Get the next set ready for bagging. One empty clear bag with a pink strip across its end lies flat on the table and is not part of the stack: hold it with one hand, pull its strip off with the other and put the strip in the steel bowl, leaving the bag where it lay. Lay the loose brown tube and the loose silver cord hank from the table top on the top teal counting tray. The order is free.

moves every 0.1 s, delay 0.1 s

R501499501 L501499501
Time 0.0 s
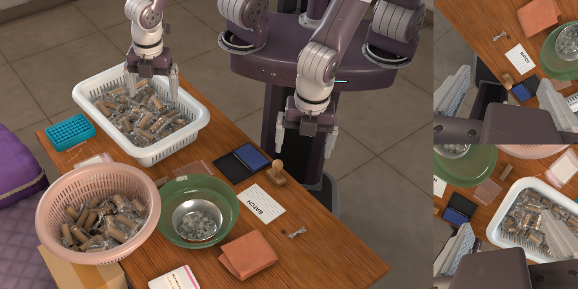C545 R465691485500600500401500516094e502583516 L550689437500600501401500516094e585590480

R501502501 L501502501
R501508501e500509500 L501509501e500509500
R501516500e501518500 L501517501e500518500
R501522500e500522500 L501522501e500522500
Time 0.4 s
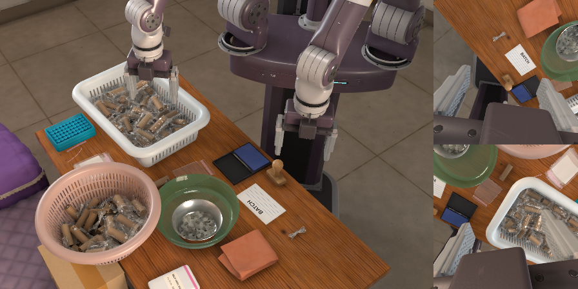C545 R465694485501600500401501516094e502585516 L550692438500600501401500516094e585592480

R501525501e497523498 L501525500e499523498
R501522501e499521499 L501522500e500521499
R501520501e500520500 L501520501e500520500
R501516501e502519502 L502516501e501518502
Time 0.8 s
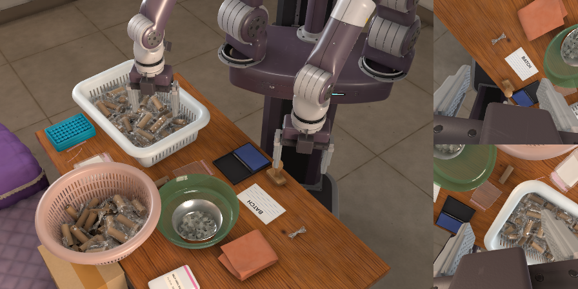C545 R465705485501600500401501516094e501595515 L549702437500600501401500516094e585602479

R501508501e504514503 L502509501e502514503
L501502501
hold
hold
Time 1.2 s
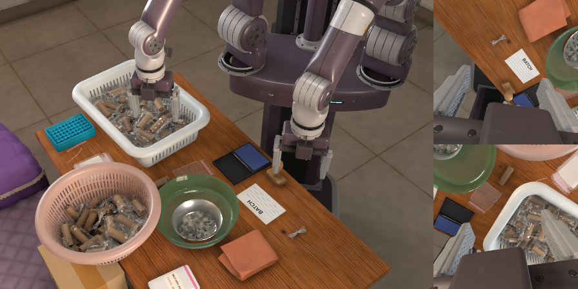C545 R465708485500600500401500516094e502601516 L550706437500600501401500516094e585607480

hold
R502500500500499500460 L501501502500500500460
R502504500500496500460 L497508507500503500460
R503509501500492500460 L492516512500506500460
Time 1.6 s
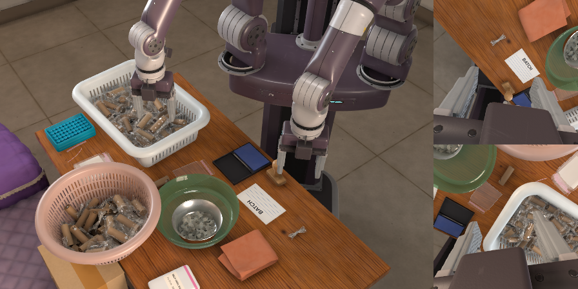C545 R465708485501600500401501515058e502601516 L549706438500600501401500516058e585607480

R503514501500487500460 L486526519500509500476
R503517500500484500467 L483532524500511501500
R504518500499482501500 L481537526500513501500
R504519500499482501500 L481538527500513501500
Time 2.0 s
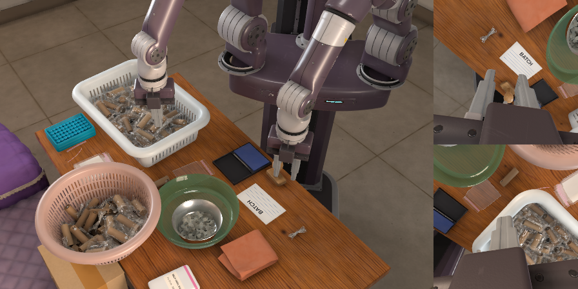C545 R466716485501600500400501494000e499603513 L543719446500600501405500530030e579611480

R504519500500482500500 L480538528500513501500
R505519500500482500500 L480537528500513501500
R504518500499482501500 L480537527500513501500
R504519500499482500500 L481538527500513501500
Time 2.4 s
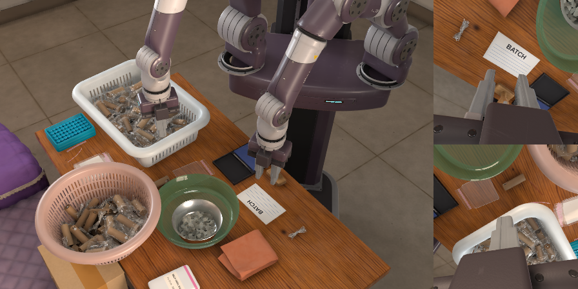C545 R467725485501600500406501467000e495607509 L534736458501600501413500548030e568621481

R504519500500482500500 L480538527499514501500
R504519500500482501500 L479537528500514501500
R505519500500482501500 L477535529500513502500
R504518500499482500500 L475531530500513502500
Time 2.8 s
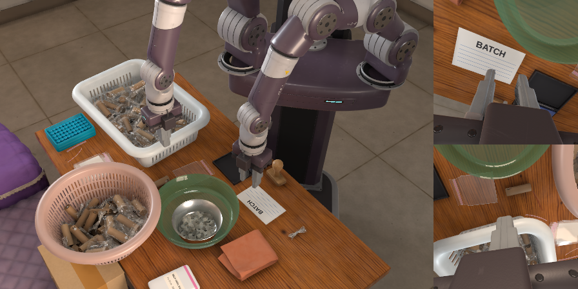C545 R469734485500600500418500442000e491612505 L525753470501600500424501565030e556633484

R504519500499482500500 L470525532500513501500
R503521500500483500500 L466519533500513501500
R503532500500489500500 L464512533500513501500
R502542500 L465506531500512501500
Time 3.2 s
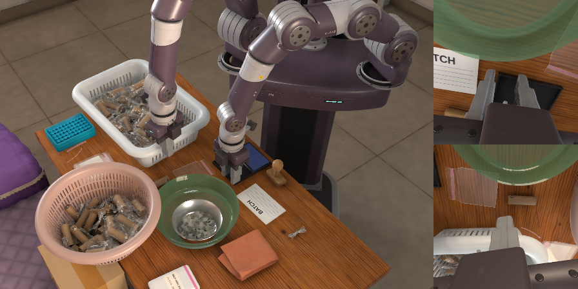C545 R470743484501600500436501423000e487618500 L511763484501600500438501579030e546645493

R502540500 L470503526500510501500
R501529500 L477501519500507501500
R501515501 L487499510501504501500
L497499503
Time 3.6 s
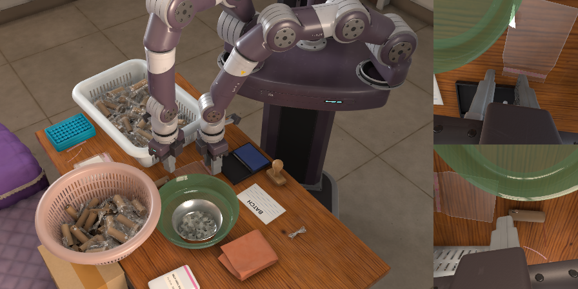C545 R470759484501600500437501423000e480632494 L500765494501600500449501586030e541652501

R501499500
hold
hold
hold
R501498500
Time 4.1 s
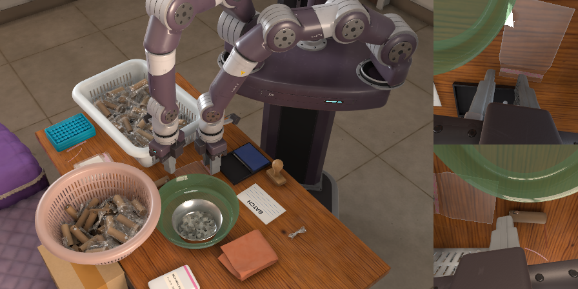C545 R470760484501600500437500423000e480633494 L499765494500600501450500586030e541652501

L501498501
R501498501
hold
hold
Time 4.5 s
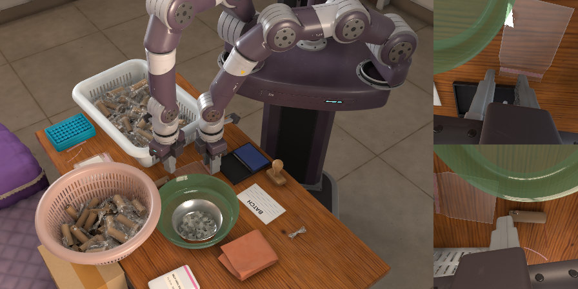C545 R470759484500600500436500423000e480633494 L499765494500600501450500586030e541652501

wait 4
R501499500 L500500501
L499501502
L498502504
L498502504499500501500
L498502504
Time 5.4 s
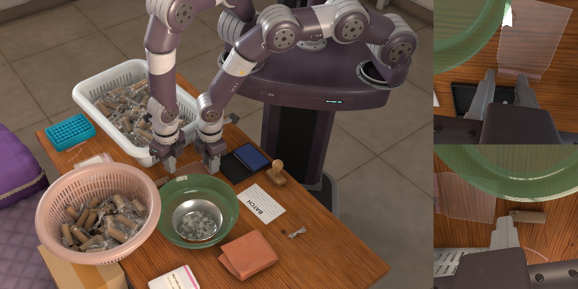C545 R470759484500600500436500423000e480633494 L499765495500600501450500586030e540653502

L498502504
L498502504
L498503503
L498503503
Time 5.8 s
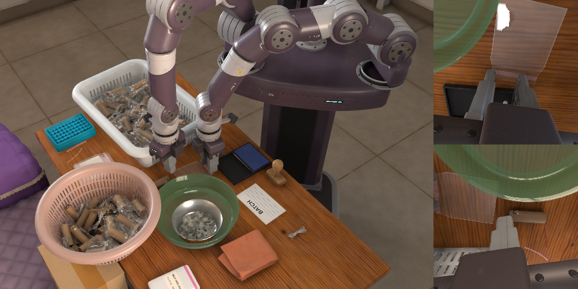C545 R470759484500600500436500423000e480633494 L498767496500600500450500586030e540654503

L499502503
L500502503
L500503502
L500503501
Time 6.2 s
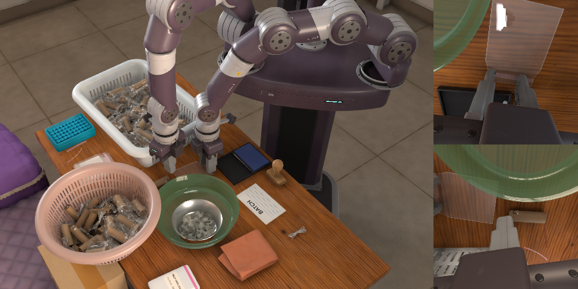C545 R470759484500600500436500423000e480633494 L497768497500600500450500586030e539656504

L500503501
L500503501
L501503500
L501504500
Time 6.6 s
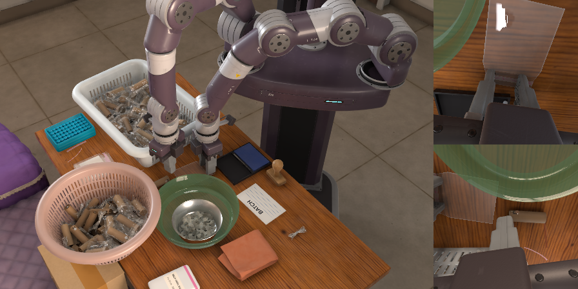C545 R470759484500600500436500423000e480633494 L496770498500600500450500586030e539658504

L501499501
hold
hold
L501499500
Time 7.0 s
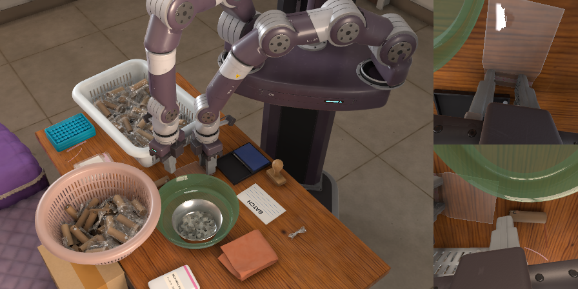C545 R470759484501600500436500423000e480633494 L496770498500600500450500586030e539658504

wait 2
L501501500
L501503500
hold
L501504500
hold
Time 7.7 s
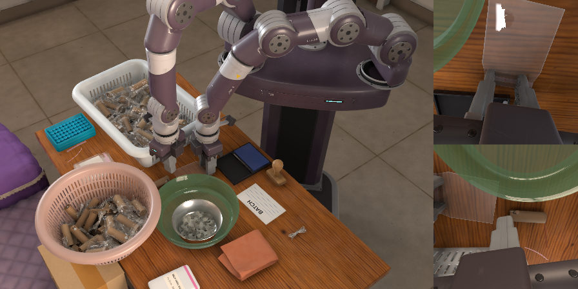C545 R470759484500600500436500423000e480633494 L496770498499600500450500586030e539658504

hold
L502504500500500500493
hold
L502504500499500500493
hold
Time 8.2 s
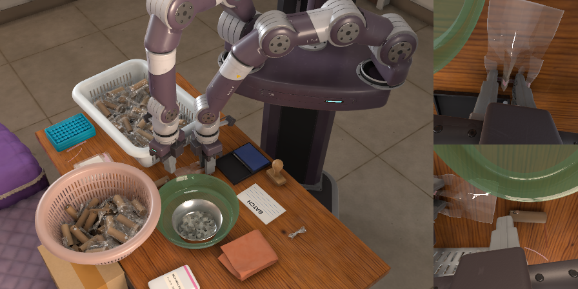C545 R470759484500600500436500423000e480633494 L496770498499600500450500586023e539658504

L502504501500500500493
hold
L502504500500500499497
hold
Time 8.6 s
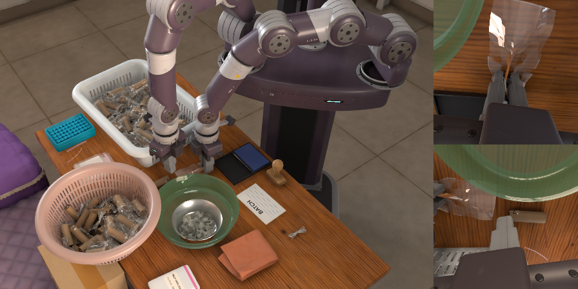C545 R470759484500600500436500423000e480633494 L496770498499600500450500586009e539658504

L502504500500500500497
hold
hold
hold
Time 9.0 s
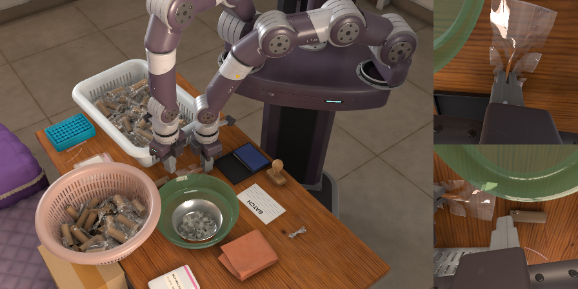C545 R470759484500600500436500423000e480633494 L496770498499600500450500586002e539658504

hold
hold
hold
L503501500
L503498500
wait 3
L500498501502501503500
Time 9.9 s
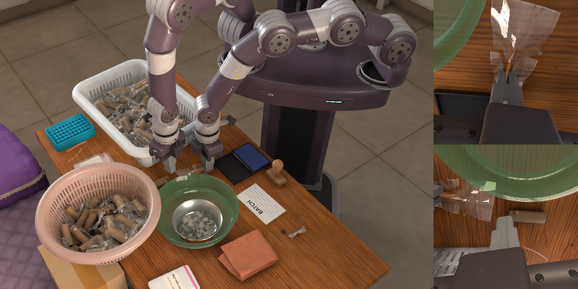C545 R470759484500600500436500423000e480633494 L496770498500600500450500586002e539657504

L500498501504501506500
L501497501506500509500
R502499501 L502497500508499512500
R509500504 L502497500509500513500
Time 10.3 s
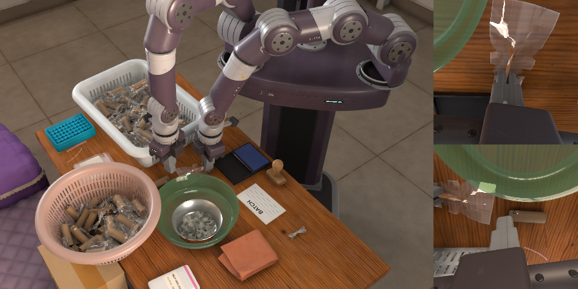C545 R470759484501600500436500423000e480633494 L496769498491599505451491587002e540655502

R518502507 L502497499509500513500
R523509508e502508491 L502496499509500513500
R522516508e497515486 L501496500508500512500e514505495
R514520505 L500497501507500510500
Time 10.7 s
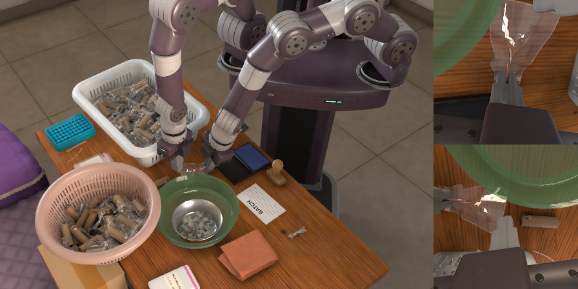C545 R477761487500600500436500423000e481634492 L497768498472594518454470584001e548654496

R505520502 L501498500506500508500
R502512501
Re499503498 Le507504501
L501499501
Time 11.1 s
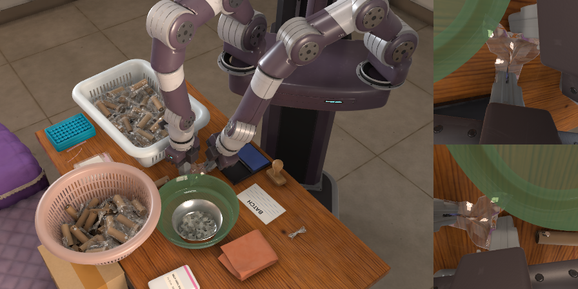C545 R480769488501600500436501423000e479642488 L496767497461589525458459581002e553656494

hold
hold
hold
hold
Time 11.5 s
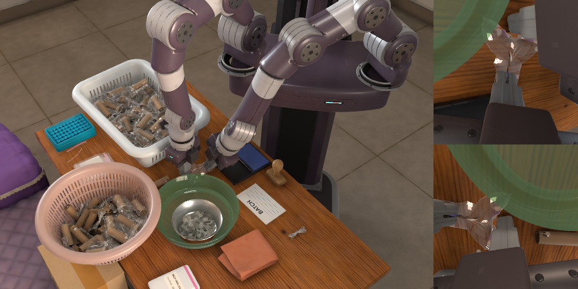C545 R480769488500600500436500423000e479642488 L496767498462589525458459581002e554657494

R500500501
R500505501
R501508500
R501508500
R501508501
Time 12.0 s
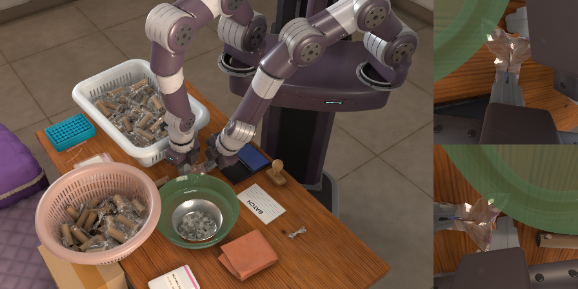C545 R480771488500600500436500423000e479644487 L496767498462589525458459581002e554657494

hold
R501509501
hold
hold
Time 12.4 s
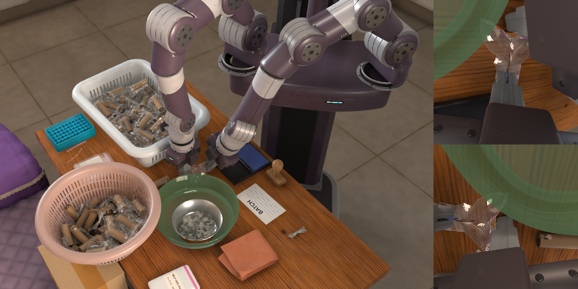C545 R480771488500600500436500423000e479644487 L497767498462589525458459581002e554657494

L501497501500500501506
L502495501
R501510500 L503494501
L503495501
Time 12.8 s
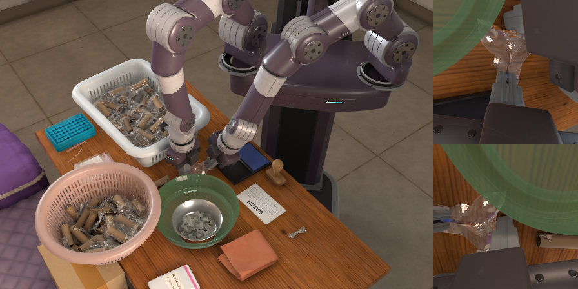C545 R480771488500600500436500423000e479644487 L497766498461588525459458581002e555656495

L502497501
R501509501
hold
hold
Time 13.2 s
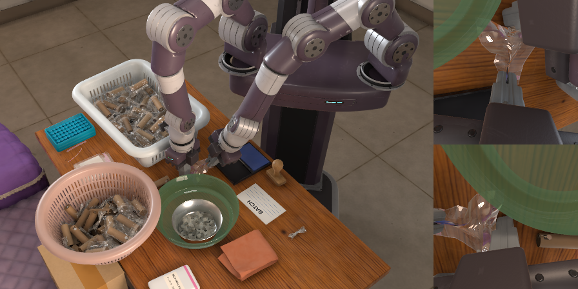C545 R480771488500600500436500423000e479644487 L498765499461588525459458581002e555655495

hold
hold
L500500499
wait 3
L502498501
L504497502
L504496502500500499500
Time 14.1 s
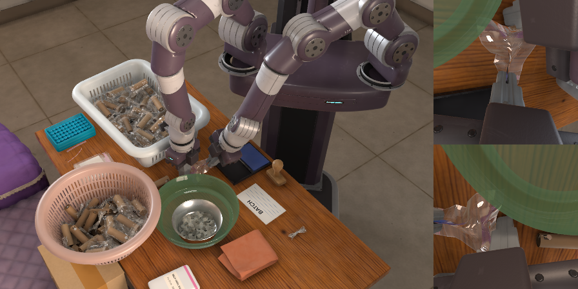C545 R480771488500600500436500423000e479644487 L499764499461588525458458581002e556655495

L504496501
R501509500500500500500 L505497501
L505497502
L505496502
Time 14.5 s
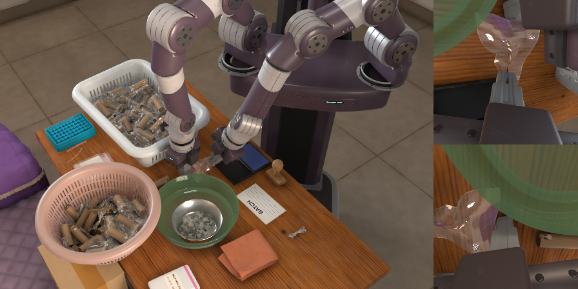C545 R480771488500600500436500423000e479644487 L501763499461589525458459581002e557653496

L505496502
L505496501501501499500
L505496501
L506495500
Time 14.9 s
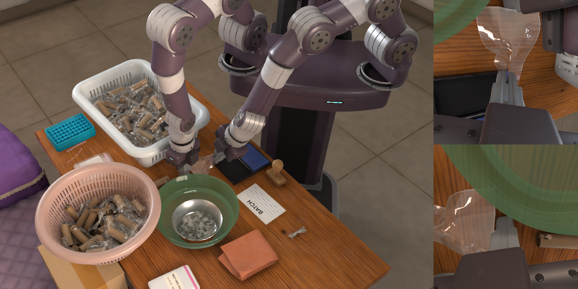C545 R480771488500600500436500423000e479644487 L503761500462589526458459581002e558651496

L507493500
L509488498
L511486496
L508490496
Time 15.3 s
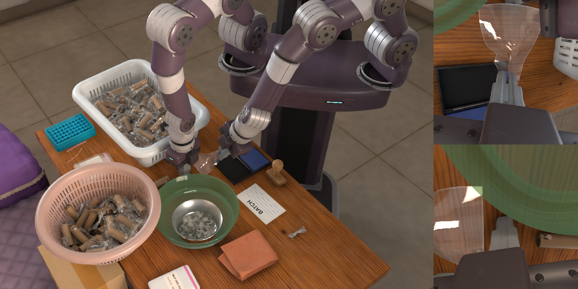C545 R480771488500600500436500423000e479644487 L506757500462589526458459581002e561647496

hold
R501510501
hold
R501508501
R502498501
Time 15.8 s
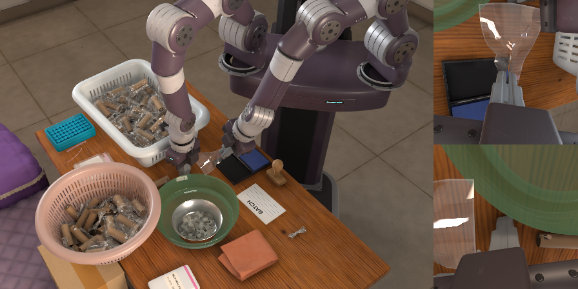C545 R480771488500600500436500423000e479644487 L508755499462589526458459581002e562644496

R502487501 L499501500
R501480500 L496505502
R501481500 L492511505499499501500
R501490501 L488514503
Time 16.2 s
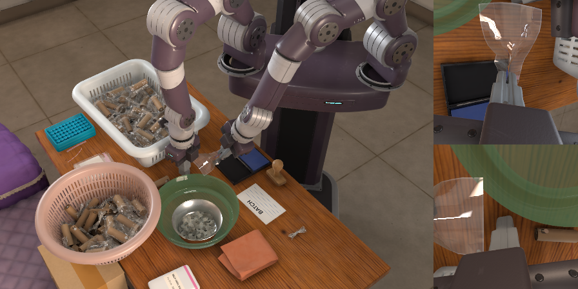C545 R480767488500600500436500423000e480639489 L507757499463589526458459581002e561646496

L486514499
R500500500 L486512496
L486510495
R501499500 L490507496
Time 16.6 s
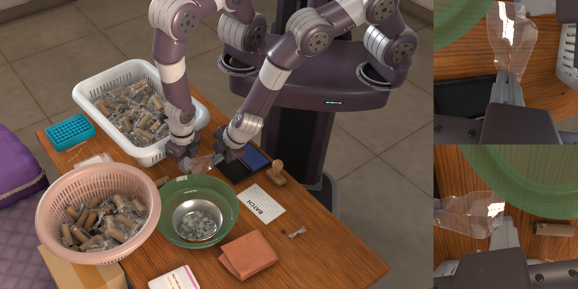C545 R480764488500600500436500423000e481637490 L501763499462589525458459581002e557652496

L493506497
L494506497
L495506498
R501505501 L498504499
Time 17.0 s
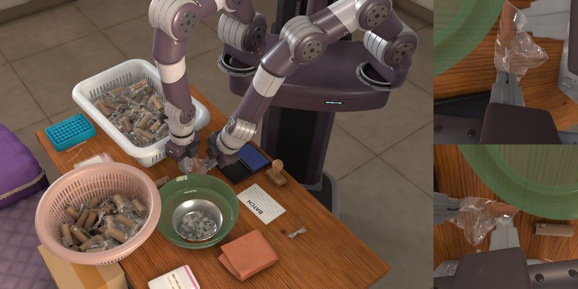C545 R480764488500600500436500423000e481636489 L497766498462589525458459581002e554656495

R501510501
R500510500
R501508500
R501504500
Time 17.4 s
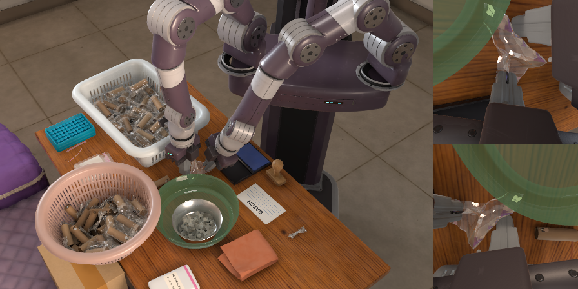C545 R480767488500600500436500423000e480640488 L496767497462589525458459581002e554657494

R501501501
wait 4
L501499501
hold
L501499501
hold
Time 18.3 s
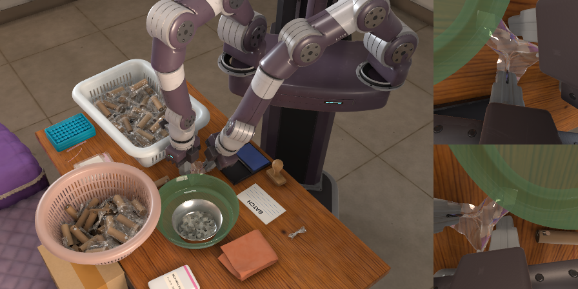C545 R480769488500600500436500423000e480641488 L496767497462589525458459581002e554657494

hold
R493494497
R486488494
R482483493
R482481493
R487479495
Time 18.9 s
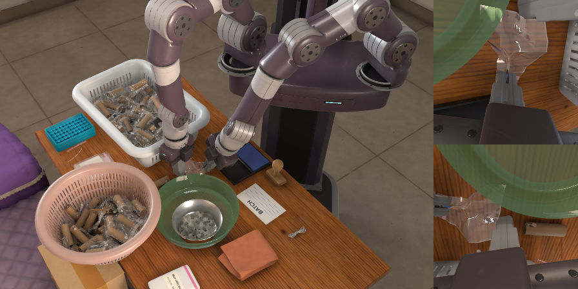C545 R475765486500600500436500423000e479637490 L496767497462589525458459581002e554657494

R494480498
R499488500
R499495500500499500500
hold
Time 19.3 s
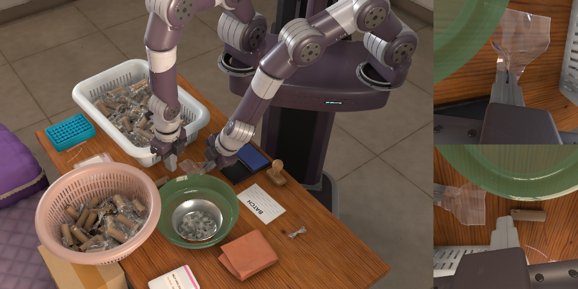C545 R471757484500600500436500423000e480630493 L496767498462589525458459581002e554657494

hold
hold
hold
R510498504
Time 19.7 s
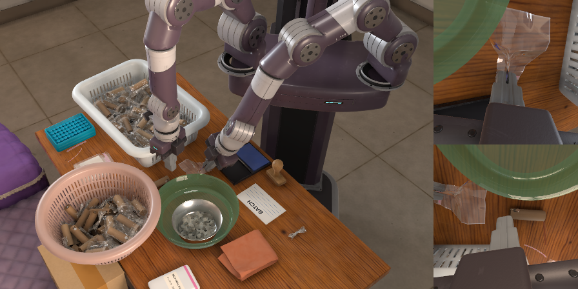C545 R471757485500600500437500422000e480630493 L496767497462589525458459581002e554657494

R519498507e505497496
R523501508500501500500e507500496
R521505508
R514513506
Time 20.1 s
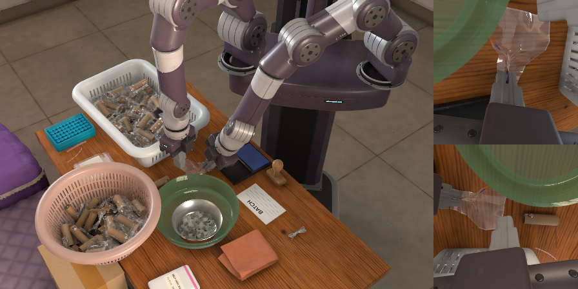C545 R478758487500600500436500423000e482630492 L496767497462589525458459581002e554657494

R506520503
R502520501
R501515500
R501511500
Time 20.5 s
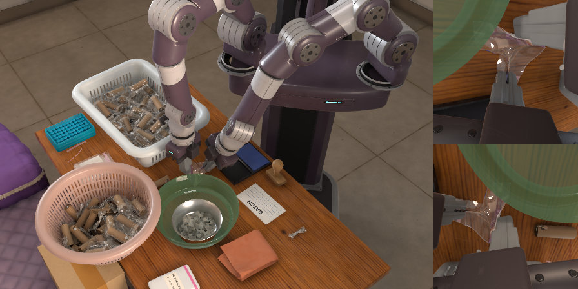C545 R481766488500600500436501423000e481637489 L496767497462589525458459581002e554657494

R501510501
hold
R500501501
hold
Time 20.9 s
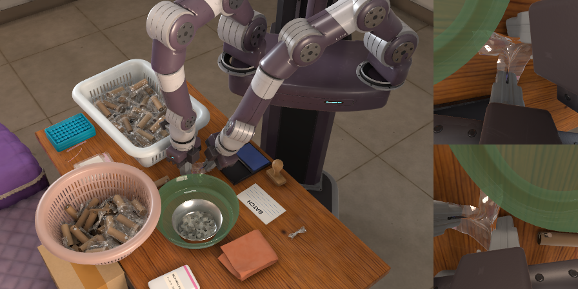C545 R481769488500600500436500423000e479642487 L496767497462589525458459581002e554657494

hold
R501499500
R501500500
R501504500
R501508501
R501508501
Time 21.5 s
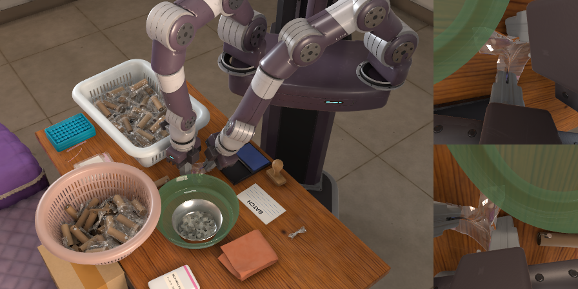C545 R481770488500600500436500423000e479643487 L496767497462589525458459581002e554657494

R500500500
hold
hold
hold
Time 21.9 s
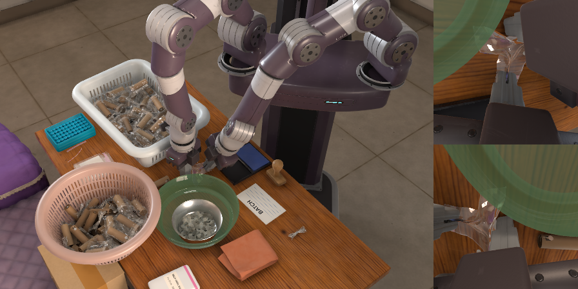C545 R481771488500600500436500423000e479643487 L496767497462589525458459581002e554657494

hold
R501491501
R501482501
R501476500
R501474500
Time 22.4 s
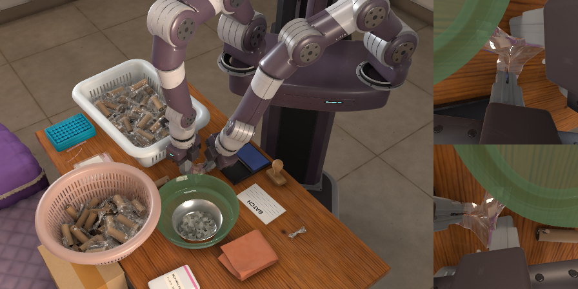C545 R481766488500600500436500423000e480640488 L496767497462589525458459581002e554657494

R500476501
R500480501
R501488500
hold
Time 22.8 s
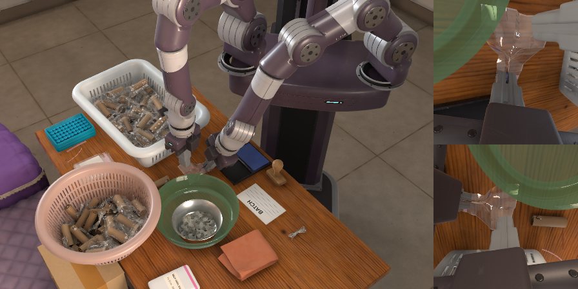C545 R481756488500600500436500423000e483630492 L496767498462589525458459581002e554657494

hold
hold
hold
R500499501500500500532
hold
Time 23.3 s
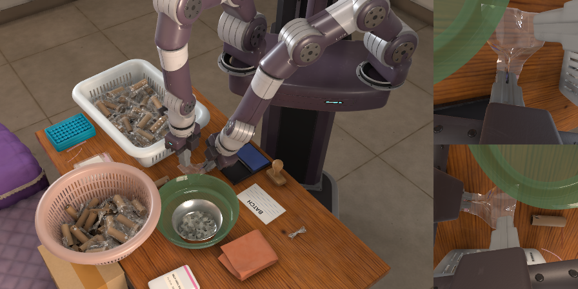C545 R481756488500600500436500423000e484629492 L496767497462589525458459581002e554657494

hold
hold
R501500500
R500505501500505501500
R499511502500509501500
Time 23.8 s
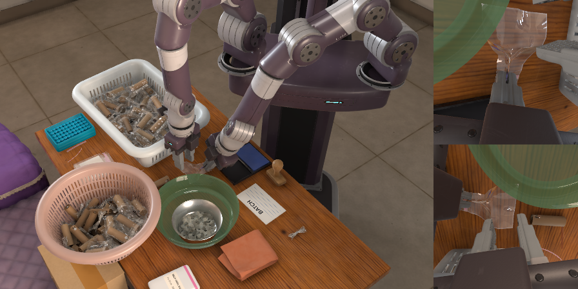C545 R481756488500600500436500423032e484629492 L496767497462589525458459581002e554657494

R500514502500508500500
R500514501
R500514501
R501514501
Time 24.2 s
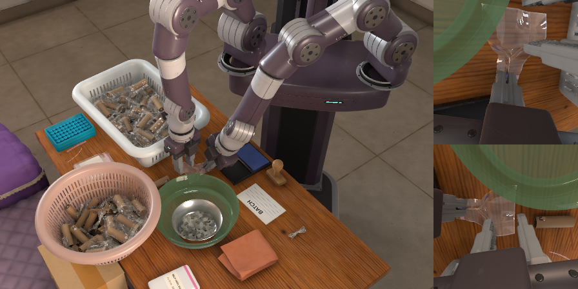C545 R480762489500600500429500430032e481635490 L496767497462589525458459581002e554657494

R501511500499500501500
R501509501
R501508501
R501506501
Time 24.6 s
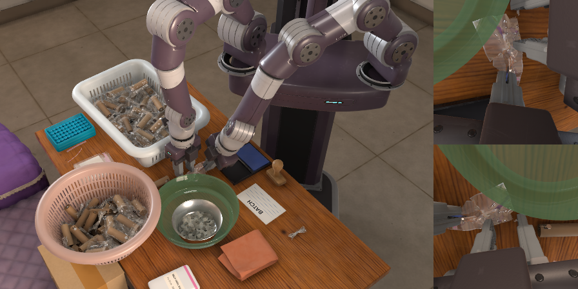C545 R480768489500600500429500430032e479641488 L496767497462589525458459581002e554657494

hold
R500500500
hold
hold
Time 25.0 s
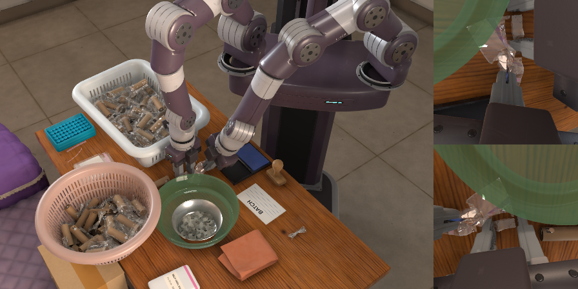C545 R480770489500600500429500430032e479643488 L496767497462589525458459581002e554657494

hold
R501501500
R501502499
R501503499
R501503500
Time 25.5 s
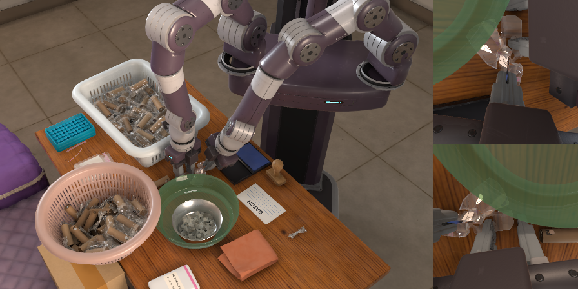C545 R480771489500600500429500430032e479643488 L496767497462589525458459581002e554657494

hold
hold
hold
R501503500500500500494
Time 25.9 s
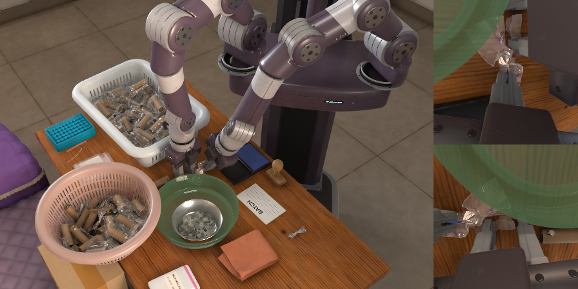C545 R480771489500600500429500429032e479643488 L496767498462589525458459581002e554657494

hold
R500503500499501501494
hold
R500503499499500501494
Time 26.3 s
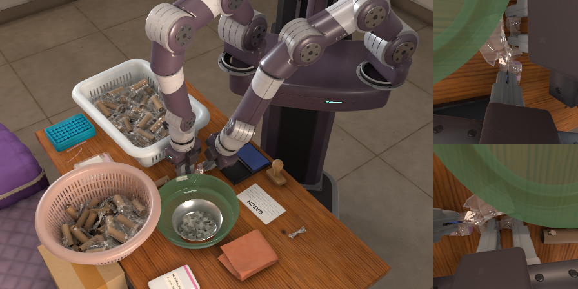C545 R480771489500600500429500430021e479643488 L496767498462589525458459581002e554657494

hold
R499503499500500501495
hold
R499503499499500501497
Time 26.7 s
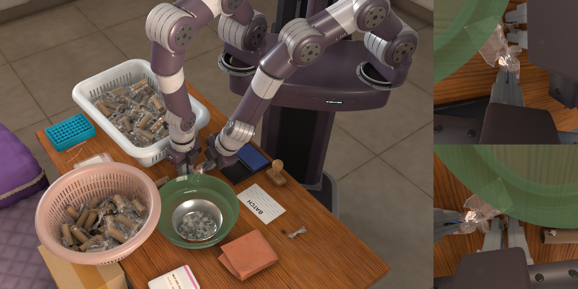C545 R480771489501600501429501430011e479643487 L496767498462589525458459581002e554657494

hold
R499503499499500501497
hold
R499503499500500501497
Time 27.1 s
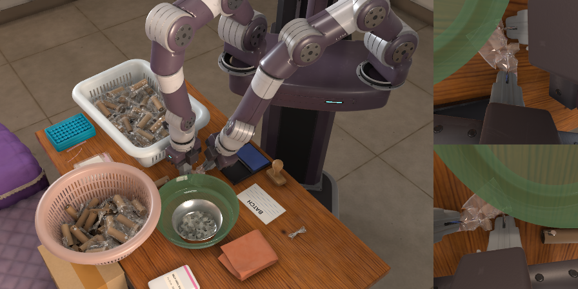C545 R480771489501600500429500429001e479643488 L496767497462589525458459581002e554658494

hold
hold
R500503499499500501504
hold
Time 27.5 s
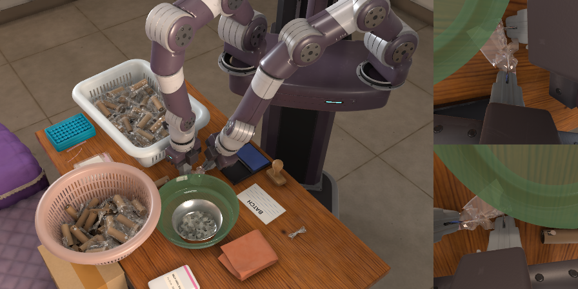C545 R480771489501600500429501429001e479643488 L496767497462589525458459581002e554658494

hold
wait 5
R499505499
hold
R500506499 L502498501
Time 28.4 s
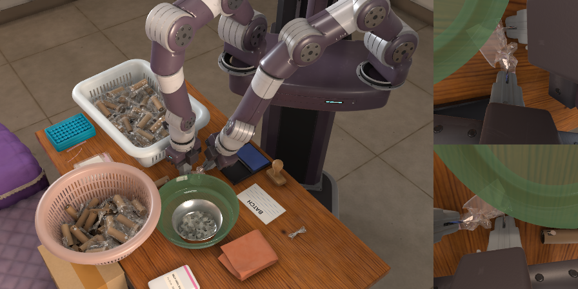C545 R480771489501600500429501429001e479643488 L496767498462589525458459581002e554657494

R500507499 L503496501
L504496502
L505497502
L505496502
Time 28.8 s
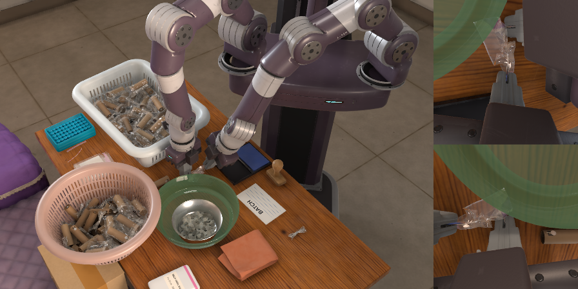C545 R481771489501600500429501429001e479643488 L496766498461589525458459581002e554657495

L506496503
R499507499 L507496503
L507496503
L507496504
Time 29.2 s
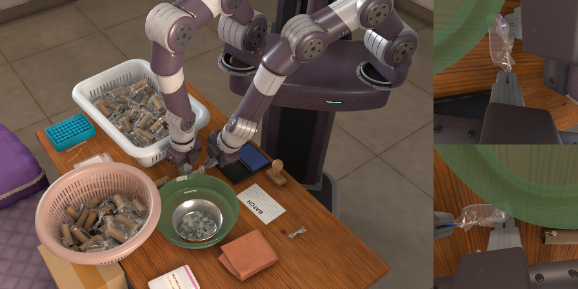C545 R481771489501600500429501429001e478643488 L497765498461589524458459581002e555655495

L508497504
L508497504
L508496504
L508497504
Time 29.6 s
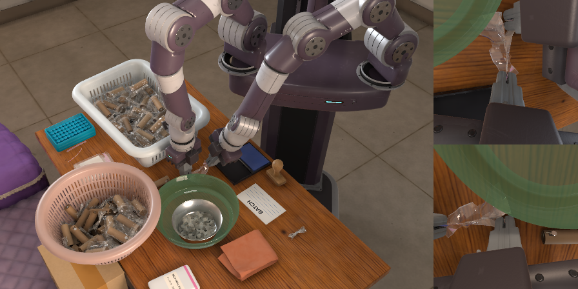C545 R481771489501600500429501429001e478643488 L498764499461589524458459581002e556654496

L508498503
L506498503
hold
hold
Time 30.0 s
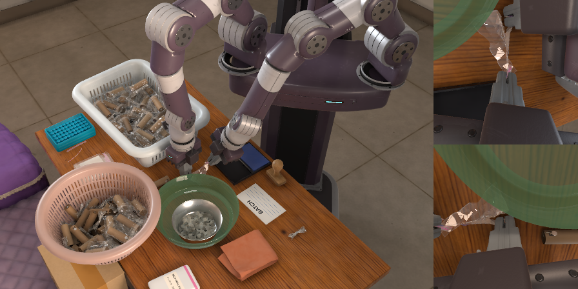C545 R481771489501600500429501429001e478643488 L499763499461589524458459581002e557653496

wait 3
L505498502
L507498502
L508498503
L508497504
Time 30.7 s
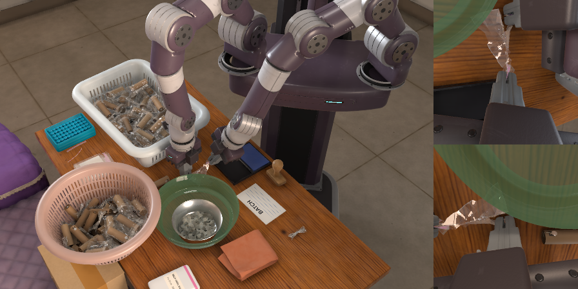C545 R481771489501600500429501429001e478643488 L500763499461589524458459581002e557653496

L507497504
L508497503
L509497503
L508497503
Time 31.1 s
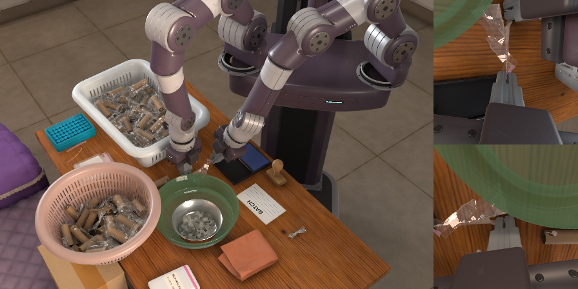C545 R481771489501600500429501429001e478643488 L502762500461589524458459581001e558652497

L507498503
L504498502
hold
L501499500
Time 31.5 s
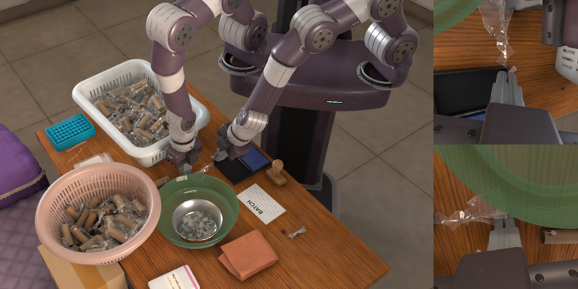C545 R481771489501600500429500429001e478644488 L504761501461589525458459581001e560650497

hold
hold
hold
hold
hold
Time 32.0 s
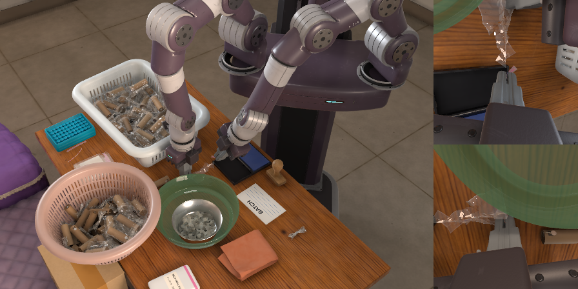C545 R481771489501600500429500429001e478644488 L504761501462589525458459581001e560650497

L499500499
hold
hold
L501500498
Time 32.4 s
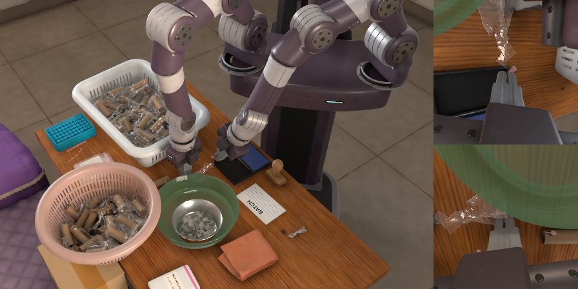C545 R481771489501600500429500429001e478644488 L504761501462589525458459581001e559650497

R499502499 L505496491498500498500
R499498499 L509491482496500497500
R498497499 L513486473495499496500
R496498500500499501500 L516482466494499495500
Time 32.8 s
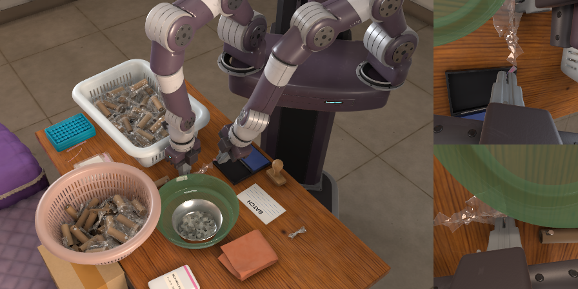C545 R480771488500600500429500429001e479643488 L507759496464591522457463582001e560648495

R495499500500498501500 L511483461493500494500
R495499499500498500500 L502486458492500493500
R495499499500498500500 L494490459492499493500
R495500499500498501500 L488492459493499494500
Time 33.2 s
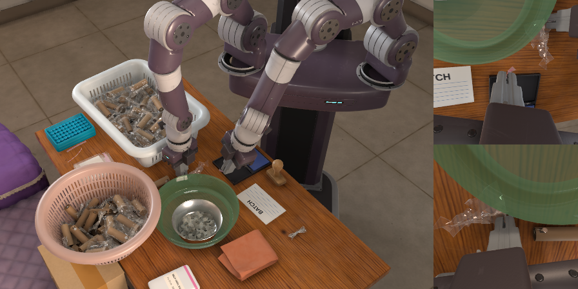C545 R477770488500600500431500428001e478643489 L509752478473595512453476585001e559639488

R497500500 L485492459493499494500
L484493459492499494500
L484494459491499494500
L483496458492499495500
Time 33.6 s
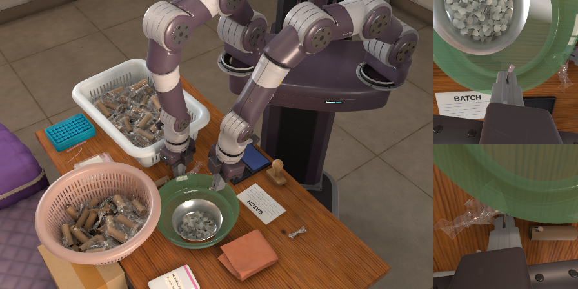C545 R476770488499600500432499427001e477643489 L503749461482598502451489586001e554640482

L483503460493499495500
R501499500 L484512465494500496500
L488519476
L493523488
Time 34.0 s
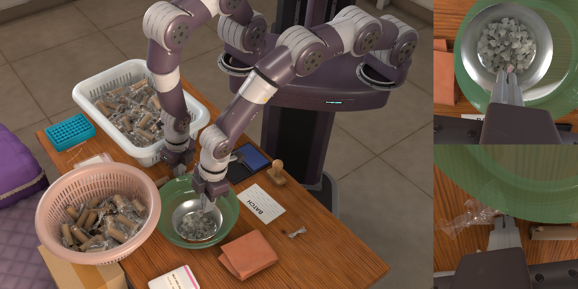C545 R476770488499600500432499427001e477643489 L496752445489599494450499587001e550651477

L496522495
L497517498
L499509499
hold
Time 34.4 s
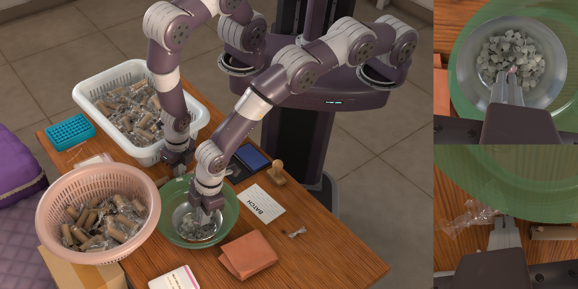C545 R476770488499600500432499427001e477643489 L494761442489599494450500587001e548662475

hold
L501499501
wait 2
L501499501
L502499502
hold
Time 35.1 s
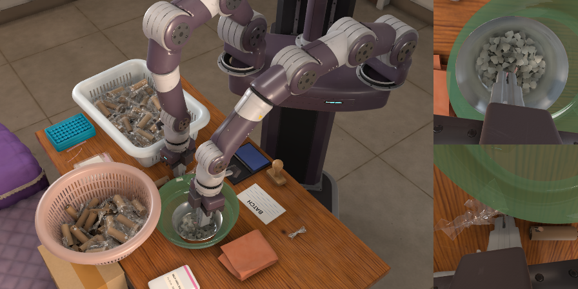C545 R476770488499600500432499427001e477643489 L494761442488599493450500587001e548662475

hold
hold
R501499501500500500516 L501499500500500500521
hold
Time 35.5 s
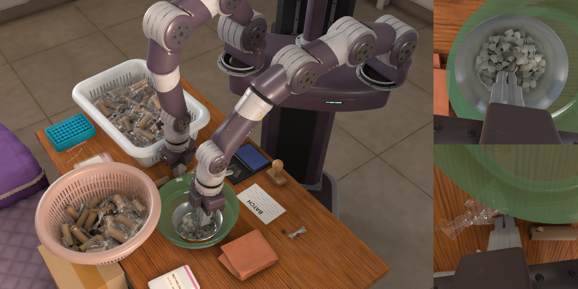C545 R476770488499600500432499427001e477643489 L494761443488599493450500587002e548662475

L501499501
R500499500
hold
hold
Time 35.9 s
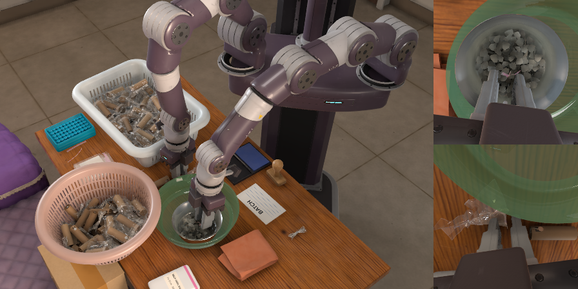C545 R476770488499600500432499427017e477643489 L494761443488599493450500587022e548662475

hold
hold
R501497501 L501493501500499500500
R501493501 L501481500500497500500
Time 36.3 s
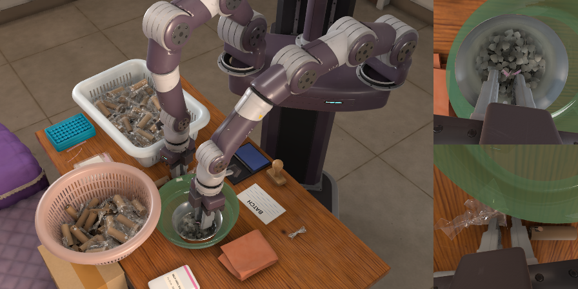C545 R476770488499600500432499427017e477643489 L494761443488599493450500587022e548662475

R501490500 L511474497499494500500
R501488500 L529476493500491500500
R502484500 L543481489500489500500
R501478500 L550487486500489500500
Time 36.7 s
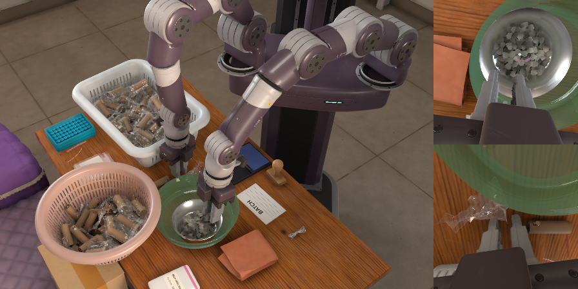C545 R476766488499600500432499427017e478639490 L502752440489599492441500581022e551651474

R501475500 L552492486500489500500
R501473500 L553493486500488499500
R502473500 L554494485500487499500
R501476500 L553494485501488499500
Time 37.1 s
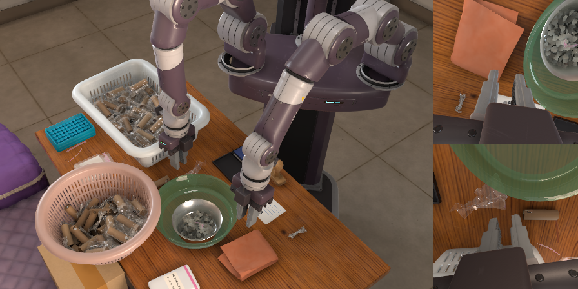C545 R476755487499600499432499427017e482629493 L524748434490599490428500569022e562639470

R501483500501500500500 L554494485501488500500
R501492500 L553495485500488500500
L553495486500488499500
L554494486500488499500
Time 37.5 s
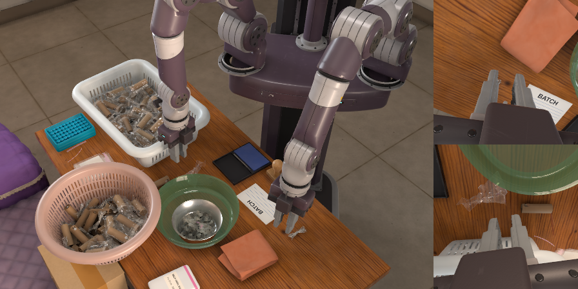C545 R477749487499600500432499427017e483622493 L547746427491599489416499555022e574632465

L554494485500488499500
L554494485500488499500
L554495485500488499500
L553495485500488499500
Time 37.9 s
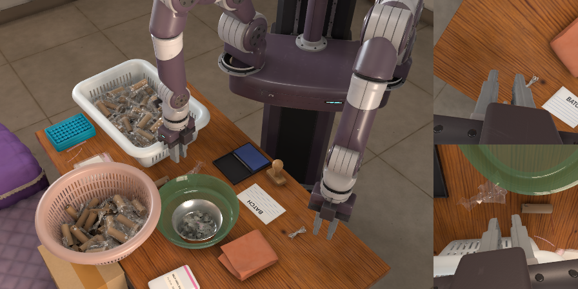C545 R477749487499600500432500427017e482622492 L569743420494599488408499539022e587628461

L554494485500488499500
L553494485499488499500
L546495487499489499500
L537496490500491499500
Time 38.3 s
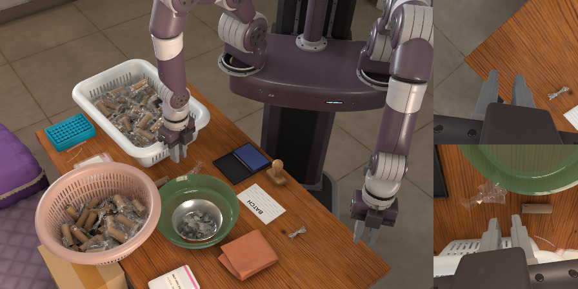C545 R477749487499600500432500427017e482622492 L592741413496599487403499522022e601626458

L524497493500495499500
L511499497500498499500
hold
hold
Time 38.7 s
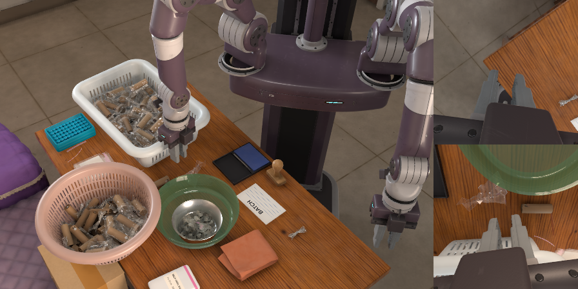C545 R477749487499600500432500427017e482622492 L600741411498599487401500516022e607626457

hold
hold
L501499501
hold
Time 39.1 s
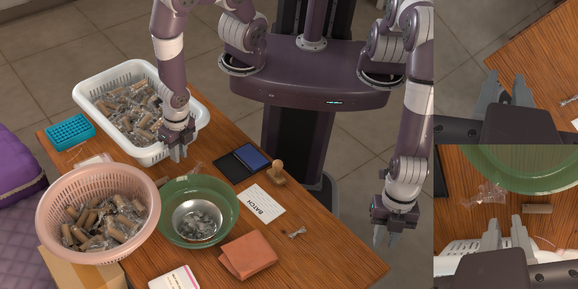C545 R477749487499600500432500427017e482622492 L600741411498599487401500516022e607626457

hold
hold
hold
hold
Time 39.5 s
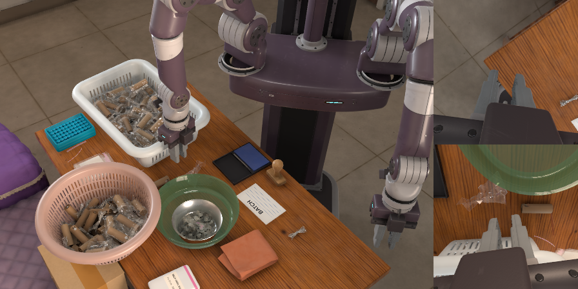C545 R477749487499600500432500427017e482622492 L600741411498599487401500516022e607626457

hold
hold
hold
hold
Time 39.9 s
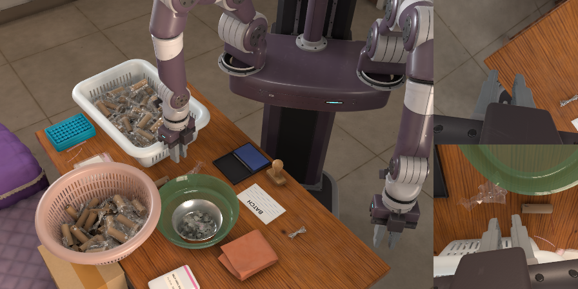C545 R477749487499600500432500427017e482622492 L600741411498599487401500516022e607626457

hold
hold
hold
hold
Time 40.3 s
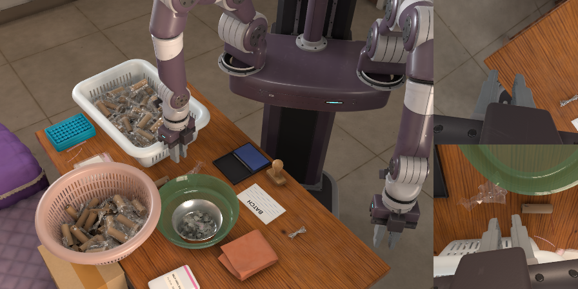C545 R477749487499600500432500427017e482622492 L600741411498599487401500516022e607626457

hold
hold
hold
hold
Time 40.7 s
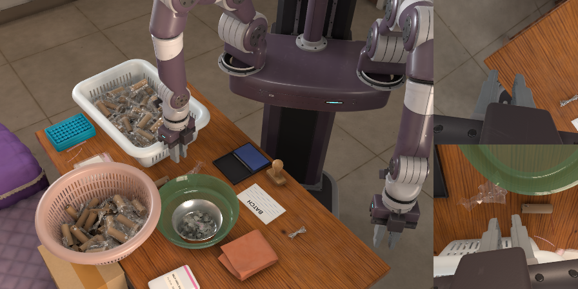C545 R477749487499600500432500427017e482622492 L600741411498599487401500516022e607626457

hold
hold
hold
hold
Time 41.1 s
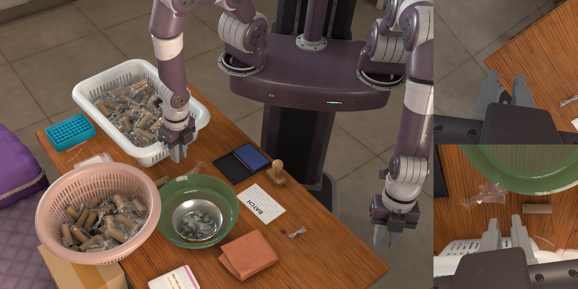C545 R477749487499600500432500427017e482622492 L600741411498599487401500516022e607626457

hold
hold
hold
hold
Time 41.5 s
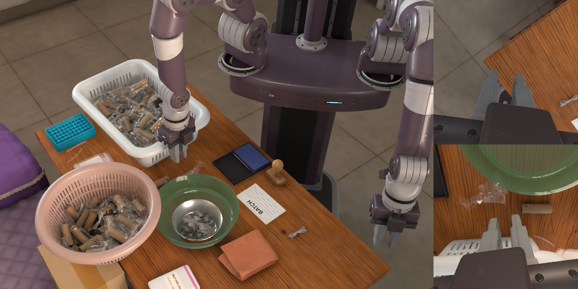C545 R477749487499600500432500427017e482622492 L600741411498599487401500516022e607626457

hold
hold
hold
hold
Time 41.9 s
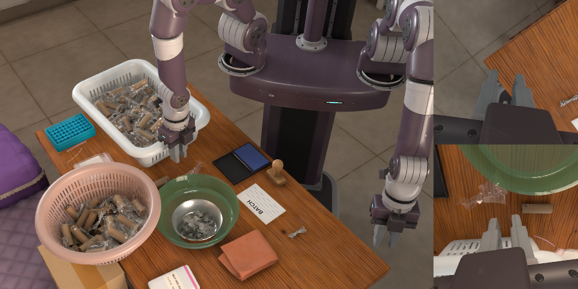C545 R477749487499600500432500427017e482622492 L600741411498599487401500516022e607626457

hold
R498497489500503500516
R497495477500507500500
R501495473500509499500
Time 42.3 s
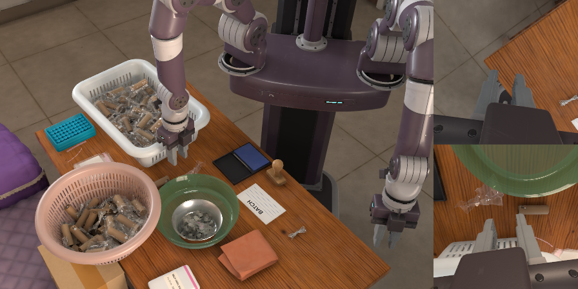C545 R476748484499600500430499429033e482621491 L600741411498599487401500516022e607626457

R505496475499509499500
R507495476499510500500
R514495477499513500500
R520497478500516500500
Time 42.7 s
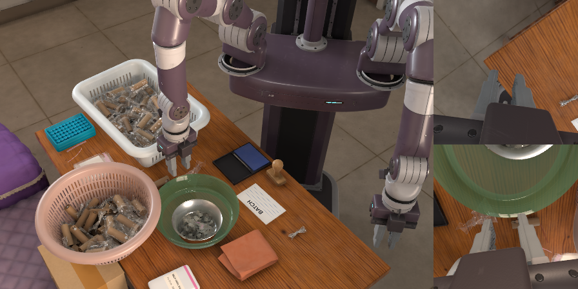C545 R479747473500600499420500440033e484620483 L600741411498599487401500516022e607626457

R525498479500518500500
R527498481500518500500
R527497482500518500500
R528497482501519499500 L500499501
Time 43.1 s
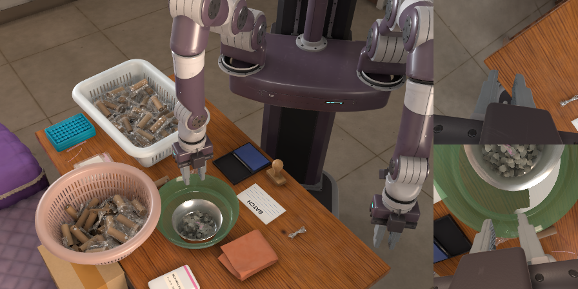C545 R490747464500600499407499464033e493620476 L600741411498599487401500516022e607626457

R528497482501519499500e526501491 Le500500499
R527498482500519500500e526502495
R529499484501519500500e528502496
R530497481501521501500e529500492
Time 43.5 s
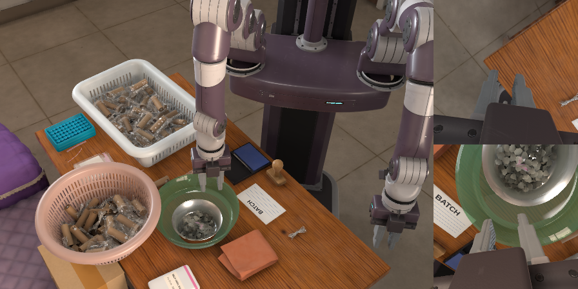C545 R502747458500600499401500490033e503621471 L600741411498599487401500516022e607626456

R530500483500520500500e526502492
R530501486500519499500e523503494
R530501488500519499500e523503495
R530501488499519500500e523505495
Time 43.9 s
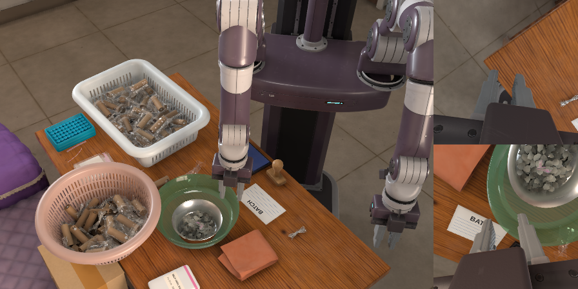C545 R515747450499600500402499520033e515622468 L600741411498599487401500516022e607626457

R531502489499519500500e523505496
R532502489499519499500e523506497
R531502490500519499500
R531503491500519499500
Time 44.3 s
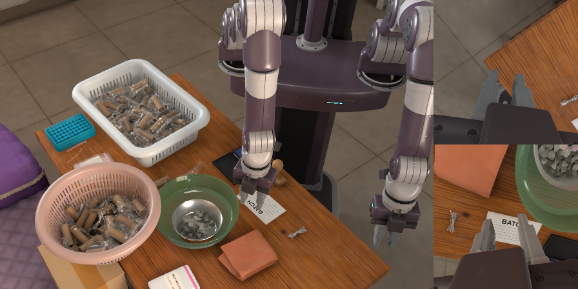C545 R529748445499600500412499547033e526623467 L600741411498599487401500516022e607626457

R531504492500519499500
R532503492499519499500
R532504493499519499500
R532505493500519499500
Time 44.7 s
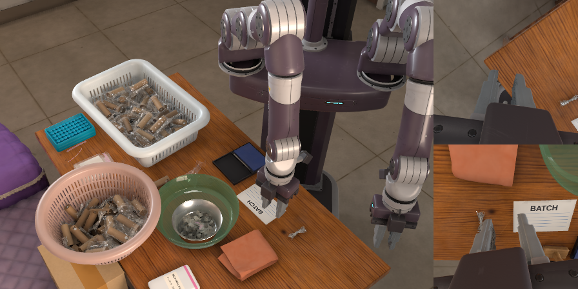C545 R543750442499600500428499570033e535626466 L600741411498599487401500516022e607626457

R530510493500517499500
R528518494499514499500
R520525496499509499500
R510528498
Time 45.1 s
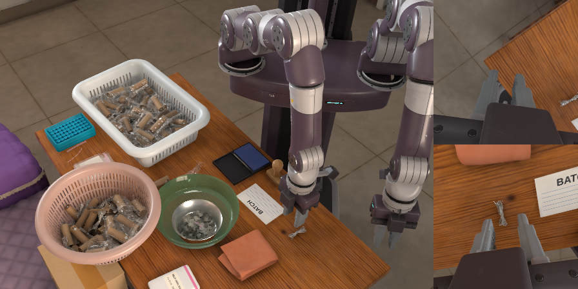C545 R555756439499600500446499584033e545633465 L600741411498599487401500516022e607626457

R502520500
hold
R499500501500500500500
R500499501
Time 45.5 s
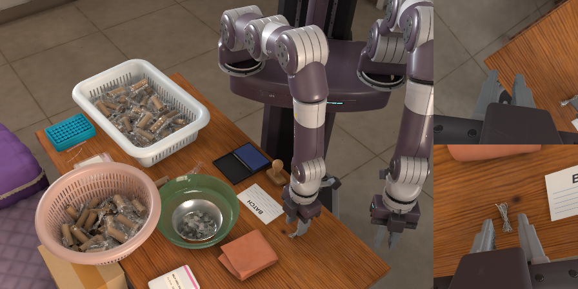C545 R557763438500600500448500585033e547640462 L600741411498599487401500516022e607626457

hold
hold
hold
R499499501
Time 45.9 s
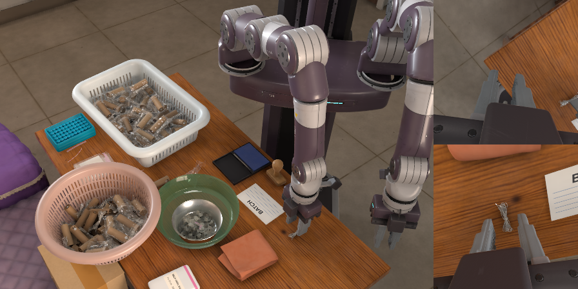C545 R557763438499600500448499585033e547640462 L600741411498599487401500516022e607626457

R498500501
hold
hold
R500499501
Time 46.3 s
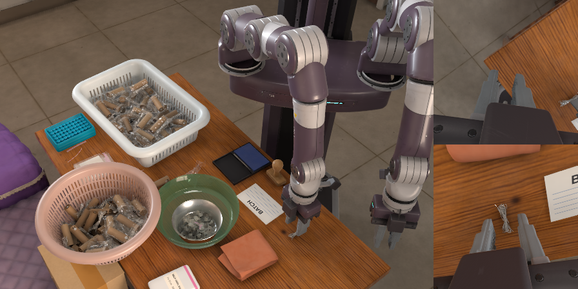C545 R556763439500600500448499585033e547640462 L600741411498599487401500516022e607626457

hold
hold
hold
hold
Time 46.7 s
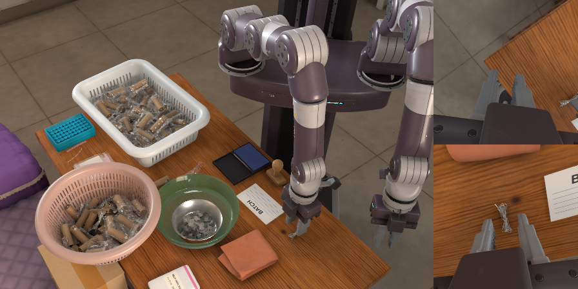C545 R556763439500600500448499585033e547640462 L600741411498599487401500516022e607626457

hold
hold
hold
hold
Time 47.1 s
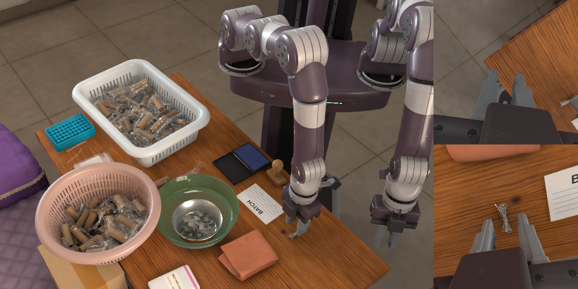C545 R556763439500600500448499585033e547640462 L600741411498599487401500516022e607626457

hold
hold
hold
hold
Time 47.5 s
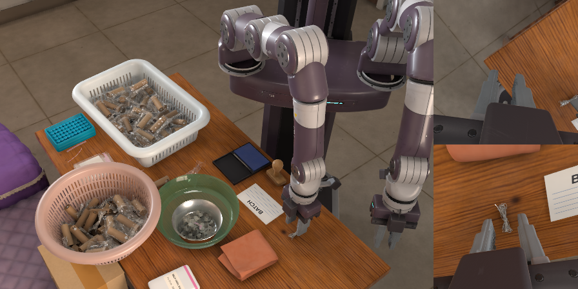C545 R556763439500600500448499585033e547640462 L600741411498599487401500516022e607626457

hold
hold
hold
hold
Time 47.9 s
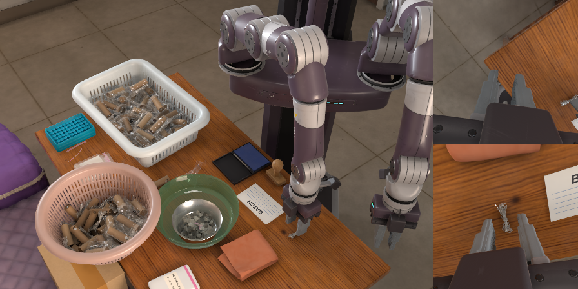C545 R556763439500600500448499585033e547640462 L600741411498599487401500516022e607626457

hold
hold
hold
hold
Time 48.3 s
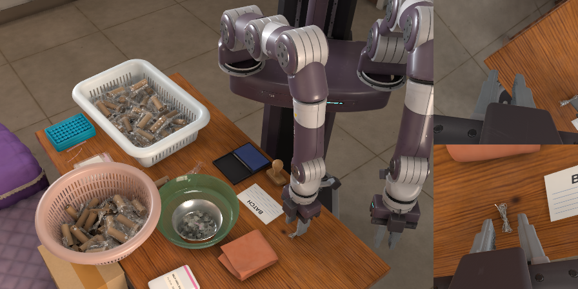C545 R556763439500600500448499585033e547640462 L600741411498599487401500516022e607626457

hold
hold
hold
hold
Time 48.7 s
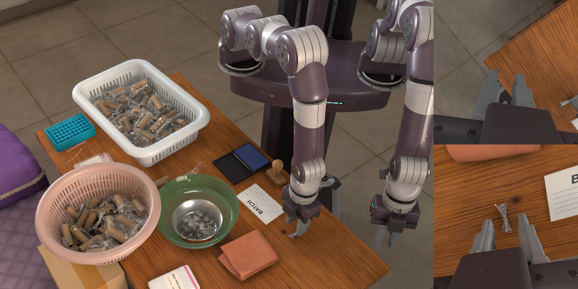C545 R556763439500600500448499585033e547640462 L600741411498599487401500516022e607626457

hold
hold
hold
hold
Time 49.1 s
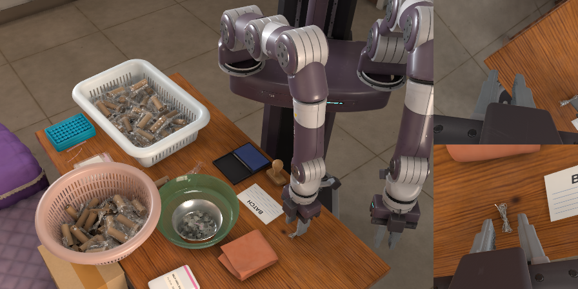C545 R556763439500600500448499585033e547640462 L600741411498599487401500516022e607626457

hold
hold
hold
hold
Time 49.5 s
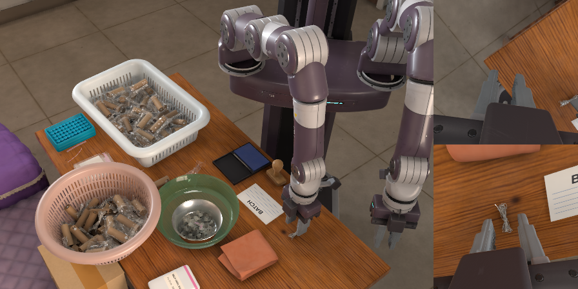C545 R556763439500600500448499585033e547640462 L600741411498599487401500516022e607626457

hold
hold
hold
hold
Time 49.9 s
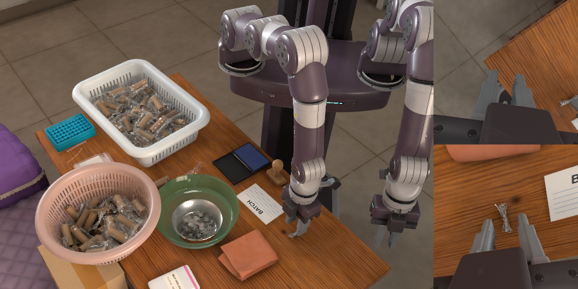C545 R556763439500600500448499585033e547640462 L600741411498599487401500516022e607626457

hold
hold
hold
hold
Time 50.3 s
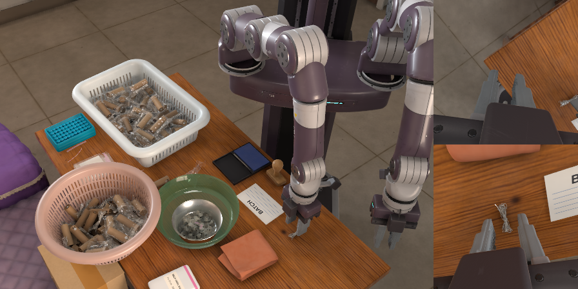C545 R556763439500600500448499585033e547640462 L600741411498599487401500516022e607626457

hold
hold
hold
hold
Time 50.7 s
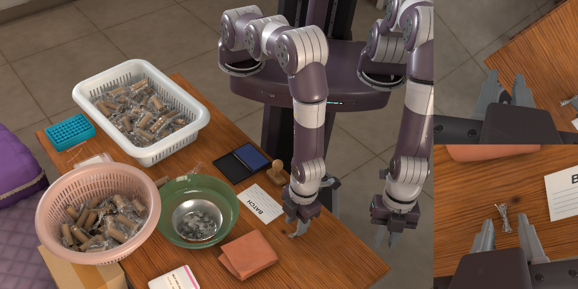C545 R556763439500600500448499585033e547640462 L600741411498599487401500516022e607626457

hold
hold
hold
hold
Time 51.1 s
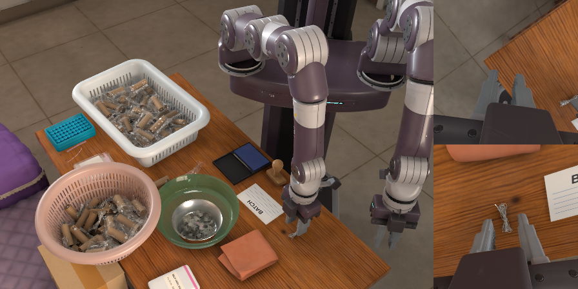C545 R556763439500600500448499585033e547640462 L600741411498599487401500516022e607626457

hold
R500501501
R501503501
R502505501
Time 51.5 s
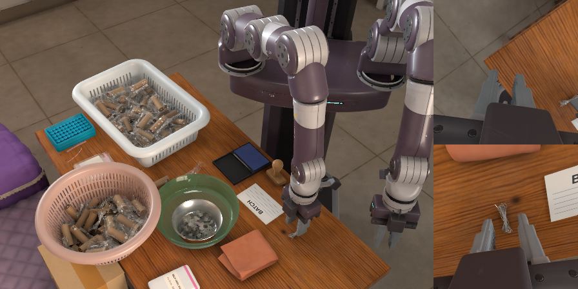C545 R557764439499600500448499585033e547640462 L600741411498599487401500516022e607626457

R502504501
R502504501
R501504502
R501504502
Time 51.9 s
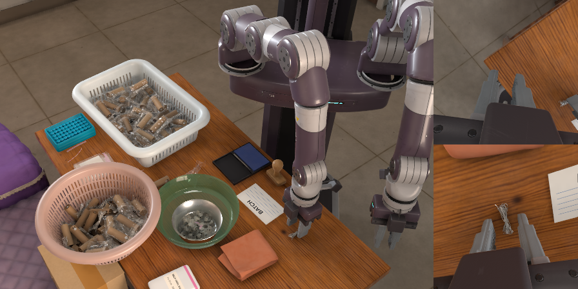C545 R558766439499600500448499585033e548642461 L600741411498599487401500516022e607626457

R501504501499500499500
R501504501
R501504501
R501504501
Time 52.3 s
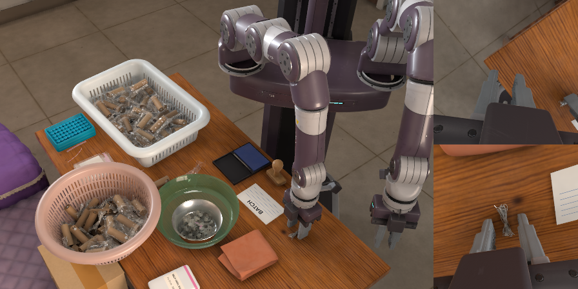C545 R558768439500600500448500585033e549644461 L600741411498599487401500516022e607626457

R500504501
R500504501
R500504500
R500504500
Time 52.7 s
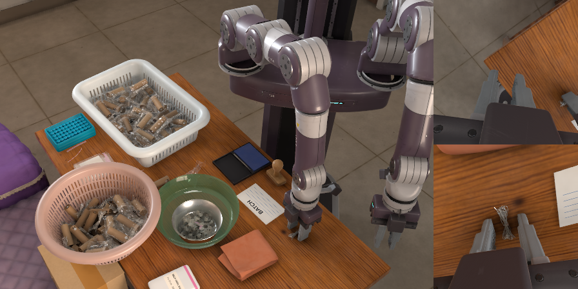C545 R558770439500600500448500585033e549646460 L600741411498599487401500516022e607626457

R500503501
R500499501
hold
hold
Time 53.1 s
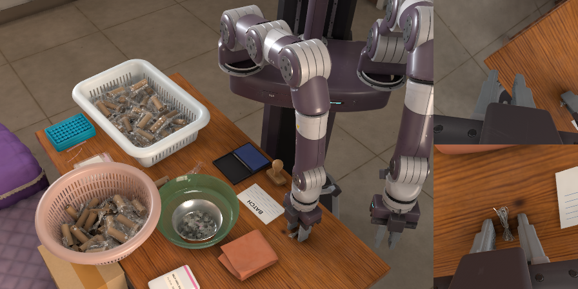C545 R558771439500600500448500585033e549647460 L600741411498599487401500516022e607626457

hold
hold
hold
R499500501
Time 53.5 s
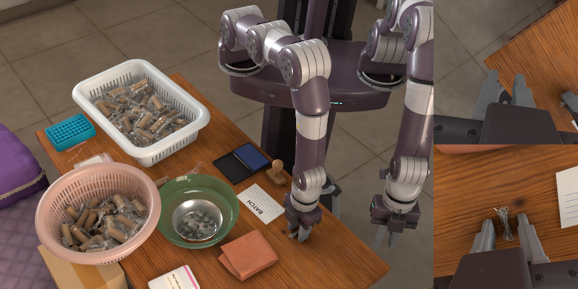C545 R559771439500600500448500585033e549647460 L600741411498599487401500516022e607626457

R499501501
hold
hold
hold
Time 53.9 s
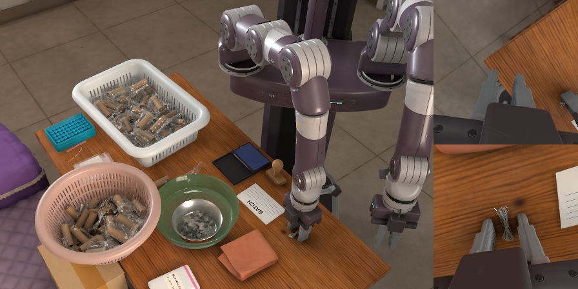C545 R559771439500600500448500585033e549647460 L600741411498599487401500516022e607626457

hold
R499501501500500500467
hold
hold
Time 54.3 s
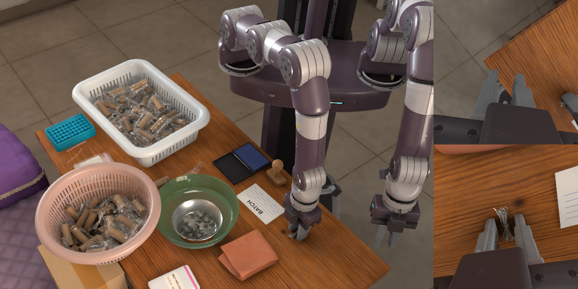C545 R558771439500600500448500585014e549647460 L600741411498599487401500516022e607626457

R500501500
hold
hold
hold
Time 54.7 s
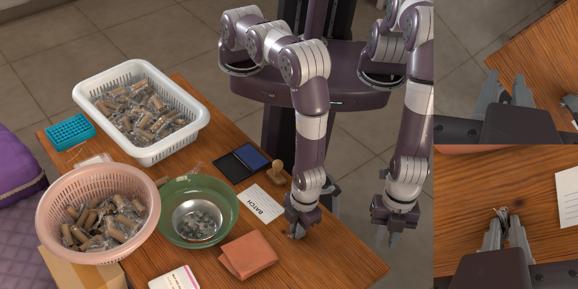C545 R558771439500600500448500585013e549647460 L600741411498599487401500516022e607626457

hold
hold
hold
R500493500
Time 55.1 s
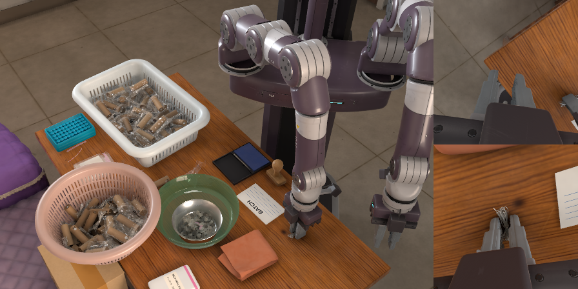C545 R558771439500600500448500585013e549647460 L600741411498599487401500516022e607626457

R500482500
R499470501
R497461502
R486458505
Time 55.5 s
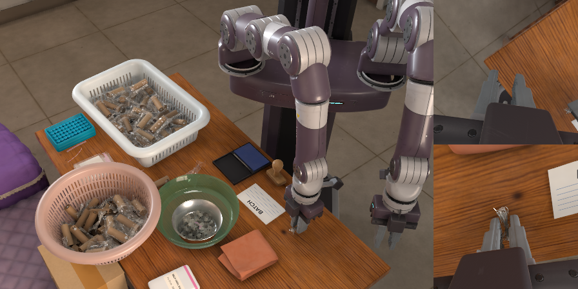C545 R558762439500600499448501585013e548641462 L600741411498599487401500516022e607626457

R473461508501499500500
R462471511
R455479513501499501500
R451484515500499501500
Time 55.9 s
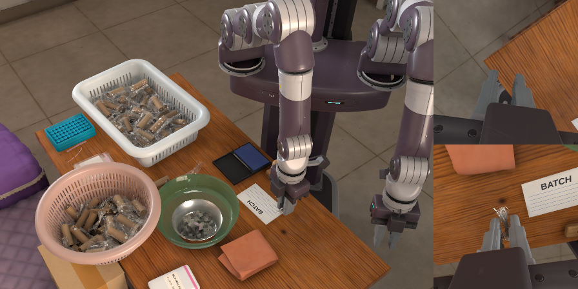C545 R546747442501600499447501585013e539626467 L600741411498599487401500516022e607626457

R450486516
R450487515
R450488514501499501500
R450488515
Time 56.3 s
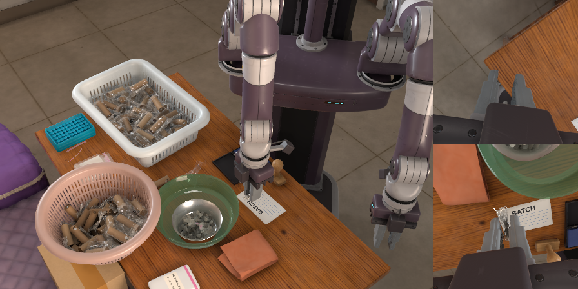C545 R524741448501600499446501584013e524618471 L600741411498599487401500516022e607626457

R450488516
R450489517500499501500
R451490518
R451491520501499501500
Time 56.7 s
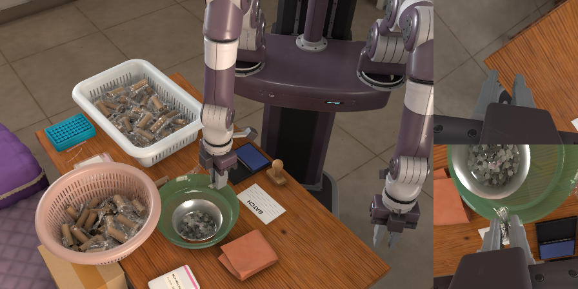C545 R503736454501600499445502583013e509613477 L600741411498599487401500516022e607626457

R452492521
R452493522
R453494522500499502500
R452495524
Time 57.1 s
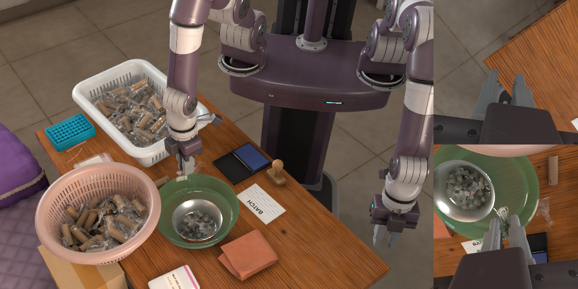C545 R482733462501600499444502583013e496611485 L600741411498599487401500516022e607626457

R453496526501499501500
R454497528
R455498528501499501500
R455499529
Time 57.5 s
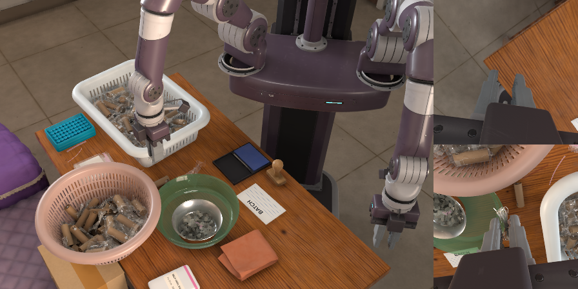C545 R462732473501600499443502582013e484611494 L600741411498599487401500516022e607626457

R455499530
R456499530501499501500
R457500531
R457501530
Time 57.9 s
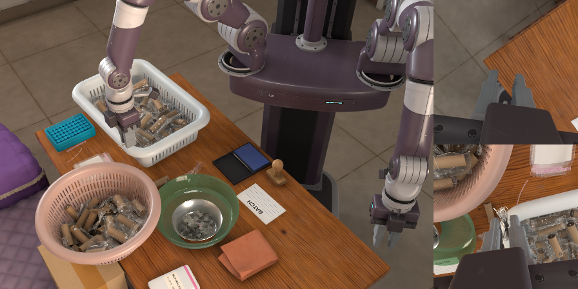C545 R442732485501600499442502581013e473613503 L600741411498599487401500516022e607626457

R457501530501499501500
R458502531
R458503532
R459505533500499501500
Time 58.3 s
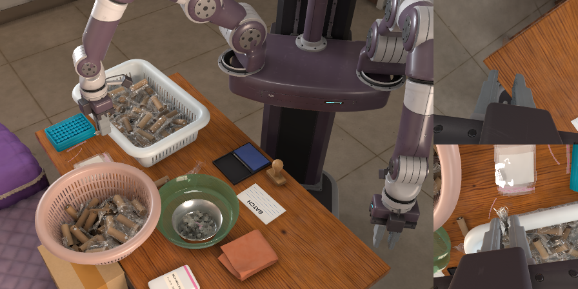C545 R423733498501600499441501581013e464618511 L600741411498599487401500516022e607626457

R459507534
R461509535501499501500
R463512536
R465515536
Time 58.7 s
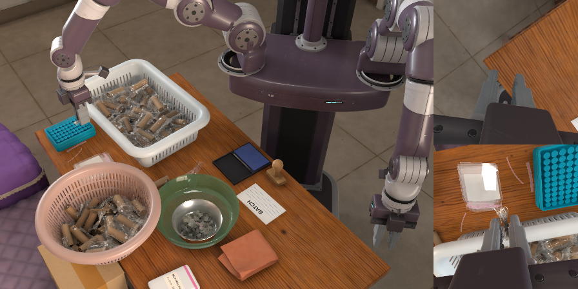C545 R406736512502600499440502580013e454628520 L600741411498599487401500516022e607626456

R466519536500499501500
R471526533
R477534527
R486538517
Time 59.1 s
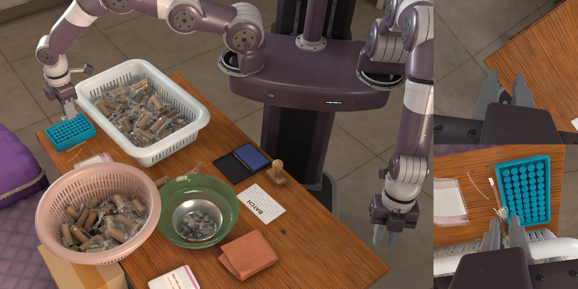C545 R392746526502600499439502579013e446643529 L600741411498599487401500516022e607626456

R493539509
R498529504
R500517501
R501510501
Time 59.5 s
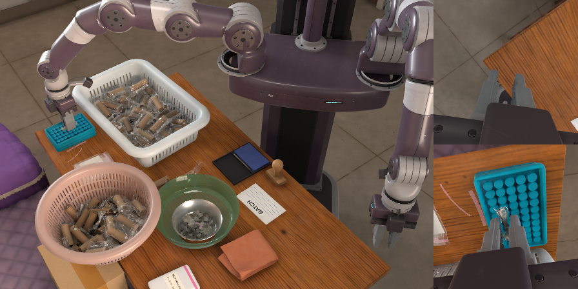C545 R388760530501600499439501579013e442658531 L600741411498599487401500516022e607626456

R501507501
R501503501
hold
hold
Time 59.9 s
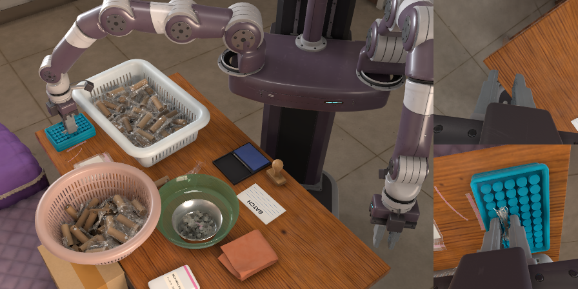C545 R389763530501600499439501579013e442660531 L600741411498599487401500516022e607626456

hold
hold
hold
R502498500
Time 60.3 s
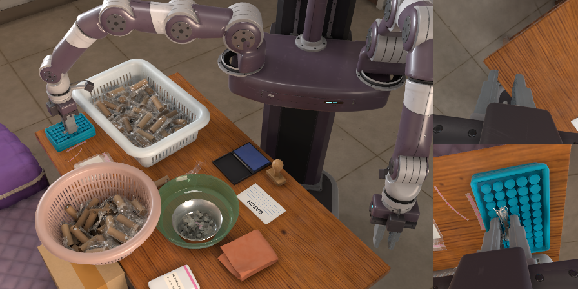C545 R389763530501600499439501579013e442660531 L600741411498599487401500516022e607626456

hold
hold
hold
hold
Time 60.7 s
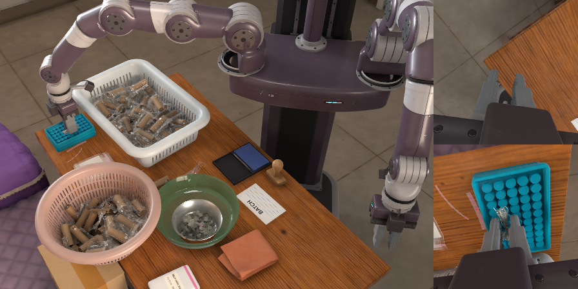C545 R389763530501600499439501579013e442660531 L600741411498599487401500516022e607626456

hold
hold
hold
hold
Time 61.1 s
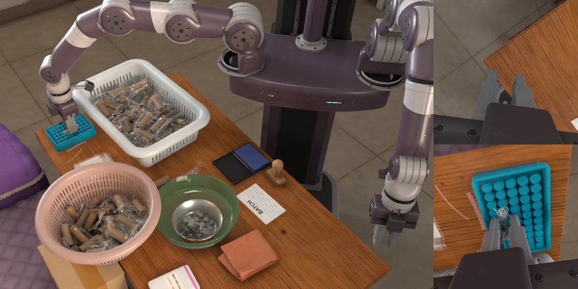C545 R389763530501600499439501579013e442660531 L600741411498599487401500516022e607626456

hold
hold
hold
hold
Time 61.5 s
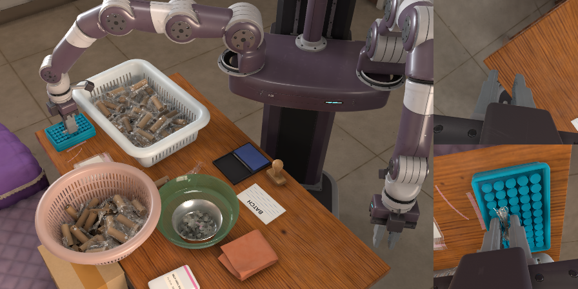C545 R389763530501600499439501579013e442660531 L600741411498599487401500516022e607626456

hold
hold
hold
hold
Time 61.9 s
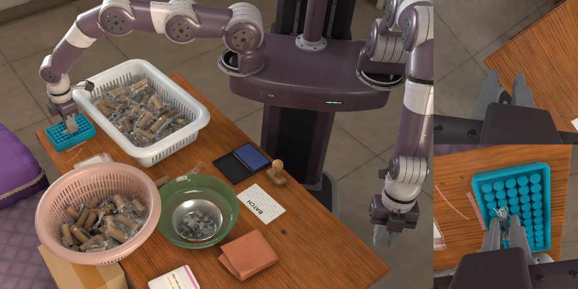C545 R389763530501600499439501579013e442660531 L600741411498599487401500516022e607626456

hold
hold
hold
hold
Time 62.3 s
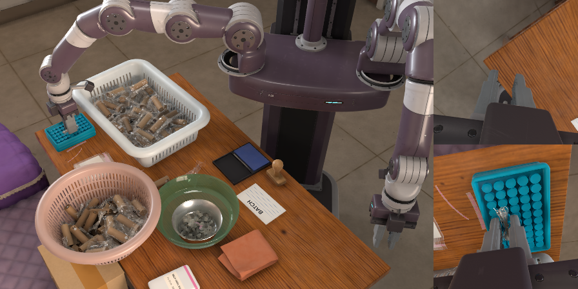C545 R389763530501600499439501579013e442660531 L600741411498599487401500516022e607626456

hold
hold
hold
hold
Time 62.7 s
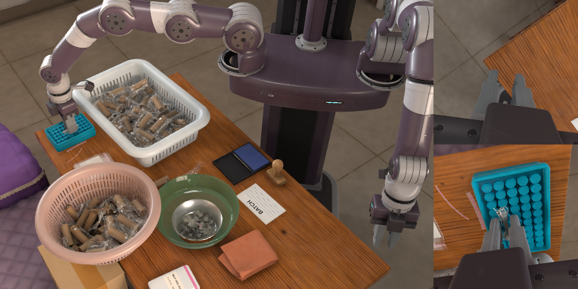C545 R389763530501600499439501579013e442660531 L600741411498599487401500516022e607626456

hold
hold
hold
hold
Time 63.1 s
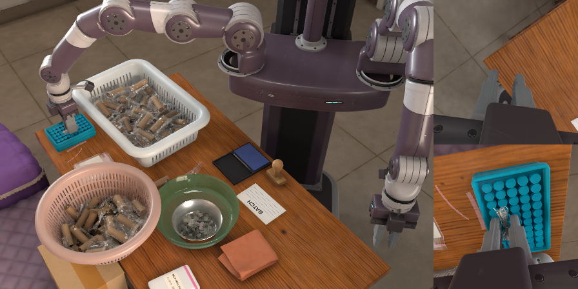C545 R389763530501600499439501579013e442660531 L600741411498599487401500516022e607626456

hold
hold
hold
hold
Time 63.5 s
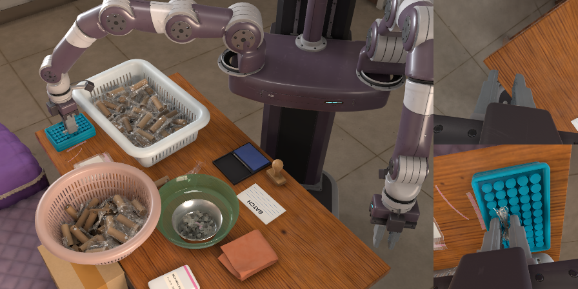C545 R389763530501600499439501579013e442660531 L600741411498599487401500516022e607626456

hold
hold
hold
hold
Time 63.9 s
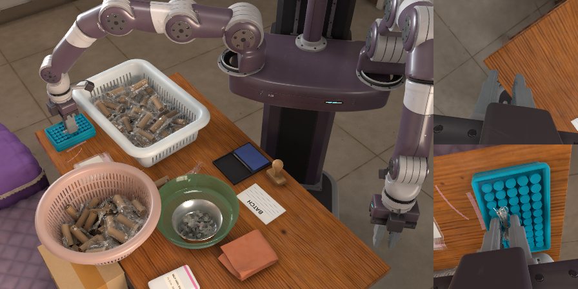C545 R389763530501600499439501579013e442660531 L600741411498599487401500516022e607626456

hold
hold
hold
hold
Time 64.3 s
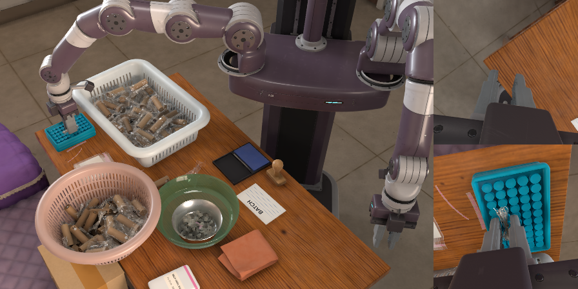C545 R389763530501600499439501579013e442660531 L600741411498599487401500516022e607626456

hold
hold
hold
hold
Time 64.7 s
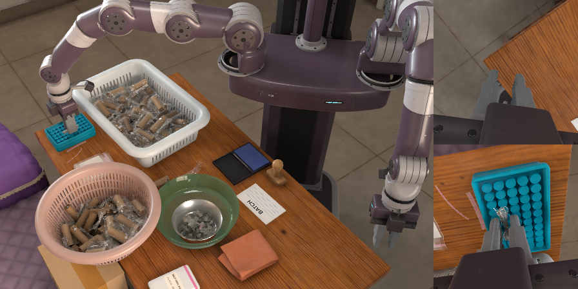C545 R389763530501600499439501579013e442660531 L600741411498599487401500516022e607626456

hold
hold
hold
hold
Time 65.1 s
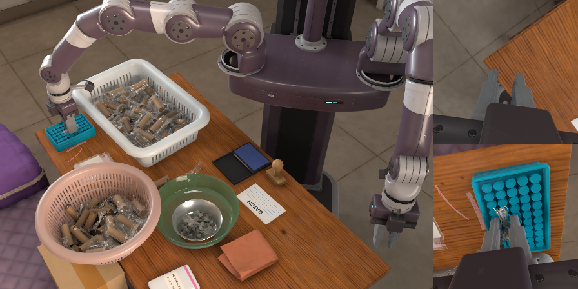C545 R389763530501600499439501579013e442660531 L600741411498599487401500516022e607626456

hold
hold
hold
hold
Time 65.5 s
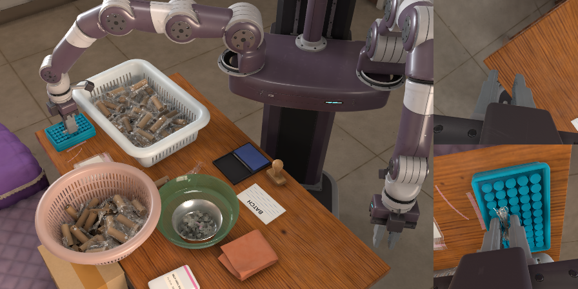C545 R389763530501600499439501579013e442660531 L600741411498599487401500516022e607626456

hold
hold
hold
hold
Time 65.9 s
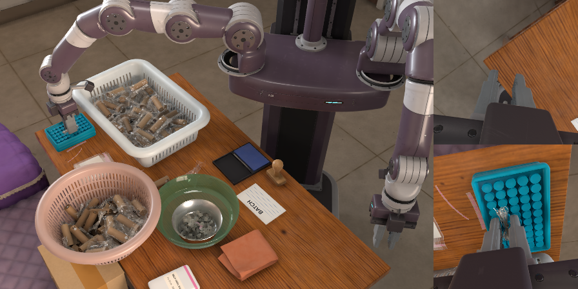C545 R389763530501600499439501579013e442660531 L600741411498599487401500516022e607626456

hold
hold
hold
hold
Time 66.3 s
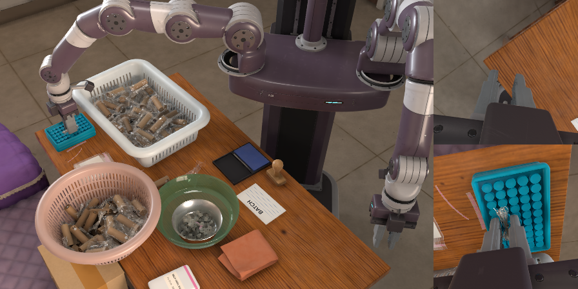C545 R389763530501600499439501579013e442660531 L600741411498599487401500516022e607626456

hold
hold
hold
hold
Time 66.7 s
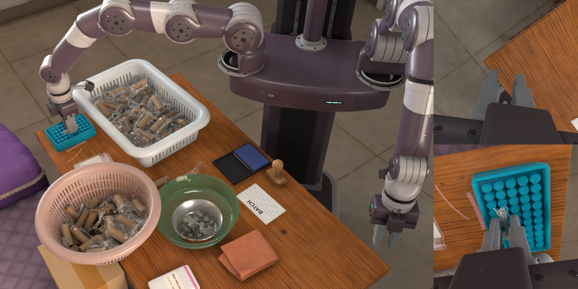C545 R389763530501600499439501579013e442660531 L600741411498599487401500516022e607626456

hold
hold
hold
hold
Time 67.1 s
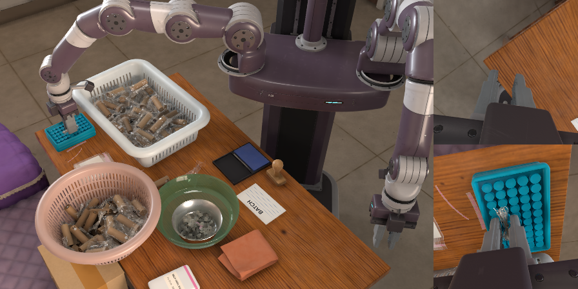C545 R389763530501600499439501579013e442660531 L600741411498599487401500516022e607626456

R502500500
R502502499
R502503500
R501502500
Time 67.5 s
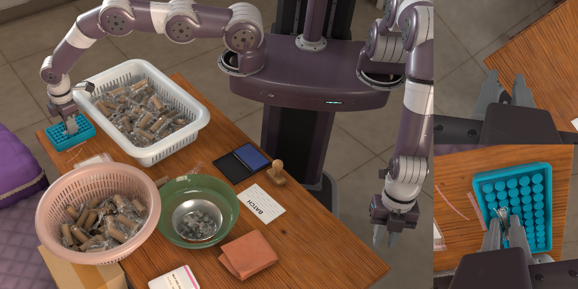C545 R389764529501600499439501579013e442660531 L600741411498599487401500516022e607626456

R501501501
R501501501
R501501501
R501499500
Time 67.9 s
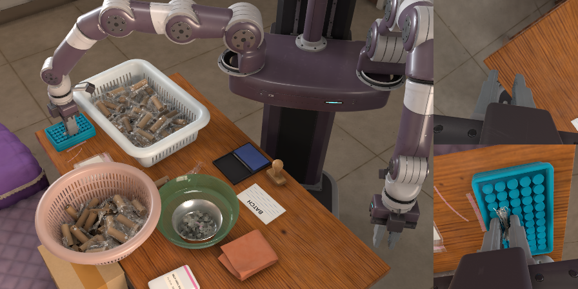C545 R389765529500600499439501579013e441661531 L600741411498599487401500516022e607626456

hold
hold
R501499501
hold
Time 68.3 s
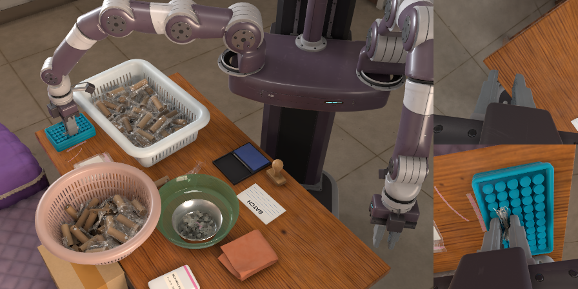C545 R389765529501600499439501579013e441661531 L600741411498599487401500516022e607626456

hold
hold
hold
hold
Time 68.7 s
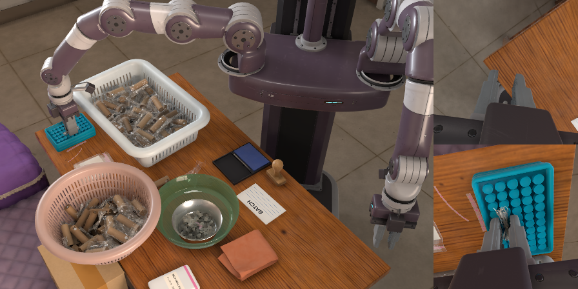C545 R389765529501600499439501579013e441661531 L600741411498599487401500516022e607626456

hold
hold
hold
hold
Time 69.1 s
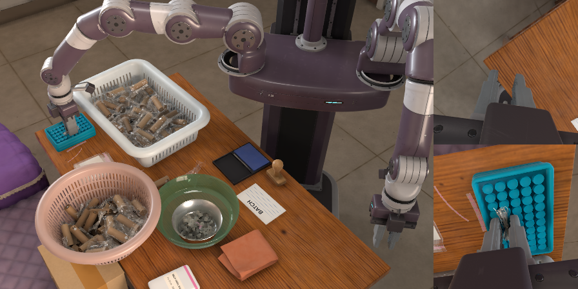C545 R389765529501600499439501579013e441661531 L600741411498599487401500516022e607626456

hold
hold
hold
hold
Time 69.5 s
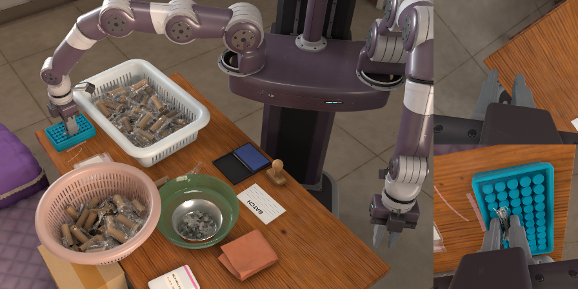C545 R389765529501600499439501579013e441661531 L600741411498599487401500516022e607626456

hold
hold
hold
hold
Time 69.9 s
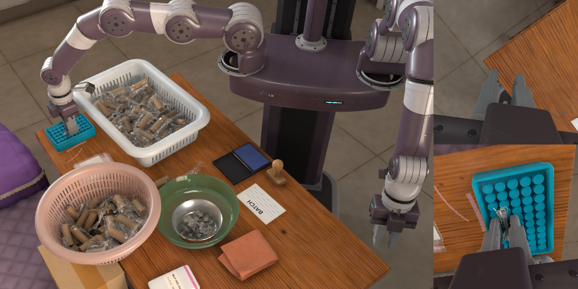C545 R389765529501600499439501579013e441661531 L600741411498599487401500516022e607626456

hold
hold
hold
hold
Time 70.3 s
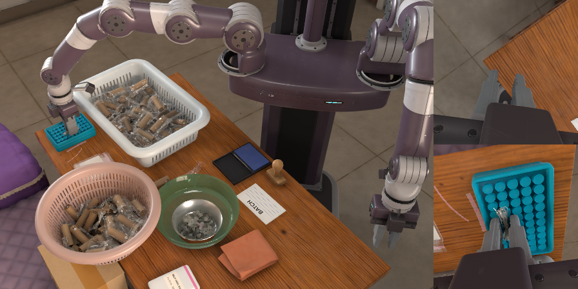C545 R389765529501600499439501579013e441661531 L600741411498599487401500516022e607626456

hold
hold
hold
hold
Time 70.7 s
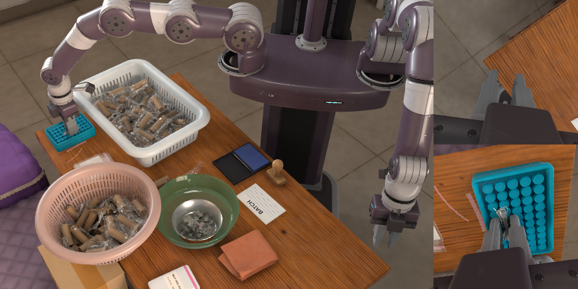C545 R389765529501600499439501579013e441661531 L600741411498599487401500516022e607626456

hold
hold
hold
hold
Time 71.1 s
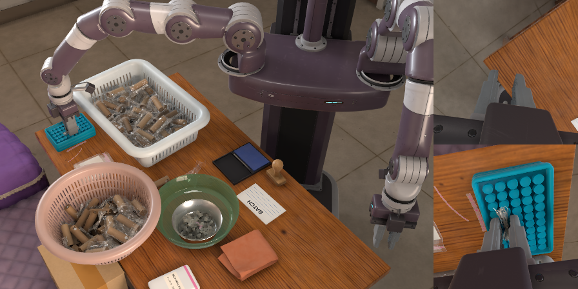C545 R389765529501600499439501579013e441661531 L600741411498599487401500516022e607626456

hold
hold
hold
hold
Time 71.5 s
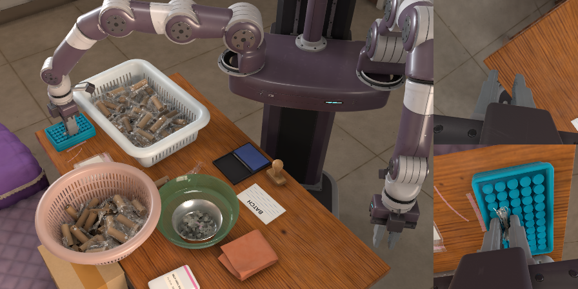C545 R389765529501600499439501579013e441661531 L600741411498599487401500516022e607626456

hold
hold
hold
hold
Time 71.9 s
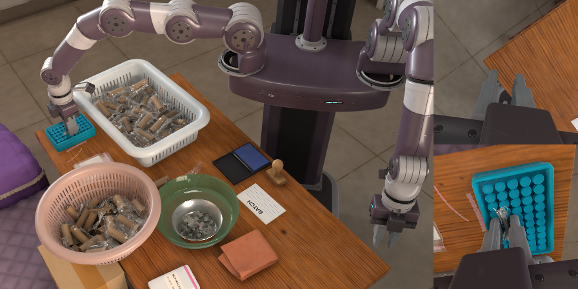C545 R389765529501600499439501579013e441661531 L600741411498599487401500516022e607626456

hold
hold
hold
hold
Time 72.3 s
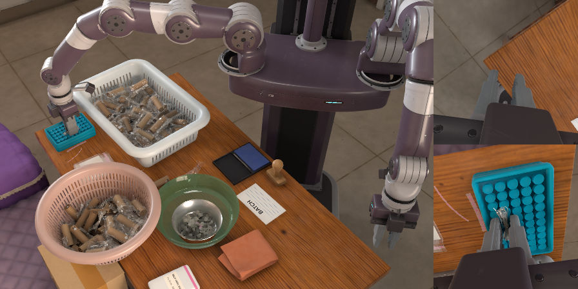C545 R389765529501600499439501579013e441661531 L600741411498599487401500516022e607626456

hold
hold
hold
hold
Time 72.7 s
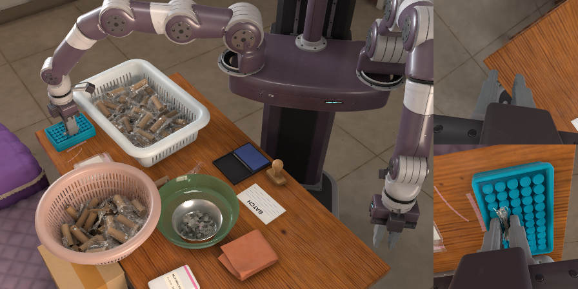C545 R389765529501600499439501579013e441661531 L600741411498599487401500516022e607626456

hold
hold
R501499500500500500511
hold
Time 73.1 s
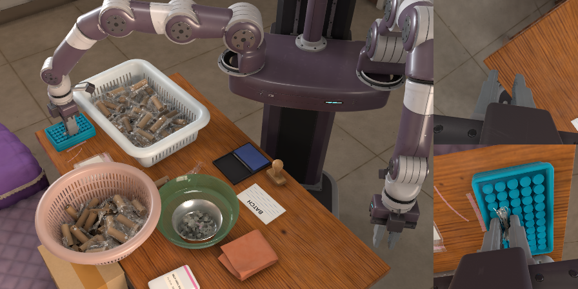C545 R389765529501600499439501579016e441661531 L600741411498599487401500516022e607626456

hold
hold
R501496501500499501500
R501489501501498501500
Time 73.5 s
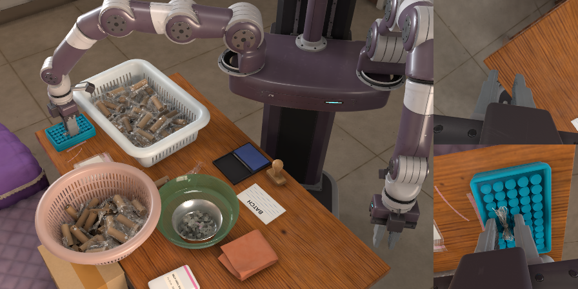C545 R389764529501600499439501579024e441661531 L600741411498599487401500516022e607626456

R501478501501494500500
R501468501501489500500
R502460500502485501500
R505458497502483501500
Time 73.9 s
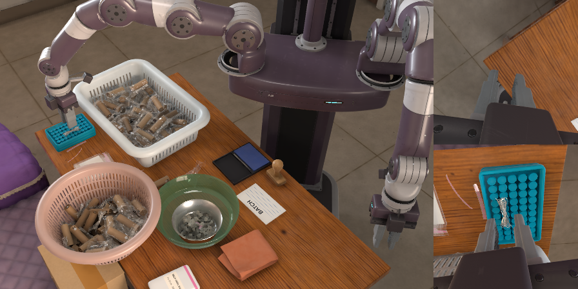C545 R389754529499600501430499571024e443653531 L600741411498599487401500516022e607626456

R511459492502482501500
R519467485502482501500
R526475478503482501500
R531484474503482500500
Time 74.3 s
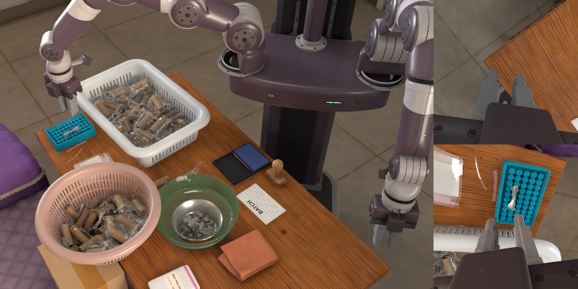C545 R395739524496600504413495549024e449637528 L600741411498599487401500516022e607626456

R533491473502482500500
R534494472502482501500
R535496472502482501500
R535496472502482500500
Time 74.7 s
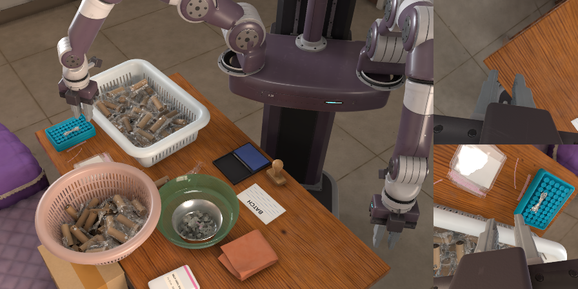C545 R409735512492600506403491524024e457625520 L600741411498599487401500516022e607626456

R536497473502482500500
R537497474502481500500
R537498475501481501500
R538499476501482501500
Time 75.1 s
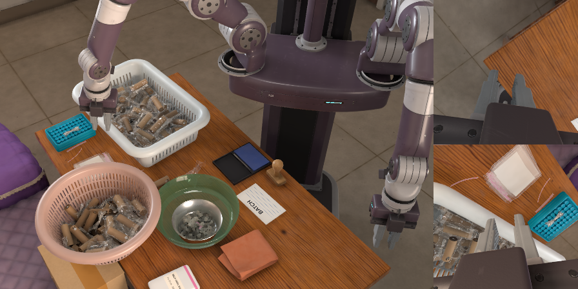C545 R424734501489599508401490496024e464618511 L600741411498599487401500516022e607626456

R539499476502482500500
R540500478502482500500
R540501479502482501500
R541501480502482501500
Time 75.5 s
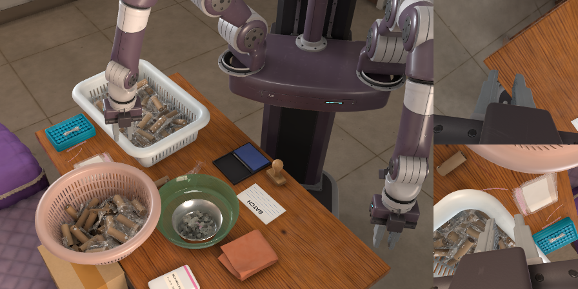C545 R441734491485599508406488469024e473614504 L600741411498599487401500516022e607626457

R542503481502482500500
R541507482501482500500e519502481
R536518485501485500500
R528533489500492500500
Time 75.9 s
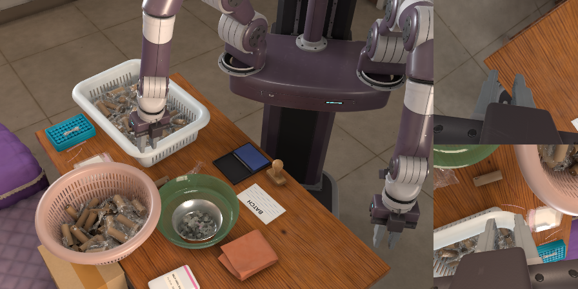C545 R458736483482598506417488445024e483613496 L600741411498599487401500516022e607626457

R519539494
R512534498
R506523500
R503510501
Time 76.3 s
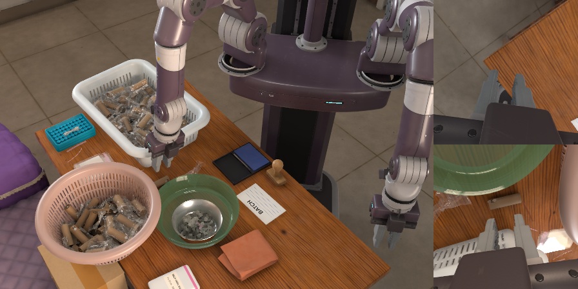C545 R465752480481598506420488442024e486626490 L600741411498599487401500516022e607626457

hold
R500499500
hold
hold
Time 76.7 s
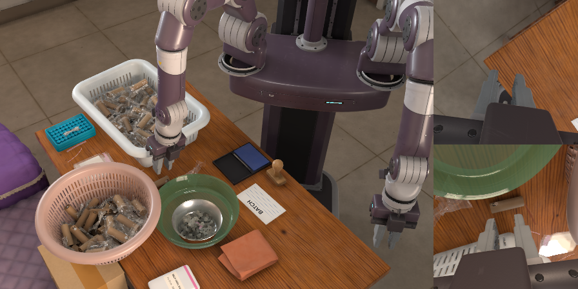C545 R465753480481598505420488442024e486629490 L600741411498599487401500516022e607626457

hold
hold
hold
hold
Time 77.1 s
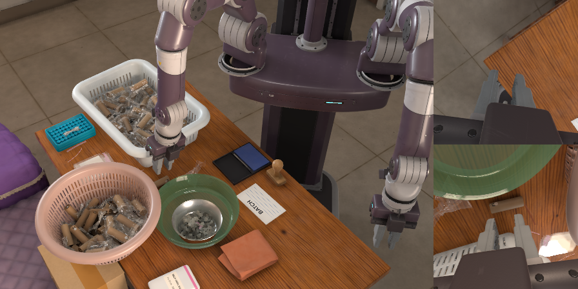C545 R465753480481598505420488442024e486629490 L600741411498599487401500516022e607626457

hold
hold
hold
hold
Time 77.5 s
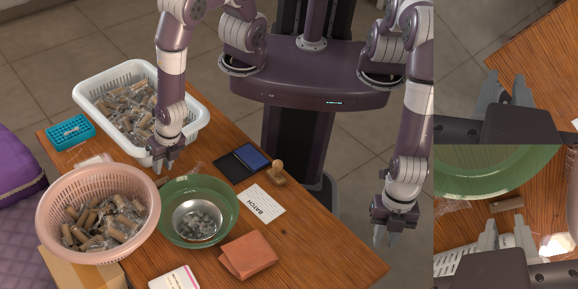C545 R465753480481598505420488442024e486629490 L600741411498599487401500516022e607626457

hold
hold
hold
hold
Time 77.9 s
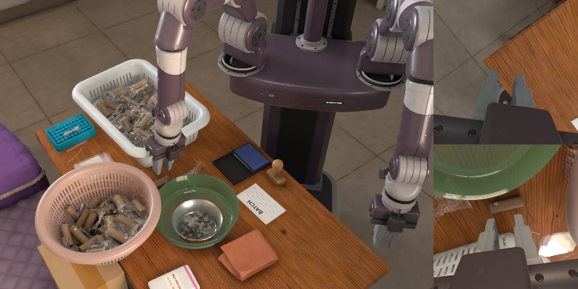C545 R465753480481598505420488442024e486629490 L600741411498599487401500516022e607626457

hold
hold
hold
hold
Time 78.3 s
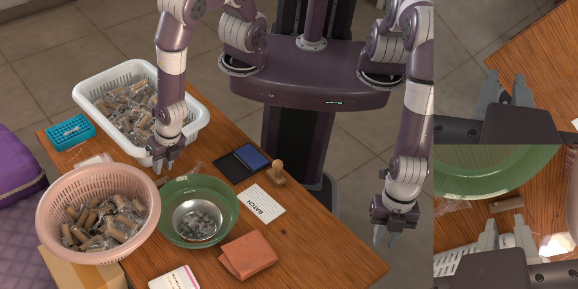C545 R465753480481598505420488442024e486629490 L600741411498599487401500516022e607626457

hold
hold
hold
hold
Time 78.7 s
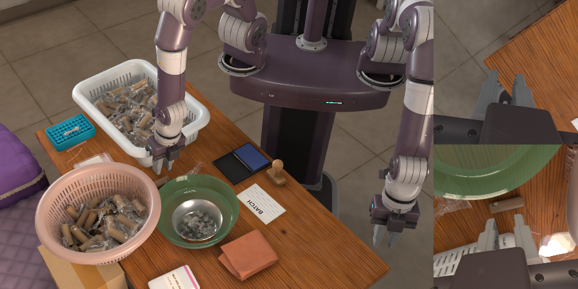C545 R465753480481598505420488442024e486629490 L600741411498599487401500516022e607626457

hold
hold
hold
hold
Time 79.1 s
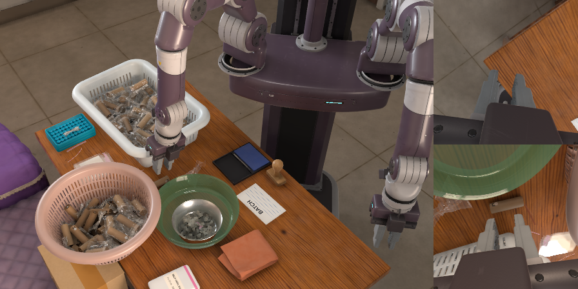C545 R465753480481598505420488442024e486629490 L600741411498599487401500516022e607626457

hold
hold
hold
hold
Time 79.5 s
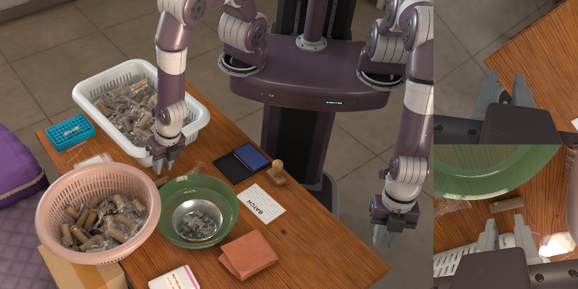C545 R465753480481598505420488442024e486629490 L600741411498599487401500516022e607626457

hold
hold
hold
hold
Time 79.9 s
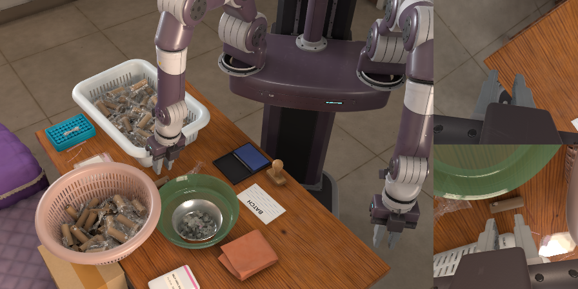C545 R465753480481598505420488442024e486629490 L600741411498599487401500516022e607626457

hold
R501499501500500500540
R501499501500500500540
R501500501500500500532
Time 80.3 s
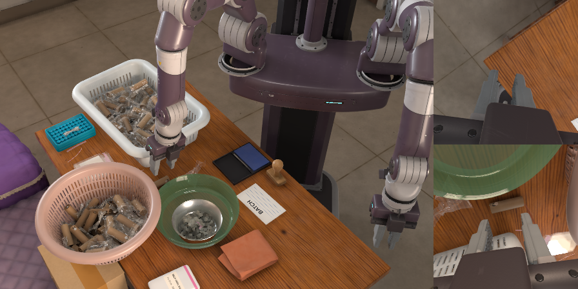C545 R465753480481598506420488442057e486629490 L600741411498599487401500516022e607626457

hold
R500499500
R498504501
R495514501
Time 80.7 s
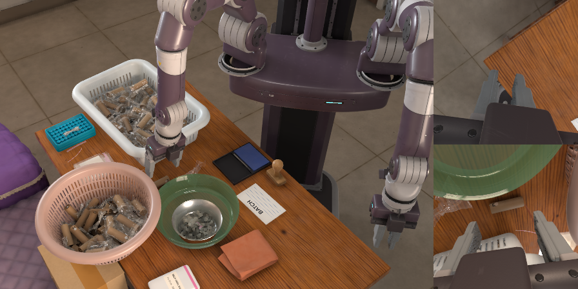C545 R465753480481598506420488442074e486629490 L600741411498599487401500516022e607626457

R494520501501500499500
R493523501
R495521501
R498517501
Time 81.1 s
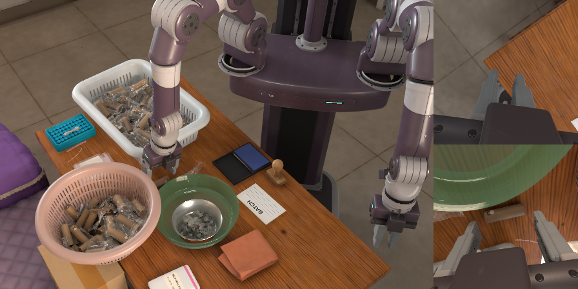C545 R462763480483598507419490442074e482637488 L600741411498599487401500516022e607626457

R499512501
R499509501
R500505500
R500501500
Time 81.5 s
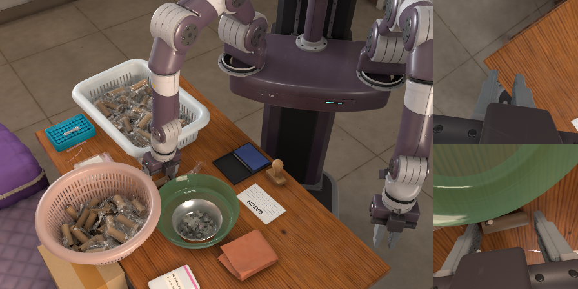C545 R461768481483598507419490442074e481643488 L600741411498599487401500516022e607626457

hold
hold
hold
hold
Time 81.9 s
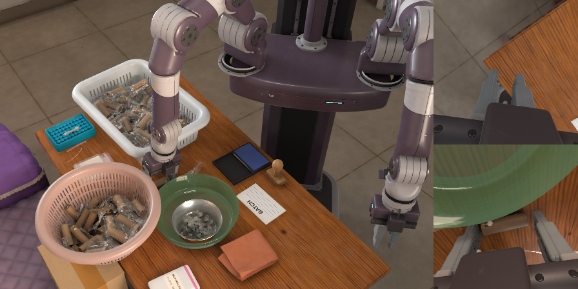C545 R461769480482598507419489442074e481644488 L600741411498599487401500516022e607626457

R501499501500500500460
R501499501500500500460
R500499500500500500460
R500499500500500500490
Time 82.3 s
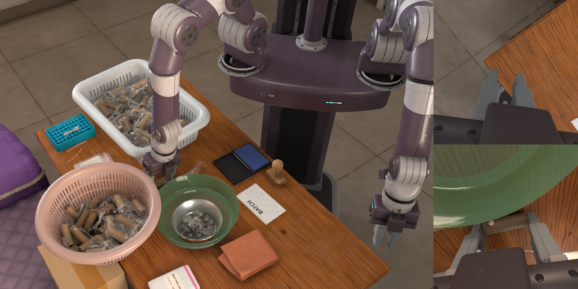C545 R461769480482598507419490442058e481644488 L600741411498599487401500516022e607626457

R501500501500500500490
R501499501500500501490
hold
hold
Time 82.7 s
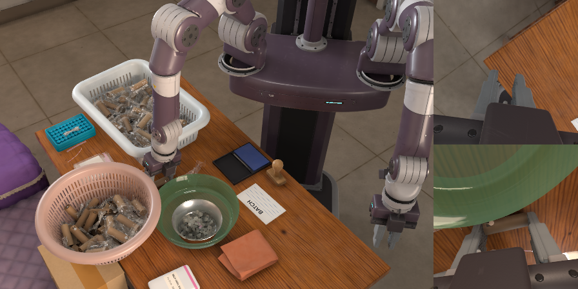C545 R461769480482598507420489442057e482644488 L600741411498599487401500516022e607626457

hold
hold
hold
hold
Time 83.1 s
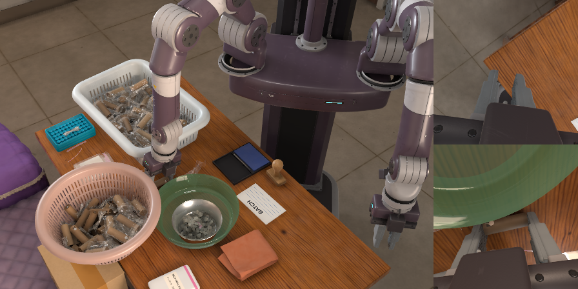C545 R461769480482598507420489442057e482644488 L600741411498599487401500516022e607626457

hold
hold
hold
hold
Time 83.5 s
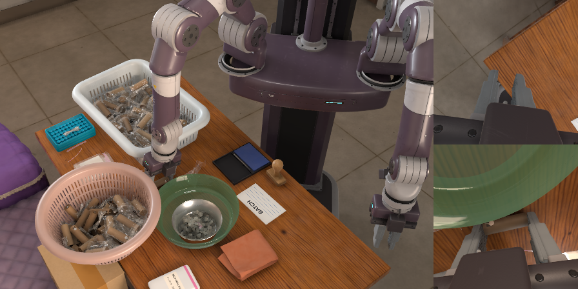C545 R461769480482598507420489442057e482644488 L600741411498599487401500516022e607626457

hold
hold
hold
hold
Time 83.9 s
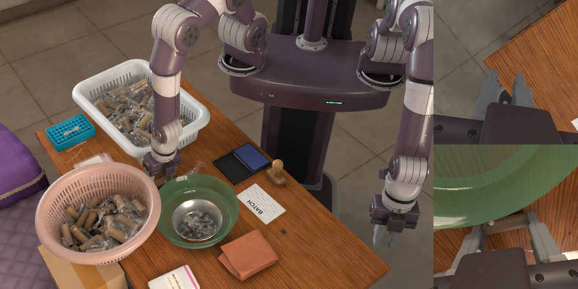C545 R461769480482598507420489442057e482644488 L600741411498599487401500516022e607626457

hold
hold
hold
hold
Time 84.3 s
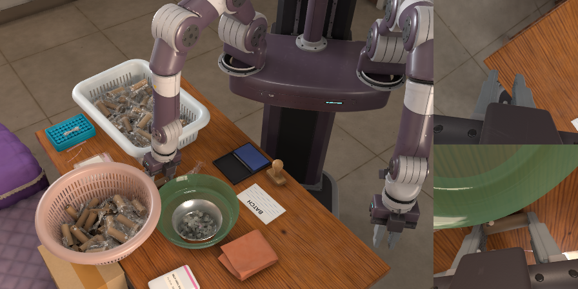C545 R461769480482598507420489442057e482644488 L600741411498599487401500516022e607626457

hold
hold
hold
hold
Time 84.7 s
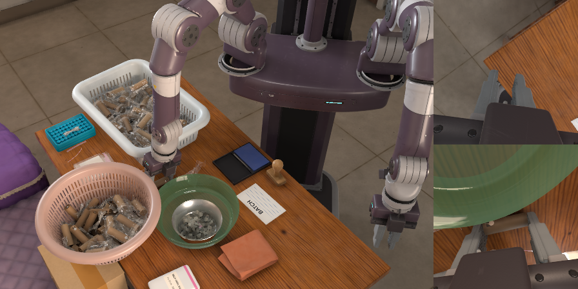C545 R461769480482598507420489442057e482644488 L600741411498599487401500516022e607626457

hold
R501492501
R503483501
R504472502
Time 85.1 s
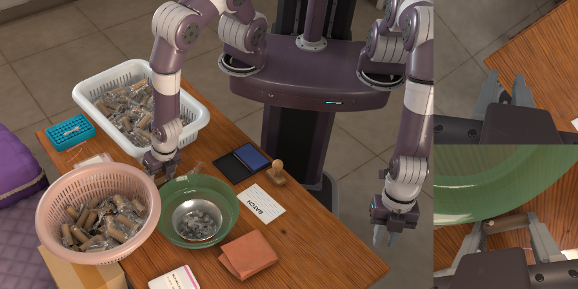C545 R462766480482598507420489442057e482643488 L600741411498599487401500516022e607626457

R505463503
R505456503500500499500
R502453504
R492455509
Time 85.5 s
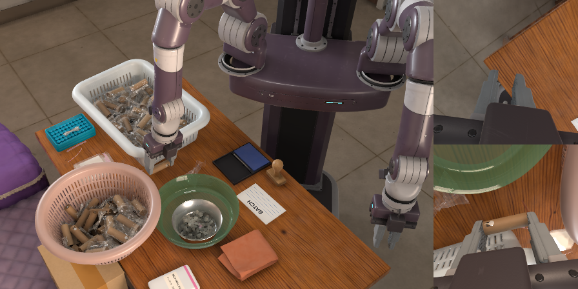C545 R463749481482598506420488442057e485627491 L600741411498599487401500516022e607626457

R482461514
R470474519500500498500
R460487522500499498500
R456494523501499498500
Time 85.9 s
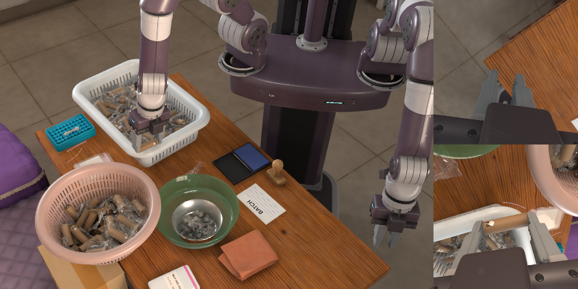C545 R454735487484599505420490441057e481612497 L600741411498599487401500516022e607626456

R454495523
R454496523500500499500
R455496523500499499500
R454497525500499498500
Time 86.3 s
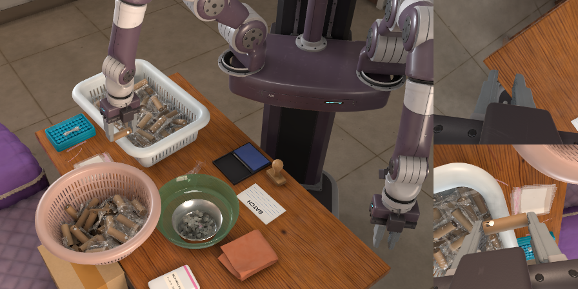C545 R434734497488599505420493441057e471614506 L600741411498599487401500516022e607626457

R455497526
R456498526500500499500
R457499528500499498500
R458499529
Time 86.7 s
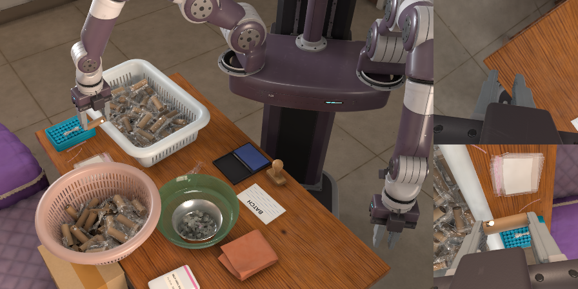C545 R415734507492600505420496440057e462619515 L600741411498599487401500516022e607626456

R459500530500499499500
R461501531500500499500
R461502532500500499500
R461505533500499498500
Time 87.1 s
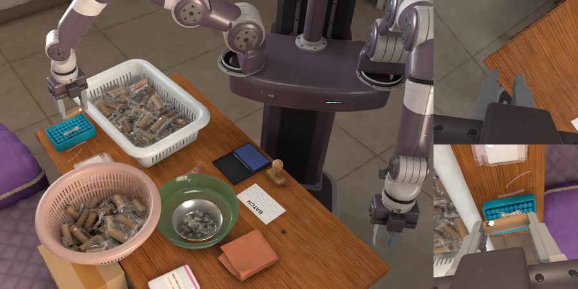C545 R397734520495600504421498439057e453629523 L600741411498599487401500516022e607626456

R464511531
R471524525500500500500
R479536519
R489542510
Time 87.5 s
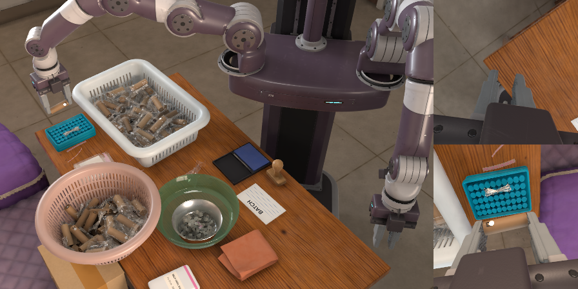C545 R383742531498600503421500438057e445646530 L600741411498599487401500516022e607626456

R496543505
R500533502
R501522501
R501513500
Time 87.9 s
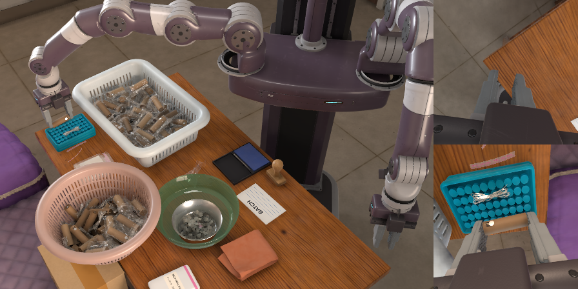C545 R381758533497600504421500438057e441661532 L600741411498599487401500516022e607626456

R501508500500500500500
R501504501
hold
hold
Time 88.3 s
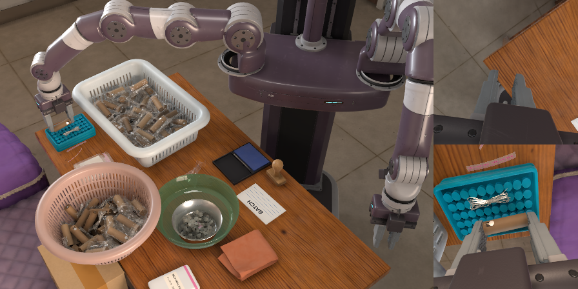C545 R381761533497600504421500438057e441666532 L600741411498599487401500516022e607626456

hold
hold
hold
hold
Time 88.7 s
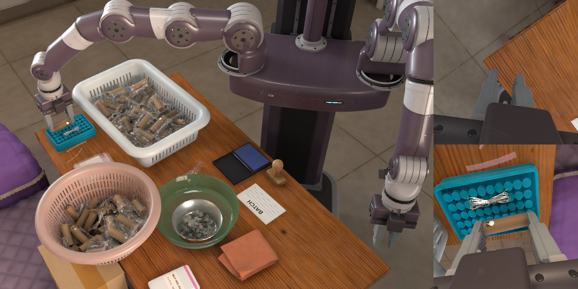C545 R381761533497600504421500438057e441666532 L600741411498599487401500516022e607626456

hold
hold
hold
hold
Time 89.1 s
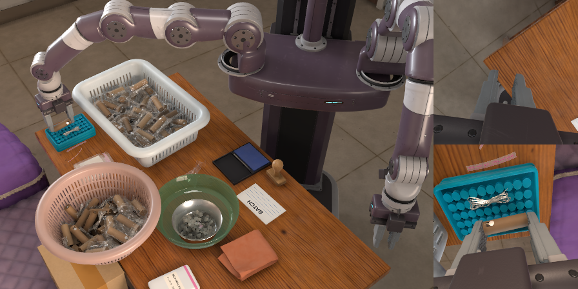C545 R381761533497600504421500438057e441666532 L600741411498599487401500516022e607626456

hold
hold
hold
hold
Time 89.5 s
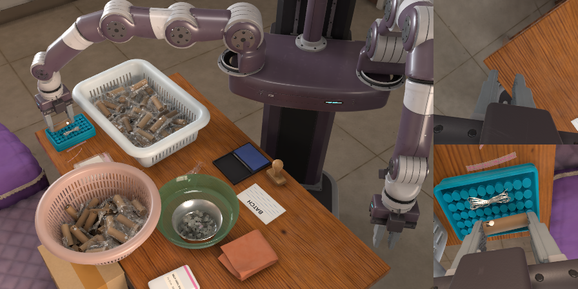C545 R381761533497600504421500438057e441666532 L600741411498599487401500516022e607626456

hold
hold
hold
hold
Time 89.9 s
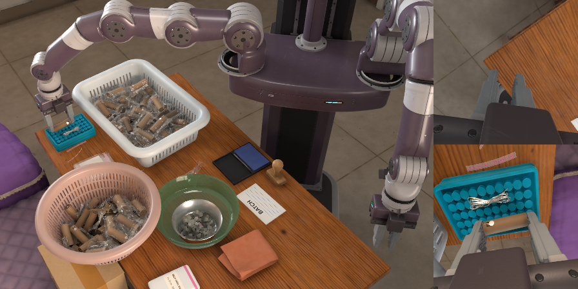C545 R381761533497600504421500438057e441666532 L600741411498599487401500516022e607626456

hold
hold
hold
hold
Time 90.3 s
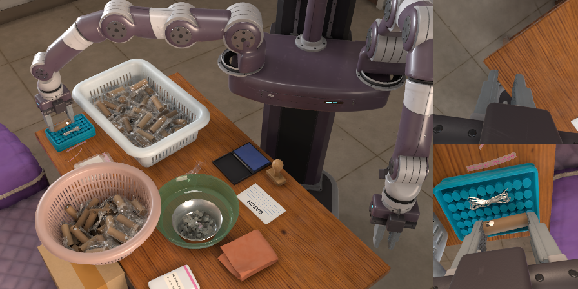C545 R381761533497600504421500438057e441666532 L600741411498599487401500516022e607626456

hold
hold
hold
hold
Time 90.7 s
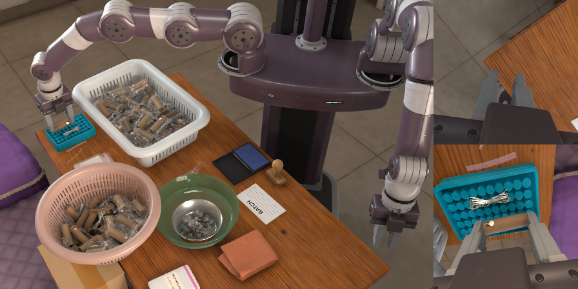C545 R381761533497600504421500438057e441666532 L600741411498599487401500516022e607626456

hold
hold
hold
hold
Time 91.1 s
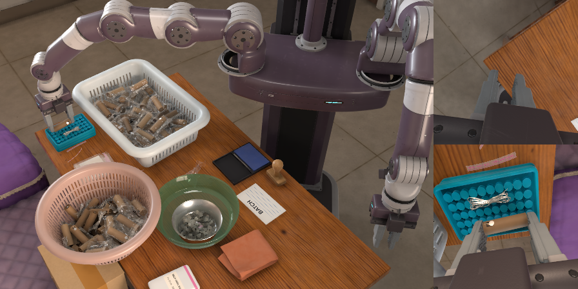C545 R381761533497600504421500438057e441666532 L600741411498599487401500516022e607626456

hold
hold
hold
hold
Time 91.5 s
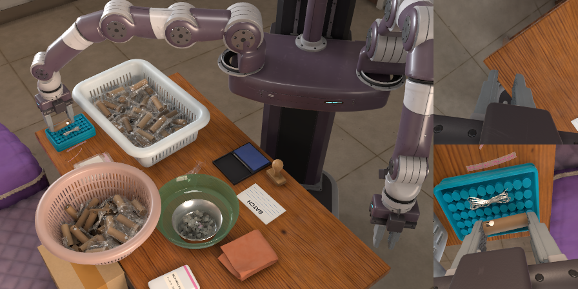C545 R381761533497600504421500438057e441666532 L600741411498599487401500516022e607626456

hold
hold
hold
hold
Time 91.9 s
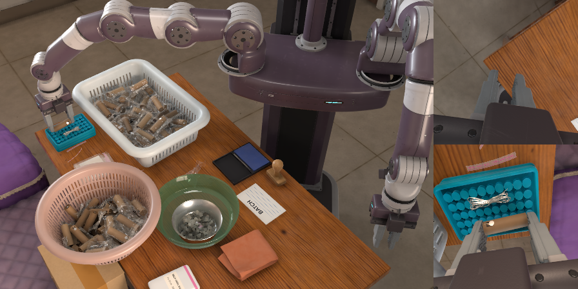C545 R381761533497600504421500438057e441666532 L600741411498599487401500516022e607626456

hold
hold
hold
hold
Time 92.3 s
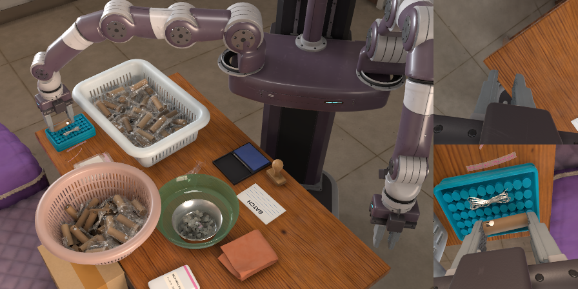C545 R381761533497600504421500438057e441666532 L600741411498599487401500516022e607626456

hold
hold
hold
hold
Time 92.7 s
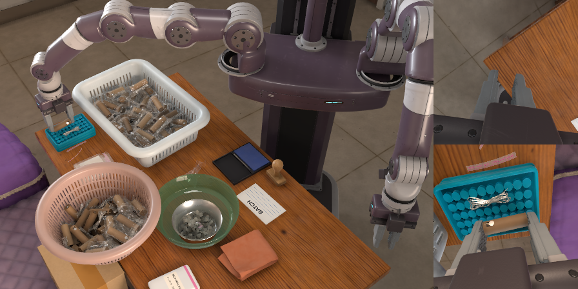C545 R381761533497600504421500438057e441666532 L600741411498599487401500516022e607626456

hold
hold
hold
hold
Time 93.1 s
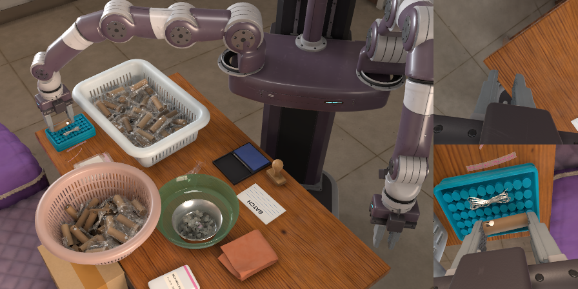C545 R381761533497600504421500438057e441666532 L600741411498599487401500516022e607626456

hold
hold
hold
hold
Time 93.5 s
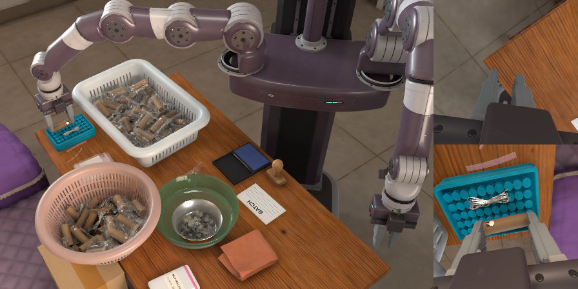C545 R381761533497600504421500438057e441666532 L600741411498599487401500516022e607626456

hold
hold
hold
hold
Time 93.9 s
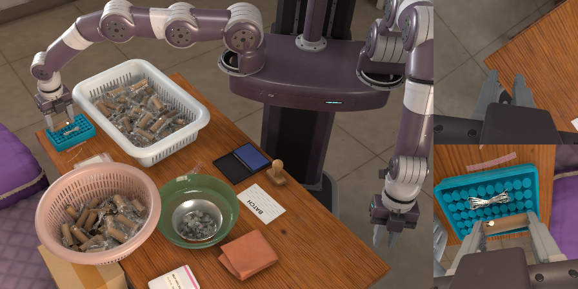C545 R381761533497600504421500438057e441666532 L600741411498599487401500516022e607626456

hold
hold
hold
hold
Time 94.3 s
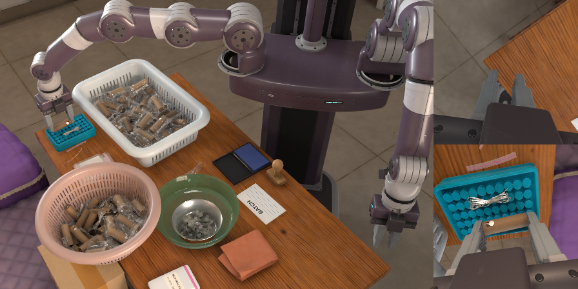C545 R381761533497600504421500438057e441666532 L600741411498599487401500516022e607626456

hold
hold
hold
hold
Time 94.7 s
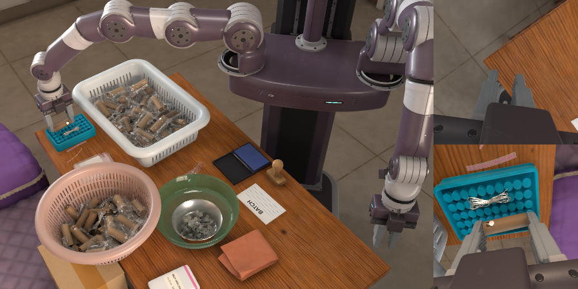C545 R381761533497600504421500438057e441666532 L600741411498599487401500516022e607626456

hold
hold
hold
hold
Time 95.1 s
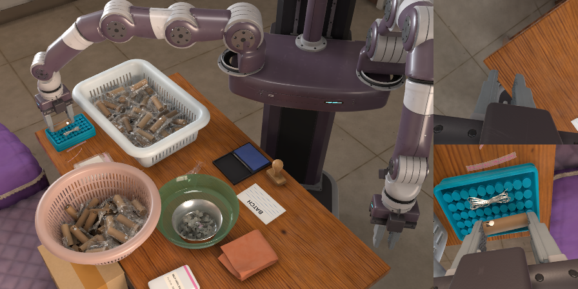C545 R381761533497600504421500438057e441666532 L600741411498599487401500516022e607626456

hold
hold
hold
hold
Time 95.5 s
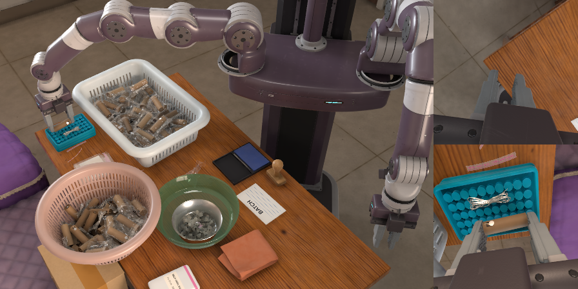C545 R381761533497600504421500438057e441666532 L600741411498599487401500516022e607626456

hold
hold
hold
hold
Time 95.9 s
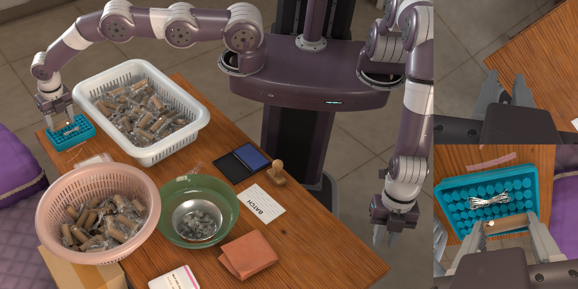C545 R381761533497600504421500438057e441666532 L600741411498599487401500516022e607626456

hold
hold
hold
hold
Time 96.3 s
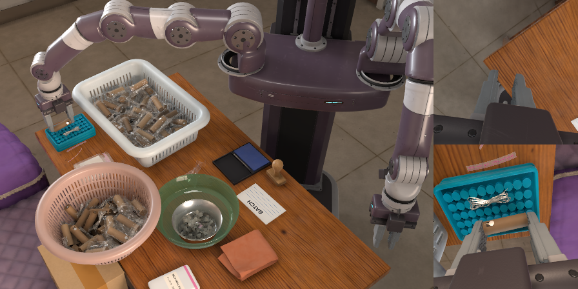C545 R381761533497600504421500438057e441666532 L600741411498599487401500516022e607626456

hold
hold
hold
hold
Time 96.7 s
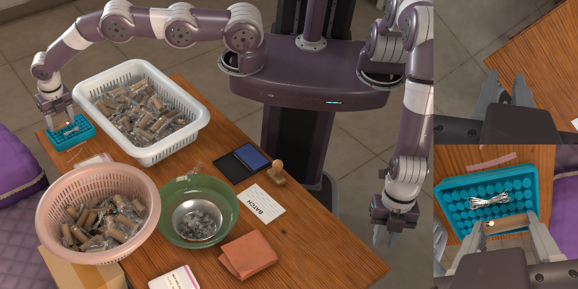C545 R381761533497600504421500438057e441666532 L600741411498599487401500516022e607626456

hold
hold
hold
hold
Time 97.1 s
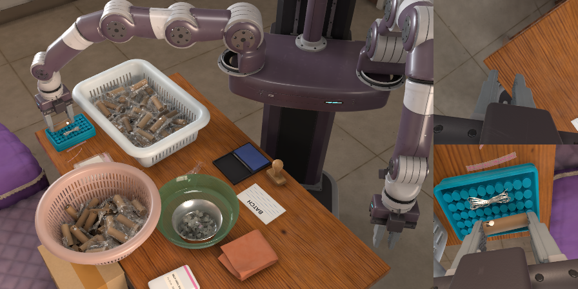C545 R381761533497600504421500438057e441666532 L600741411498599487401500516022e607626456

hold
hold
hold
hold
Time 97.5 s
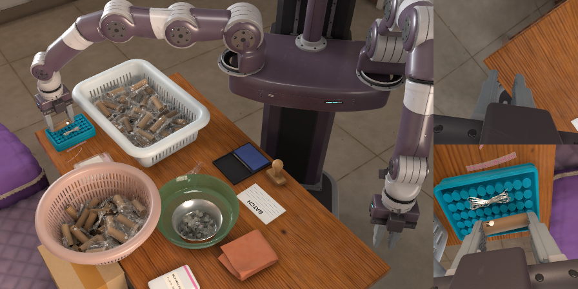C545 R381761533497600504421500438057e441666532 L600741411498599487401500516022e607626456

hold
hold
hold
hold
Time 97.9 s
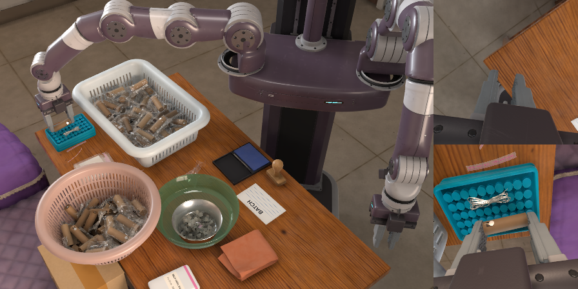C545 R381761533497600504421500438057e441666532 L600741411498599487401500516022e607626456

hold
R502499499499500501500
R503499498499500502500
R504499497499500503500
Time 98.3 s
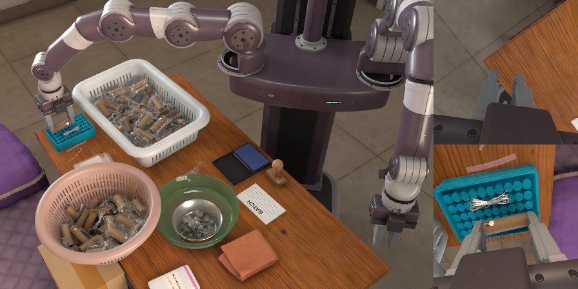C545 R381761533496600503421499438057e441665532 L600741411498599487401500516022e607626456

R504500497498500502500
R502500499
R501501500
R501502500
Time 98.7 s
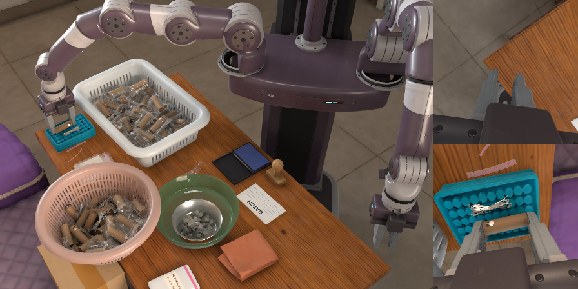C545 R382762532494600501421496439057e441662532 L600741411498599487401500516022e607626456

R501499501
hold
hold
R501499500
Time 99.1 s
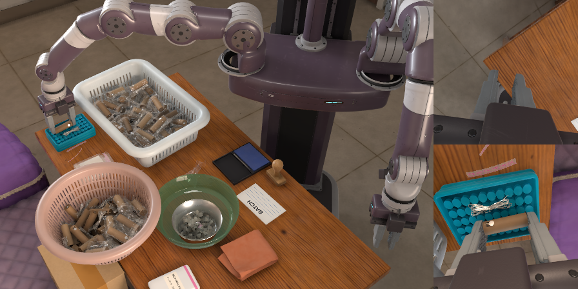C545 R382762532494600501421496439057e441663532 L600741411498599487401500516022e607626456

hold
hold
hold
hold
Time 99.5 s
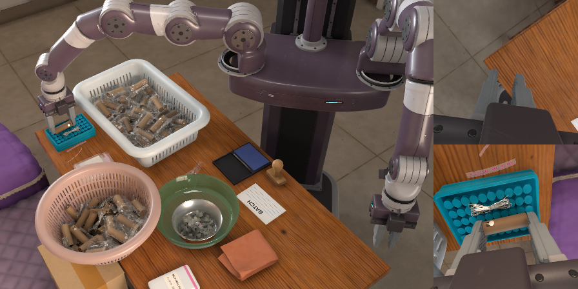C545 R382762532494600501421496439057e441663532 L600741411498599487401500516022e607626456

hold
hold
R501499501500500501513
hold
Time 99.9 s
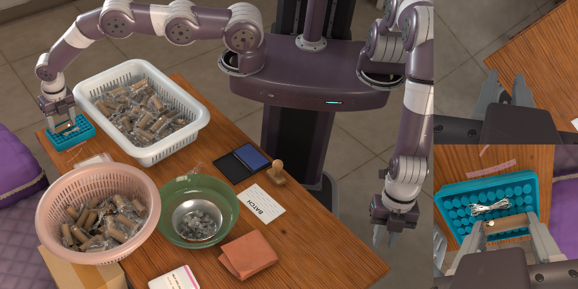C545 R382762532494600501421496439058e441663532 L600741411498599487401500516022e607626456

hold
R501498500
hold
R501494500
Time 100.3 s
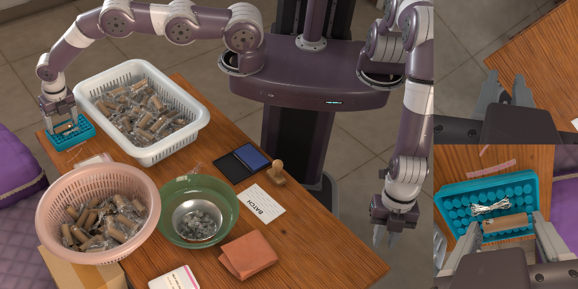C545 R382762532493600501421495439070e441662532 L600741411498599487401500516022e607626456

R501488501
R501481501500500501500
R500473501500500502500
R501463500500500503500
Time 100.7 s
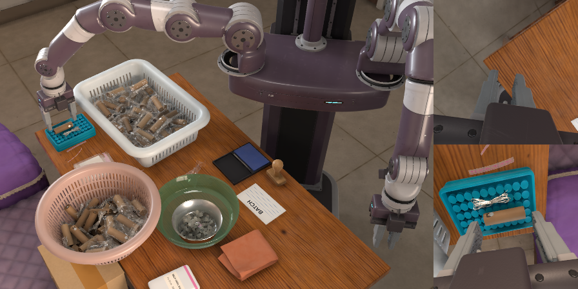C545 R382756532492600501421495439070e442658532 L600741411498599487401500516022e607626456

R503456500500500504500
R507453500500500504500
R512453501500500503500
R515463501500500503500
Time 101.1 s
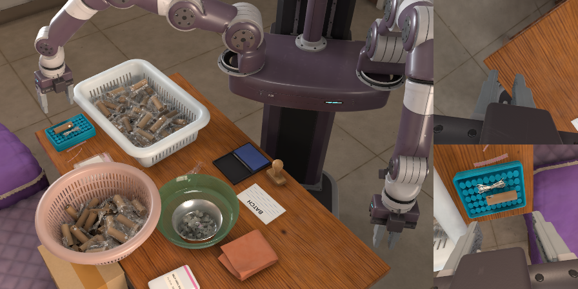C545 R384737531486599502422490439070e447641532 L600741411498599487401500516022e607626456

R515474500500500502500
R510485500
hold
hold
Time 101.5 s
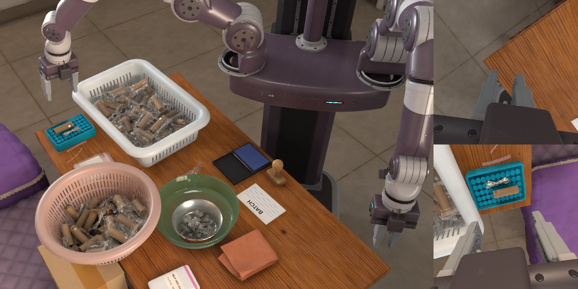C545 R388728531483598502422487438070e453628531 L600741411498599487401500516022e607626456

hold
hold
hold
hold
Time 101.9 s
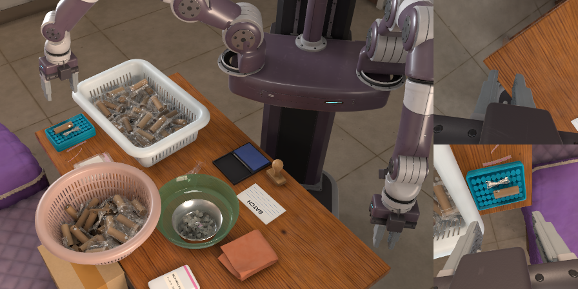C545 R388728531483599502422488438070e453628531 L600741411498599487401500516022e607626456

hold
hold
hold
hold
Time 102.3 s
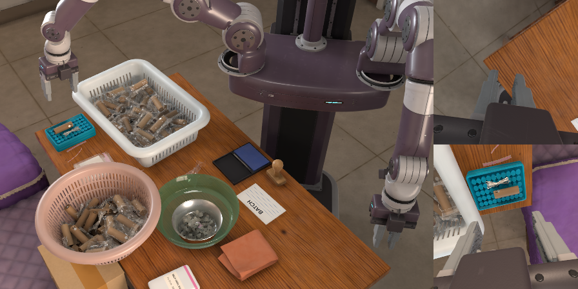C545 R388728531483599502422488438070e453628531 L600741411498599487401500516022e607626456

hold
hold
hold
hold
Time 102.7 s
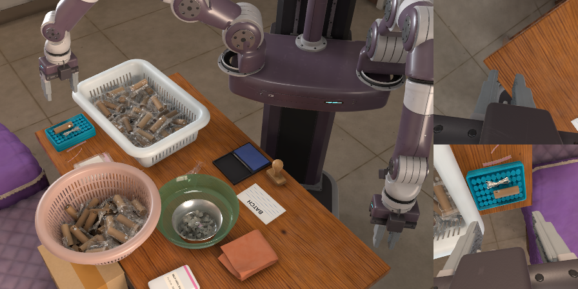C545 R388728531483599502422488438070e453628531 L600741411498599487401500516022e607626456

hold
hold
hold
hold
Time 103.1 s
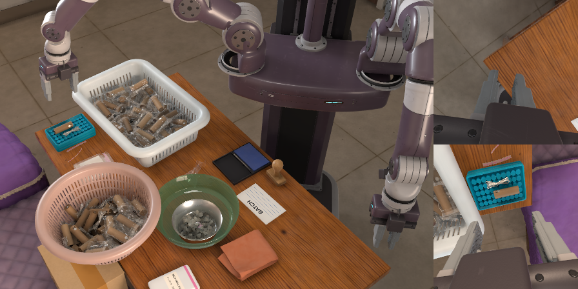C545 R388728531483599502422488438070e453628531 L600741411498599487401500516022e607626456

hold
hold
hold
hold
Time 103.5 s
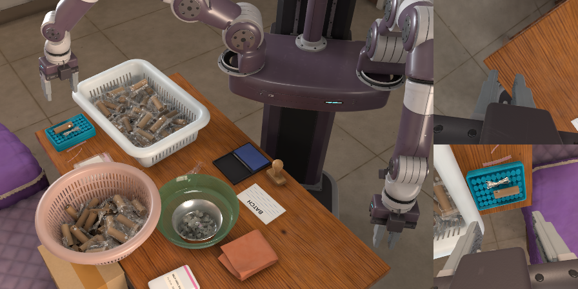C545 R388728531483599502422488438070e453628531 L600741411498599487401500516022e607626456

hold
hold
hold
hold
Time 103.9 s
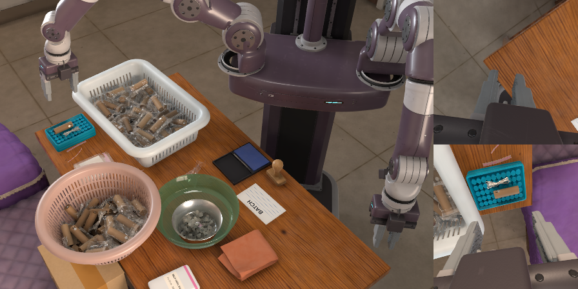C545 R388728531483599502422488438070e453628531 L600741411498599487401500516022e607626456

hold
hold
hold
hold
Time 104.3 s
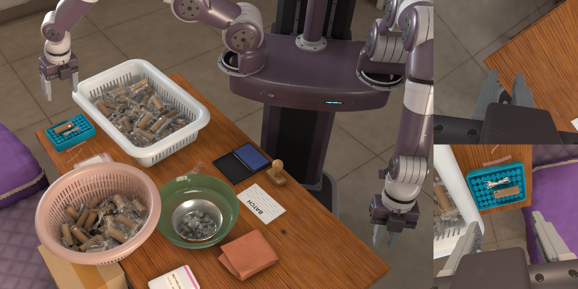C545 R388728531483599502422488438070e453628531 L600741411498599487401500516022e607626456

hold
hold
hold
hold
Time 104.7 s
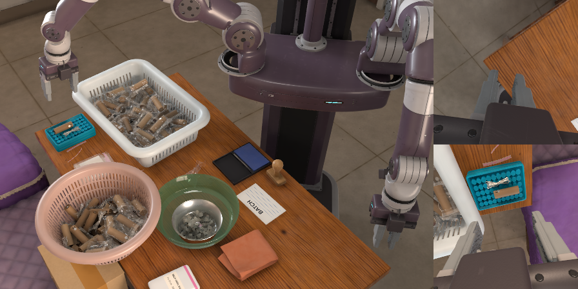C545 R388728531483599502422488438070e453628531 L600741411498599487401500516022e607626456

hold
hold
hold
hold
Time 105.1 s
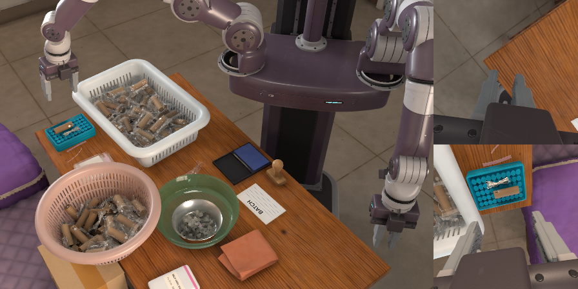C545 R388728531483599502422488438070e453628531 L600741411498599487401500516022e607626456

hold
hold
hold
hold
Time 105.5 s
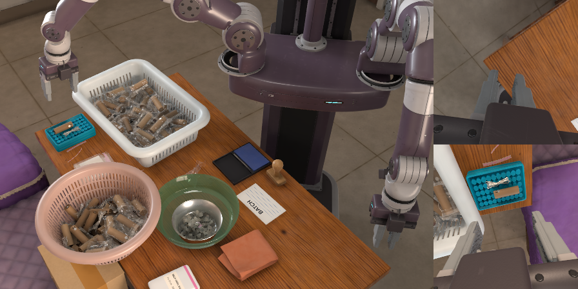C545 R388728531483599502422488438070e453628531 L600741411498599487401500516022e607626456

hold
hold
hold
hold
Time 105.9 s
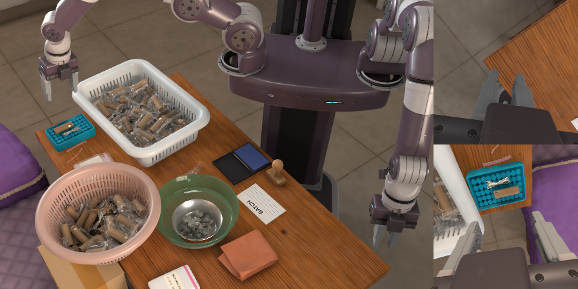C545 R388728531483599502422488438070e453628531 L600741411498599487401500516022e607626456

hold
hold
hold
hold
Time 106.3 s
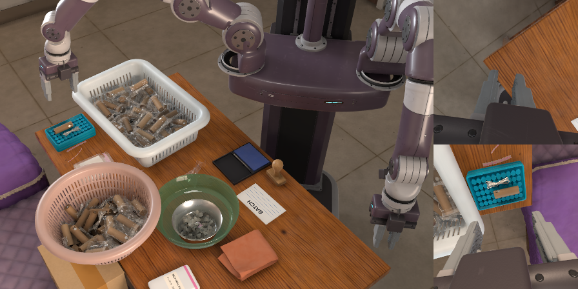C545 R388728531483599502422488438070e453628531 L600741411498599487401500516022e607626456

done
